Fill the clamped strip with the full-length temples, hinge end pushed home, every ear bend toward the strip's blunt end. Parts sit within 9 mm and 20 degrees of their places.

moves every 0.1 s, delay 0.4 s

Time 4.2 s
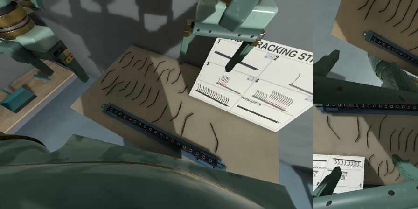C562 R531549305501600500402501521110e597496275 L432559305500600501598500479110e368520273

hold
R500497499 L500497499
R500491499e499491497 L500491499e500496500
R500483498501500500500e498483494 L500484499501500500500e500489500
R499477498e497477493 L499477498e500482499
R500472498e496474492 L499472498e501478499
R500472499e496473492 L500472499e501477499
R500473500e496474492 L500474500e501477499
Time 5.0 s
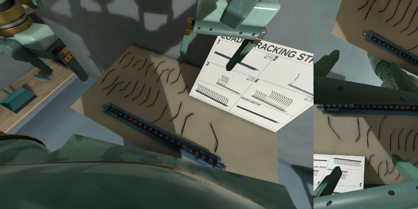C563 R531548305501600500402501521110e597497275 L432558305500600501598500479110e369521273

R500477500e496477494 L500477499e501478499
R500479500e497478494 L500478500e501479499
R500480500e497479495 L500479500e501480499
R500480500e497479495 L500480500e501480499
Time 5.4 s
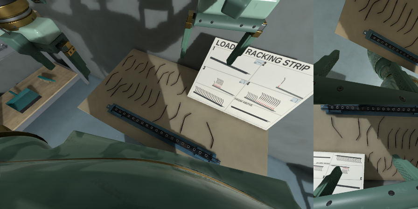C562 R532547310501600501402501521110e596495276 L433557310500600502598500479110e370521278

R500480500e497479495 L500480500e501480499
R500480500e497479496 L500480500e501481499
R500482500e497480497 L500482500e501481499
R500486500e498482498 L500486500e501483499
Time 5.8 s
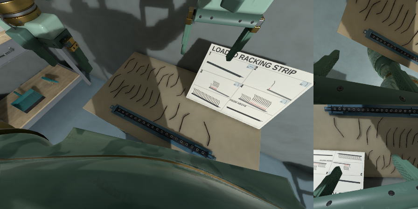C562 R533547313501600500402501521110e596495277 L434557313500600502598500478110e371523280

R501493500499500500500e499490499 L500492500500500500500
hold
hold
hold
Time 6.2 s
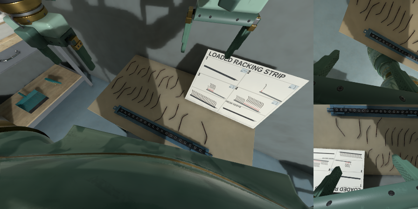C562 R533548316501600500402501521110e595496279 L434559316500600501598500478110e372524283

hold
L500499499
B501503504
R500499500 B503511512
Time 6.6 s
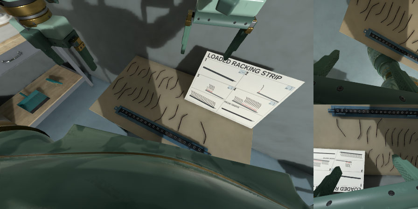C562 R534550317501600499402501521110e595496279 L434560317500600501598500478110e372523283

B506521522
B509531533
B511540543
B513548551
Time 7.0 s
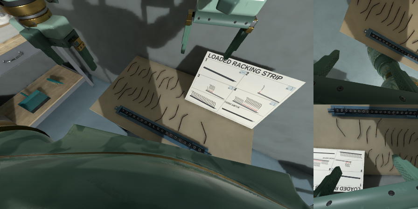C562 R534550317501600500402501521110e595496279 L434559317500600501598501479110e372523284

B515556559
B516560564
B516564568
B516566570
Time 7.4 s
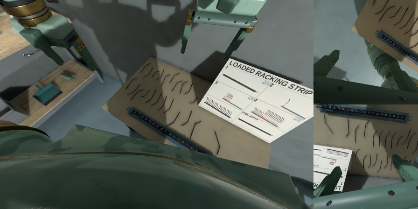C562 R533550317501600500402501521110e594495279 L434560317500600501598501479110e372523284

B516566569
B516563566
B516560563
B514554557
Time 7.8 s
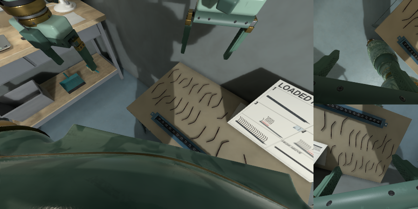C562 R534550317501600499402501521110e595495279 L434560317500600501598500479110e372523283

B512546549
B511538541
B509528531
B505518519
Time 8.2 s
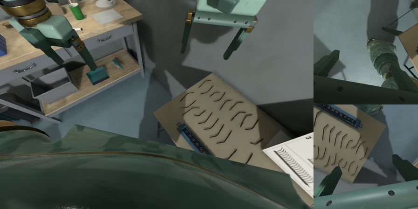C563 R534550317501600499402501521110e599495275 L434560317500600501598500479110e376523284

B502509509
hold
hold
hold
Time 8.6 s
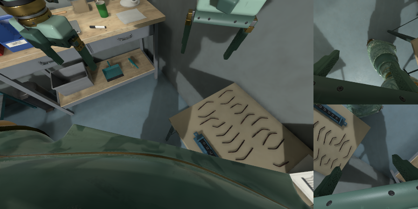C563 R534550317501600499402501521110e596495278 L434560317500600501598500479110e373523283

hold
hold
hold
hold
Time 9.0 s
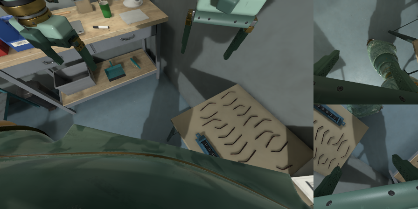C562 R534550317501600500402501521110e595495279 L434560317500600501598500479110e372523284

R500500500
hold
hold
hold
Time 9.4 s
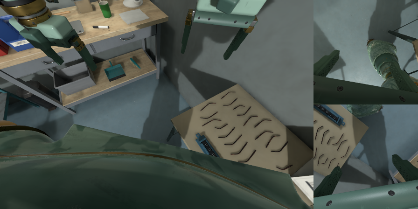C562 R534550317501600500402501521110e595495279 L434560317500600501598500479110e372523284

R499500499500500501500
R496502499500500503500
R492504499499500505500e502502500
R488505498499501507500e501503501
R485505498499502509500e502505502
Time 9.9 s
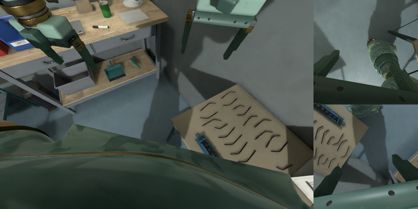C562 R533550317500600499402500521110e595496279 L434560317500600501598500479110e372523284

R482506497498502511500e504508502
R478506496497503514500e505509502
R474506495496504516500e505511503
R471504495495505518500e505511503
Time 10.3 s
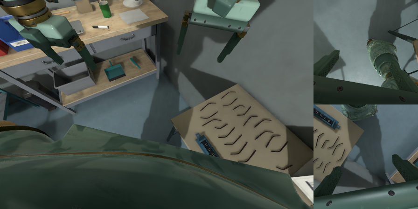C562 R529552317491600498403492522110e596497280 L434560317500600501598500479110e372523284

R467503494494507521500e507515503
R465499494493509523500e507516503
R464494495491511525500e508516502
R463490497489514526500e508517502
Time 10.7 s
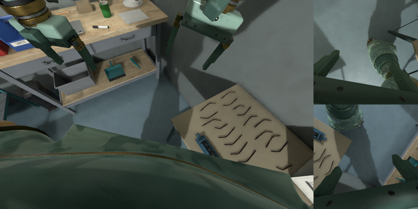C562 R518555315470595494408473528110e597501281 L434560317500600501598500479110e372523284

R464486499487517527500e508519502
R467481504485519529500e509520501
R470477509483521530500e510522500
R476475514480523530500e510523500
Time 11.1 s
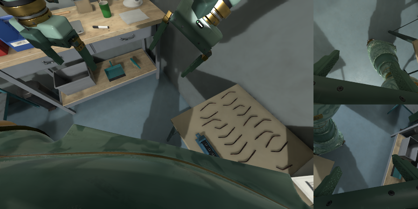C562 R503553313439579490427449546110e600508282 L434560317500600501598500479110e372524284

R482475521477526530500e509524500
R491475528475528530500e509526499
R500480535473530529500e509525498
R510486540471532528500
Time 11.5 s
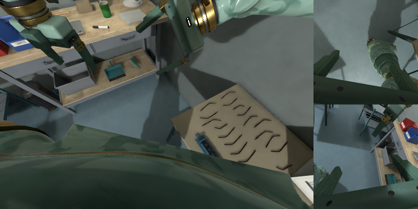C562 R491545316412547498468443575110e603515283 L434560317500600501598500479110e372523284

R519496544470533527500
R528507545469534526500
R538519545468535524500
R545530541468536521500e507527494
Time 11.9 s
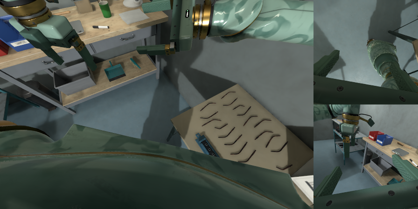C562 R490537330404513527523474594110e606525282 L434560317500600501598500479110e372524284

R551541534468537519500e508525493
R555551524468536516500e507524492
R557558514469536513500e506522492
R558563503470536509500
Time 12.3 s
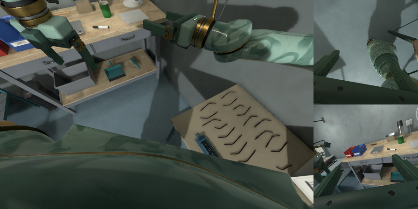C562 R503543348425504566565528571110e610535280 L434560317500600501598500479110e372524284

R557565491472534506500
R555564481473532503500
R553560472475531500500
R550554466477528497500
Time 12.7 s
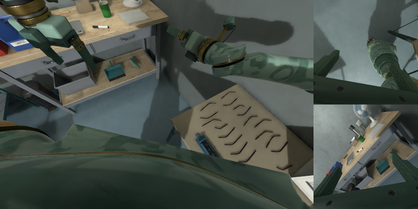C562 R526565355463528588578562513110e612544276 L434559317500600501598500479110e372523284

R546549461478525494500e503516490
R542542458480522492500e503516490
R538534457482519491500e502515491
R535528457484517490500e502514491
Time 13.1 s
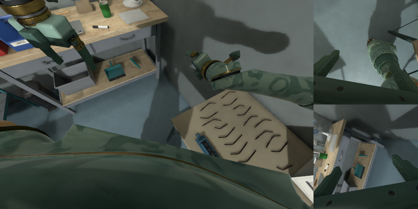C562 R546587347496555583571560464110e614549273 L434559317500600501598500479110e372523284

R531522461486514490500e501512492
R527517464487511490500e501511492
R523513467488508490500e501510493
R519509471490506490500e502509493
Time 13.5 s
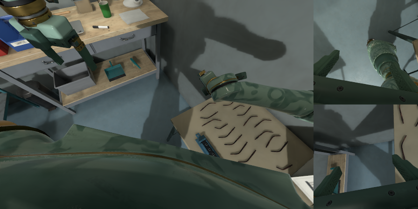C562 R564605328527575560560536428110e616557267 L434560317500600501598500479110e372523284

R516507476492504491500e501507494
R514505480493503493500e501506494
R512504483494502494500e501505495
R509502487496501495500e501505496
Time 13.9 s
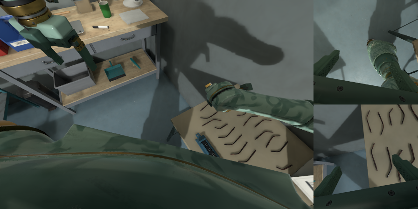C562 R574611314544579543554516417110e617561264 L434560317500600501598500479110e372523284

R507501490497500496500e500504496
R505501493497500497500e500503497
R503501495
hold
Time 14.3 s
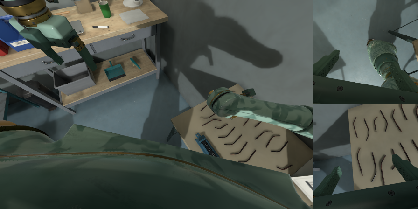C562 R579613307552578536552505415110e618563262 L434560317500600501598500479110e372523284

R500500499500500499500
hold
hold
hold
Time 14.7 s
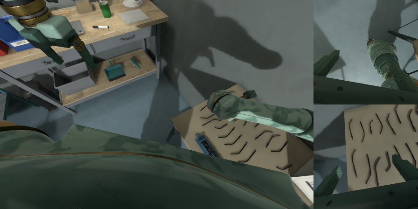C562 R580613305554577534552500415110e618564260 L434560317500600501598500479110e372523284

R500511500498500503460
R500525499497500506460
R500542499498500505460
R499551499500500501460
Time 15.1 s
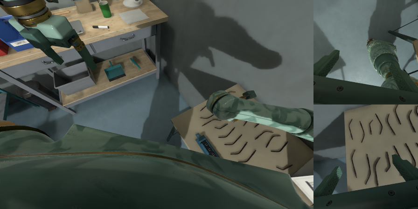C562 R580613305555577534552500415110e618564261 L434560317500600501598500479110e372523284

R498548499501500497464
R498534499503500495500
R499518499
hold
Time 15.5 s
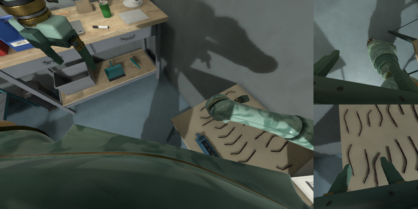C562 R580629305551580531552500414032e616572256 L434560317500600501598500479110e372523284

R500500499501499500500
hold
hold
R507505506501500498493
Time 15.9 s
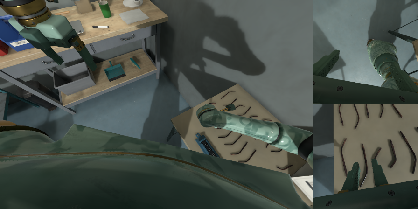C562 R580638304555577533552500414027e613577255 L434560317500600501598500479110e372523284

R514511512501500497500
R518518514502500496500
R517520513503499495500
R512519509503499496500
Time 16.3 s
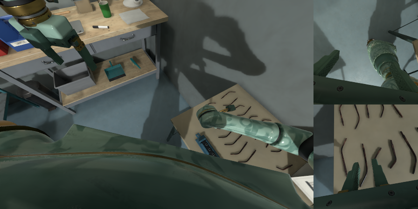C562 R581639305555576534552500415019e613577255 L434560317500600501598500479110e372523284

R507515505
R502511502
R501508500500500500500
R500505499
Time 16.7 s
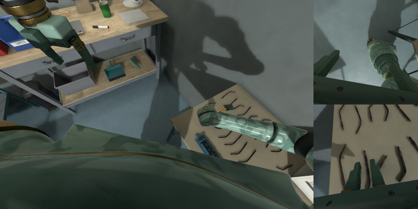C562 R588646311560571537553500415020e612578256 L434560317500600501598500479110e372523284

R500503499
hold
hold
R500500500500500500480
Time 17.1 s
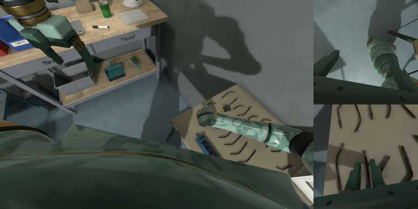C562 R588650311560571537553500415020e611579256 L434560317500600501598500479110e372523284

hold
hold
hold
R500500500500500501500
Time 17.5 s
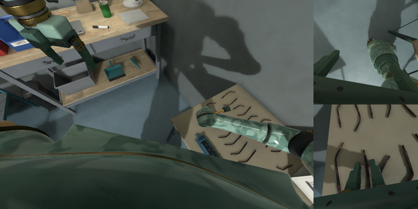C562 R588651311560571537553500415004e610579257 L434560317500600501598500479110e372523284

R500501500498500504500
R500502500495500507500
R500502500496500506500
hold
hold
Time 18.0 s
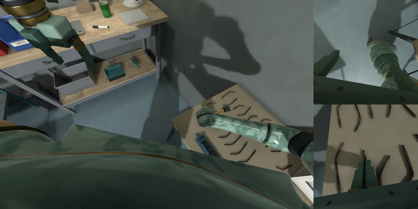C562 R588651311560571537553500415003e611578257 L434560317500600501598500479110e372523284

R500497500
R500491499499500501500
R500480497495502504500
R498473492490504509500e513480501
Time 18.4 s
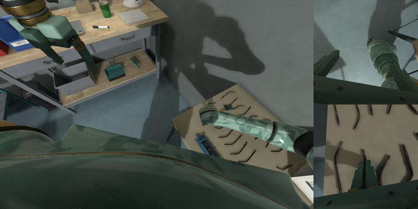C562 R588651311555576534553500415003e612577257 L434560317500600501598500479110e372523284

R496471484484506515500
R494475476480509520500
R492481470478511524500
R491486468479513526500
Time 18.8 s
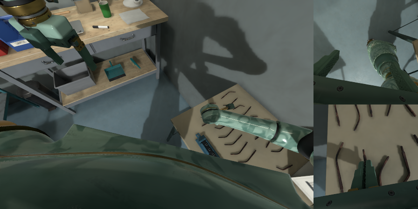C562 R588647311553578531552499415003e614575256 L434560317500600501598500479110e372523284

R490489468482514527500
R489492468484515529500
R488494468488514531500
R487495468491514532500
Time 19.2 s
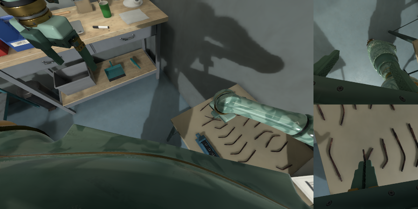C562 R586637302533594504544489411003e621566254 L434560317500600501598500479110e372524284

R486496467494513533500
R484497468496512533500
R481498468498511533500
R479499468500510532500
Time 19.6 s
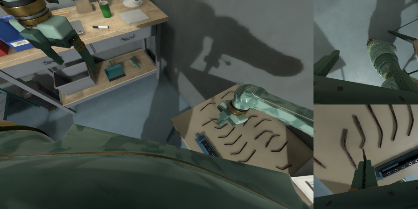C562 R581634287486597479530484406003e630559239 L434560317500600501598500479110e372524283

R479502473501507524500
R479504481501504516500
R483505488500502508500
R490505495
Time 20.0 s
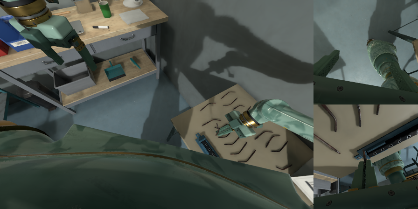C562 R575633276446582479521490403003e633557228 L434560317500600501598500479110e372524284

R496503498
hold
hold
R500505499
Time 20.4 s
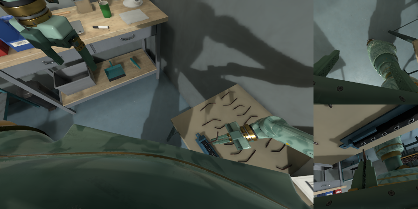C562 R566634267426566485516495401003e633558221 L434560317500600501598500479110e372524284

R501511499500500501500
R500512499
R500509500500500500500
hold
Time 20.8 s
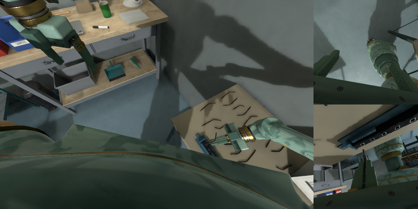C562 R566636267426566485516495401003e633558221 L434560317500600501598500479110e372524284

R500504499
hold
hold
R500503500
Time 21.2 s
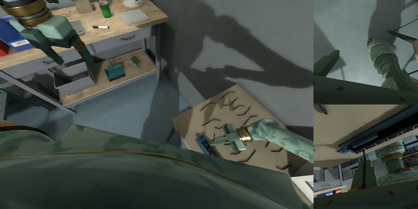C562 R566640267426565485516495401003e632561222 L434560317500600501598500479110e372524284

R500507500
R500508500
R500506500
hold
hold
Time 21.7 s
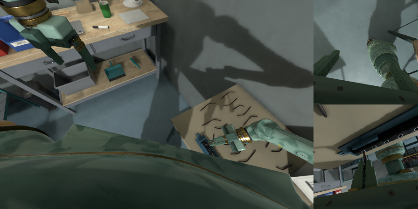C562 R566641267426565485516495401003e631562222 L434560317500600501598500479110e372524284

hold
R501504499500500499515
hold
hold
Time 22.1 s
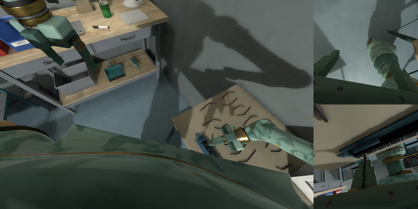C562 R566642267425565485516495401003e631563223 L434560317500600501598500479110e372524284

hold
R502498500
R505497501
R512494506498503498500
R520491514493508496500
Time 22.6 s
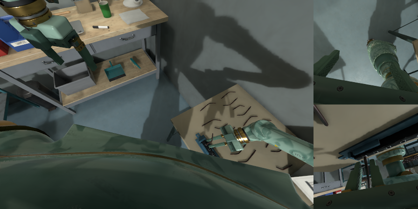C562 R566643266426565484516495401018e631563222 L434560317500600501598500479110e372524284

R522490522487515494500
R518490526481522491500
R513491528478526489509
R509492527477527488500
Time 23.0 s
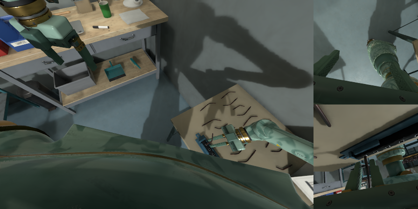C562 R570641268427566485513493401018e632561223 L434560317500600501598500479110e372524284

R506493525476528488500
R505493524476528488500
R504494523476528488500
R503494523477528488500e498496523
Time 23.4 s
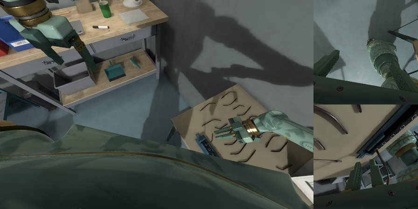C562 R576638278431571489485470406022e632559225 L434560317500600501598500479110e372524284

R503494523476528488500
R502494524476528488500
R502494524476529488500
R501494525477528488500
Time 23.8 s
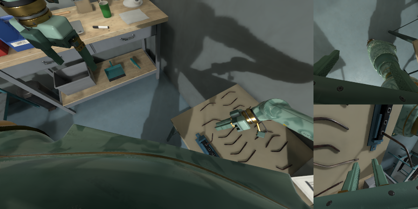C562 R578635288439579489445448434027e632558232 L434560317500600501598500479110e372524284

R501495526476528488500
R501496527476528488500
R501496528477528488500
R500496530477527488500
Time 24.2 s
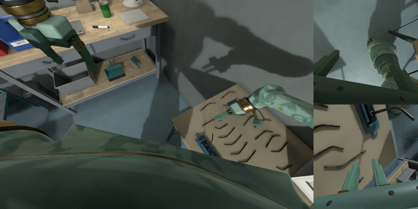C562 R580632299449584484416447488027e628556247 L434560317500600501598500479110e372523284

R501497532477527489500
R501498535478526489500
R502501533481523490500
R501503527486517492500
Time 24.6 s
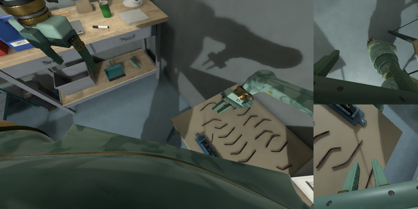C562 R580630311455585474414466538027e621555262 L434560317500600501598500479110e372523284

R501504518492510495500
R500503508497504498500
hold
hold
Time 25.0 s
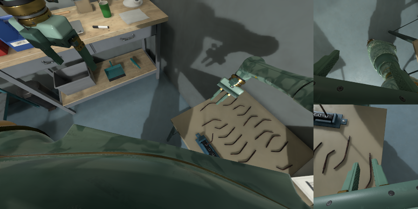C562 R581630323456583465429492569027e609555276 L434560317500600501598500479110e372523283

hold
R497511496499501500493e497513497
R494523493499501501500e491523495
R492534490498501502500e483529497
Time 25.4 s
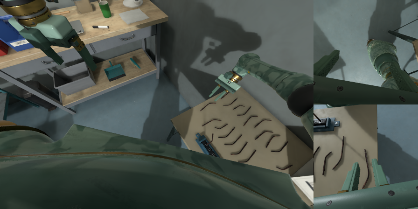C562 R581631328456582463435500576027e601557282 L434560317500600501598500478110e372523284

R493537491498501502500e473527501
R494532493499502502500e470521505
R497522497e467511509
R499512498500500500500e469504511
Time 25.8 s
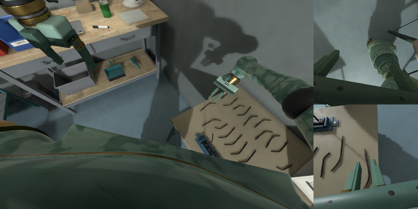C562 R579637326455581462436500577020e597565281 L434560317500600501598500479110e372523284

R499507498e475502510
Re486500506
hold
hold
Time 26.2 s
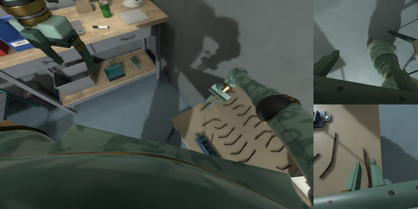C562 R577649323452579462437500578020e584571284 L434560317500600501598500479110e372524284

hold
R500502502502500497500e527502488
R499504501504500495500
R500504498505500495500
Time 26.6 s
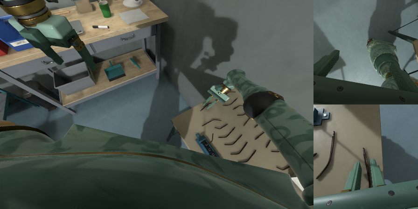C562 R577650323452579461437500578020e581571285 L434560317500600501598500479110e372523284

R499502498504501497500
hold
R499501499500500500500
R500501499500500500480
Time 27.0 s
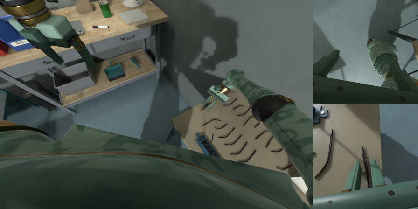C562 R577651323456582463437501577020e590571281 L434560317500600501598500478110e372523283

hold
hold
R499501500
hold
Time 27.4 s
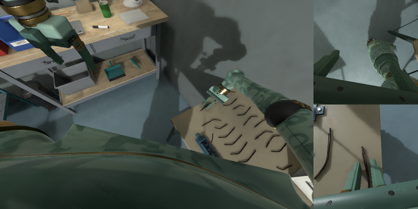C562 R577651323458584466437500578020e595571278 L434560317500600501598500479110e372523284

R499502500501500498500
R499503500503500496500
R499503499503500497500
hold
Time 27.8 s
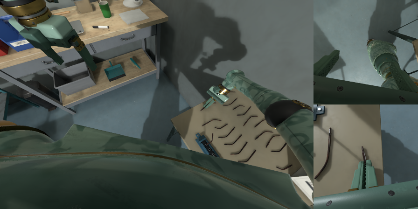C562 R577651323458584466437500578003e596571278 L434560317500600501598500479110e372523284

hold
hold
R499497500
R500490499501499501500
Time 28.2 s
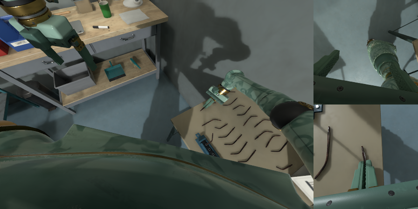C562 R577651324461587469437500578003e599571276 L434560317500600501598500479110e372523284

R501478493506494504500
R501471485511487508500
R502472476516481512500
R502477470520477515500
R502483468522476516500
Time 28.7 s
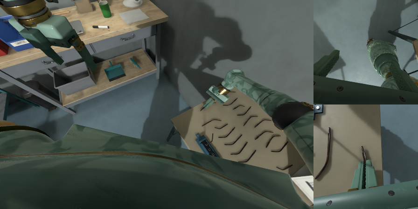C562 R577649323461587469436498577003e604569273 L434560317500600501598500479110e372523283

R501487468523475517500
R501491469524475517500
R501493470525475516500
R501494472525476515500
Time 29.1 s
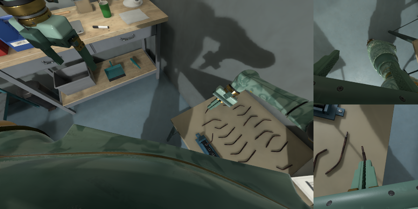C562 R577638313454586479420470553003e620566256 L434560317500600501598500479110e372523284

R501495473526476515500
R500497473526476515500
R500498474527476514500
R499498474527476513500
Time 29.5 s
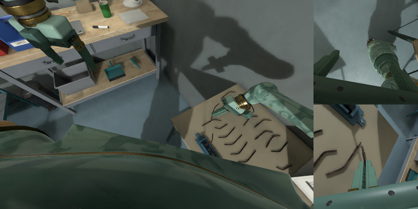C562 R578635301440580489420441507003e627566238 L434560317500600501598500479110e372523284

R499498474528476512500
R497498474528475512500
R497498474528475511500
R496498473527475510500
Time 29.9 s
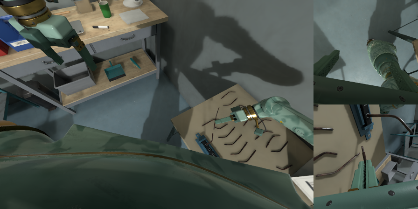C562 R578634291429570494436432464003e629566229 L434560317500600501598500479110e372523284

R495498471527475510500
R493499469527475509500
R491500468525477508500
R487501469520481507500e501495490
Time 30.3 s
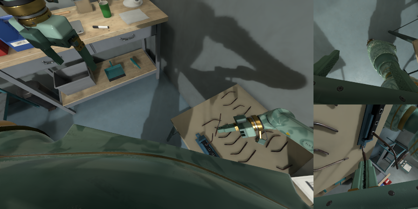C562 R577633279419559493471451418003e630565219 L434560317500600501598500479110e372523284

R485503475514486505500
R487505484507493502500
R491505493
R495503498
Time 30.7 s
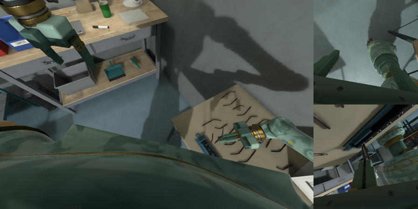C562 R574633268416553487503480402003e630565215 L434560317500600501598500479110e372523284

R498501500500500500500
hold
hold
R500503500
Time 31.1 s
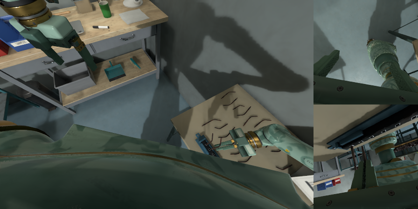C562 R569635261416551483516493402003e630564213 L434560317500600501598500479110e372524284

R500507500500499500500
R500508499
R500508500
R500509499
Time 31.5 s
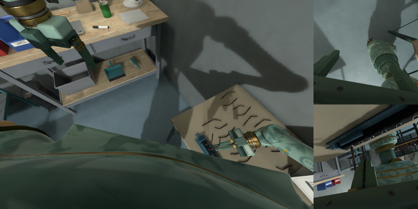C562 R569635261416551483516493402003e629565213 L434560317500600501598500479110e372524284

R500509500
R500507500
R500505500
R500503500
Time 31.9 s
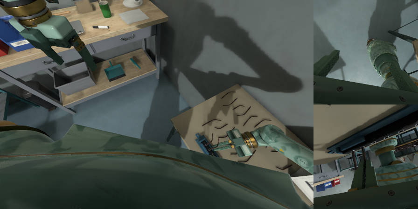C562 R569638261416551482517493402003e628567213 L434560317500600501598500479110e372524284

hold
hold
R500503499500500499515
hold
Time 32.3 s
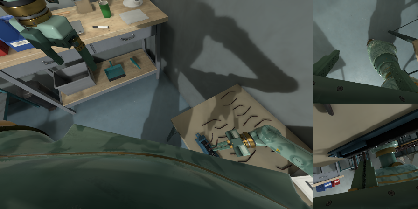C562 R569641261416551482517493402003e627570214 L434560317500600501598500479110e372524284

hold
hold
R501499500
R504498501
R508497503499501499500
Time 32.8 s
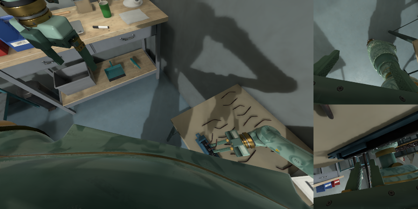C562 R569641260416551481517493402018e627570214 L434560317500600501598500479110e372524284

R514495507495505496500
R520493511491510493500
R520493514486517488500
R516494516481523485509
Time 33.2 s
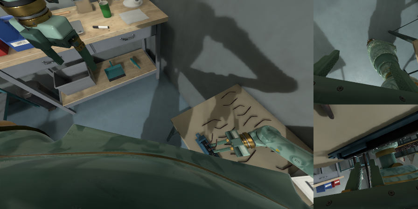C562 R570641261416551482517493402018e627569214 L434560317500600501598500479110e372524284

R511495516479526484500
R508496516479527485500
R506497514480528486500
R506497514480528487500
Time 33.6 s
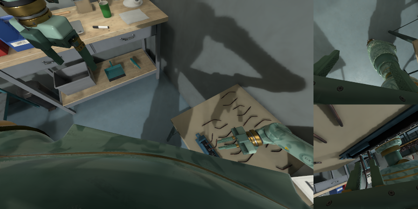C562 R576639265419558487502480402018e630565214 L434560317500600501598500479110e372524284

R504497514479529488500
R503498515479530489500
R503498514479530490500
R502498515479530491500
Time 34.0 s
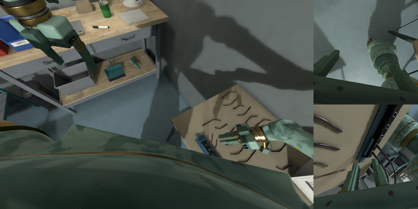C562 R580637271430572496460457419027e632558214 L434560317500600501598500479110e372524284

R502498515478529493500
R501499516478529494500
R501499516477529495500
R501499517476529496500
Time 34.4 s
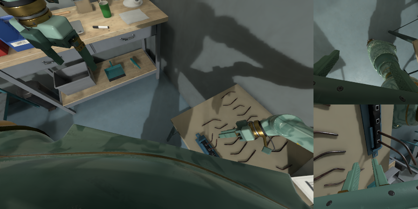C562 R582636278442582500426447459027e633556217 L434560317500600501598500479110e372524284

R501499518475529497500
R501499519475528497500
R502500520474527497500
R502501521473526498500
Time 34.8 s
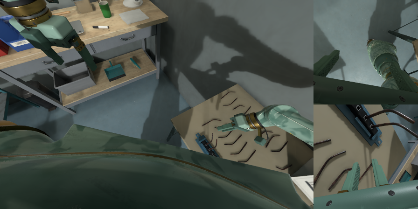C562 R582636285450586495414451516027e631561225 L434560317500600501598500479110e372523284

R502502523473524499500
R502503523475522499500
R502505519480518498500
R501507514485513498500
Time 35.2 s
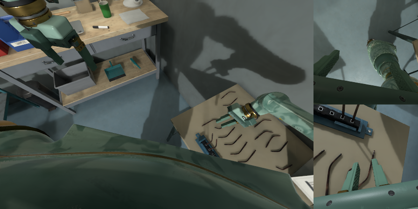C562 R583636292449585485426466558027e629564234 L434560317500600501598500479110e372523284

R501505507492506499500
hold
hold
hold
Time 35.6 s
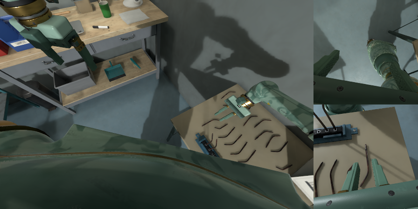C562 R584638302444578472451496587027e621568251 L434560317500600501598500479110e372523283

hold
R492505495499500502493
R485512490498500504500
R481518487498500505500
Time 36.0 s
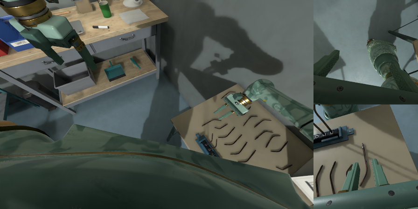C562 R584639303443577470454500589027e620568252 L434560317500600501598500479110e372523284

R483521488498500505500
R488519492498501504500
R494515496
R498510498
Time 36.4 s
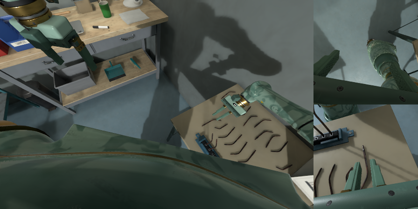C562 R580642300440574469454500589020e619572251 L434560317500600501598500479110e372524284

R499507499
R500505500
R500504500
hold
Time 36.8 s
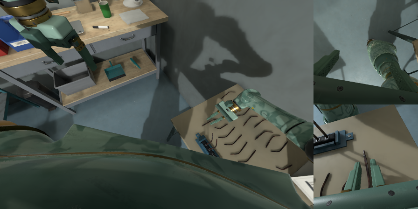C562 R576649297437571468454500589020e616575252 L434560317500600501598500479110e372524284

hold
R500501499500500500480
hold
hold
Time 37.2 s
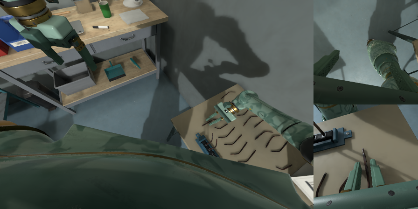C562 R576651298437571468454500589020e615576252 L434560317500600501598500479110e372524284

hold
hold
R499502499502500496500
R499503499504500492500
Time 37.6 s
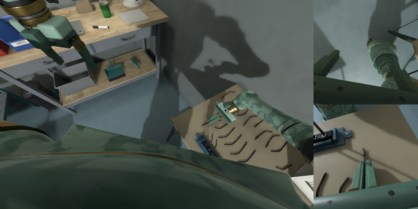C562 R576651298437571468455500589003e615576252 L434560317500600501598500479110e372524284

R499503499504500494500
hold
R499502499500500499500
hold
hold
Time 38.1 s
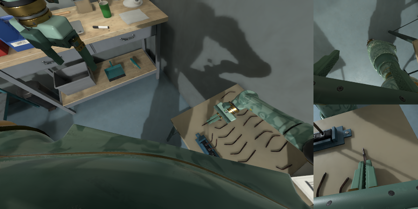C562 R576651298441575470454500589003e617576251 L434560317500600501598500479110e372524284

R499497500
R499491500501499501500
R501482497505494505500
R502476493510488509500
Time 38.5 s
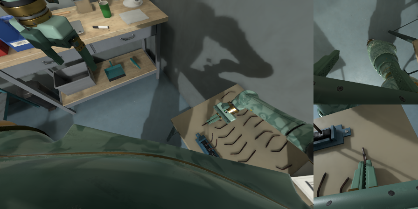C562 R576651298442576471454500589003e617575250 L434560317500600501598500479110e372524284

R503476488516482513500
R503479484520478516500
R503483481522477517500
R503487480523477517500
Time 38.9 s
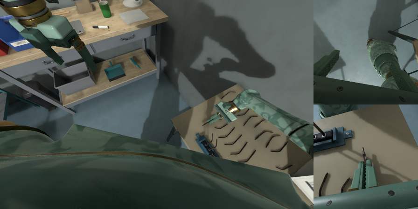C562 R576648297441576471452496587003e619574249 L434560317500600501598500479110e372523283

R502490480524478516500
R502492481525479516500
R503494481526479515500
R502495481526479515500
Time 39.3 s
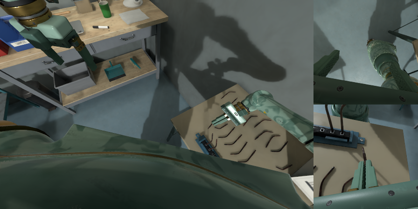C562 R577638290434570473432459561003e625571238 L434560317500600501598500479110e372524284

R501496482527480514500
R502497483528480512500
R501497483529480511500
R501497483530480510500
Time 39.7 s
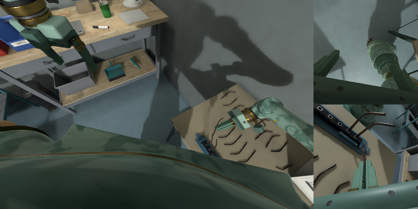C562 R578635282427564476432429518003e627570229 L434560317500600501598500479110e372524284

R500498483530480509500
R500498483530480508500
R499498484529480507500
R499498484529480506500
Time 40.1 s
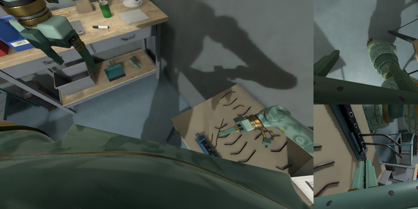C562 R579634276423560479445420475003e628570223 L434560317500600501598500479110e372524284

R498499483529479504500
R497499482529478503500
R495498480529478503500
R493499479527479503500
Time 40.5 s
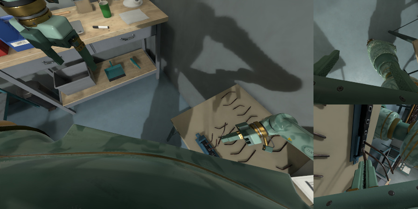C562 R579633269421559482468436431003e628567215 L434560317500600501598500479110e372524284

R489501480521482502500e503488488
R486503484515487501500
R488505490508493500500
R492505495
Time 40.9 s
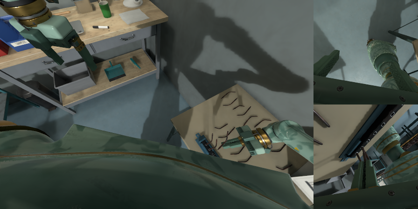C562 R578633262424562483496470405003e629564208 L434560317500600501598500479110e372524284

R496503498
hold
hold
hold
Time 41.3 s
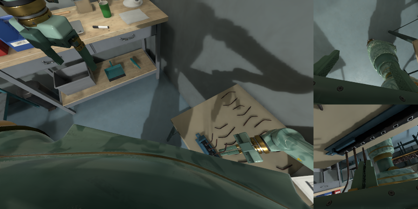C562 R573634255426565483516493402003e630561204 L434560317500600501598500479110e372523284

R501501500
R502503500
R502504500
R501504500
R500505500501499499500
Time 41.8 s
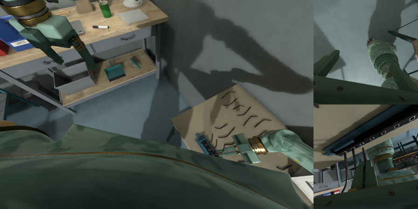C562 R572635255426565483516493402003e629561204 L434560317500600501598500479110e372523284

R499507499
R500509499500500500500
R500509500
R500507500
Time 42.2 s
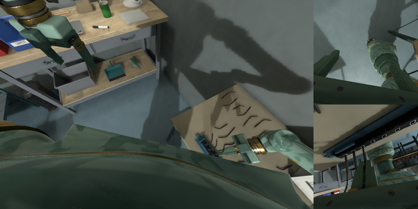C562 R573636255426565483516493402003e629563204 L434560317500600501598500479110e372523284

R500505500
hold
hold
hold
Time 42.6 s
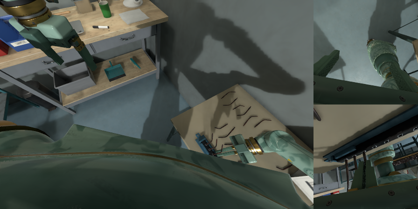C562 R572640255426565483516493402003e627566204 L434560317500600501598500479110e372523284

R500503499500500499515
hold
hold
R500500500
R502499501
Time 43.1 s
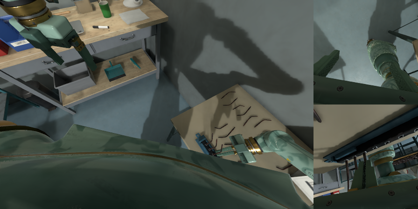C562 R573641255426565483517493402011e627566204 L434560317500600501598500479110e372524284

R505498501
R513496507501500498500
R524493515503498495500
R532491527506496489500
R535492537508494482500
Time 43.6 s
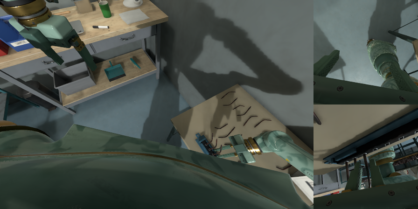C562 R573641255426565483517493402018e627567204 L434560317500600501598500479110e372523284

R534494543511493478509
R531495544512493475500
R527496542513492474500
R526497542514491472500
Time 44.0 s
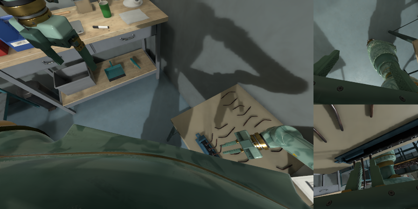C562 R583638263434574484520497402018e629564209 L434560317500600501598500479110e372523284

R525498542514491472500
R524497542514492471500
R523497542514492471500
R523498542514491472500
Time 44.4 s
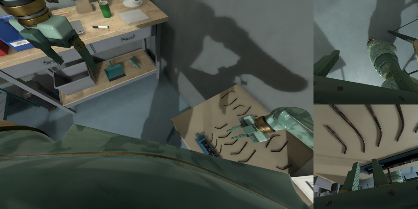C562 R594636279461592492529504404027e629566215 L434560317500600501598500479110e372523284

R523499542514491473500e485522516
R523500543514491473500
R523501544514492474500
R523503545512492475500
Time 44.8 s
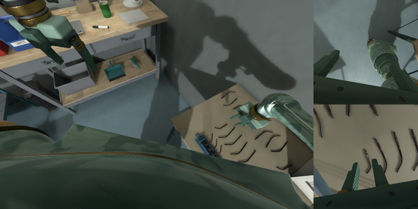C562 R606635298505599510545507411027e625573225 L434560317500600501598500479110e372523284

R520505541510493480500
R515507532508495486500
R510506520505497491500
hold
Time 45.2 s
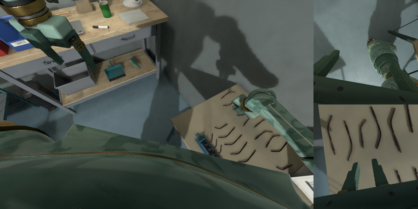C562 R616636317537588530558504418027e619581233 L434560317500600501598500479110e372523284

R500501501
hold
hold
hold
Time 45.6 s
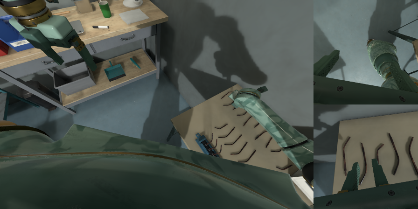C562 R622638328550577540563500422027e615584238 L434560317500600501598500479110e372523284

R506507506502500499493
R512513512503500497500
R514519515503500496500
R513522514504500496500
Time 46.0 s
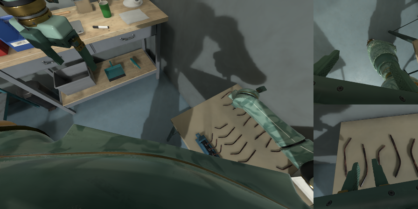C562 R621638328550577540563500422027e615584238 L434560317500600501598500479110e372523284

R509520509
R504515504502499498500
R501510501
R500508500
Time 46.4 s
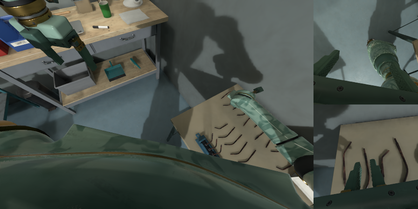C562 R627645334554572544563500422020e612586242 L434560317500600501598500479110e372523284

R500505500
R500503500
hold
R500501500
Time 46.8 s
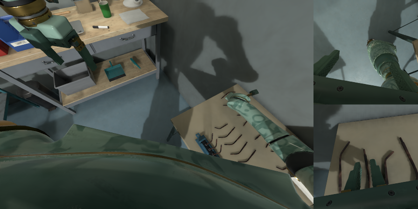C562 R628650335555571545564500423020e611587243 L434560317500600501598500479110e372523284

R500501500500501501480
hold
R500501501500500500500
hold
R500501500500500501500
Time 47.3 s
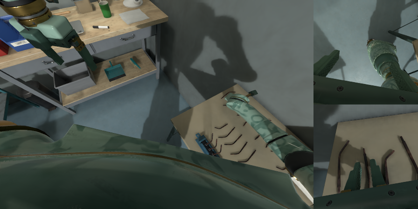C562 R628651335555570545564500423020e610587243 L434560317500600501598500479110e372523284

R500502500497500504500
R500503501495500507500
R500503501496500506500
hold
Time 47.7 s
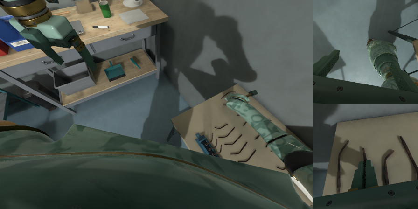C562 R628651335555571545563500422003e610587243 L434560317500600501598500479110e372524284

hold
hold
R500498500
R499491498
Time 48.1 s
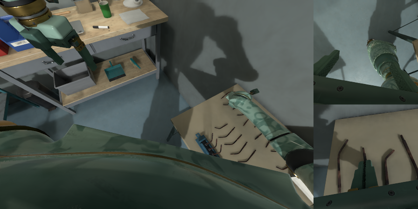C562 R628651335550576541563501422003e611586245 L434560317500600502598500479110e372524284

R497479491497501503500
R492471482493503506500
R485471469488505510500
R479477459484507513500
R477483454482508516500
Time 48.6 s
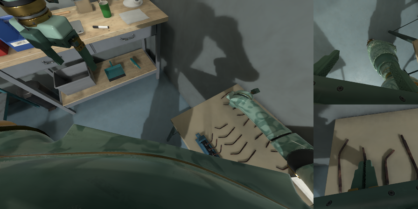C562 R628649334549577541563501422003e613585243 L434560317500600501598500479110e372523283

R477487453481510518500
R477491453481511519500
R476493452481512520500
R476494452483513522500
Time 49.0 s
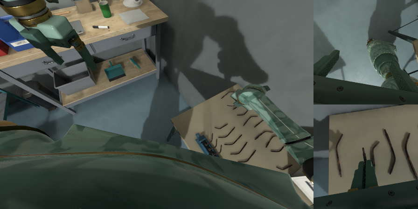C562 R621638321539589523557496418003e618581238 L434560317500600501598500479110e372523284

R475495453485513524500
R475496453488513525500
R474497452490513526500
R473497452492513527500
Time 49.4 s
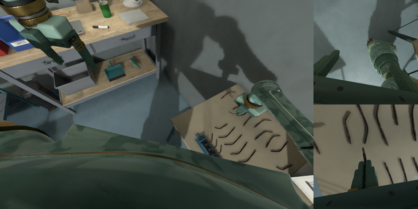C562 R613635304519598499547490412003e621578235 L434560317500600501598500479110e372523284

R472497453493512527500
R470498452495511528500e507480460
R469499453497510527500e505478461
R467499453498509525500e503478465
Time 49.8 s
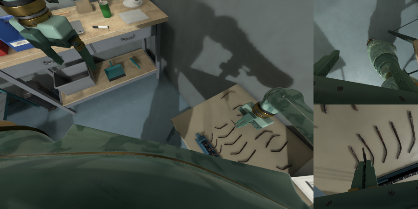C562 R601633283479596481533489406003e628569221 L434560317500600501598500479110e372524284

R466500455499507523500
R469502463499505517500
R474504474499503510500
R482504486500501505500
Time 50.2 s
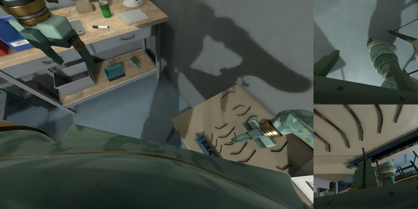C562 R591633266446582481523492403003e630562209 L434560317500600501598500479110e372523284

R490504494
R496503498
hold
hold
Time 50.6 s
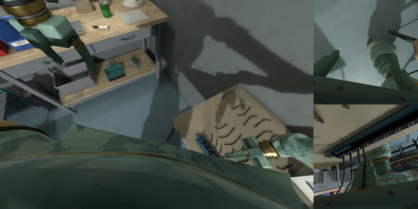C562 R577634250426566485516496401003e629558198 L434560317500600501598500479110e372524284

hold
R500502499499500500500
R501505498
R501507499
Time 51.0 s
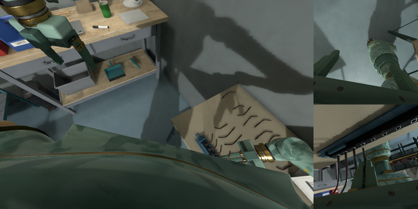C562 R575635249426565486516496401003e629559198 L434560317500600501598500479110e372523284

R501508500500500499500
R500509500
R500509499
R500507500
R500505500
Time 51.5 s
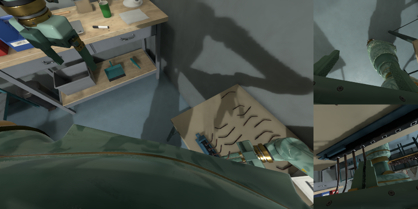C562 R576637249426565485516496401003e628561198 L434560317500600501598500479110e372523284

R500503500
hold
hold
R500503499500500499515
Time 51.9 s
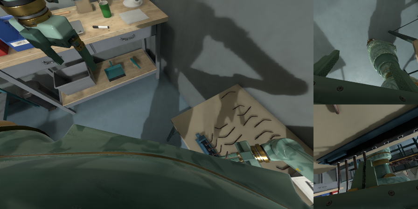C562 R576640248426566485516495401003e627563198 L434560317500600501598500479110e372523284

hold
hold
hold
R502498501
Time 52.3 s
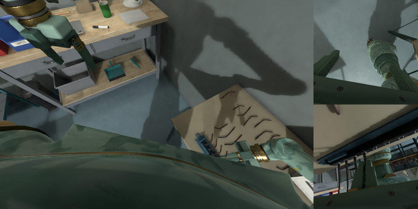C562 R576640249426565485516495401003e627564198 L434560317500600501598500479110e372524284

R506497501
R514496506501499498500
R525494513503498495500
R535492522506496490500
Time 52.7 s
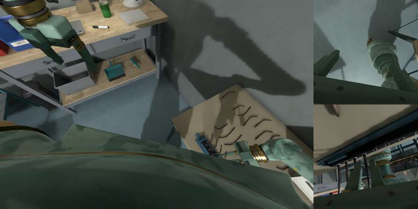C562 R576641249426566485516495401018e627564198 L434560317500600501598500479110e372523284

R541493531508494483500
R540495536511493478509
R538496537513492475500
R536496537514491474500
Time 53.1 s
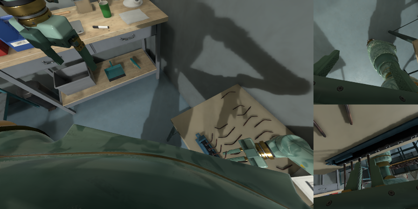C562 R585639254432572485519498402018e629561201 L434560317500600501598500479110e372523284

R534497536514491473500
R533498536514491472500
R532498536514491472500
R531498536515490472500e493519506
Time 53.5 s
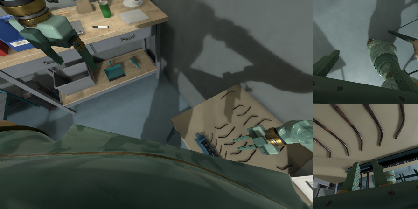C562 R601637269460591493531506405027e631559206 L434560317500600501598500479110e372523284

R530498536515490472500
R531499536515491472500
R531500538514491473500
R532502539514491474500
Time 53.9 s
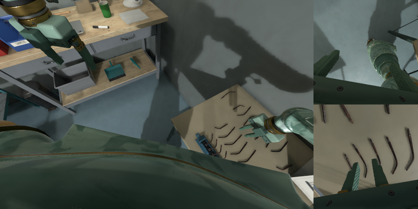C562 R615636284498600509547509412027e630564209 L434560317500600501598500479110e372523284

R533503540513492476500
R529505535511494480500
R522507527508495485500
R513506517505497491500
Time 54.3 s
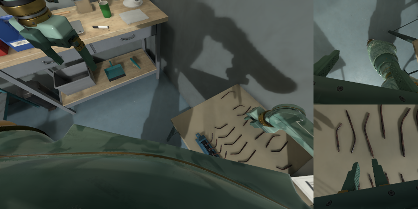C562 R626636297528592527559506420027e626571212 L434560317500600501598500479110e372523284

hold
R500501501
hold
hold
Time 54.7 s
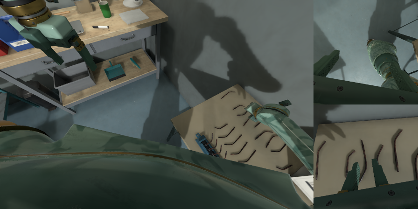C562 R638639311547577542567500426027e621579218 L434560317500600501598500479110e372523284

R506506506502500499493
R512512513503500497500
R514517515504500496500
R513519514504500496500
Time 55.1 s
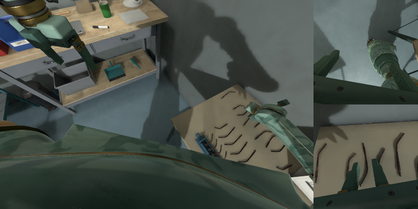C562 R638639311548577543567500426027e621580218 L434560317500600501598500479110e372523284

R509518509503500497500
R504514505502500498500
R501510501
R500507500
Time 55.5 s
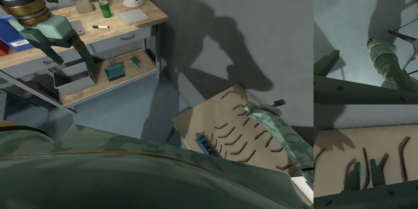C562 R643645317551572546567500426020e618584222 L434560317500600501598500479110e372523284

R501505500
R500504500
R500502500
hold
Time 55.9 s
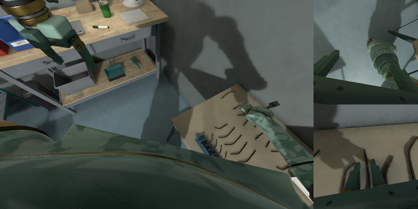C562 R644650318552571547567500426020e616586224 L434560317500600501598500479110e372523284

hold
R500501500500500500480
hold
R499501500
hold
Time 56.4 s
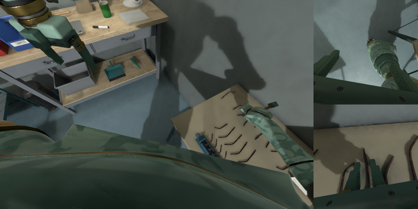C562 R645651318553571547567500426020e615586224 L434560317500600501598500479110e372523284

R500501500500500501500
R500502500497500504500
R500503501494500507500
hold
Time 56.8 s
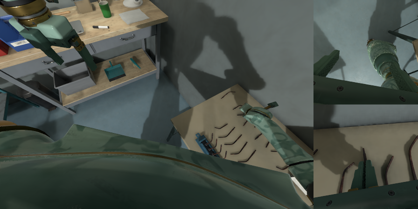C562 R644651318553570547567500426003e615587224 L434560317500600501598500479110e372523284

R499502500498499503500
hold
hold
R499498500500500500500
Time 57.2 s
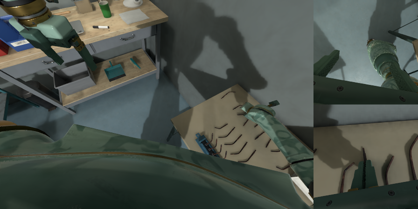C562 R645651319549576544567500426003e617585226 L434560317500600501598500479110e372523284

R499492499
R496480493497501502500
R489471484493502506500
R480471472487505510500e512486490
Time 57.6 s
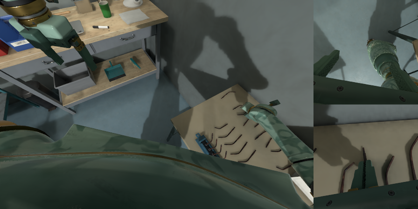C562 R644651318548576544567500426003e617585226 L434560317500600501598500479110e372523284

R473477463483507513500
R469483459481509516500
R469488459480510518500
R470491458480512519500
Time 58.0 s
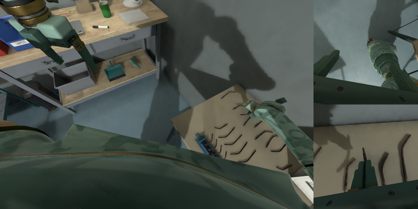C562 R640641312543583535565499424003e621580222 L434560317500600501598500479110e372523284

R470492458481513520500
R469494458483514521500
R468495459485514523500
R468496458487514525500
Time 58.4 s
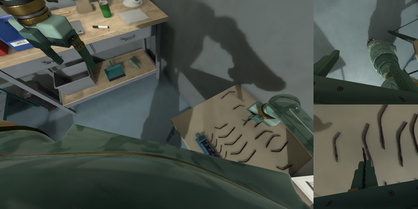C562 R627635295525597507554492416003e625575220 L434559317500600501598500479110e372523284

R468497458489514526500e507482479
R466498458491514526500
R464498458493513527500
R463498458495512527500
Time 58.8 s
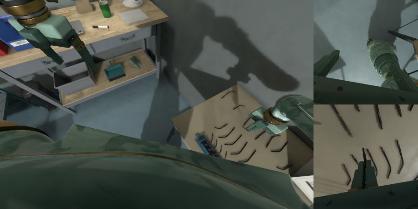C562 R615633278493599485540489409003e629567216 L434559317500600501598500479110e372523284

R462498459496511527500e500482472
R460499459497509525500e495491471
R459501461498507522500
R464503468499505516500
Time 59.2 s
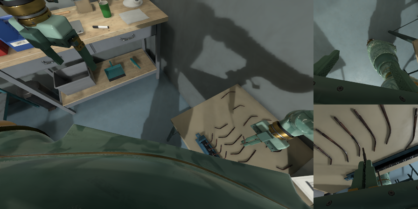C562 R602633264459589480528491404003e631561208 L434560317500600501598500479110e372523284

R471504478500503511500
R481504488
R489504494
R495503498
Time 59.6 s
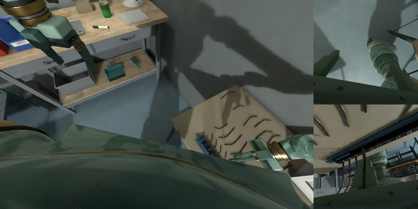C562 R586634247431570484518495402003e629556196 L434560317500600501598500479110e372524284

hold
hold
hold
R501502499499501500500
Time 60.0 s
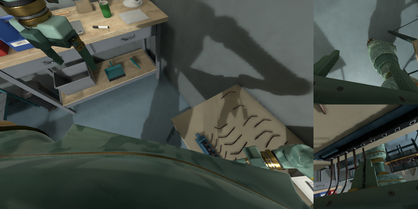C562 R579635243426566485517497402003e626559191 L434560317500600501598500479110e372524284

R501504499
R500507500
R500508500
R500508500
R500508500
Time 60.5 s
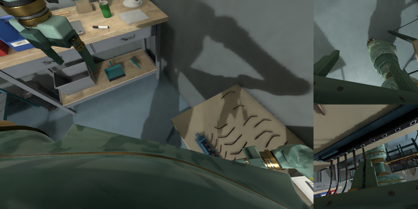C562 R579636243426566485516496401003e626560191 L434560317500600501598500479110e372524284

R500507500
R500506500
hold
hold
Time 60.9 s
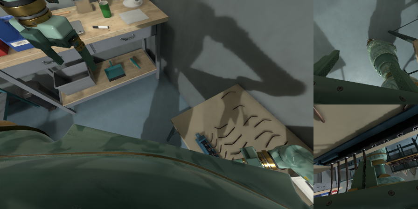C562 R579640243426565485516496401003e624563191 L434560317500600501598500479110e372524284

hold
R500503499500500499515
hold
hold
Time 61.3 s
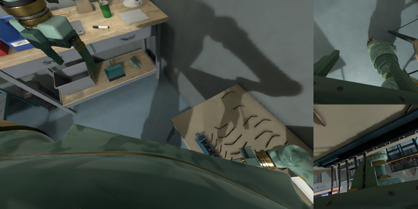C562 R579641243425565485516496401003e624564191 L434560317500600501598500479110e372524284

hold
R501499500
R504499501
R508497503500501500500
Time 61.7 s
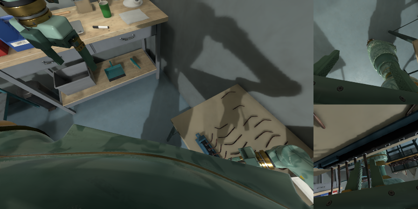C562 R579641243426565485516496401018e624565191 L434560317500600501598500479110e372524284

R515495511498504500500
R522493520495509501500
R525494532492516501500
R523495539488521501509
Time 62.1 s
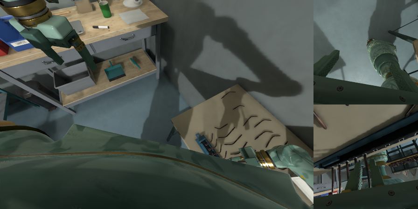C562 R580641243426566485516496401018e624564191 L434560317500600501598500479110e372524284

R519496542486525500500
R517497540484527500500
R514499538483528499500
R513499538483528498500
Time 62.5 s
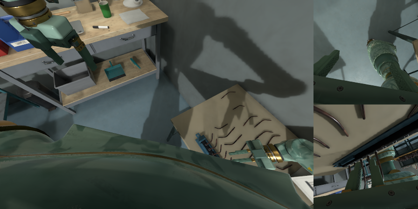C562 R589639253423564492500487401018e626564196 L434560317500600501598500479110e372524284

R512498536483528497500
R511498535482528496500
R510499535482528494500
R510498536482528493500
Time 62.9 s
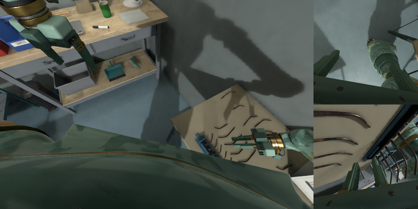C562 R595638269423564506463465414027e627566203 L434560317500600501598500479110e372524284

R510498536482528492500
R509498536483528491500
R508499536484529490500
R508499536484529489500
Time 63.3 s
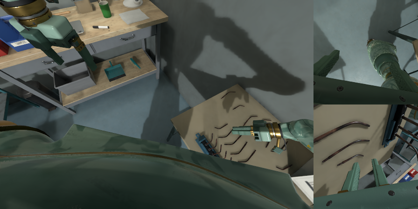C562 R600638284433572518432450446027e628566209 L434560317500600501598500479110e372524284

R509499537485528488500
R510500539486528487500
R510501540487528486500
R509501541488529486500
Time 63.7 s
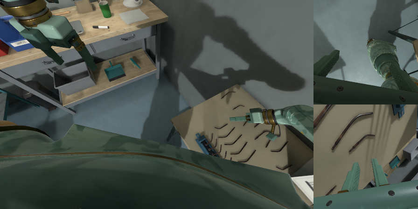C562 R604637301454586522411454496027e629567220 L434560317500600501598500479110e372523284

R509501542490528486500
R509503543491527487500
R510504546492526488500
R510506546493524489500
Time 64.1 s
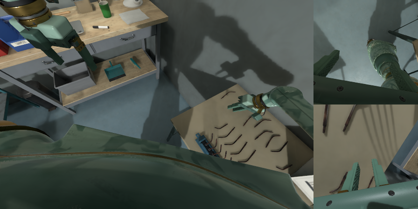C562 R608637318480596518412474539027e625571237 L434560317500600501598500479110e372523284

R508507538495518491500
R506507526497512494500
R503505513499506497500
hold
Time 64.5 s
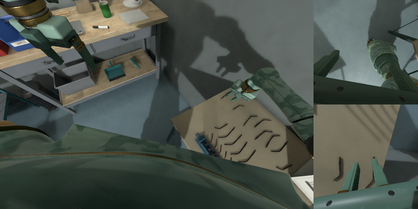C562 R612639337501600510430494571027e613573260 L434560317500600501598500479110e372523284

R500502498500500499500
R500501498
hold
hold
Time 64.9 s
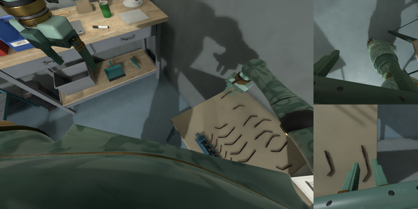C562 R614640345508600506438500578027e605572270 L434560317500600501598500478110e372523284

hold
R503508501500500500493
R506517503500501500500
R506522503
R504520502
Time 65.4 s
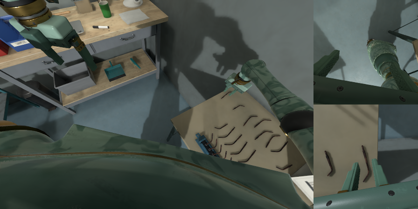C562 R614641344508599506438500578027e605572270 L434560317500600501598500479110e372524284

R502516501
R500511500
R500506500
R500504500
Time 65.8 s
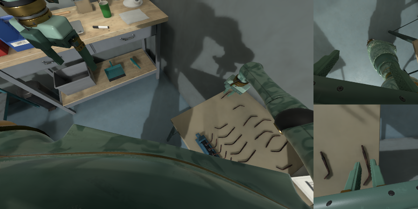C562 R616648345508599506438501579020e600573273 L434560317500600501598500479110e372524283

hold
R500500500500500501500
hold
R500500500500500500480
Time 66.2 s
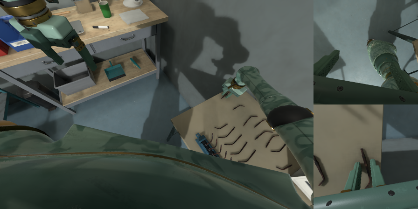C562 R616652345509599506438501579020e598573275 L434560317500600501598500479110e372524284

hold
hold
hold
hold
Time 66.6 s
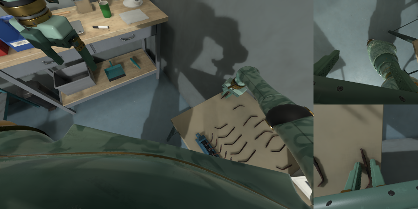C562 R616652345508600506438500579018e597573275 L434560317500600501598500479110e372524284

hold
R498492495
R494484489
R487483474
R478488460
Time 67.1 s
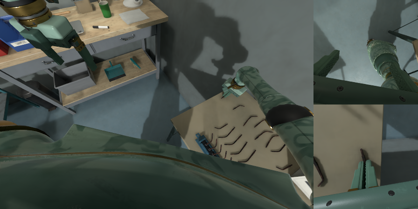C562 R616652345508599506438500579003e597573276 L434560317500600501598500479110e372524284

R473494450
R471497447
R470501447
R470503448
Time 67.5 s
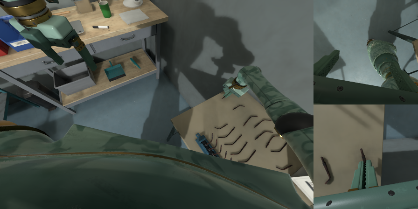C562 R612647339509599507438500579003e609577261 L434560317500600501598500479110e372524283

R475506455
R481509465
R487511478
R493512488
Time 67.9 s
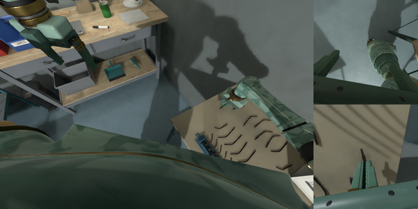C562 R602646320508599507438500579003e616578248 L434560317500600501598500479110e372524284

R497510494
R499507498500500500513
hold
hold
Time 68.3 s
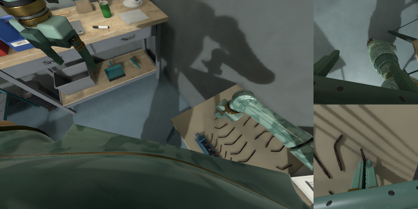C562 R593650305508600506438500579003e619579238 L434560317500600501598500479110e372524284

hold
hold
R500498500496500505500
R501497499490500512500
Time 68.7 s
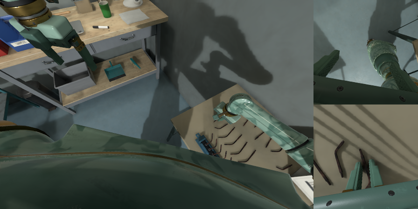C562 R592652305508600506438500579016e619580238 L434560317500600501598500479110e372524284

R501497500484500521500
R501497500479500527500
R501497502478500529500
R501497502479500528500
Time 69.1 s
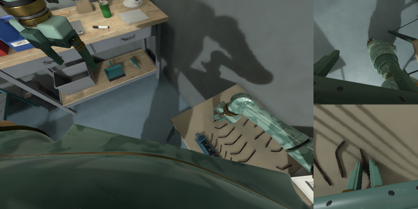C562 R593652304500600500438500579016e619579239 L434560317500600501598500479110e372524284

R500498502482500525500
R500499501485500520500
R500500500490500513484
hold
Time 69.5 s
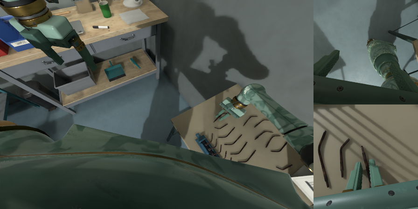C562 R593651305467591474438500579016e616579248 L434560317500600501598500479110e372524284

R501500499498500501500
hold
R500501500501500498500
R500502499503500496500
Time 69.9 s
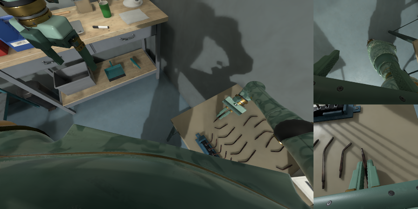C562 R593651305446573458438499579003e603578266 L434560317500600501598500479110e372523283

R500501498503501496500
hold
R500501499500500499500
hold
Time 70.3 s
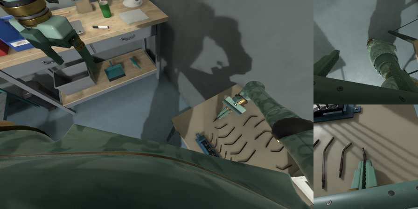C562 R593651305447574458438500578003e603578267 L434560317500600501598500479110e372524283

hold
R500496499
R500491498501500501500
R500481494505495503500
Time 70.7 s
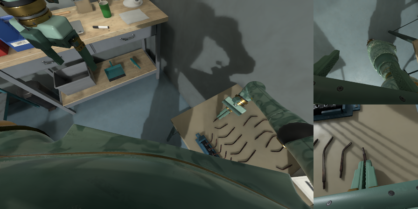C562 R593651305449576460438500579003e606578263 L434560317500600501598500479110e372524284

R500474488510490505500
R500473477515484508500
R500477470519479510500
R500483467521476511500
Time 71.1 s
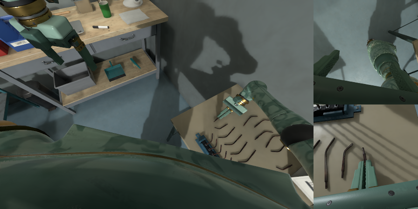C562 R593647304449576461437497577003e609578259 L434560317500600501598500479110e372523283

R499487467522476511500
R499490468522476512500
R499492469523475512500
R500494471523474511500
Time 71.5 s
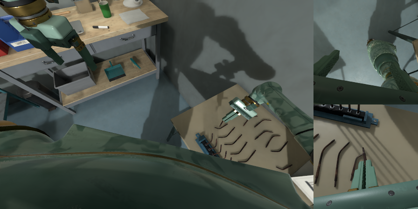C562 R593638294450580467420471553003e621575241 L434560317500600501598500479110e372524284

R500495472523474511500e505495463
R499496473523475512500
R498497473522475512500
R499497473523475511500
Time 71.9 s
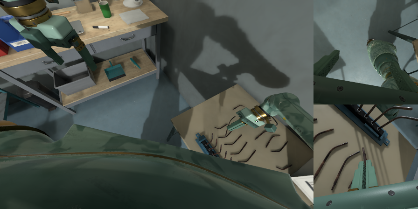C562 R593635281447581476415448509003e626572224 L434560317500600501598500479110e372524284

R498498474523475511500
R498498474523475511500
R497498474523475511500e493500472
R496498473523474511500
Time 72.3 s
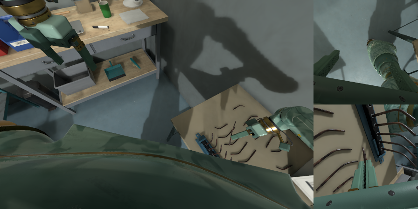C562 R593633271442579481427439468003e627570213 L434560317500600501598500479110e372523284

R495499473523475511500
R494499472523475511500
R492499470523475511500
R490500468522476511500
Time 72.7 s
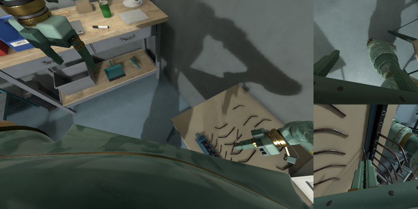C562 R592632259435575486460451423003e625568198 L434559317500600501598500479110e372523284

R488500468520478510500e479509475
R486502471515482508500e479509477
R485504477510488505500e482507482
R487506486
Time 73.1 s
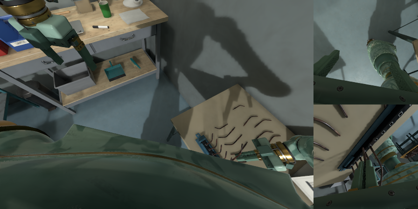C562 R589632247429569486497477403003e618570187 L434559317500600501598500479110e372523284

R491505494
R495503499500500500500
hold
hold
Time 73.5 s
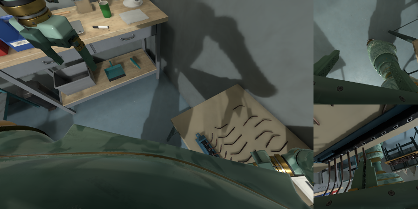C562 R583633238426565484516493401003e612573180 L434560317500600501598500479110e372524284

hold
R501503500
R501507500500499500500
R500509500
R500508500
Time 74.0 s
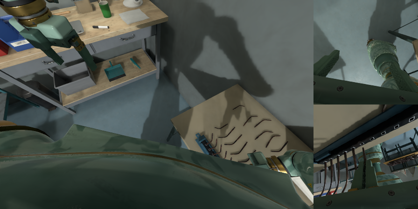C562 R582634237426565484516494401003e610574179 L434560317500600501598500479110e372523284

R500508500
R500509500
R500508499
R500506500501500499500
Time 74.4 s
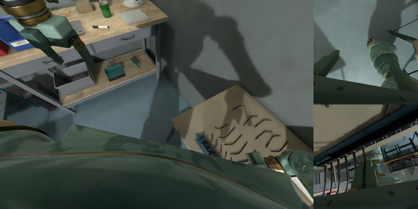C562 R582637237426565483517494402003e610576180 L434560317500600501598500479110e372523284

hold
hold
hold
R501503499500500499515
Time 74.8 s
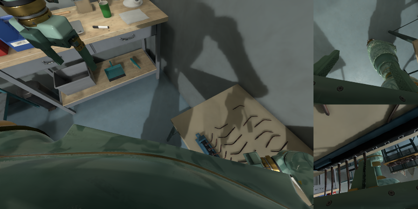C562 R582640237426565483517494402003e608578180 L434560317500600501598500479110e372524284

hold
hold
hold
R500499500
R503498501
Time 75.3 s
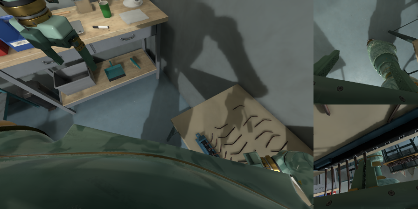C562 R582641237426565483517494402018e608578180 L434560317500600501598500479110e372524284

R508497503499501500500
R518495508496505500500
R526493514493509500500
R531493521487516499500
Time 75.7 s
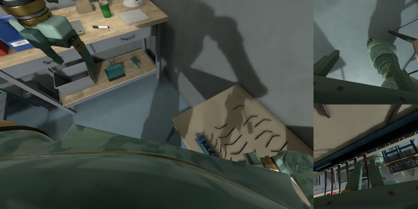C562 R582641237426566483517494402018e608578180 L434560317500600501598500479110e372523284

R531495526482522498509e520491523
R529496527479525497500e518493524
R526497526478525496500
R523497525477525495500
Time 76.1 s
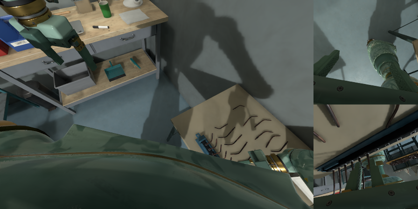C562 R590639241425565485508487401018e615574186 L434560317500600501598500479110e372523284

R522497524476525494500
R521497523476525493500
R520497523476525492500
R519498524476525490500
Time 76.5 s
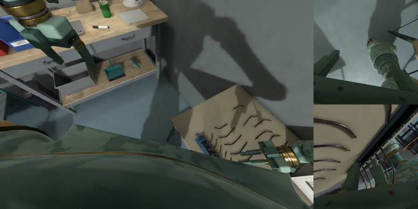C562 R602637252424565492473458413027e622571196 L434560317500600501598500479110e372523284

R518498524477524489500
R518498524478524488500
R518498525478524486500
R518498525478524485500
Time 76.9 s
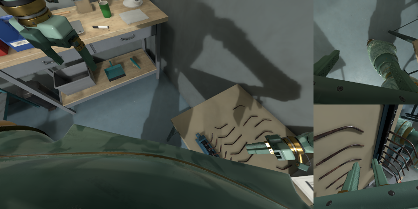C562 R611636262429570495442437448027e628566205 L434560317500600501598500479110e372523284

R518498526479525484500
R518499527481525484500
R518500528482525483500
R519501530483525482500
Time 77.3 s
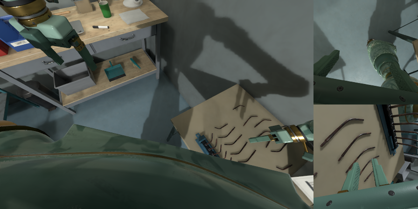C562 R617636271439579494422438487027e630564211 L434560317500600501598500479110e372523284

R520502532484526482500
R521503533486525483500
R522505534488523484500
R519507529491518487500
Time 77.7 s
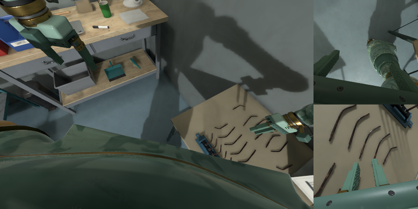C562 R626636284457589487414464537027e629566226 L434560317500600501598500479110e372523284

R513508522494513491500
R507506511497507495500
hold
hold
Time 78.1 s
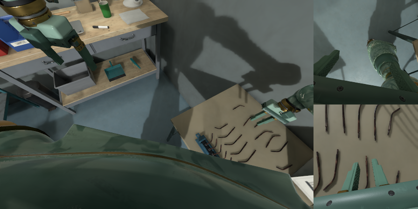C562 R634637298473594481428493569027e624568244 L434560317500600501598500479110e372523284

hold
hold
hold
R498507497500500500493
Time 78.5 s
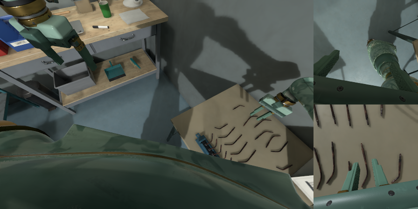C562 R637639302477595479434500575027e622569248 L434560317500600501598500479110e372523284

R497515494
R496521493500500501500
R497522494
R498518496
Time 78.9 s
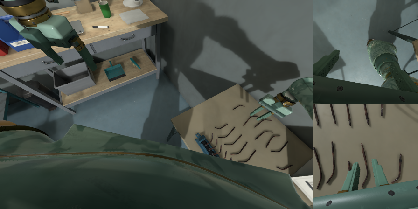C562 R637640301477595479434500575020e622569248 L434560317500600501598500479110e372523284

R499513498
R500509499
R499507500
R500505500
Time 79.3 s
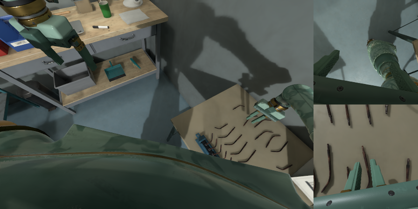C562 R636648299476595479434500575020e620572248 L434560317500600501598500479110e372523284

R500503500
hold
hold
R500501500501500500480
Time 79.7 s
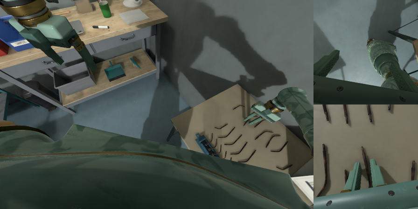C562 R636652299476595479433500575020e618574249 L434560317500600501598500479110e372523284

hold
R499501501
hold
hold
hold
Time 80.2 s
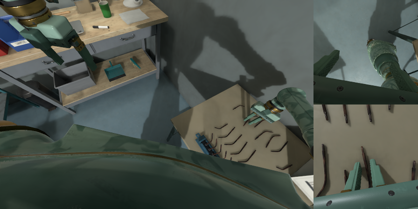C562 R636652299477595480434500575003e619574249 L434560317500600501598500479110e372524284

R498494497500497500500
R497488492500493500500
R496488481500484500500
R495493473500477501500
R494499472499476501500
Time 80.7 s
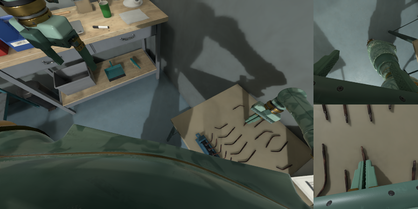C562 R635651299477595480432500574003e619574248 L434560317500600501598500479110e372523284

R494503476499480500500
R496507484500486500500
R498509491500492500500
R499508496500496501500
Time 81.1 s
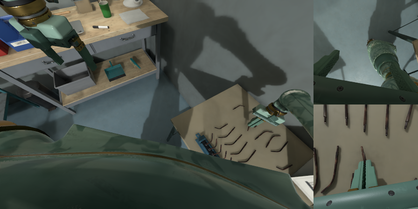C562 R634648290484595474415500553003e624572238 L434560317500600501598500479110e372523284

R499505499500499500513
R500502500500500500500
hold
hold
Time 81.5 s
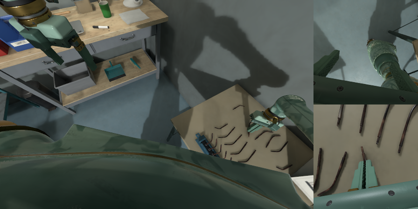C562 R632651285487595472408499540003e624573234 L434560317500600501598500479110e372523284

R500500499499500500500
R501499500492500503500
R501497500485500506500
R500498502482500508500
R501500502483500508484
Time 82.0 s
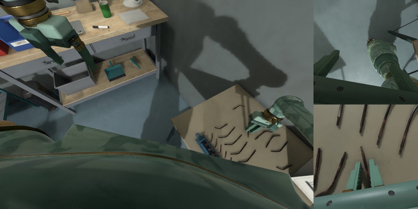C562 R632652285487595472408499540016e624573235 L434560317500600501598500479110e372523284

R500500501489500505500
hold
R499501499499499500500
hold
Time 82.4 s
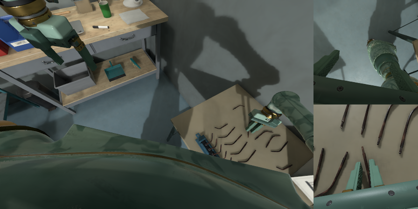C562 R633651285481588456408500540016e619575247 L434560317500600501598500479110e372523284

R500502499504500498500
R500503499508500496500
R500503499507500497500
hold
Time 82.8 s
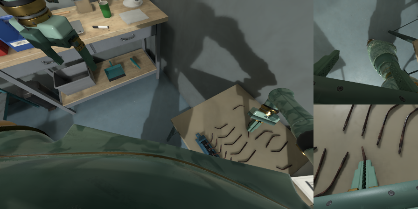C562 R633651285477582448408499540003e614575257 L434560317500600501598500479110e372523284

hold
hold
R500497500
R499491499501499501500
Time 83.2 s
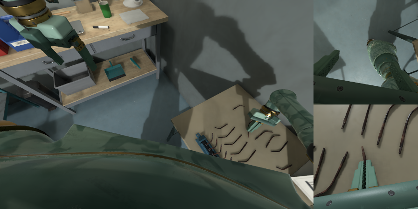C562 R633651285480586454408500539003e618575250 L434560317500600501598500479110e372524284

R498480495503495505500
R494473488506491511500
R489472479510486517500
R484476473513483522500
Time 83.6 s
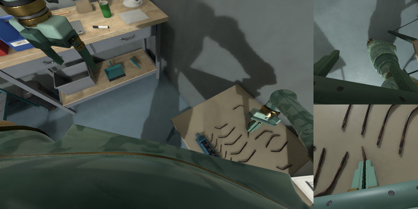C562 R633650285480586454408500539003e619574248 L434560317500600501598500479110e372523284

R482482471515482525500e514488455
R482486471517482525500e510490460
R482490472518481525500
R482492473520482525500
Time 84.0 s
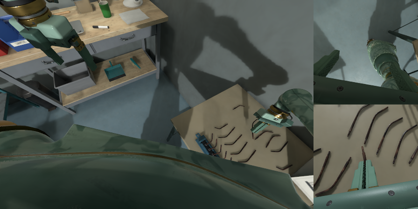C562 R629641279472587460405481524003e627569233 L434560317500600501598500479110e372523284

R482494474521483524500
R482495475522483523500
R481496476523483521500
R480497476525483520500
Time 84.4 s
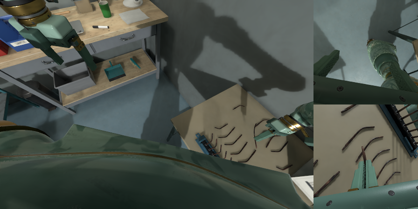C562 R622636268452582471416447490003e630564217 L434560317500600501598500479110e372523284

R480497475525482519500e494501475
R480498475526482517500e491507475
R479498476526482515500e488510474
R477498475527481514500e487511475
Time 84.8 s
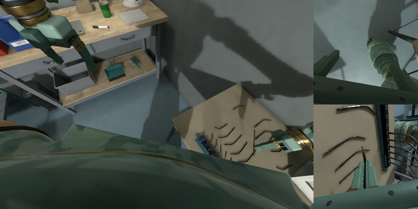C562 R614634258433572482442434452003e630560206 L434560317500600501598500479110e372523284

R475498475526481513500e484513475
R474499474526481511500
R472499474525481509500
R469500473523481508500
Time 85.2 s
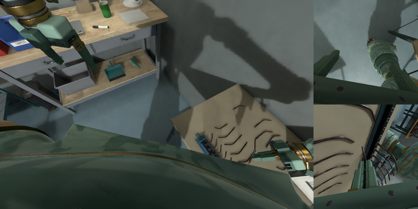C562 R606633248421561488473449419003e626563195 L434560317500600501598500479110e372524284

R470502478517485506500
R475504484510491504500
R482505491504495502500
R489504495
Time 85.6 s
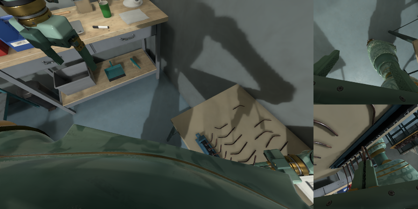C562 R596633238417554487500477403003e620567186 L434560317500600501598500479110e372523284

R496502498500500500500
R499501499
hold
hold
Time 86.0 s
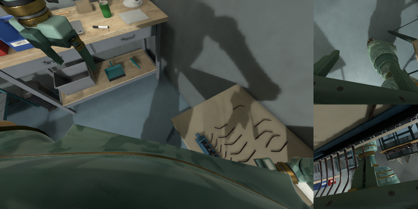C562 R585634231416551483517495402003e613572180 L434560317500600501598500479110e372523284

R500503501
R499507501
R499508500
R500508500500500499500
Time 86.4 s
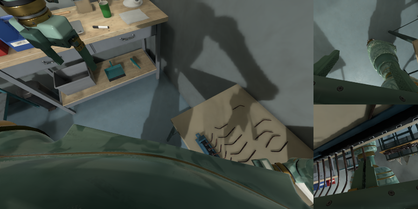C562 R585635231416551483517495402003e612572179 L434560317500600501598500479110e372523284

R500509500
R500510500
R500507500
R500505500
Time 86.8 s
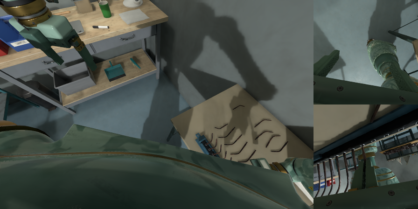C562 R584637231416551483516494402003e612574180 L434560317500600501598500479110e372523284

R500503500
hold
hold
R500503499500500499515
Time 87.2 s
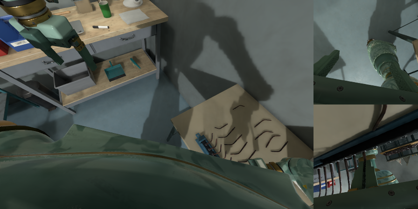C562 R584640231416551483517494402003e611576181 L434560317500600501598500479110e372523284

hold
hold
hold
R502499501
R506498501
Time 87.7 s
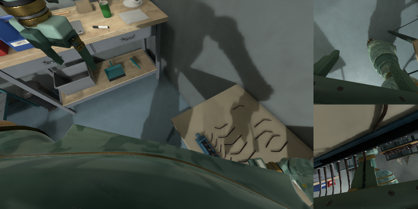C562 R585641231416551482517494402018e611576182 L434560317500600501598500479110e372524284

R514496505499503499500
R525493512496508498500
R533492519491515496500
R535494524487522495500e512492510
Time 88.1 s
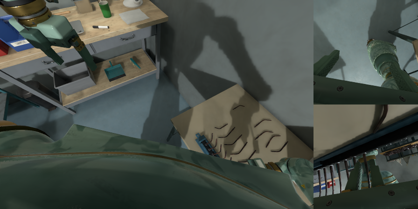C562 R585641231416551483517494402018e611576182 L434560317500600501598500479110e372523284

R534496526484526493509e509493507
R531497526483529492500
R528498525482530492500
R525498524482530492500
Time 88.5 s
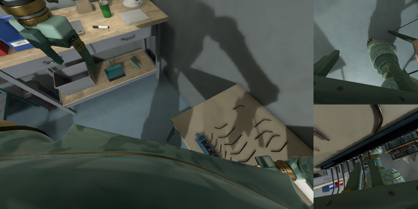C562 R596639237416554491501485401018e616572185 L434560317500600501598500479110e372523284

R524498524482531492500
R523498523482531492500
R522498523482531492500
R521499523482531492500
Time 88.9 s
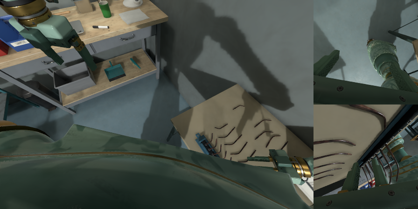C562 R608638247423562510460463416027e620568187 L434560317500600501598500479110e372523284

R521499524481531491500
R521499524481531492500
R520499525482531492500
R520500525482531492500
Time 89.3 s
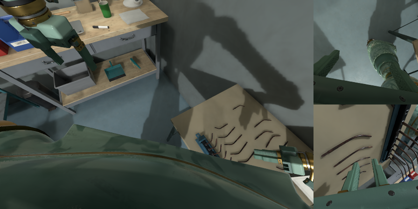C562 R617637256436573522429453448027e622564187 L434560317500600501598500479110e372523284

R518500525483528492500
R518500522485525493500e516475536
R518499519487523494500e506498523
R520500521487524494500e497527516
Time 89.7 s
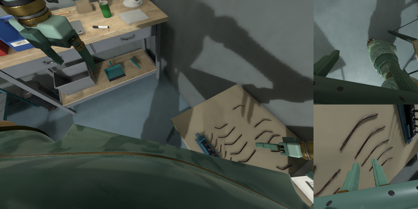C562 R626637266456586524411455497027e628556192 L434560317500600501598500479110e372523284

R522502525485526493500e492544522
R525503531484527492500e490545537
R527504535483527492500
R525505533486524493500
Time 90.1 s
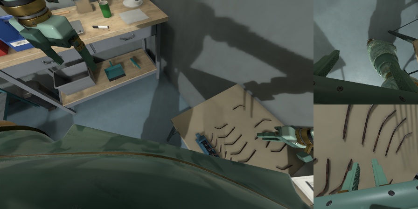C562 R633637275473595517414468539027e634548205 L434560317500600501598500479110e372523283

R520506526490517495500
R513506516494510497500
R505503507497505498500
hold
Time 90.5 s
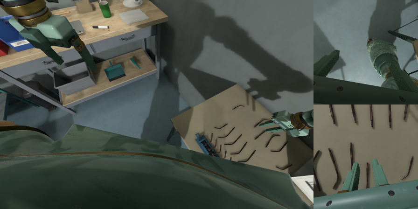C562 R644639289487599501436491577027e629567225 L434560317500600501598500479110e372524284

hold
hold
hold
R503507500500500500493
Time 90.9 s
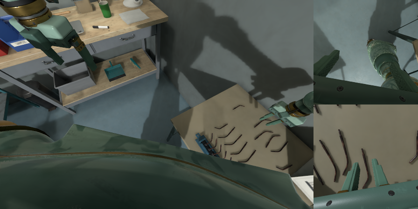C562 R649640295491599494447500585027e626570233 L434560317500600501598500479110e372524283

R507514500
R508519501
R506520501
R503517500
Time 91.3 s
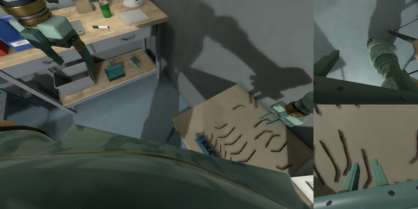C562 R649640295491599494447500585027e626570233 L434560317500600501598500479110e372524284

R502513500
R501509500
R501506500
R500504500
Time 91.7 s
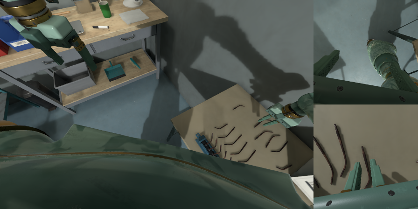C562 R652649295491599494447500585020e623574238 L434560317500600501598500479110e372524284

R500503500
hold
R500501500
hold
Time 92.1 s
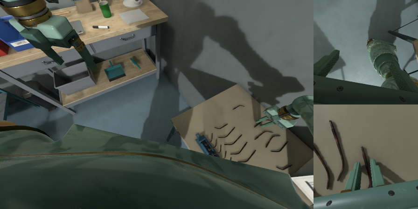C562 R652652295491599494447500585020e622575239 L434560317500600501598500479110e372524284

R500501500500500500480
hold
hold
hold
hold
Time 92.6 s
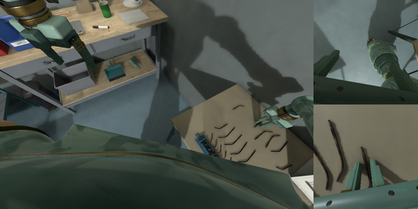C562 R652653296491599494447500585020e622575240 L434560317500600501598500479110e372524284

hold
R495493497500497500500
R489487493500493500500
R479487486500484500500
R470493480500477501500
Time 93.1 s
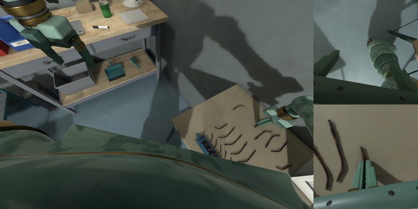C562 R652652296491599494447500585003e622575240 L434560317500600501598500479110e372524284

R467499479500475501500
R471503482500479501500
R480507488499486501500
R488510493499492501500
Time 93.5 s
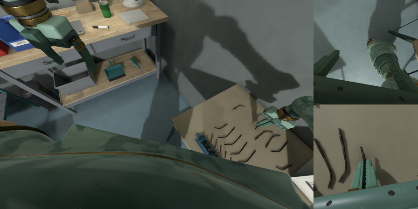C562 R646649292493600493434501575003e624574233 L434560317500600501598500479110e372524284

R495509497500496501500
R498506499500499500513
R500503500500500500500
hold
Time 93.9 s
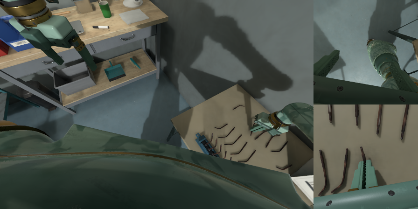C562 R636650286494599491417500556003e626572223 L434560317500600501598500479110e372524284

hold
R501501499499500500500
R502500499494500503500
R502498499489500507500
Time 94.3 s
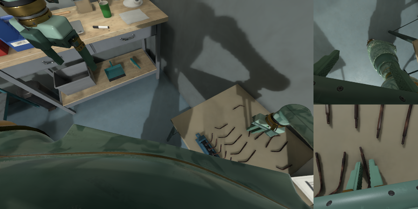C562 R635653286494599491416500554016e626573223 L434560317500600501598500479110e372524284

R502498500482500511500
R502498501478500514500
R501498502479500514500
R500500502484500511484
R499500501490499506500
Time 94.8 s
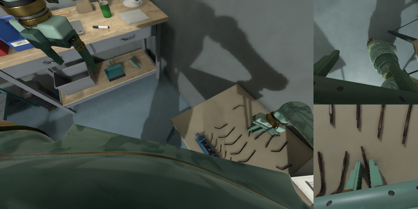C562 R636652285487597481416500554016e623575233 L434560317500600501598500479110e372524284

hold
hold
hold
R501502499502500499500
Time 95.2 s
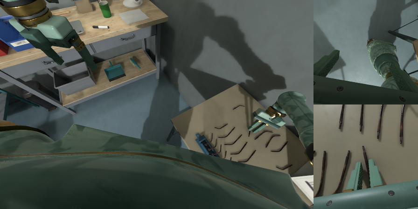C562 R636651285470585456416499555003e614575257 L434560317500600502598500479110e372524284

R500503499504500497500
R500503499504500497500
hold
hold
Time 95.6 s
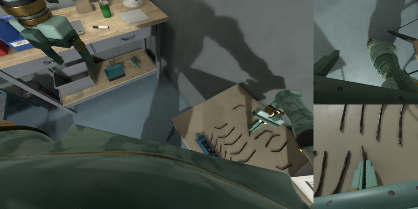C562 R636651286471584454416500554003e613575258 L434560317500600501598500479110e372524284

hold
R500497499
R500491498501499500500
R498480493505494503500
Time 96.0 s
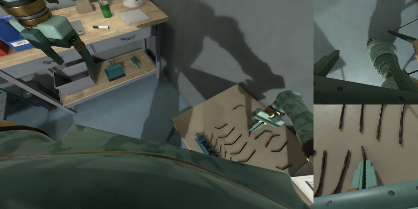C562 R636651286473587458416500554003e616576252 L434560317500600501598500479110e372524284

R493472486509489507500
R488472475514484511500
R483477468517480514500
R481482466520477516500e516481439
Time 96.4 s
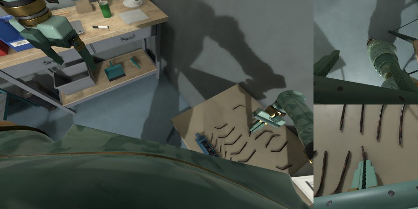C562 R636649285474587458415499552003e619575246 L434560317500600501598500479110e372524283

R481486467521476517500e511479445
R481490468521476517500e507478451
R482492470521475516500e503479457
R482494472522475516500e498486462
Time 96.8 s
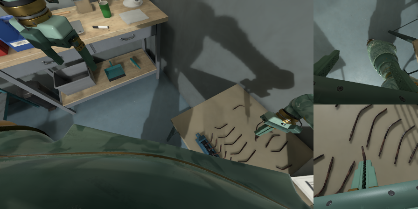C562 R630639275469590470407477528003e628568221 L434560317500600501598500479110e372524284

R482495473522475517500e491497464
R482497473522475517500
R483497473522475516500
R482498473522475516500
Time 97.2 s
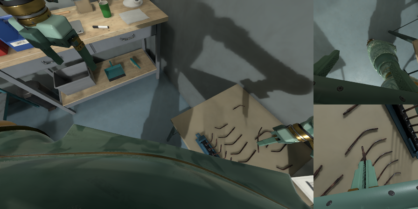C562 R624635264458589483410457490003e630561207 L434559317500600501598500479110e372523284

R481498474522475516500
R480498474522475515500
R479498474521476515500
R476499473521476515500
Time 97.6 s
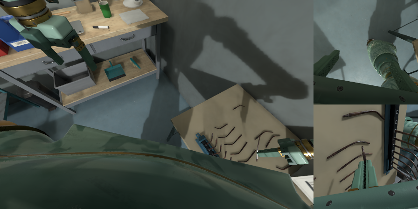C562 R616634251440580494437449441003e623565190 L434560317500600501598500479110e372524284

R475499472521476515500
R472500470520476515500e483511487
R470500470518478514500e482511487
R470502474514483511500e483509487
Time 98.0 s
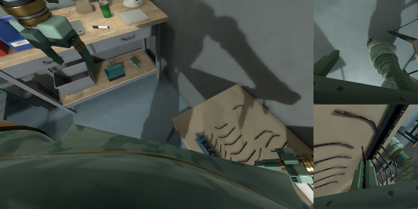C562 R607633241426567494474463411003e616570183 L434560317500600501598500479110e372524284

R473504481509489507500
R481505489504495503500
R489505495
hold
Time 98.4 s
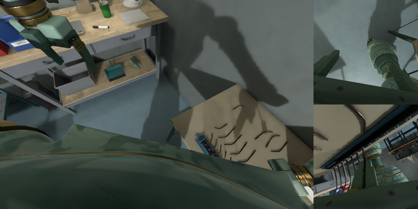C562 R597633230418555487506485401003e611574179 L434560317500600501598500479110e372524284

R499501500500500500500
R500500500
hold
hold
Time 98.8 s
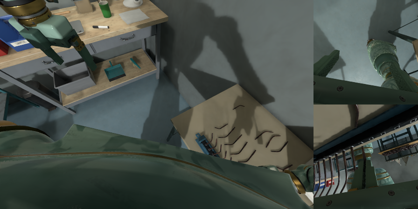C562 R588635224416552483517494402003e605576175 L434560317500600501598500479110e372523284

R499501501
R498502501
R498503501
R499503500
R500505500
R500507500
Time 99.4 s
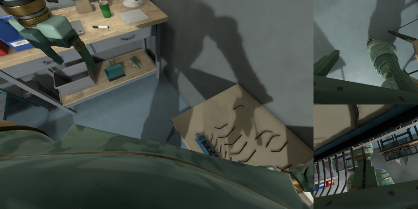C562 R588635225416552483517494402003e605576175 L434560317500600501598500479110e372523284

R500509500
R500509500
R500507500
R501505500
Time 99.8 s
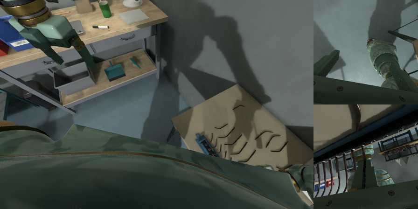C562 R588637225416551483517494402003e605577176 L434560317500600501598500479110e372523284

R501503500
hold
hold
R500503499500500499515
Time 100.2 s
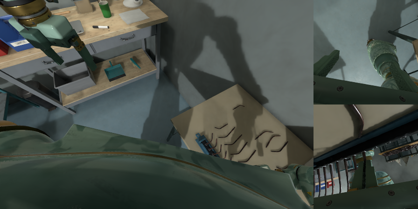C562 R588640225416551483517494402003e604580177 L434560317500600501598500479110e372523284

hold
R500501500
hold
hold
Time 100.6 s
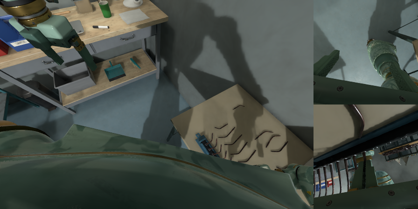C562 R588641225416551482517494402017e604580178 L434560317500600501598500479110e372523284

R504499501
R509497503500501500500
R519495508497505499500
R528493513492511497500
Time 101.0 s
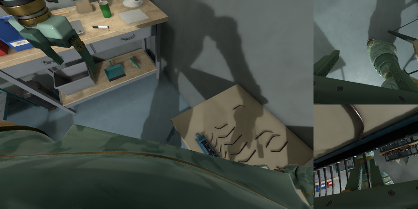C562 R588641225416551483517494402018e604580177 L434560317500600501598500479110e372523284

R534493518486518494500e517491511
R534495521482523492509
R530496522480526492500
R527497521479528492500
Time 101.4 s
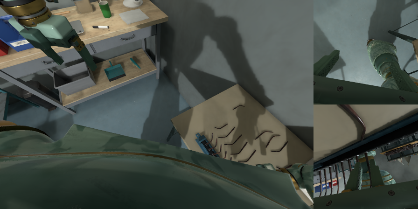C562 R595639228416552486509489401018e608577180 L434560317500600501598500479110e372523284

R524498521479529491500
R523498520479528491500
R521498519479528491500
R521498519479529491500e507490501
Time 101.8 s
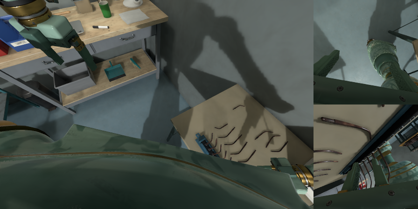C562 R606638236419558498477466409027e613575183 L434560317500600501598500479110e372524284

R520498519479529491500
R519498520478528491500
R518499520478528491500
R518499521478529491500
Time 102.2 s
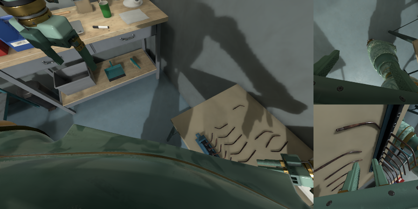C562 R617637245431571511436446445027e618569184 L434560317500600501598500479110e372523284

R518499521479529491500
R519499522479529491500
R519500524479528491500e520478532
R520500525479528491500e518481537
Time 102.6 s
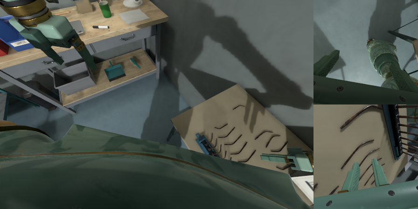C562 R624637252444582512417445487027e622564187 L434560317500600501598500479110e372524284

R521500523480526491500e509499532
R521500521482524492500e500519527
R521502523483524493500e495530531
R524504528483524492500e494530542
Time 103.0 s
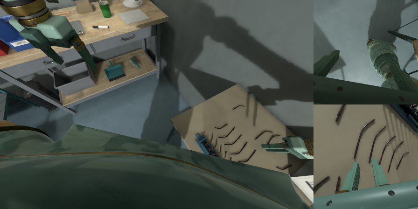C562 R632637262459591505416460537027e630555197 L434560317500600501598500479110e372523284

R523506529484522492500e492527547
R518508525487516494500
R511507516492510496500
hold
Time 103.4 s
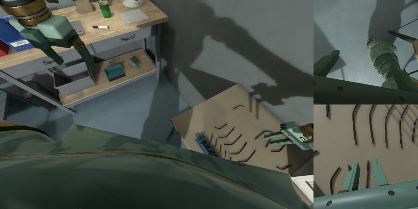C562 R642638273470595492436486575027e631563215 L434560317500600502598500479110e372524284

R501501500
hold
hold
R497509497500500500493
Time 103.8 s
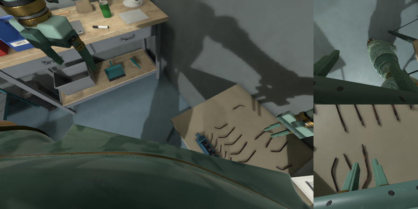C562 R647640280473595484449500586027e628568227 L434560317500600501598500479110e372523283

R495518495
R495523494
R497521497501500500500
R499517498
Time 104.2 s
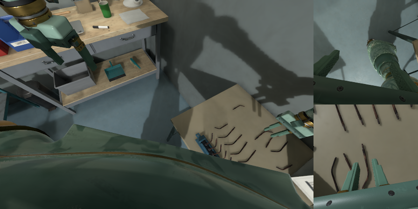C562 R647641280474595484449500586026e628569228 L434560317500600501598500479110e372524284

R499512499
R499507500
R500504500
hold
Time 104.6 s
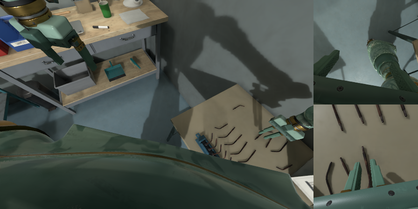C562 R646649278473595484449500586020e626572228 L434560317500600501598500479110e372524284

hold
hold
R500501499500500500480
hold
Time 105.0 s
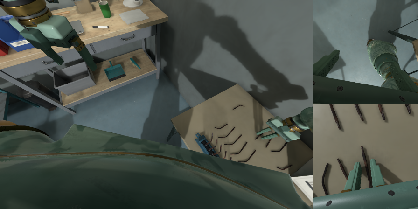C562 R646652278474595484449500586020e625574229 L434560317500600501598500479110e372524284

hold
hold
hold
hold
R497492495
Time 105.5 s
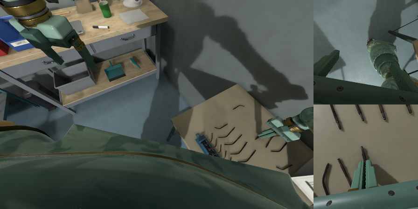C562 R646652278474595484449500586003e625574229 L434560317500600501598500479110e372524284

R493485488
R486484471
R477490457
R472495449
R471499448
R475503456
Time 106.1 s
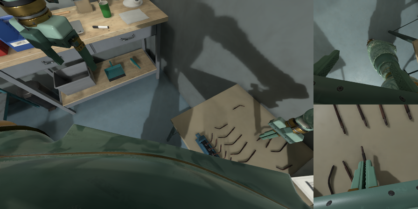C562 R644648275474595485449500586003e626571224 L434560317500600501598500479110e372524283

R479507466
R487509478
R494510488500500501500
R498509495e496512493
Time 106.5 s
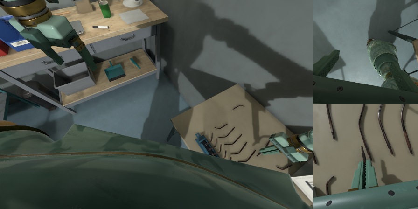C562 R633648253475596485449500586003e633551205 L434560317500600501598500479110e372524284

R499507498500500500513
hold
hold
hold
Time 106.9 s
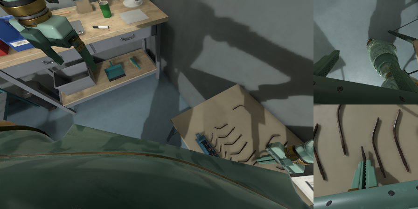C562 R629651246473595485449499586003e633549204 L434560317500600501598500479110e372524284

R500501498499500501500
R501500498496500506500
R502498498492500512500
R502497500488500519500
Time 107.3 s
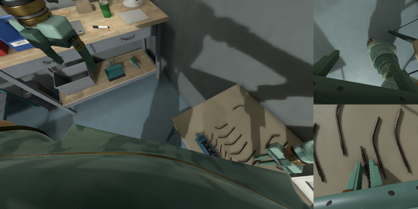C562 R629652246474595485449499586016e633550203 L434560317500600501598500479110e372523284

R502497501486500524500
R501499502488499522500
R501500501490499517484
R500500500494499509500
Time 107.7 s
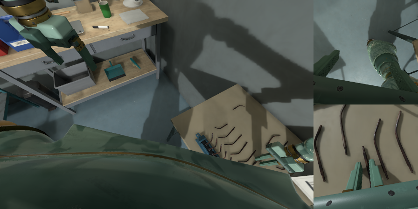C562 R629651246463590478449500586016e632555204 L434560317500600501598500479110e372524284

hold
hold
hold
R500502499502500495500
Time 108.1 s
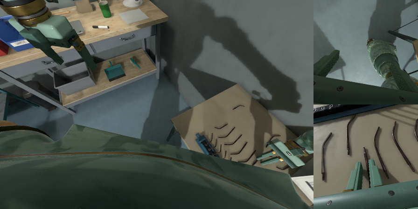C562 R630651246439571464449499586004e627571216 L434560317500600501598500479110e372523284

R499502499505500492500
R499502499504500494500
hold
hold
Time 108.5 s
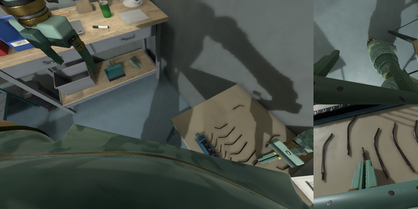C562 R630651247441572464448500586003e627572217 L434560317500600501598500479110e372523284

hold
R500497500
R499491499501499501500
R498480496507492504500
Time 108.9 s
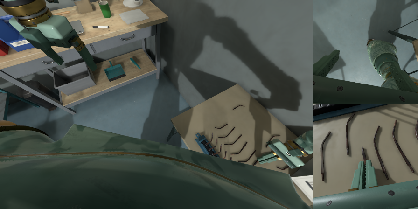C562 R630651246444576466448500585003e628569214 L434560317500600501598500479110e372524284

R496473493513485508500
R492473489519480512500
R489477486522476514500
R487482484524474515500e505474483
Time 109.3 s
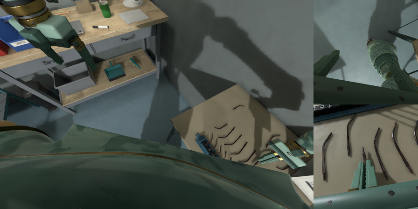C562 R629647246444576467444495583003e629566211 L434560317500600501598500479110e372523283

R486486484525474515500e502478483
R486490484526475515500e500484484
R486492485526475515500e496494481
R486494486526475514500e490508475
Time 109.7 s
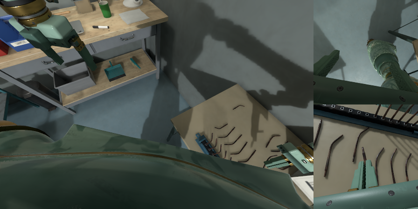C562 R625638241441576471425463555003e632553204 L434560317500600501598500479110e372524284

R486495486527476513500
R487496487528476512500
R487497487528475512500
R486497488527475511500
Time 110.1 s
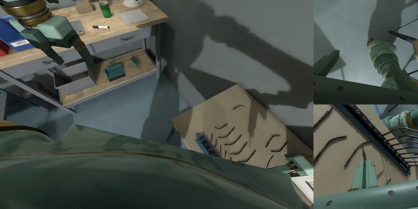C562 R620635235435572477425435507003e630551195 L434560317500600501598500479110e372524284

R485498489528476510500
R484498489528476510500
R483498489528476510500
R482498490528475509500
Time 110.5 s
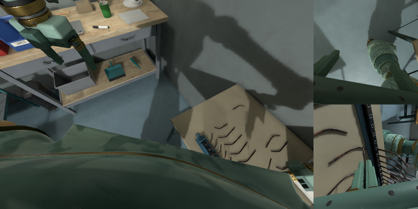C562 R615633230431570481440430461003e625557187 L434560317500600501598500479110e372524284

R480499489528475508500
R477499489527475507500
R475500488526476507500
R474502489522479505500e473517486
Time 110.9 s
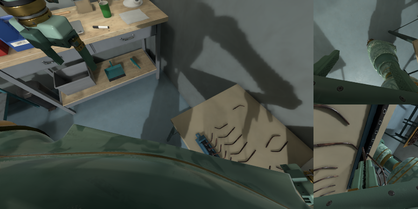C562 R608632226427567484470449420003e617563178 L434560317500600501598500479110e372524284

R475504491516485504500e474516489
R481505495508492502500
R488505498
R495503499
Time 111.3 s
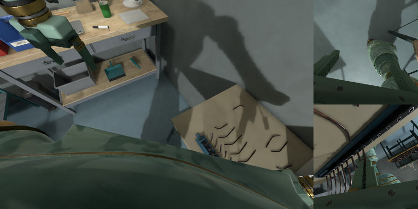C562 R597632220426566484509486401003e604571170 L434560317500600501598500479110e372523284

hold
hold
R500503500
R500506500
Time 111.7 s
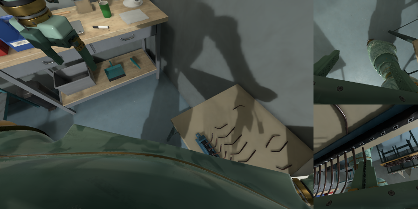C562 R591634219426565483516493402003e599575168 L434560317500600501598500479110e372524284

R500508500
R500508499
R500509499
R500509500
R500508500
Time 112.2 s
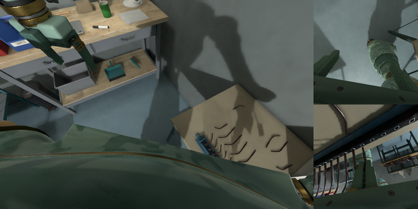C562 R591636219426565483516493402003e598576169 L434560317500600501598500479110e372524284

R500505500
hold
R500503499
hold
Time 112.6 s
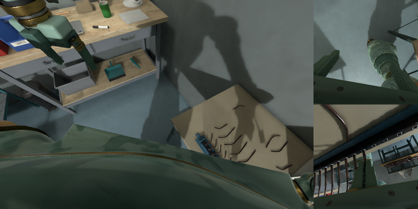C562 R591640219426565483516493402003e597578170 L434560317500600501598500479110e372524284

hold
R500503499500500499515
hold
hold
hold
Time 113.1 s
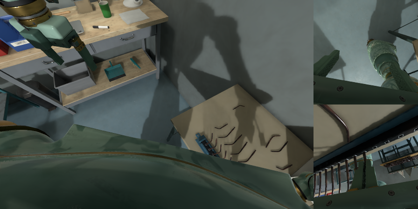C562 R591640219426565483516493402003e598578170 L434560317500600501598500479110e372524284

R502499501
R505498501
R508495508500499498500
R510489519500498496500
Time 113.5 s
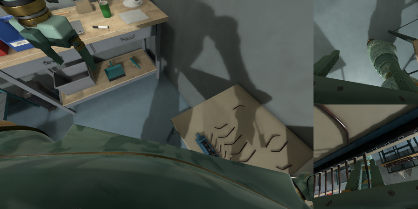C562 R591641219426565483516493402018e597579170 L434560317500600501598500479110e372524284

R507485532501496491500e518499515
R498484542501494486500e518503520
R490485547502491481509e519504525
R486485547502490479500e524503532
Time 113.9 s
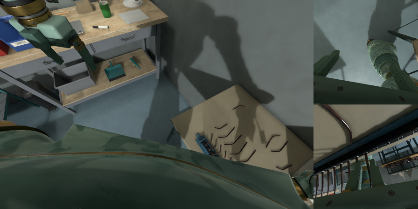C562 R594639223428567482517493402018e601578173 L434560317500600501598500479110e372524284

R485486546503488478500e526502539
R484487546505487479500e527502548
R483487545507486479500e523502554
R482488544508485479500e517505558
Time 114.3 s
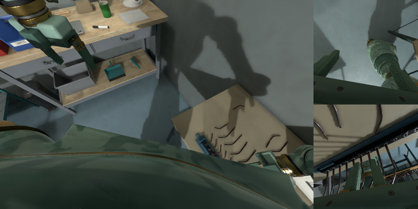C562 R592633239446581477526490404027e607578179 L434560317500600501598500479110e372524284

R482488544511485480500e506509560
R481488546513484481500e502508560
R479488546515484482500e500503560
R478488546517485484500e497499558
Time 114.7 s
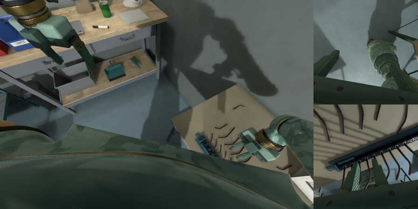C562 R585628257478594475540486409027e618579198 L434560317500600501598501479110e372524284

R477489546519485485500e493499553
R477490547520486486500e489499550
R477490547520488487500e485497548
R476491548519489488500e480501543
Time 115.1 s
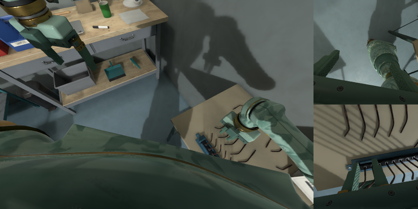C562 R576623278512599495558489419027e620581230 L434560317500600501598500479110e372524284

R478494542516491490500
R482498532511494493500
R489501520507497496500
R495501510
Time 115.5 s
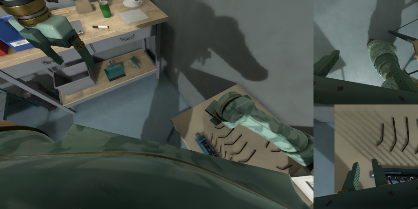C562 R567619298529592525570497429027e614580250 L434560317500600501598500479110e372523284

hold
hold
hold
B499499498
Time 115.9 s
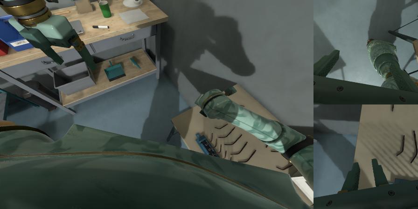C562 R562618307534586537574500433027e607583255 L434560317500600501598500479110e372523284

B495494494
B489488488
B484481481
B479476474
B474471469
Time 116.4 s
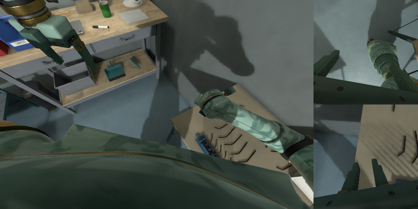C562 R562618307534586537574500433027e608583254 L434560317500600501598500479110e373523283

B469466465
B467463462
B465462460
B465462459
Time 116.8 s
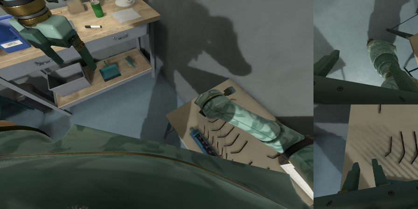C562 R562618307534586537574500433027e607583255 L434560317500600501598500479110e372523283

B465462460
B467463462
B470466465
B473470469
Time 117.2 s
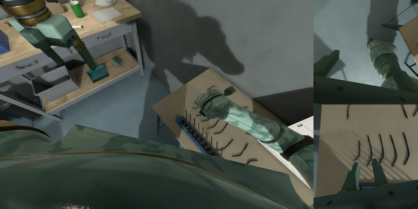C562 R562618307533587537574500433027e609583251 L434559317500600501598500479110e374523283

B478475474
B483481480
B489488487
B495494494
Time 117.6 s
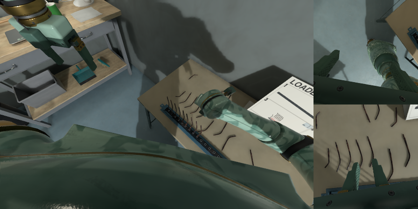C562 R562618307533586537574500433027e607583255 L434559317500600501598500479110e372523284

hold
hold
hold
hold
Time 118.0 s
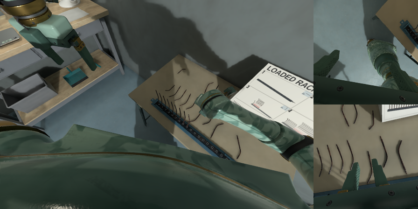C562 R561618307533586538574500433027e607584255 L434559317500600502598501479110e372524284

hold
hold
R500510499
R500522498
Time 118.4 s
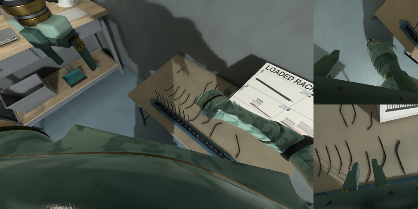C562 R562618307534586537574500433027e607583255 L434560317500600501598500479110e372523284

R500530498
R500529499
R500519499
hold
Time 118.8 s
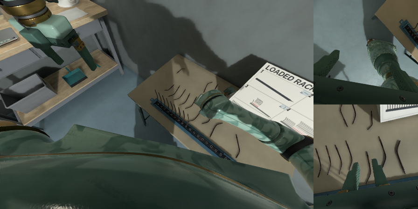C562 R562620307534586537574500433027e607584254 L434560317500600501598500479110e372523284

hold
hold
hold
hold
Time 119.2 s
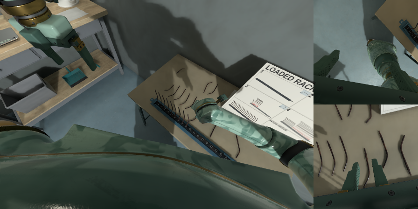C562 R562631307534586537574500433027e607586251 L434560317500600501598500479110e372523284

hold
R500499499
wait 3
R502512503501501499493
R504524506502501498500
R505534507503500497500
R504536507504499496500
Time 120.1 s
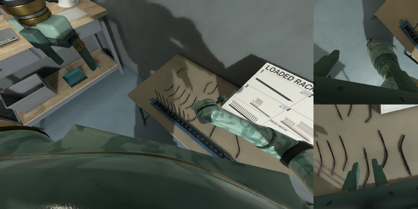C562 R562631307534586537574500433027e607586251 L434560317500600501598500479110e372523284

R502531505504500497500
R501522502
R500513500
R500509500
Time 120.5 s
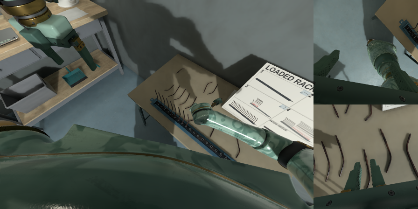C562 R563643309538583540574499433020e605588251 L434560317500600501598500479110e372523284

R500506500
R500504500
hold
hold
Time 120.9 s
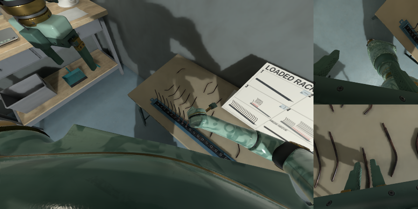C562 R564650310539582542574500432020e604589250 L434560317500600501598500479110e372523284

R500501500500500500480
hold
hold
hold
R500501500498500502500
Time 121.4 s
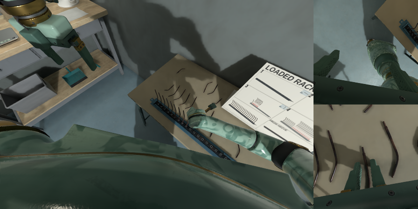C562 R564651310539582542574500433020e603590251 L434560317500600501598500479110e372524284

R500502500495500505500
R500502500494500506500
hold
hold
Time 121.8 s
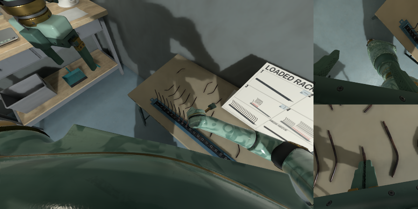C562 R564651310538583541574500432003e603589251 L434560317500600501598500479110e372524284

hold
R500497500
R500492499499501501500
R501482498494502507500
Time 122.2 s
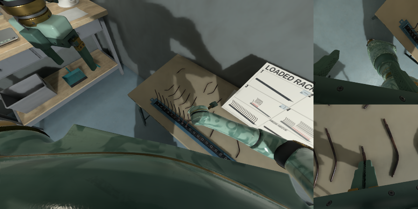C562 R564651310534586537574500432003e605588251 L434560317500600501598500479110e372524284

R500476497488504513500
R499474494483505521500
R498476490479506526500
R496480486477507528500
R494483484476507528500
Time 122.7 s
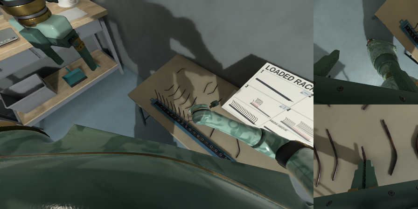C562 R564646310529590532572501431003e608585252 L434560317500600501598500479110e372523284

R492486483476507529500
R490489481476507530500
R489491480477508530500
R487492479477508529500
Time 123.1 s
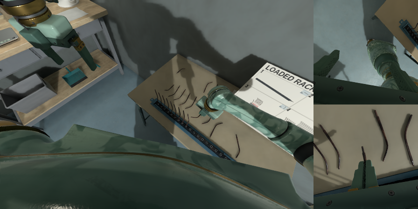C562 R563639306502600506566504425003e614579252 L434560317500600501598500479110e372523284

R484494478477507529500
R481496477478507528500
R479500479483505521500
R479503482488504515500
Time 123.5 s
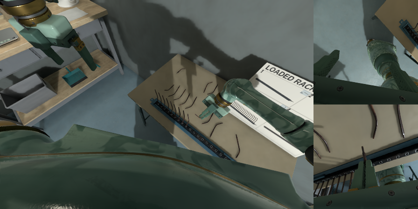C562 R559634299461589476556502417003e617576249 L434560317500600501598500479110e372523284

R484505488493502508500
R490505493
hold
R499501499
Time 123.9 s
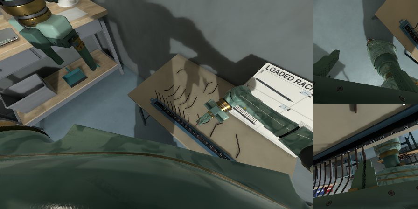C562 R551633289429556458548496412003e614581247 L434560317500600501598500479110e372523284

hold
hold
R499501501
R498501502501499499500
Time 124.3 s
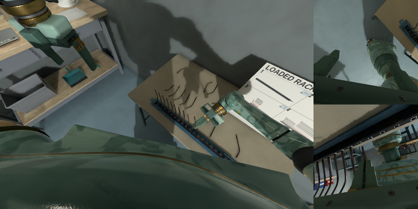C562 R547634286426551457547494412003e613583246 L434560317500600501598500479110e372523284

R498502502
R499503501
R500503500
R500504500
R500505500
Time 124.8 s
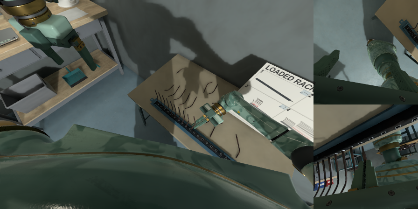C562 R547635287426552457548494412003e612583247 L434560317500600501598500479110e372523284

R500507500
R500508499
R500509499
R500508500
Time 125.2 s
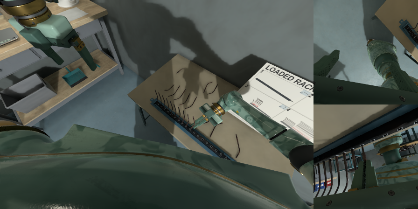C562 R547637287426552456548494412003e611584247 L434560317500600501598500479110e372523284

R500506500
hold
hold
hold
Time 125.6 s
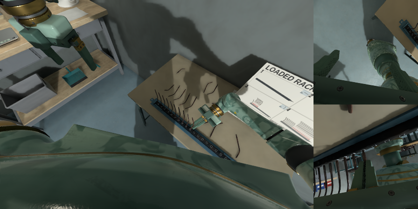C562 R547640287426552456548494412003e610585247 L434560317500600501598500479110e372523284

R501503499500500499515
hold
hold
R500500500501500500500
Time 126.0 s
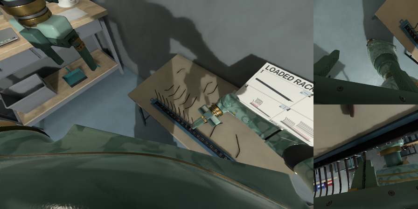C562 R547640287426551456548495412003e610585248 L434560317500600501598500479110e372524284

R502499501
R505498503
R508495512503499498500
R511492525508498495500
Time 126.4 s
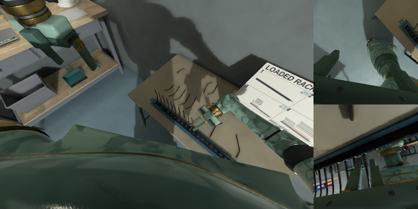C562 R547641287426551456548494412018e610586247 L434560317500600501598500479110e372523284

R508491537514496490500
R500493544521494485500
R493494545526493481509
R490496543528493479500
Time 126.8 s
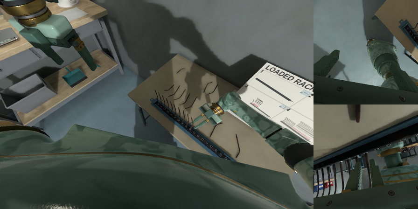C562 R550640292428556458549498413018e610584250 L434560317500600501598500479110e372523284

R489497540528493478500
R488497538528494477500
R486497537527494475500
R485498537527494474500
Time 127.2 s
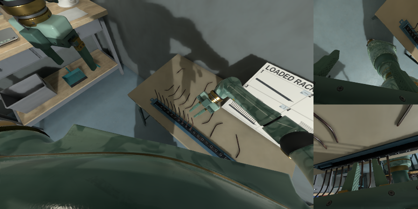C562 R548637310449582475558512420027e607581259 L434560317500600501598500479110e372523284

R485499537526494473500
R484499537524494472500
R482500539522493472500
R481502540521493473500
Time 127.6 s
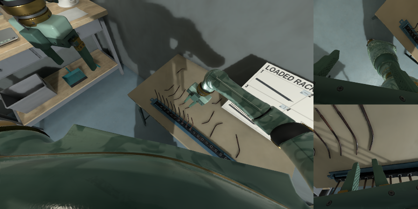C562 R544636324477597502570518431027e603581264 L434560317500600501598500479110e372523284

R482504537518494476500
R485506529513495482500
R490506518508496489500
hold
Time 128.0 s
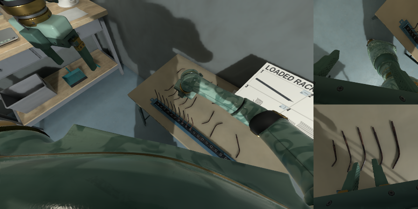C562 R537637340512593533582510443027e589581274 L434560317500600501598500479110e372523284

hold
hold
hold
hold
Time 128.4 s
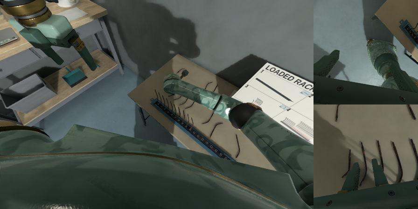C562 R532639351530582549586499449027e573581281 L434560317500600501598500479110e372523284

R503506507501500500493
R506512514502500499500
R507517518503501499500
R506519516503501499500
R504517511502500499500
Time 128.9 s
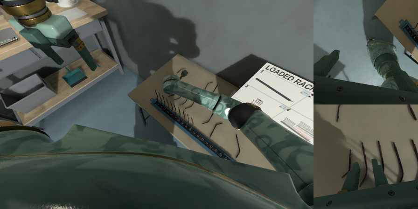C562 R532639351529582550586500449027e573581281 L434560317500600501598500479110e372523284

R502513505502499499500
R501510502
R500507500
R500505499
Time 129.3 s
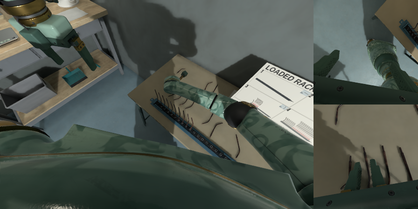C562 R535646357531579552586500448020e568581282 L434560317500600501598500479110e372523284

R500503499
R500502500
hold
hold
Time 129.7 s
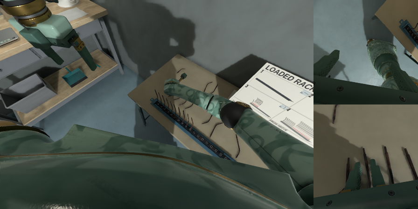C562 R535650359532579553586500449020e566581281 L434560317500600501598500479110e372523284

R500501500499500501480
hold
hold
hold
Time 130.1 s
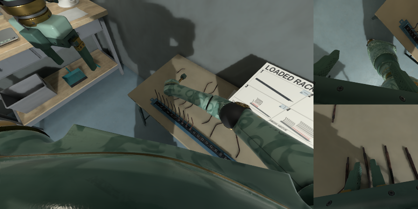C562 R535651359532578553586500449020e566581282 L434560317500600501598500479110e372524284

hold
R500502500498500501500
R500503500496500503500
hold
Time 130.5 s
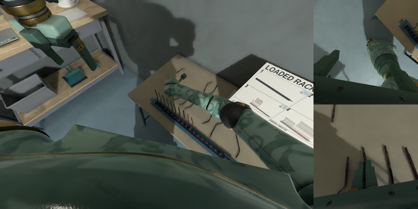C562 R535651358531579553586500449003e566581281 L434560317500600501598500479110e372524284

R500503500498500502500
hold
hold
R500498500
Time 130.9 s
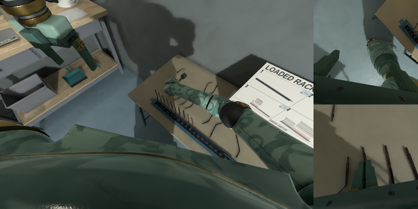C562 R535651359530581550586500449003e566581282 L434560317500600502598500479110e372524284

R500492499
R503480494497502503500
R506471485493503507500
R511471473488505512500
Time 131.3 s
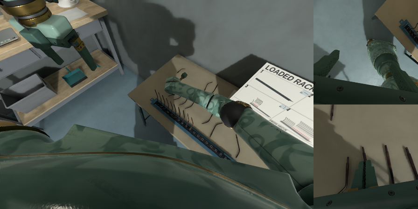C562 R535651359529582550586500449003e566581282 L434560317500600501598500479110e372524284

R515476463483507516500e541495490
R517482458480508519500
R516486457479508520500
R515491456477508521500
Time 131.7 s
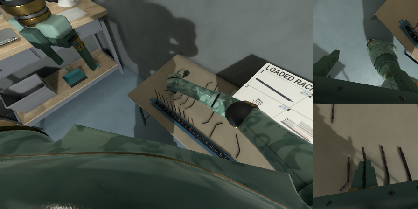C562 R536644356526585546585502447003e573580281 L434560317500600501598500479110e372523284

R514493456477509522500
R513494456477509523500
R512495456477509523500
R512496455477508522500
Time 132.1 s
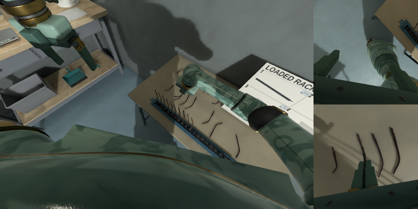C562 R543636338503598517576509436003e593578274 L434560317500600501598500479110e372524284

R511497454477508522500
R511497453477508522500
R510497451478508521500
R508499448480508520500
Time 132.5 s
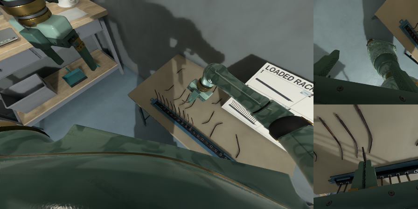C562 R548634322476597491566509425003e602578267 L434560317500600501598500479110e372524284

R505500448482507518500
R501502455487505513500
R497503466492503508500
R494505480496501504500
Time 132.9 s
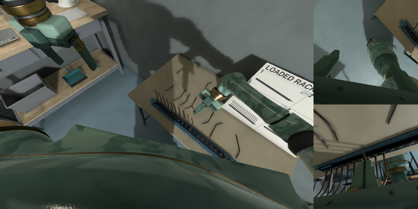C562 R553633300444576466553502415003e614579252 L434560317500600501598500479110e372524283

R494505490
R497503496499500500500
R499501499
hold
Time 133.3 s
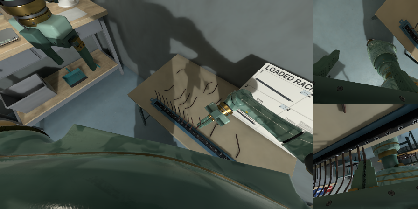C562 R553634284430559460547496412003e617580242 L434560317500600501598500479110e372524284

hold
R501503500
R501506500
R501507499
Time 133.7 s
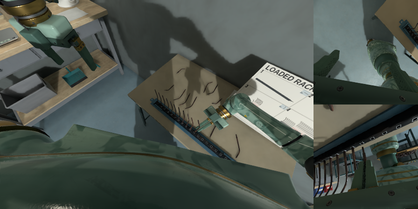C562 R551635283430559459547495412003e617580241 L434560317500600501598500479110e372524284

R500508499
R500509500
R500509500
R500507500
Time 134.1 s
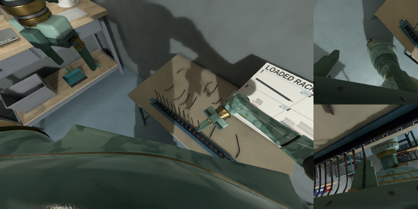C562 R552637283430559459547495412003e617581241 L434560317500600501598500479110e372524284

R500505500
R500503500
hold
hold
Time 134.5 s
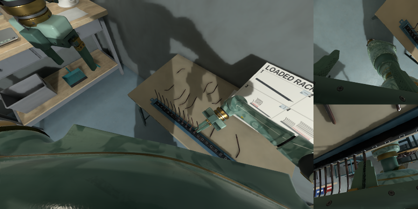C562 R552640283430558459547495412003e615583242 L434560317500600501598500479110e372524284

R500503499501500499515
hold
hold
hold
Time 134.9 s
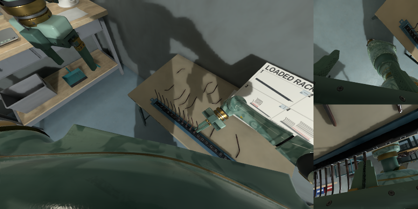C562 R552640283430558459547495412003e615583242 L434560317500600501598500479110e372524284

R502498501
R505497503
R508495511502499498500
R512493522506498496500
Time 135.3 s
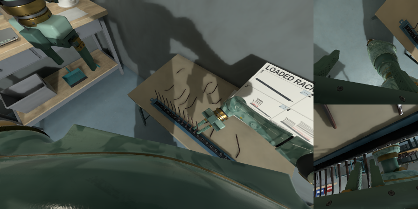C562 R552641282430559459547496412018e614583241 L434560317500600501598500479110e372524284

R510492534512496491500
R504493541519494486500
R496494543524493482509
R492496542527493480500
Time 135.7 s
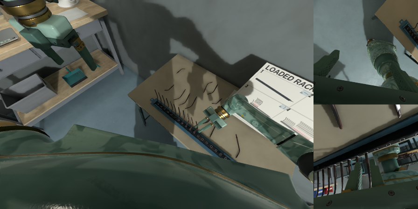C562 R554640286431561460548497412018e615582243 L434560317500600501598500479110e372524284

R491497539527494479500
R490497538527494477500
R489498536525495476500
R488498535524495475500
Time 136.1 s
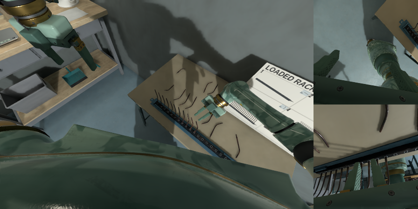C562 R555637304452585478558511419027e613580252 L434560317500600501598500479110e372523284

R487499536524494473500
R486499536522494473500
R485500537521494473500
R484502538519494473500
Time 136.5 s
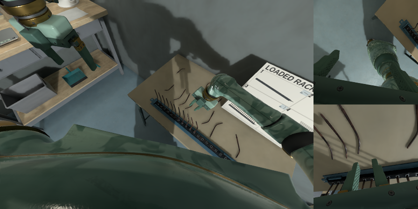C562 R551637318480598505568517429027e608581257 L434560317500600501598500479110e372523284

R485505535516494477500
R487506527512495483500
R492506517508496490500
R496504507503498495500
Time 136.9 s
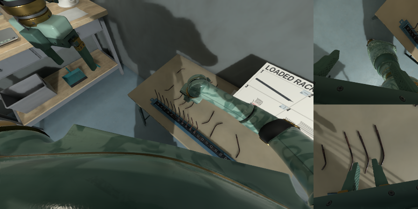C562 R545637333515593534579509440027e596583268 L434560317500600501598500479110e372523284

hold
hold
hold
hold
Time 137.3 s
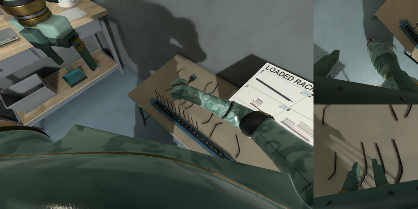C562 R541639343531582548584500446027e582584275 L434560317500600501598500478110e372523284

hold
R500501499
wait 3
R504504506501500500493
R508510513502501499500
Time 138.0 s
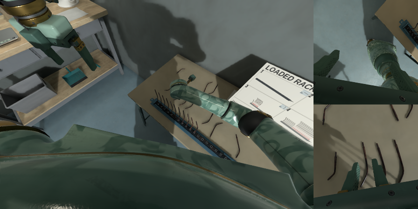C562 R541639343531582548584500446027e582584275 L434560317500600501598500479110e372524284

R510516516503501498500
R508518515504500499500
R505517510503500499500
R502513505
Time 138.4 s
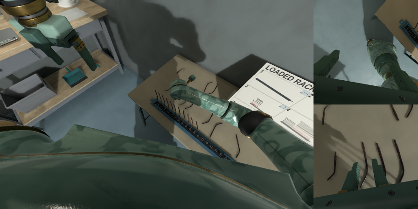C562 R541640344531582548584500446020e582584275 L434560317500600501598500479110e372524284

R500509501
R500507500
R500505500
R500503500
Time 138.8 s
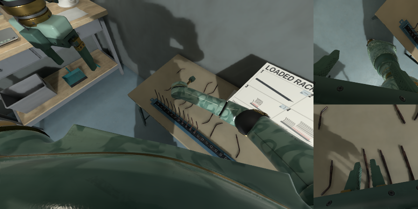C562 R544647350534579551583500445020e579584276 L434560317500600501598500479110e372523284

hold
hold
R500500499500500500480
hold
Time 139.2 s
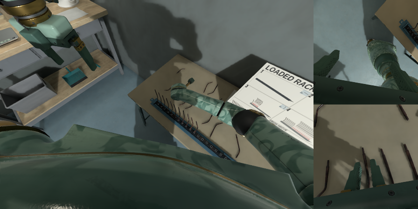C562 R545651351534579551583500445020e577585276 L434560317500600501598500479110e372524284

hold
hold
R500501500499500501500
R500501500497500503500
R500502501496500503500
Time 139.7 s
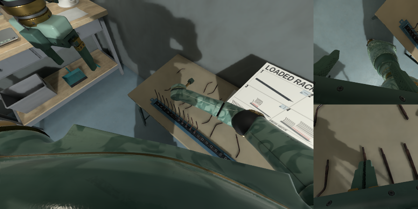C562 R544651350534579551583500445003e577585276 L434560317500600501598500479110e372524284

hold
R500501500499500501500
hold
hold
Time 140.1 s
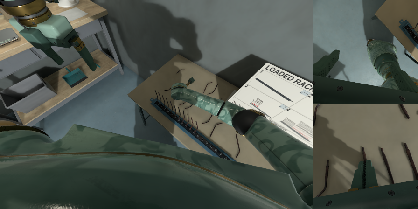C562 R544651351532581549583500445003e578584277 L434560317500600501598500479110e372524284

R500497500
R501491499
R503480494498501503500
R505472487494503507500
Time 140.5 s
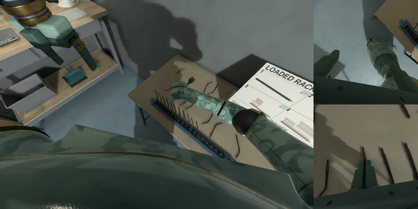C562 R544651351531582548583501445003e578584277 L434560317500600501598500479110e372524284

R509471475488505512500
R512475465483506517500
R514483459480507520500
R514487458479507521500
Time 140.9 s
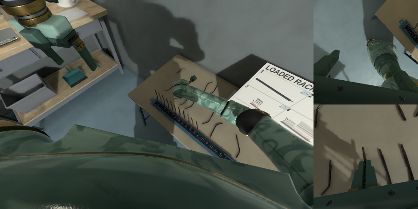C562 R545646349529584546583502444003e580583276 L434560317500600501598500479110e372523283

R513491458478508522500
R511493459478508522500
R510495458477508522500
R510495458477508523500
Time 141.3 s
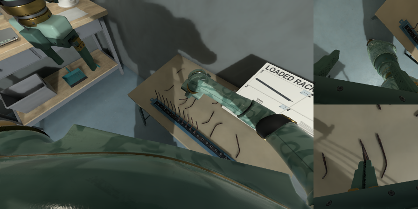C562 R550636335510597524576508436003e594581271 L434560317500600501598500479110e372524284

R510496457478508523500
R509497456478508523500
R508497454478508523500
R507498453479507522500
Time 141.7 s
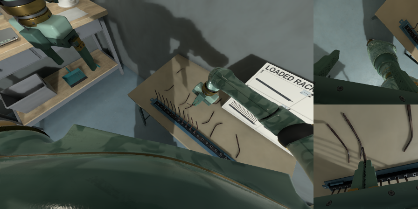C562 R555634316477597490564508424003e608578261 L434560317500600501598500479110e372524284

R505499451480507521500
R502500451483506518500
R498502457487504513500
R495504468492502508500
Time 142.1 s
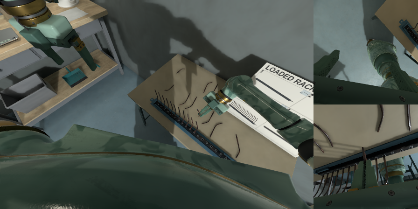C562 R558633300450581471555503416003e615577252 L434560317500600501598500479110e372524284

R493505481496501504500
R494505491
hold
hold
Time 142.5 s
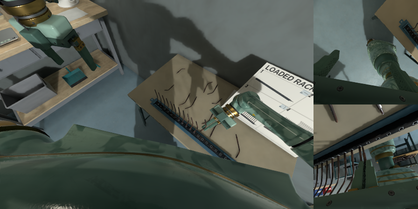C562 R558633280431560459548496412003e620578238 L434560317500600501598500479110e372524284

hold
hold
hold
R500499500
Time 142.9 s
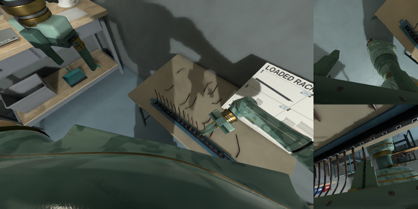C562 R557635278430559459548496412003e620579236 L434560317500600501598500479110e372524284

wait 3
R500503500
R500506500
R500508500
R500508500500500499500
R500508499
R500509499
R500508500
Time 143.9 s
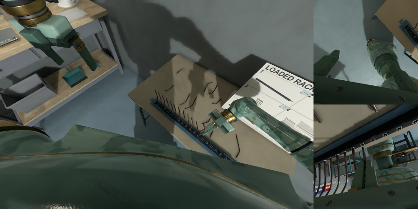C562 R557636278430558459548496412003e619579237 L434560317500600501598500479110e372524284

R500505500
R500502500
R500502500
hold
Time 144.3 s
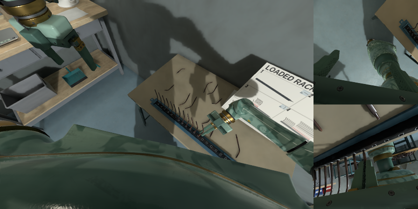C562 R557640278430559459548495412003e618581237 L434560317500600501598500479110e372524284

hold
R500502500500500500515
hold
hold
hold
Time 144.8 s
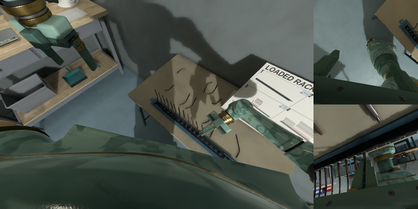C562 R557640278430558459548495412003e618581237 L434560317500600501598500479110e372524284

R502499501
R505497502
R511495507503499496500
R519493513509497490500
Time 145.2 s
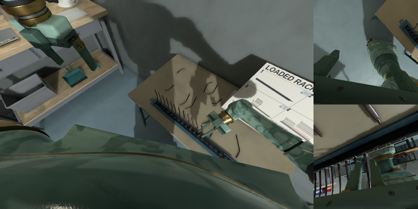C562 R557641278430558459548495412018e617581237 L434560317500600501598500479110e372523284

R522492516516495483500
R521492517521493477500
R518494515524492473509
R516495515526492472500
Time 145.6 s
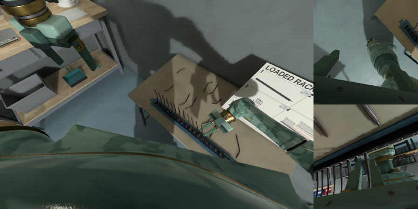C562 R561639281435565461549497413018e619579238 L434560317500600501598500479110e372523284

R514496515526491472500
R514497514526491471500
R513498514526491471500
R512500514526492472500e492514494
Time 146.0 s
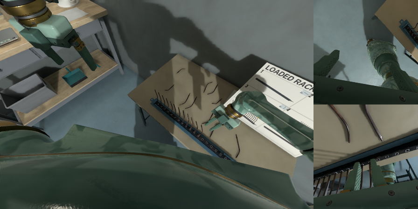C562 R569637288467593482559506419027e624573236 L434560317500600501598500479110e372524284

R512501515526492472500
R513503515526492472500
R511505514523492475500
R509509510517494480500
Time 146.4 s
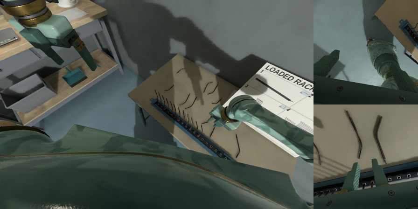C562 R574636293502599512570507429027e624573235 L434560317500600501598500479110e372524284

R505509506511496487500
hold
hold
R501500499500500499500
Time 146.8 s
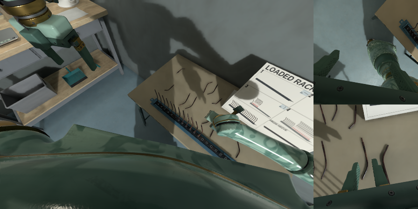C562 R578637299532583546580503440027e619581232 L434560317500600501598500479110e372523284

hold
hold
R504506507501500499493
R509511514503500498500
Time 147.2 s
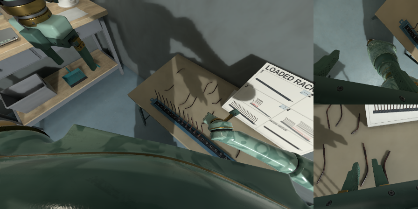C562 R579639300537577552581500442027e618583231 L434560317500600501598500479110e372523284

R512516518504500497500
R511519516505500497500
R507518511504500498500
R503514505502500499500
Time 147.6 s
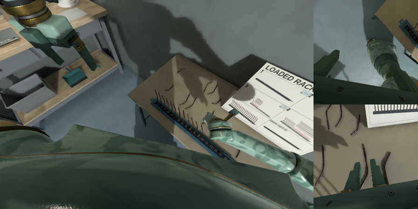C562 R581641303539575554581500442020e617583232 L434560317500600501598500479110e372524284

R501510502
R501508500
R500505500
R500503499
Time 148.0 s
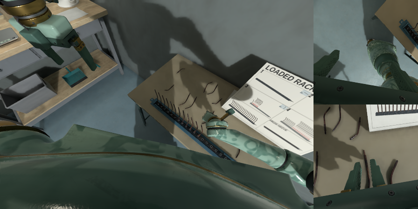C562 R584648308541571557581500442020e616585234 L434560317500600501598500479110e372524284

hold
hold
R500501500500500500480
hold
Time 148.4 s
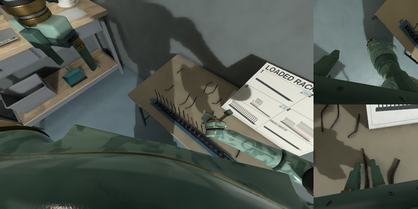C562 R584651308541571557581500442020e615586234 L434560317500600501598500479110e372523284

hold
hold
hold
R500502501496500503500
R500502501493500506500
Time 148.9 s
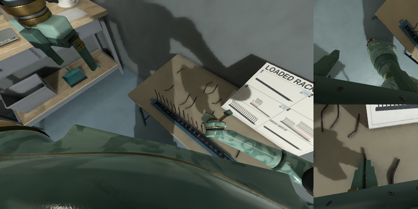C562 R585651308541571557581500442003e615586234 L434560317500600501598500479110e372524284

R500502501494500505500
hold
R500502500
hold
R500501500
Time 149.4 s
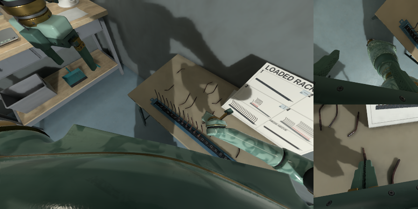C562 R585651308538576553581500442003e616584235 L434560317500600501598500479110e372524284

R500497500500500500500
R500491499499501501500
R500479497493503505500
R498471493486505510500
R494471486478507516500e512481512
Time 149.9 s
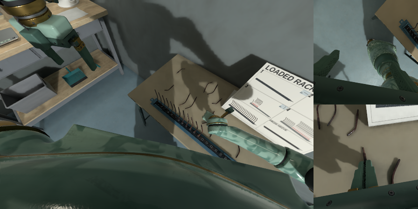C562 R585651308538576552581500441003e616584235 L434560317500600501598500479110e372524284

R492475480474509520500
R489480477472511523500
R488485475472512524500
R487489473473512526500
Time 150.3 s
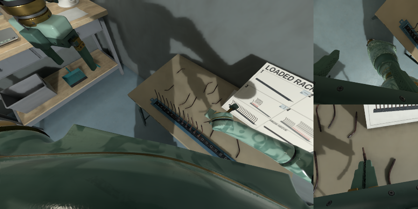C562 R584644307534583543579500438003e618581236 L434560317500600501598500479110e372523284

R486491472474512528500
R485493472476512529500
R483494472477513530500
R479496471479512531500
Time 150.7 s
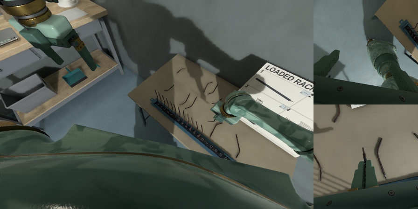C562 R580635298509599506569498428003e622574240 L434560317500600501598500479110e372523284

R477497470481511530500
R476501472486508524500
R476503477490505517500
R482505485494502509500
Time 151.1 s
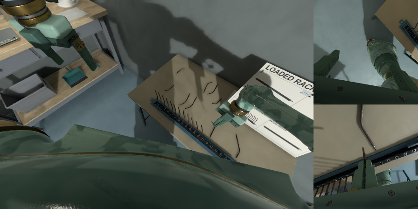C562 R573632285463588471555496417003e625570236 L434560317500600501598500479110e372523284

R489505493
R495503497
hold
hold
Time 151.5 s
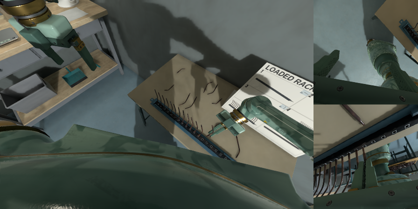C562 R564633275436567462548496412003e624573232 L434560317500600501598500479110e372524284

hold
R501502500
R502504501501500500500
R501505500
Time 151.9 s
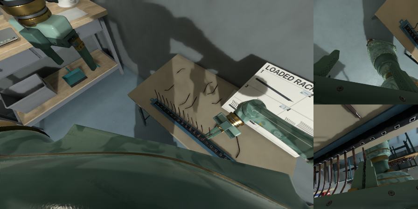C562 R562634273435565461548495412003e624574232 L434560317500600501598500479110e372523284

R501504500
R500505500
R500507500
R500509499
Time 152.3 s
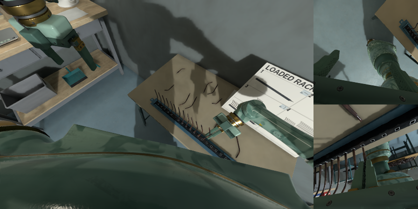C562 R562635274435566462548496412003e624574232 L434560317500600501598500479110e372523284

R500509499
R500507500
R500505501
R500503500
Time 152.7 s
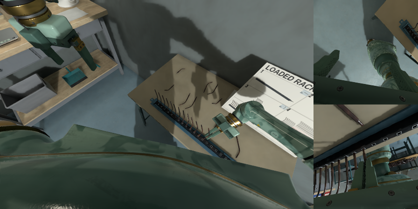C562 R562638274435565462548496412003e623576232 L434560317500600501598500479110e372523284

hold
hold
R500503500500500499515
hold
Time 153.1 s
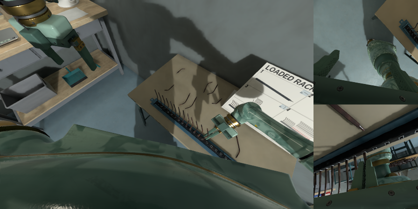C562 R562640274435565462548496412003e622577232 L434560317500600501598500479110e372524284

hold
hold
R502499500
R505498502
R508495510502500499500
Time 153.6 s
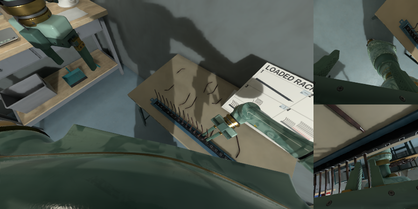C562 R562641274435565461548495412018e622577232 L434560317500600501598500479110e372523284

R512492521505498496500
R509491532510496490500
R502493541515493484500
R495495544520491481509
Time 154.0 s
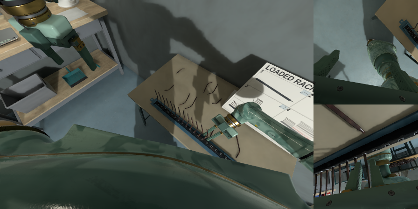C562 R563641274435566462548496412018e622577232 L434560317500600501598500479110e372523284

R491496542522490479500
R489497539523490478500
R488497537523490477500
R487498537524489477500e481511522
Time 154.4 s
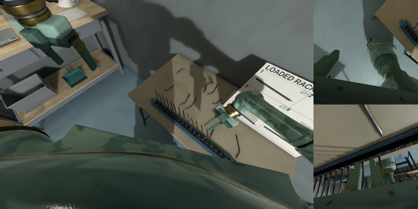C562 R566637291453584472556503417018e620576242 L434560317500600501598500479110e372523284

R487498536524489477500e478513520
R486499536524490477500
R484499536524490477500
R483501537523490478500
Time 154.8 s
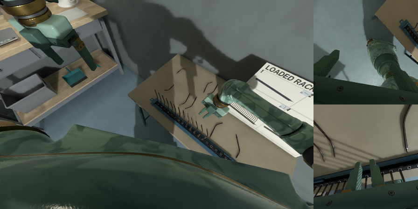C562 R561636307485599497569508429028e614578251 L434560317500600501598500479110e372523284

R482502539522490479500
R483504535519492483500
R486507527514494487500
R491507516508496493500
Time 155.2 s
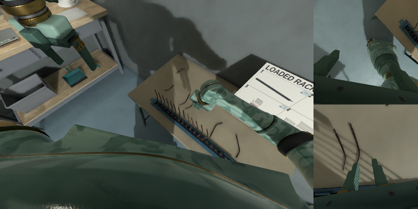C562 R555636320511596525580506441027e606582258 L434560317500600501598500479110e372523284

R496504507504498497500
hold
hold
hold
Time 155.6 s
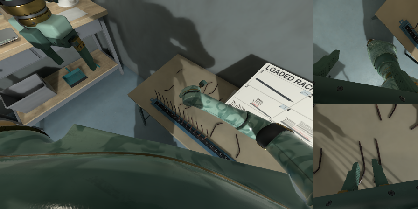C562 R549638333527583548587500450027e595586265 L434560317500600501598500479110e372523284

hold
R500501499
hold
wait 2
R503505506501500499493
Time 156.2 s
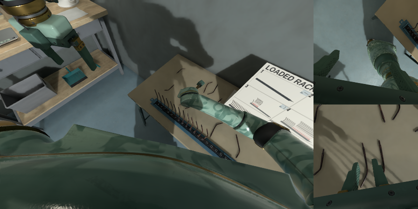C562 R549639334528582550587500451027e593587266 L434560317500600501598500479110e372523284

R506511513502500499500
R507516517503500498500
R507518516503500498500
R504517510
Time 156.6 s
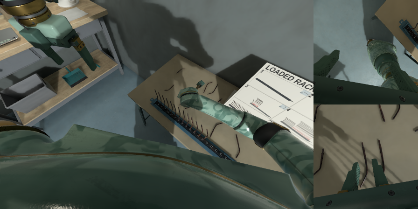C562 R549640335528581551587500451020e593587266 L434560317500600501598500479110e372523284

R502514504
R501510501
R501507500
R500505500
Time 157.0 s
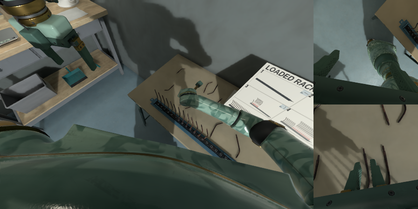C562 R552647341530579553587500451020e590587268 L434560317500600501598500479110e372523284

R500503500
R500501500
hold
R500501499501500500480
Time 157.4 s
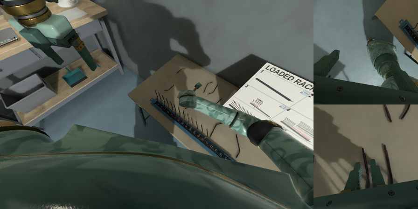C562 R552651342530579553587500451020e589587268 L434560317500600501598500479110e372523284

hold
hold
hold
R500501501498500501500
R500502501496500502500
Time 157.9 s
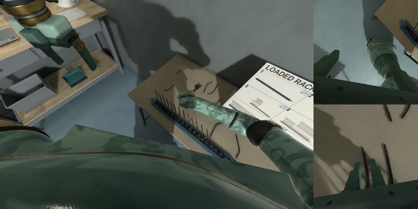C562 R552651342531578554587500451008e589588267 L434560317500600501598500479110e372524284

R500502501496500503500
R500502501
hold
hold
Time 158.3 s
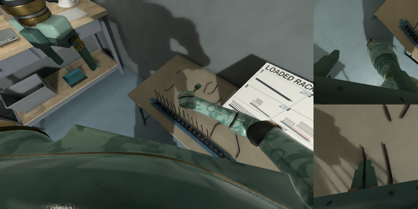C562 R552651341530579553587500451003e589587268 L434560317500600501598500479110e372523284

R500497500
R501491498
R503480493496501502500
R506472486491503505500
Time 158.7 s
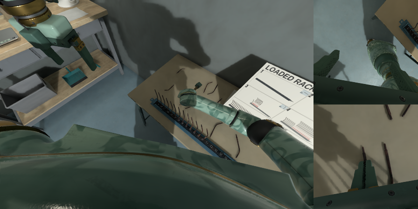C562 R552651342528581551587500451003e589587268 L434560317500600501598500479110e372523284

R510471475485506509500
R514476465480508513500
R515482460477509515500
R515486458476510516500
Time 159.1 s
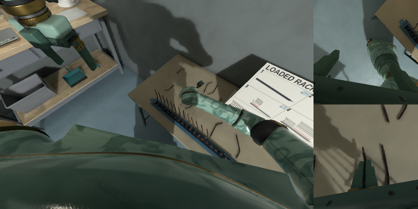C562 R553645339527584547587500450003e592586267 L434560317500600501598500479110e372523284

R514490458475512518500
R513492459476512519500
R513494459476512520500
R512495458477512521500
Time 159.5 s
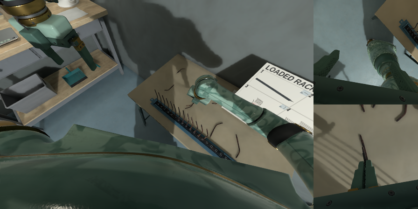C562 R559636323511598516579501439003e604581263 L434560317500600501598500479110e372524284

R511496457478512523500
R511496456480512524500
R510496455481512524500
R509497453481511524500
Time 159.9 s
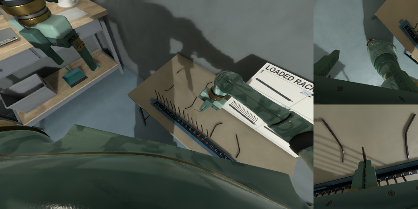C562 R563634309488598487569499428003e611577258 L434560317500600501598500479110e372523284

R506498451483509523500
R505500450485508521500
R500502458490506515500
R496504468494503509500
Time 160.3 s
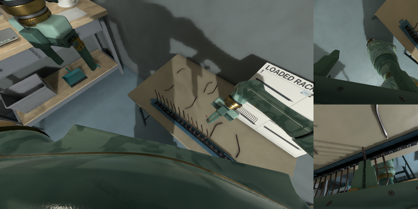C562 R568632288450579465555498416003e622574241 L434560317500600501598500479110e372524284

R493504481497501504500
R494504491
R497503497
hold
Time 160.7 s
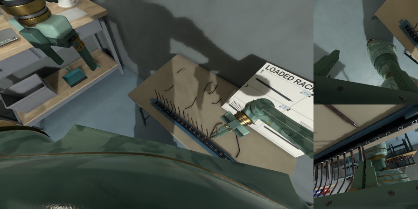C562 R568633271431560460548496412003e625572229 L434559317500600501598500479110e372524284

hold
hold
hold
hold
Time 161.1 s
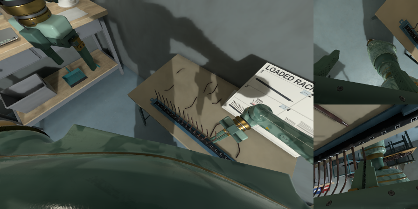C562 R567634269430559459548496412003e625573228 L434560317500600501598500479110e372523284

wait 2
R499503500
R499507501
R500508500
R500508500
R500509500500500500500
R500509500
R500508500
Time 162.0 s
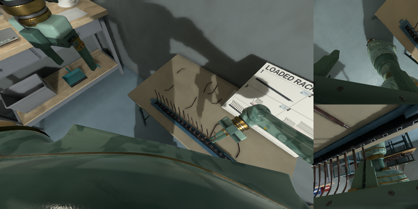C562 R567636269430559459548496412003e625574228 L434560317500600501598500479110e372523284

R500505500
R500503500
hold
hold
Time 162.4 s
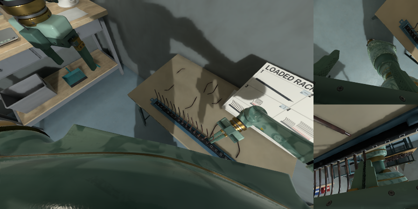C562 R567640269430559459548496412003e623576229 L434560317500600501598500479110e372523284

R500502499500500499515
hold
hold
R500500500501500500500
hold
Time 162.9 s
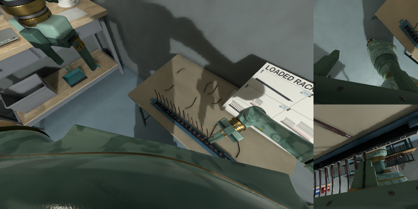C562 R567640269430558459548495412004e623576229 L434560317500600501598500479110e372524284

R503498502
R506496506
R511494516503499496500
R513492526507497492500
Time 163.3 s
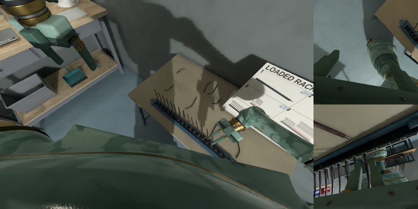C562 R567641269430559459548495412018e623576229 L434560317500600501598500479110e372523284

R508492536514494486500
R501494541519492481509
R496495541522492478500
R494496539523491476500
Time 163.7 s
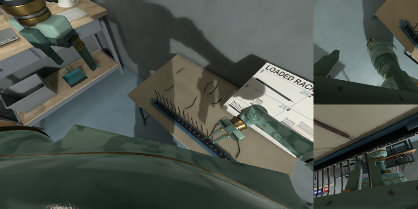C562 R569640272431560460548496412018e623576230 L434559317500600501598500479110e372523284

R492498537524491476500
R490498536524491476500
R490498534524491476500
R489498534524491476500
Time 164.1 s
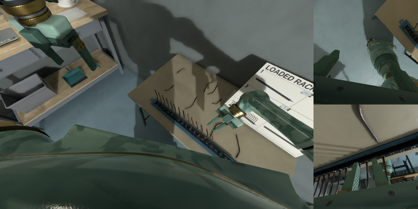C562 R571637288452583471557504418027e622575238 L434560317500600501598500479110e372523284

R488499534524491476500
R487500535524491476500
R486502537524491477500
R485503536522492478500
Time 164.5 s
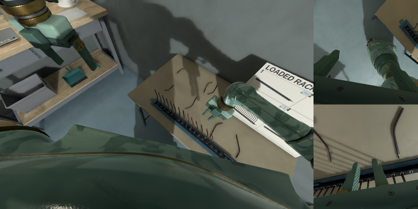C562 R567636305491600502571508430027e616579248 L434560317500600501598500479110e372523284

R487506530517493483500
R491507522511495488500
R495506511506498494500
hold
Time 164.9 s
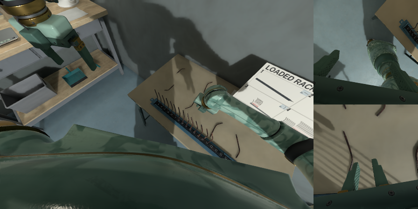C562 R561637320520592535581504442027e605585255 L434560317500600501598500479110e372523284

hold
hold
hold
hold
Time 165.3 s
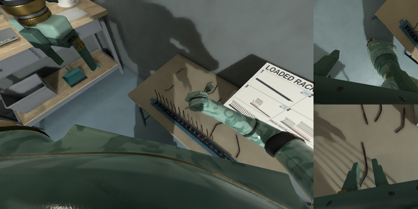C562 R558638328531582548585500447027e600587258 L434560317500600501598500479110e372523284

hold
R501501499
hold
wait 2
R504505507501500499493
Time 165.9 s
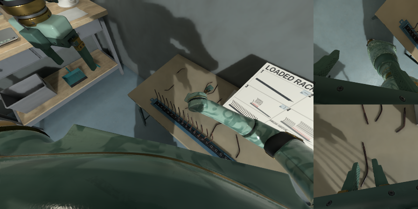C562 R558639327531582548585500447027e600588258 L434560317500600501598500479110e372523284

R507510514502500499500
R508516517503500499500
R508518515503500498500
R505517510
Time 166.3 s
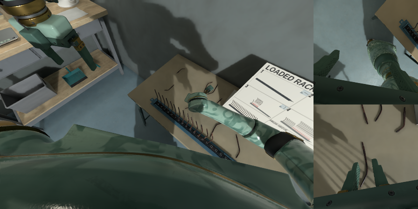C562 R558639327531582549585500447025e600588258 L434560317500600501598500479110e372523284

R503513505
R501509502501499500500
R500507500
R499505499
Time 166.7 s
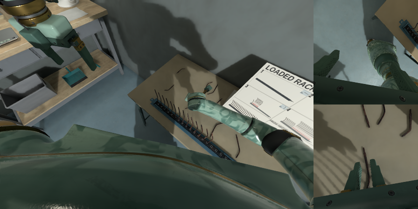C562 R561645333532580551585500447020e598587260 L434560317500600501598500479110e372523284

R500503499
hold
R500500500
R500500500500501500480
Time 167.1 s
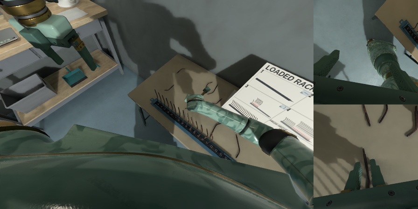C562 R562650335533579552585500447020e597588260 L434560317500600501598500479110e372523284

hold
hold
hold
R500501500499500501500
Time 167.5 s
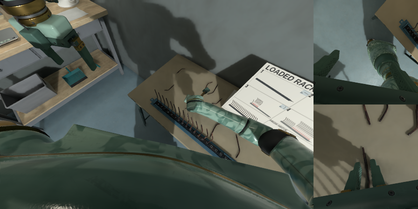C562 R562651335533579552585500447019e597588260 L434560317500600501598500479110e372523284

R500502500496500502500
R500502500496500503500
hold
hold
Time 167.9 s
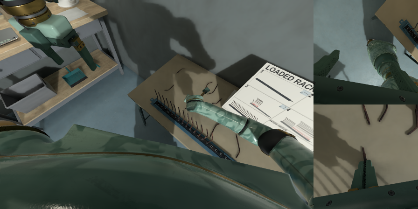C562 R562651335533579552585500447003e597588260 L434560317500600501598500479110e372523284

R500497500
R501490499499500501500
R503477492496501504500
R506469482491503509500
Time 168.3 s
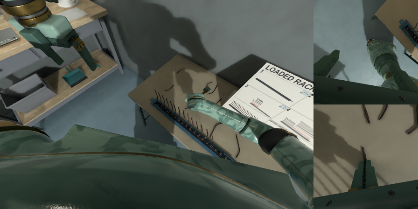C562 R562651335531582549585500447003e597588261 L434560317500600501598500479110e372523284

R510470470485506515500
R513477461480508519500
R514483456477509522500
R513488455476509524500
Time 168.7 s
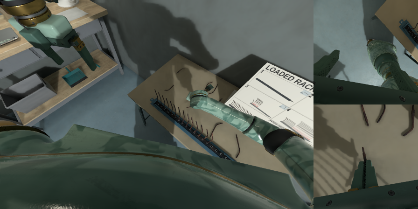C562 R562645332528585546584502446003e599586260 L434560317500600501598500479110e372523283

R512491455475509525500
R510493455475509525500
R509495455475509525500
R509495454475509525500
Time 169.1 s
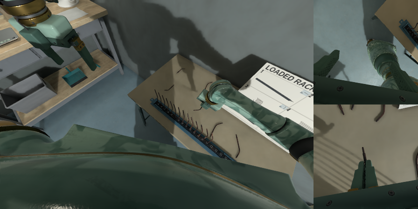C562 R568636317506598518576507435003e611580254 L434560317500600501598500479110e372523284

R509496453475509525500
R507496452476509524500
R506497448477509523500
R504498446479508521500
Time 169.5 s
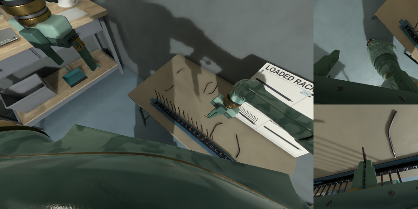C562 R572633296468593482562507422003e623571242 L434560317500600501598500479110e372523284

R499501452484506516500
R495504462490504510500
R493505477495502505500
R494505489
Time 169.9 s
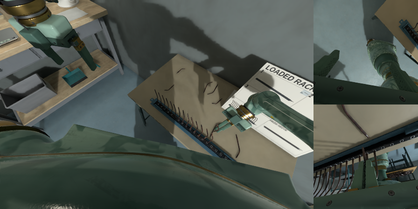C562 R575632278441572464552500414003e627569234 L434560317500600501598500479110e372523283

R496504496
hold
hold
hold
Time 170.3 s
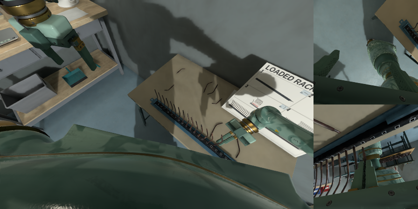C562 R573634265430559459548496412003e629567226 L434560317500600501598500479110e372524284

hold
hold
R500499500
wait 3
R500503500
R499507499499500501500
R499509499
R499508499500500500500
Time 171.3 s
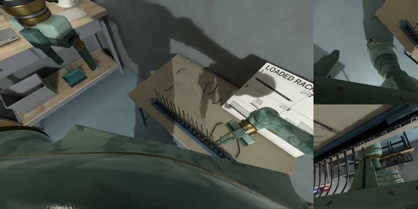C562 R572634265430559459548495412003e628568226 L434560317500600501598500479110e372523284

R500508500
R500509500
R500508500
R500505500
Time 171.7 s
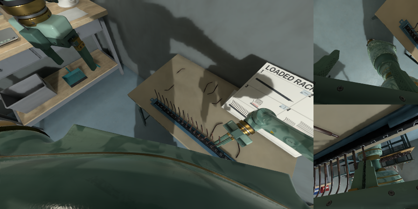C562 R572637265430558458548495412003e627570226 L434560317500600501598500479110e372523284

R500502500
hold
hold
R500502500500500500515
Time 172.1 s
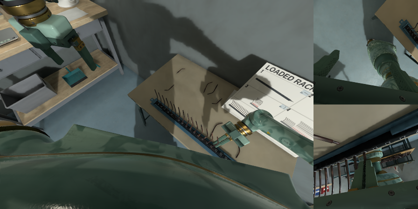C562 R572640265430558458548495412003e626572227 L434560317500600501598500479110e372523284

hold
hold
R500499500501500499500
R501499500
R504499501
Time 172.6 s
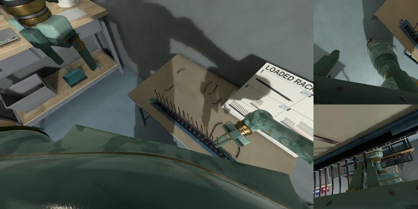C562 R572641265430558458548495412019e626572227 L434560317500600501598500479110e372523284

R508497503501499500500
R517494507506497496500
R525492508512494492500
R529492506519490487500
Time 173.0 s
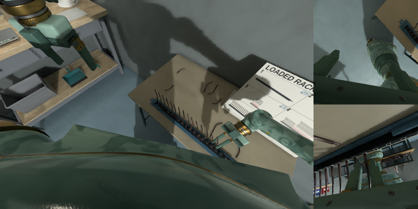C562 R572641265430558459548495412018e626572227 L434560317500600501598500479110e372523284

R529493502525486484509
R527495499528485482500
R524496497529485481500
R522496496529485481500
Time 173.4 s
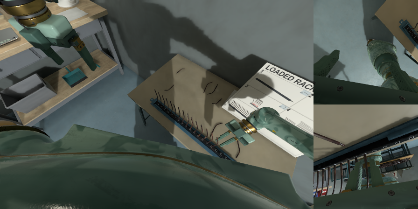C562 R580638267437568462553502415018e629566224 L434560317500600501598500479110e372523284

R522497496529484481500
R521498496528485482500
R520498495527486482500
R518498495526487484500
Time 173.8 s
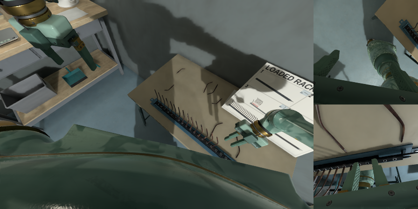C562 R591637267465592484572516432027e634551214 L434560317500600501598500479110e372523284

R516499495523488486500
R516500495521489487500
R517501494520490487500
R517501494520490487500
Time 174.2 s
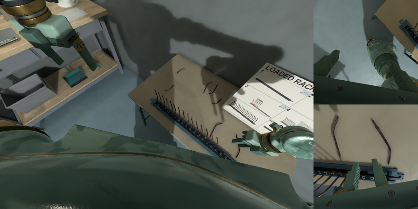C562 R599636266488598513587517454027e636538209 L434560317500600501598500479110e372523284

R516502495519490488500
R515505495517491490500
R511507496513493492500
R505504498508496496500
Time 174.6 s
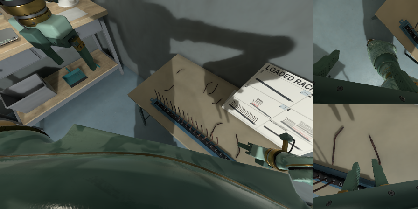C562 R605636263501591542596511474027e636529207 L434560317500600501598500479110e372523284

hold
hold
R501505509501500499493
R502512517502500499500
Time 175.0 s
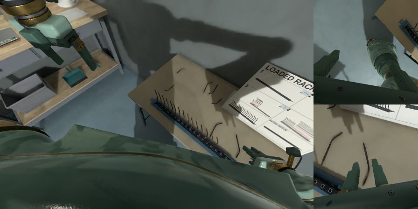C562 R611638260507578563599501488027e635532205 L434560317500600501598500479110e372523284

R501518521503500499500
R501520519504500499500
R500518513
R500514506
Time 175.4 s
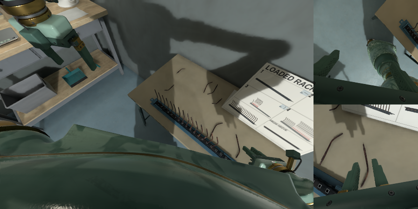C562 R612639262507576564599500489020e635533205 L434560317500600501598500479110e372523284

R500510502
R500507501
R500505500
R500503499
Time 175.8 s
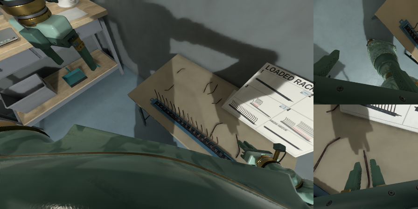C562 R612647269508573568599500489020e635544207 L434560317500600501598500479110e372523284

R500502499
hold
hold
R500499500500500500480
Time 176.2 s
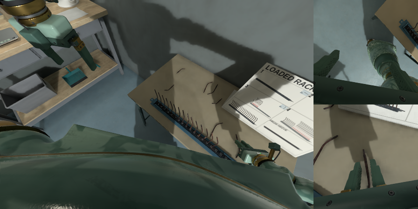C562 R612650270508573568599500489020e634547207 L434560317500600501598500479110e372523284

hold
hold
hold
hold
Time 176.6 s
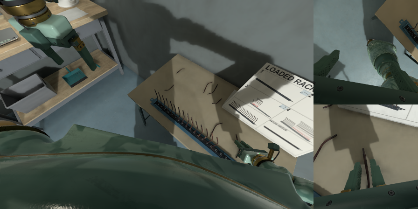C562 R612651270508573567599500489020e634548207 L434560317500600501598500479110e372523284

R501501500497500500500
R501502500495500500500
R500501500496500501500
hold
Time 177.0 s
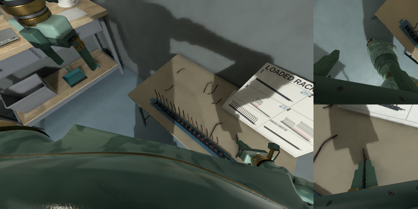C562 R612651270508573567599500489003e634548207 L434560317500600501598500479110e372523284

hold
hold
R500497500
R501491500499501500500
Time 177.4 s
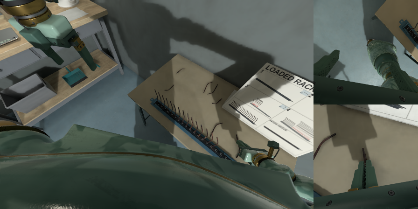C562 R612651270507576564599500489003e634547207 L434560317500600501598500479110e372523284

R499480500495505502500
R496471500491510504500
R489470499486514508500
R484474496482517511500
R480480495479518514500
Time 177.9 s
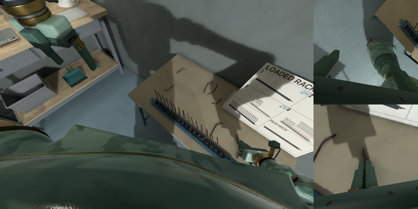C562 R612649270507577563599500489003e635545207 L434560317500600501598500479110e372523284

R479486494477518516500
R479490494475518519500
R478493494474517521500
R478495495474516521500
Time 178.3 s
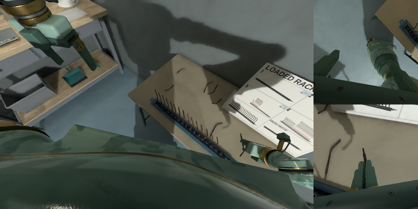C562 R609638270510588547595506469003e636536207 L434560317500600501598500479110e372523284

R478496495473516522500
R478497494473515522500
R478499494473514522500e497527520
R477500493472514522500e496527522
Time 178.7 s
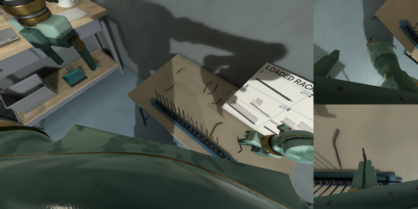C562 R600633267494599514581513443003e636538209 L434560317500600501598500479110e372523284

R476500494472513521500
R475502493476511518500
R474504492482508513500
R479505493489505508500
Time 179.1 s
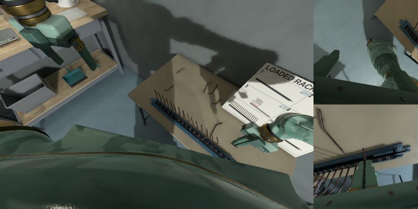C562 R591632265464591482563510423003e635548215 L434560317500600501598500479110e372523284

R487505495
R494504497
R498502498500500500500
hold
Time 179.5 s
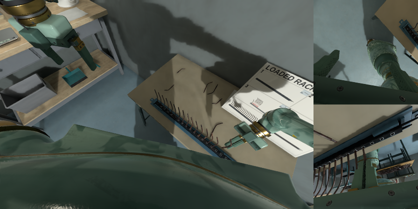C562 R581633262439569462549496413003e633558223 L434559317500600501598500479110e372523283

R500500500
hold
R500502500
R500505499
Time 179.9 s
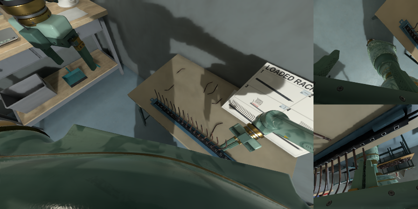C562 R577635260436566460547493412003e632560223 L434559317500600501598500479110e372523284

R499507499
R499508500
R500509500
R501509499
R500508499
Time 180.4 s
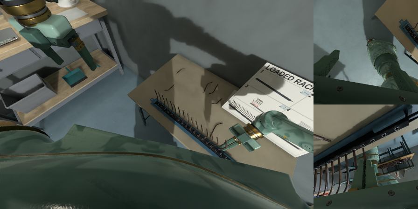C562 R577636260436566460547493412003e632561224 L434559317500600501598500479110e372523284

R500506500
R500504500
hold
hold
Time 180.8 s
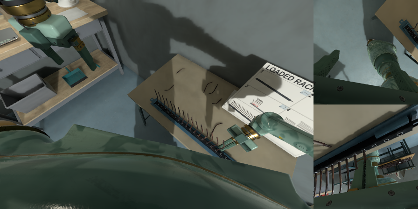C562 R577639260436565460547493412003e631563224 L434559317500600501598500479110e372523284

R500503500501500499515
hold
hold
R500499500500500500500
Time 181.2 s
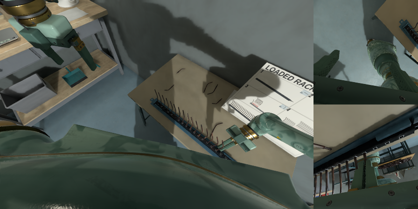C562 R577640260435565460547493412003e630564225 L434560317500600501598500479110e372523284

R501499500
R504498502
R508496505500501499500
R514491509497507494500
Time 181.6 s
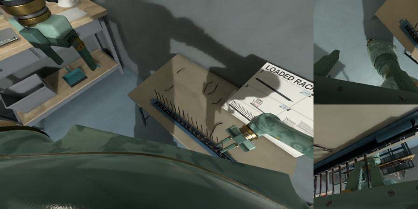C562 R577641260436566461547494412018e630564225 L434559317500600501598500479110e372523284

R518488512494514488500
R518487514491521482500
R515489513489526478509
R511490513488529478500
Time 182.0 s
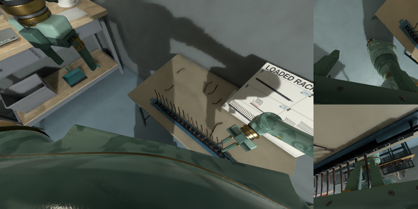C562 R579640261436566461547493412018e630564225 L434559317500600501598500479110e372523284

R509491512488530479500
R507492512487531480500
R505493513487532481500
R503494513487533482500
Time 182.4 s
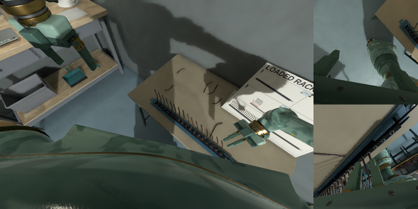C562 R586635267444578471511472405027e633555223 L434559317500600501598500479110e372523284

R502495513486533483500
R501496513485533485500
R500498514484533486500
R499499515482533487500
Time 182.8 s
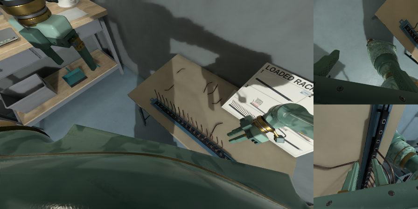C562 R589632273456587478461460417027e634552223 L434559317500600501598500479110e372523284

R497499515481532488500
R497500516480532488500
R497502516480531489500e492505531
R496504517478531489500
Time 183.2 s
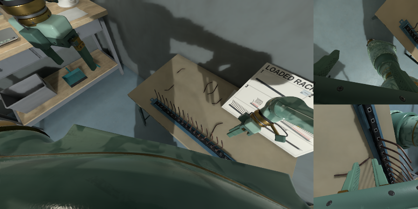C562 R589631278465591478424458450027e634554227 L434559317500600501598500479110e372523284

R496507517477530489500
R495511517477528489500
R495513515478526490500
R496514511481521492500
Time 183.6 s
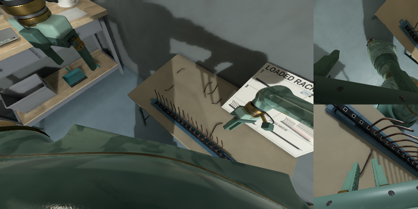C562 R588631284467589468406466501027e631557239 L434559317500600501598500479110e372523284

R498513506486514494500
R499508502493507497500
R500502500
hold
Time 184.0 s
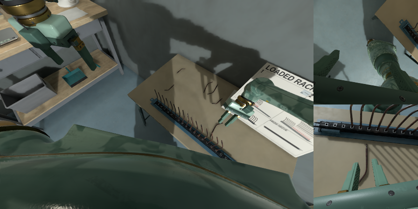C562 R586635291464581453413488547027e624560253 L434559317500600501598500479110e372523284

hold
R495505493499500501493
R491511485498500502500
R489517481497500503500
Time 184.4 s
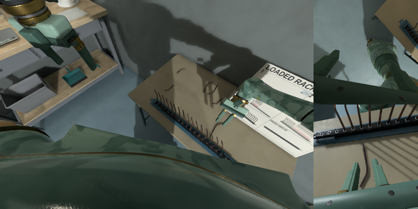C562 R586639293462576448420500559027e620563259 L434559317500600501598500478110e372523284

R491520482496500503500
R493519488497500502500
R496515494498500501500
R499510498
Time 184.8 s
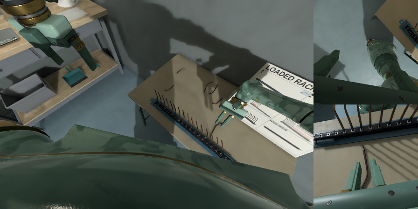C562 R584641290461575447419500559020e620564257 L434559317500600501598500479110e372523283

R499507499
R500505499
R500503499
R500501500
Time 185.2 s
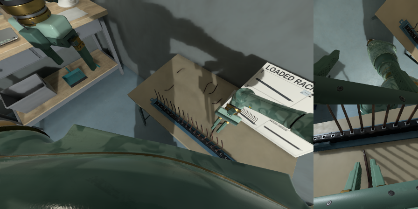C562 R581648285458571443419500559020e618569257 L434559317500600501598500479110e372523284

R500501500500500500480
hold
hold
hold
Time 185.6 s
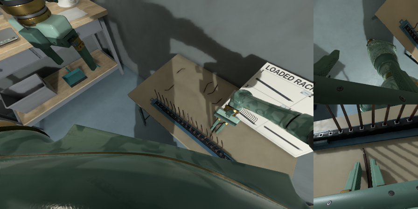C562 R581651285458571443419500559020e617570258 L434559317500600501598500479110e372523284

R500501499501500499500
R499502499505500497500
R499503499507500495500
R499503499506500496500
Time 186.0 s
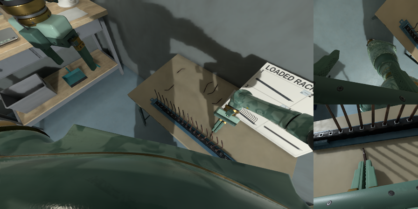C562 R581651285458571443419500559003e616570258 L434559317500600501598500479110e372523284

hold
hold
hold
R500497500
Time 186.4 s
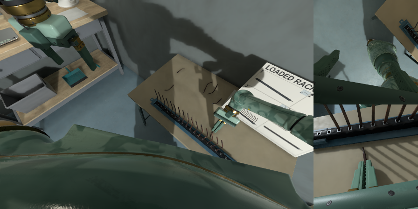C562 R581651285462577448419500559003e619569255 L434559317500600501598500479110e372523284

R500492500501498501500
R501483499505492507500
R502478495508485514500
R504477492511480520500
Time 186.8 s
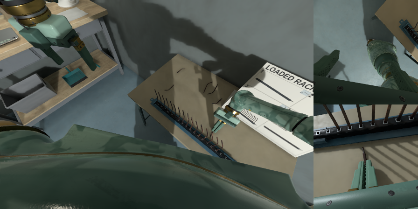C562 R581650285462577449419500559003e619568255 L434559317500600501598500479110e372523284

R506480490513477524500
R506484489515476525500
R506487488516476526500
R505490488517477526500
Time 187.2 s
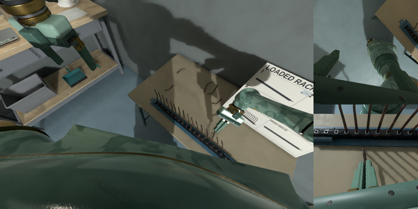C562 R582643283459576450412480542003e623565250 L434559317500600501598500479110e372523284

R505492488518478526500
R505493487520479524500
R505494487521479524500
R505495487522479523500
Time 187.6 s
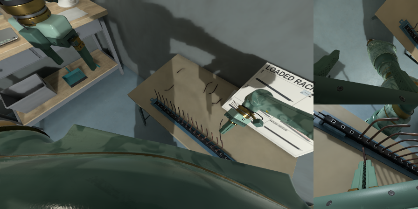C562 R584637279450571450416446508003e626565245 L434559317500600501598500479110e372523284

R504496487523479522500
R502497487524479521500
R502497487525479520500
R502497488526479519500
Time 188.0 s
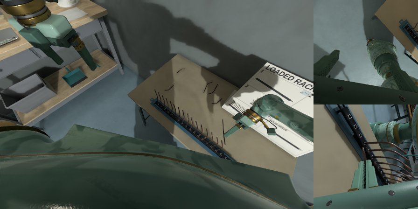C562 R586635274440565454447424462003e628565235 L434559317500600501598500479110e372523284

R501497487527479518500
R500497487526478516500
R499497486527477515500
R497498485527476514500
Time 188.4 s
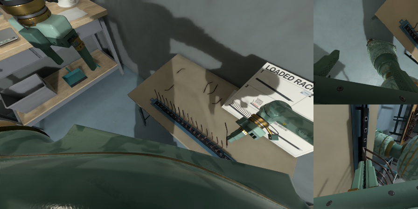C562 R587633268435563457486435425003e630564228 L434559317500600501598500479110e372523284

R496499483525477513500
R492501482521480510500
R488502483516485508500
R489504488509492504500
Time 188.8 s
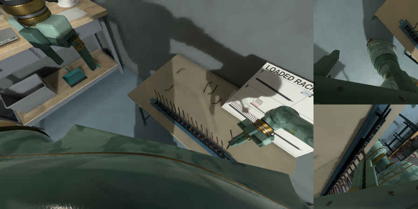C562 R587632263434564460525469408003e631562221 L434559317500600501598500479110e372523284

R493505494
R496503497
R498501499
R500500500500500500500
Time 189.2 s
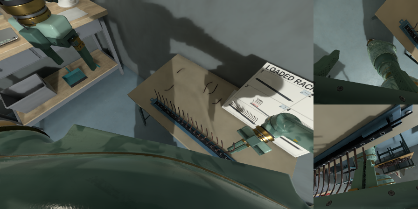C562 R584633257436566461547494412003e632560217 L434559317500600501598500479110e372523284

R500500500
hold
R500503499
R501505499500500501500
R500507500
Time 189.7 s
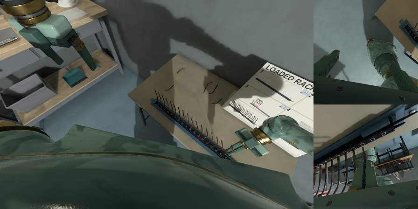C562 R582634256436566461548495412003e632561216 L434559317500600501598500479110e372523284

R500508500
R500509500
R500509500
R500507500
R500505500
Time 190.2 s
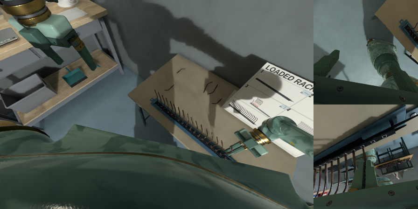C562 R582637256435565461548495412003e631563217 L434559317500600501598500479110e372523284

R500503500
hold
hold
R500503500500500499515
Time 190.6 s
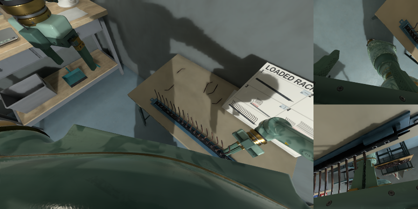C562 R582640255435565461548495412003e630565217 L434559317500600501598500479110e372523284

hold
hold
R500499500
hold
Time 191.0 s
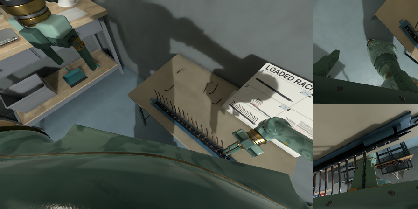C562 R582640256435565461548495412005e630565217 L434559317500600501598500479110e372523284

R503498502
R507497506
R512494517500505499500
R515493529498511498500
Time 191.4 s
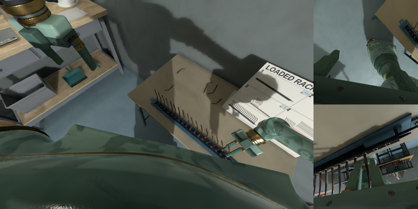C562 R582641256435565461548495412018e630565217 L434559317500600501598500479110e372523284

R513493541496519496500
R509495546495525494509
R505496546495529493500
R503497544494531493500
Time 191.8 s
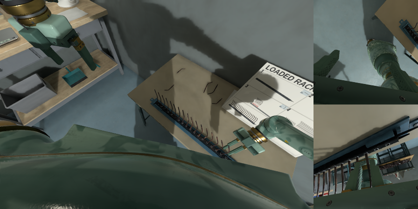C562 R586639260434566464544494410018e630565219 L434559317500600501598500479110e372523284

R501497542494533493500
R500498541494534492500
R499498539494534492500
R497498538494534492500
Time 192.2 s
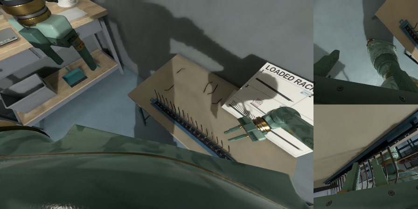C562 R589637277430569480514486402027e629566223 L434559317500600501598500479110e372523283

R497499537494535492500
R497499537494535492500
R497499538494535492500
R496499537494535492500
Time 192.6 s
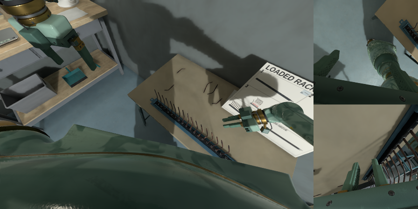C562 R589636294435575506467478408027e629566224 L434559317500600501598500479110e372523284

R496499538494535492500
R495499539495534492500
R495500542495534492500
R495501543494534492500
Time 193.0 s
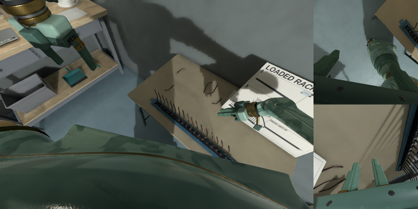C562 R588636311455584529421477443027e628567230 L434559317500600501598500479110e372523284

R495501545494534492500
R494501545494532492500
R494502548495530492500
R494504548495527493500
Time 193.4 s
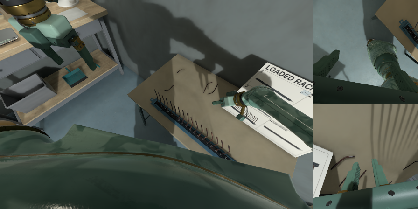C562 R586636328480591537402483488027e621573244 L434559317500600501598500479110e372523284

R495505540497521495500
R496506529498514496500
R498504514499507497500
R499501505
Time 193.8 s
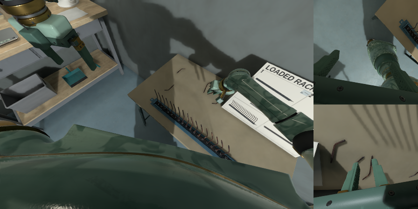C562 R584637345503594533404493528027e610577260 L434559317500600501598500479110e372523284

hold
hold
R503506502500500500493
R506513504
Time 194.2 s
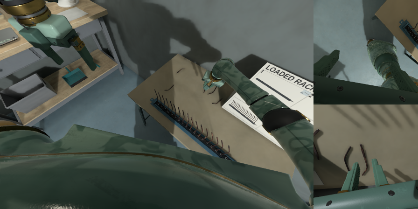C562 R583639357515595527413500549027e596576274 L434559317500600501598500478110e372523283

R506518505
R506519504500499500500
R503517503
R502513501
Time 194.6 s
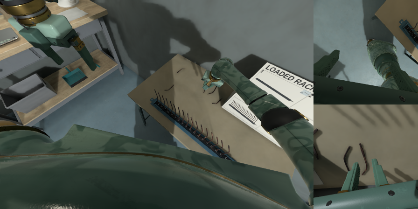C562 R583640358515595527413500549020e595576274 L434559317500600501598500479110e372523284

R500508500
R500506500
R500504500
R500503500
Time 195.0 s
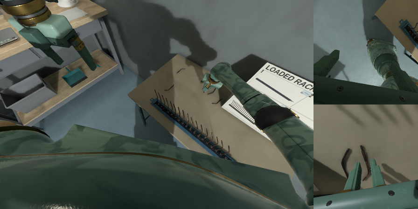C562 R586648360515595527412500548020e591577276 L434559317500600501598500479110e372523284

hold
hold
hold
R500500499500500500480
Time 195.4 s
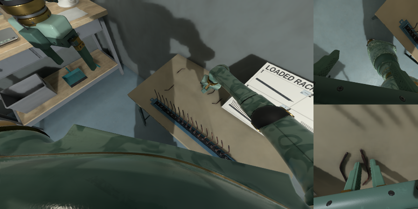C562 R586651360515595527412500548020e589578277 L434559317500600501598500479110e372523284

hold
hold
hold
hold
hold
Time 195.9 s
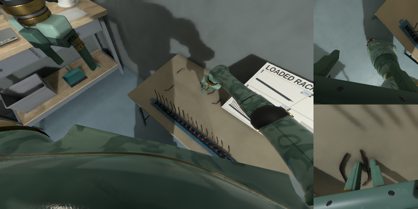C562 R585651360515595527412500548003e589578276 L434559317500600501598500479110e372523284

R499491495501501500500
R497483487501503500500e519500489
R493483472500508500500e525503480
R487489457499512500500
R484495449499515500500
R484498447499517500500
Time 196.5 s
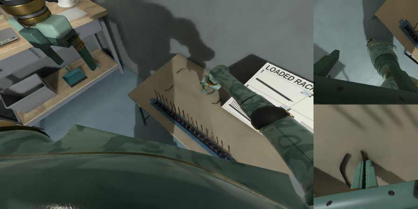C562 R585649358515595528413500549003e593578274 L434559317500600501598500479110e372523283

R484502446499518500500
R484504448499517500500
R487507456499513500500
R490509466499509500500
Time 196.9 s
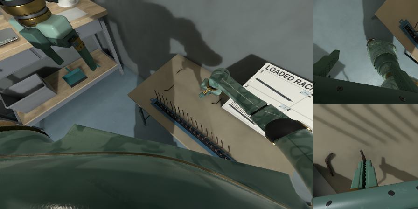C562 R580645344519595526421499561003e601581265 L434560317500600501598500479110e372523284

R494511478499506500500
R496511489
R498509495e499501500
R499506498500500500513
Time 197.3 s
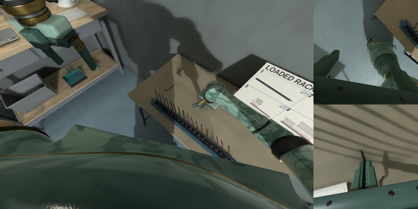C562 R574646324523595521436499577003e604587254 L434560317500600501598500479110e372523284

R501503500
hold
hold
hold
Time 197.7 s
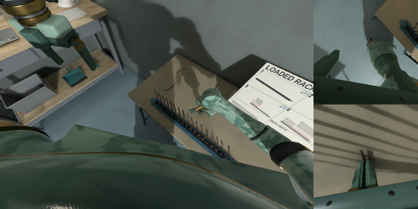C562 R572651318524595518441500580003e604589251 L434560317500600501598500479110e372523284

R500500500496500505500
R500500500492500511500
R500500499486500519500
R501498499482500525500
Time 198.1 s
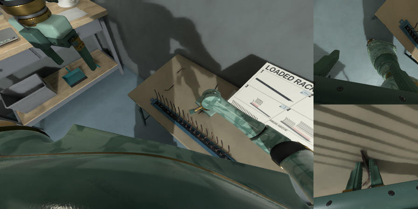C562 R572652318524595518441500581016e604589251 L434560317500600501598500479110e372523284

R501497501480500528500
R500497501479500529500
R500497501479500530500
R501497502480500529500
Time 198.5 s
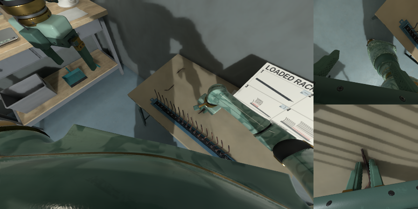C562 R573652317506600504441500581016e605587253 L434559317500600501598500479110e372523284

R501498502484500524500
R500499501488500517484
R500500499493500509500
hold
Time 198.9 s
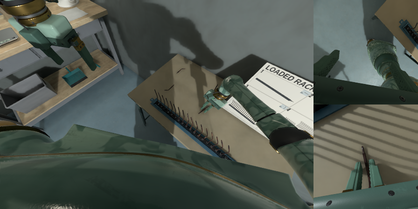C562 R573651318462588472441500581016e600583264 L434559317500600501598500479110e372523284

hold
R501501499501500498500
R501501499503500495500
R500501499505500493500
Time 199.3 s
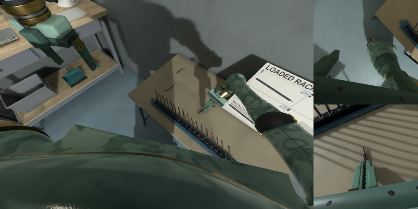C562 R573650318447576462441499581003e593580273 L434560317500600501598500479110e372523283

R500501499504501495500
hold
hold
hold
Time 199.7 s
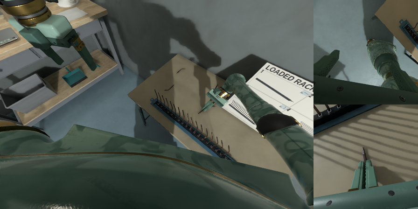C562 R573651318451580464441500580003e594581271 L434560317500600501598500479110e372523284

R500496499
R500490498501499501500
R502480494506493504500
R505473486511486508500
R509474477516480511500
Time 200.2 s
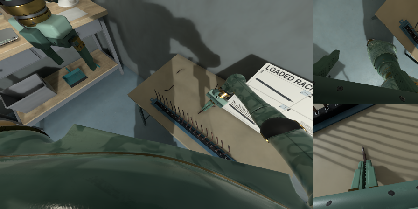C562 R573651318453582467441499581003e597582268 L434560317500600501598500479110e372523284

R511478471519476513500
R511484469521474515500
R510488469521473515500
R510491471521473515500
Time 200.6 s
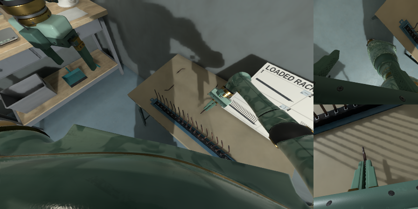C562 R574644315452582469434490575003e604581262 L434560317500600501598500479110e372523283

R510493472522472515500e508505467
R510495473522472516500e504505469
R510496473522472515500e503504472
R510496475522473515500
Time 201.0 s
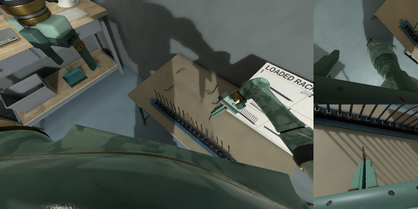C562 R579636302446580475418455534003e616582242 L434559317500600501598500479110e372523284

R508498475523472515500
R508498476523472515500
R508498475522472515500
R508498476522472514500e497504486
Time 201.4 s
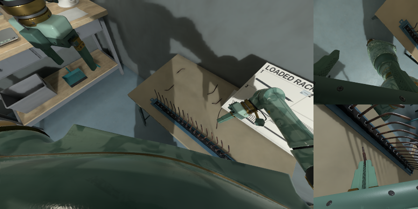C562 R583634291438575478426435484003e617584230 L434560317500600501598500479110e372524284

R507499476522472514500e496505487
R506499475522472515500e496504487
R505499475522473515500e501499488
R505499474522473515500e507492487
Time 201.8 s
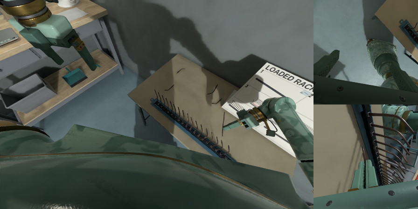C562 R586633281432569475456434439003e617585223 L434560317500600501598500479110e372523284

R504499472522472514500e509489486
R503499469521473514500e508488483
R501499467520475514500e506489481
R498501468516480511500e504491479
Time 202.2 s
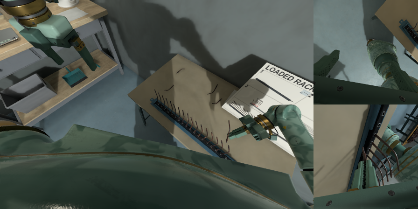C562 R589633271429563469499455411003e617584217 L434560317500600501598500479110e372524284

R494503471512486508500e499496480
R493505481506492504500
R493505490
hold
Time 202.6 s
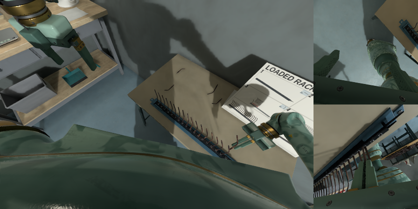C562 R590633258429559461539486409003e620580209 L434560317500600501598500479110e372524284

R499501499
R500500500
hold
hold
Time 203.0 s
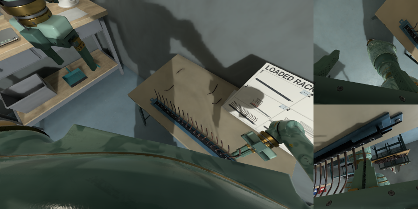C562 R588635251430559459548495412003e619581205 L434560317500600501598500479110e372524284

R499502500
R498505499
R499507499
R500508499
R500508500
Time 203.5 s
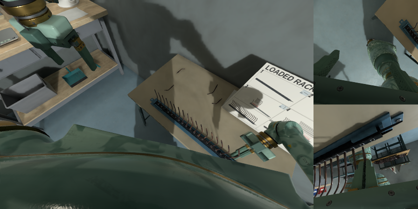C562 R587635251430559459548495412003e618581205 L434560317500600501598500479110e372524284

R500508500
R500507500
R500506500
hold
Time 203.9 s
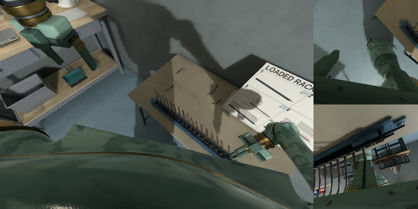C562 R587638251430559459548495412003e617582205 L434560317500600501598500479110e372524284

hold
hold
R500503499501500499515
hold
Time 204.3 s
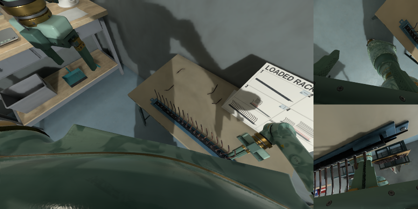C562 R587640251430558458548495412003e616584206 L434560317500600501598500479110e372524284

hold
hold
R501499501500500500500
R504497504
R506495514501500498500
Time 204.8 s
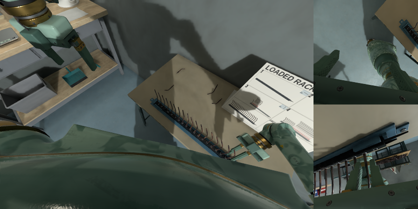C562 R587641251430559459548495412018e615584206 L434560317500600501598500479110e372524284

R505492529502499494500
R503491544504497489500e502504532
R500491553507495483500e499506539
R498492558509494478509e496506543
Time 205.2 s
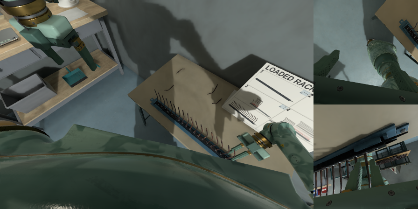C562 R588640253431559459548495412018e616584208 L434560317500600501598500479110e372524284

R499493557510493476500
R499494557512491475500e494499546
R499496556513490475500
R499496555514489475500e487500541
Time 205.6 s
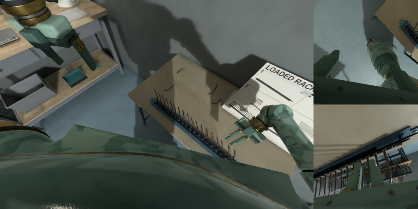C562 R589637273448576461552491415028e616585223 L434559317500600501598500479110e372523284

R499496555516488476500e483502537
R500496555519487478500e478507530
R501498554520487480500
R502499553521487481500
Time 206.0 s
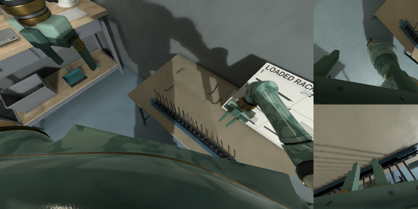C562 R588635297484594470560486421027e612585242 L434560317500600501598500479110e372523284

R502500553523488483500
R504501554524488485500
R506501554525489486500
R510503554525490488500
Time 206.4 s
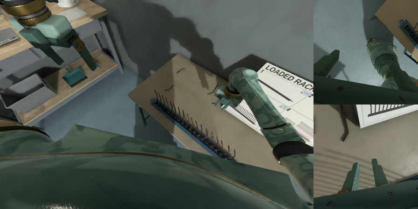C562 R589634320515599497570487429027e603589253 L434560317500600501598500479110e372523284

R515507554523492489500
R520509542519494491500
R523511521515495494500
R519509504509497497500
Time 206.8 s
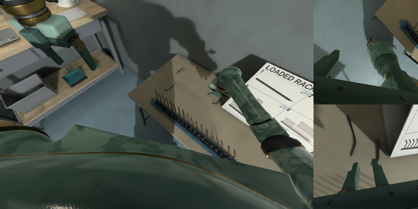C562 R590634340531591528577493436027e599589256 L434559317500600501598500479110e372523284

R511506498
hold
hold
hold
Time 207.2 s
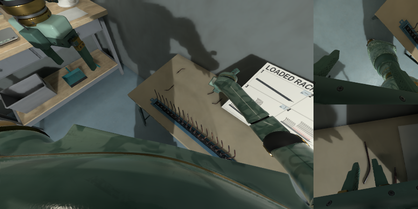C562 R598638354537578550581499442027e600587258 L434560317500600501598500479110e372523283

hold
R500500499501500500500
R500500499
hold
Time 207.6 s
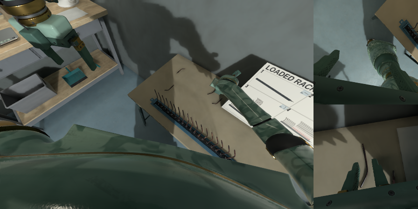C562 R600639354537577552582500442027e602587256 L434560317500600501598500479110e372523283

R500500499
hold
hold
R504505507501500499493
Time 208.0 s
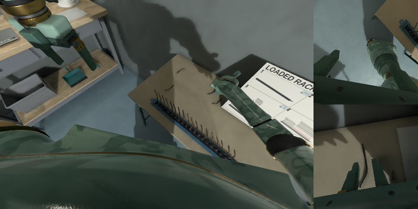C562 R600639353537576553582500442027e602587256 L434560317500600501598500479110e372523284

R508511514503500498500
R509516518504499497500
R509518517505499497500
R506517511504500497500
R503513505
R501510502
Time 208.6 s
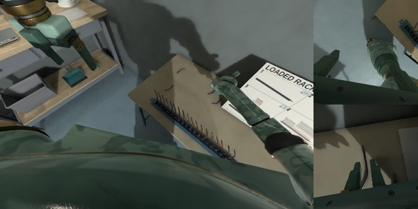C562 R601641356538575554582500442020e601587258 L434559317500600501598500479110e372523284

R500507501
R500505500
R500503500
R500502499
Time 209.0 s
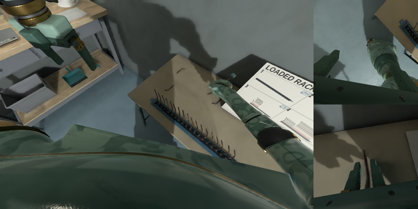C562 R604649361541571558582500443020e596588262 L434559317500600501598500479110e372523284

hold
hold
R500501500500500500480
hold
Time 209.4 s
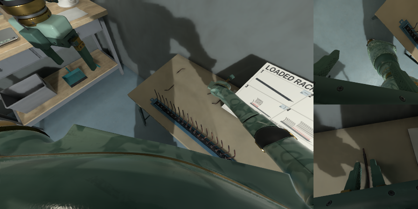C562 R604650361541571558582500443020e595588262 L434560317500600501598500479110e372523284

hold
hold
R500501500499500501500
R500502500496499504500
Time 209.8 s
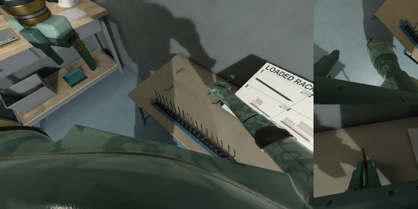C562 R604651361541570558582499442003e595588263 L434560317500600501598500479110e372523284

R500502500493499506500
R500502500
hold
R500502500499500501500
hold
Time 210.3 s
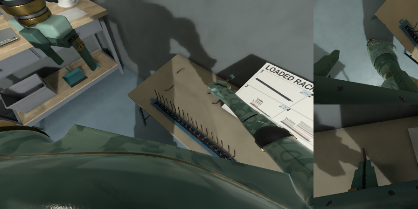C562 R604651362539573556582500443003e595587263 L434560317500600501598500479110e372523284

hold
R500497500
R499491499
R495479494497501501500
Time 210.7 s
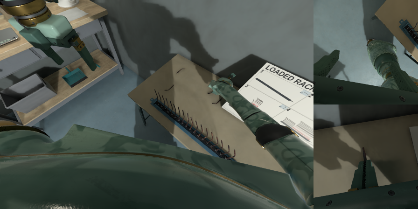C562 R604651362537576553582500443003e595586265 L434560317500600501598500479110e372523284

R490470485493502503500
R489470469487503505500
R491476454483505506500
R494483446480507508500
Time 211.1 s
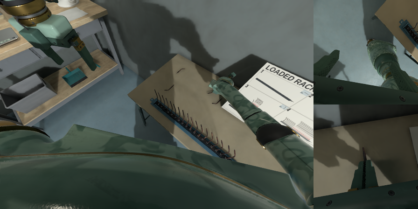C562 R604648361536577552582500443003e597586263 L434560317500600501598500479110e372523283

R497488444479508509500
R498491444478509511500
R499492444478510512500
R500494444478511514500
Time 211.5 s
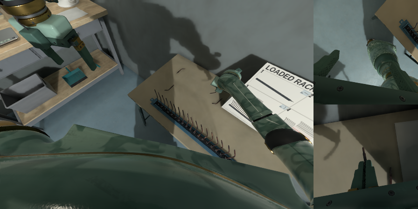C562 R599637347533587536579496439003e603586257 L434560317500600501598500479110e372523284

R501495444479511515500
R501496444481512517500
R500496443482512518500
R499497443484512520500
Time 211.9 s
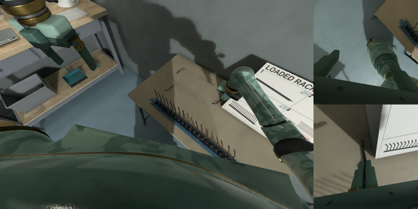C562 R599634324520598505572489431003e608586251 L434560317500600501598500479110e372523284

R499497443485511522500
R499498442487511523500
R498499441488510523500
R497499441490509522500e513486455
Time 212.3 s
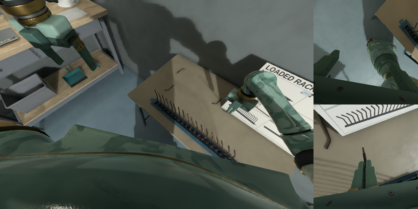C562 R599632301496598479563486423003e618580240 L434559317500600501598500479110e372523284

R496498441491508522500e509485456
R494499441492506521500
R493500442493505519500
R490502451495503513500
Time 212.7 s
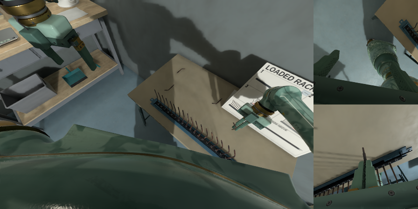C562 R598632281466588467555490417003e624575227 L434559317500600501598500479110e372523284

R490504465497501507500
R491505479498500503500
R493504490
R496502496
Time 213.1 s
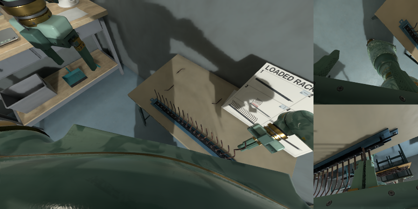C562 R596632257440571463549496413003e628568209 L434560317500600501598500479110e372524284

hold
hold
hold
hold
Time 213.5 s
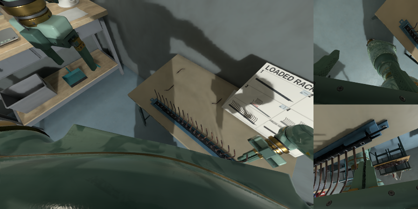C562 R593634247435565462548497412003e628565203 L434560317500600501598500479110e372524284

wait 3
R500504500
R500508500
R499509500
R499508501
R500508500
R500509500501501500500
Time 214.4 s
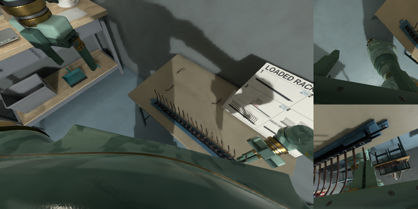C562 R592635246435565461548496412003e627566203 L434560317500600501598500479110e372524284

R500508500
R500505500
R500503500
hold
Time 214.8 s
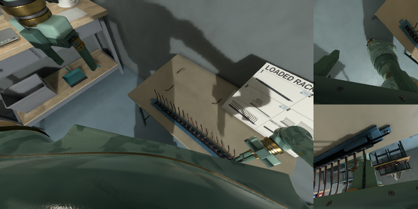C562 R592638246435565461548496412003e626569204 L434560317500600501598500479110e372524284

hold
R500502500500500499515
hold
hold
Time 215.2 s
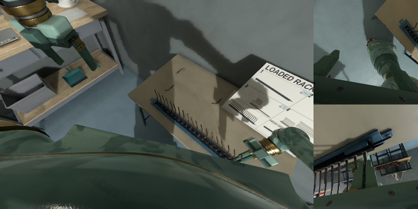C562 R592640247434565462548497412003e625570204 L434560317500600501598500479110e372524284

hold
R500500500
R503499502
R508497504
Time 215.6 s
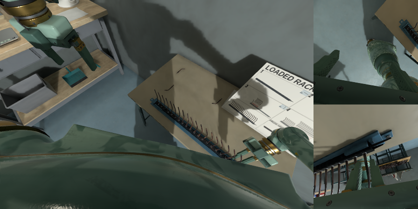C562 R592641246435565462548496412018e625571204 L434560317500600501598500479110e372524284

R518491510
R527484515
R535473520
R536466520500500500522
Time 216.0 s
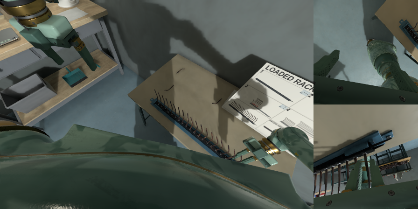C562 R593641247435566462548497412018e625570204 L434560317500600501598500479110e372524284

R529466516
R519474510
R509485505
hold
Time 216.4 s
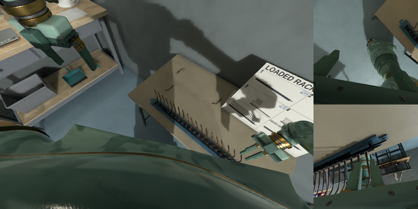C562 R603634253435565462548497412018e628567209 L434560317500600501598500479110e372524284

hold
hold
hold
hold
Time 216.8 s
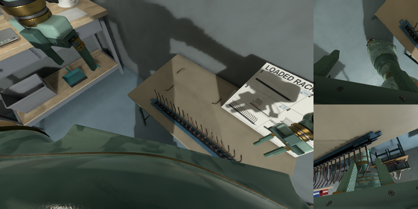C562 R612624258435566462547497412040e631560213 L434560317500600501598500479110e372524284

hold
hold
hold
hold
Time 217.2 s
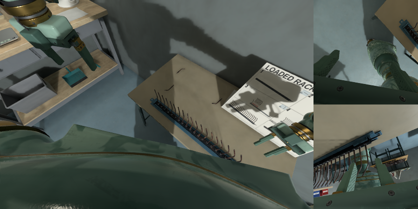C562 R612623258435565462547496412040e631560213 L434560317500600501598500479110e372524284

hold
hold
hold
hold
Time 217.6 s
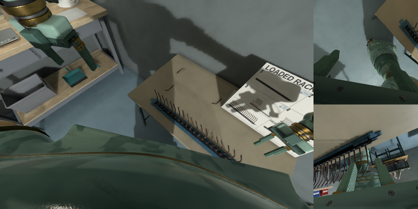C562 R612623258435565462547496412040e631560213 L434560317500600501598500479110e372524284

done
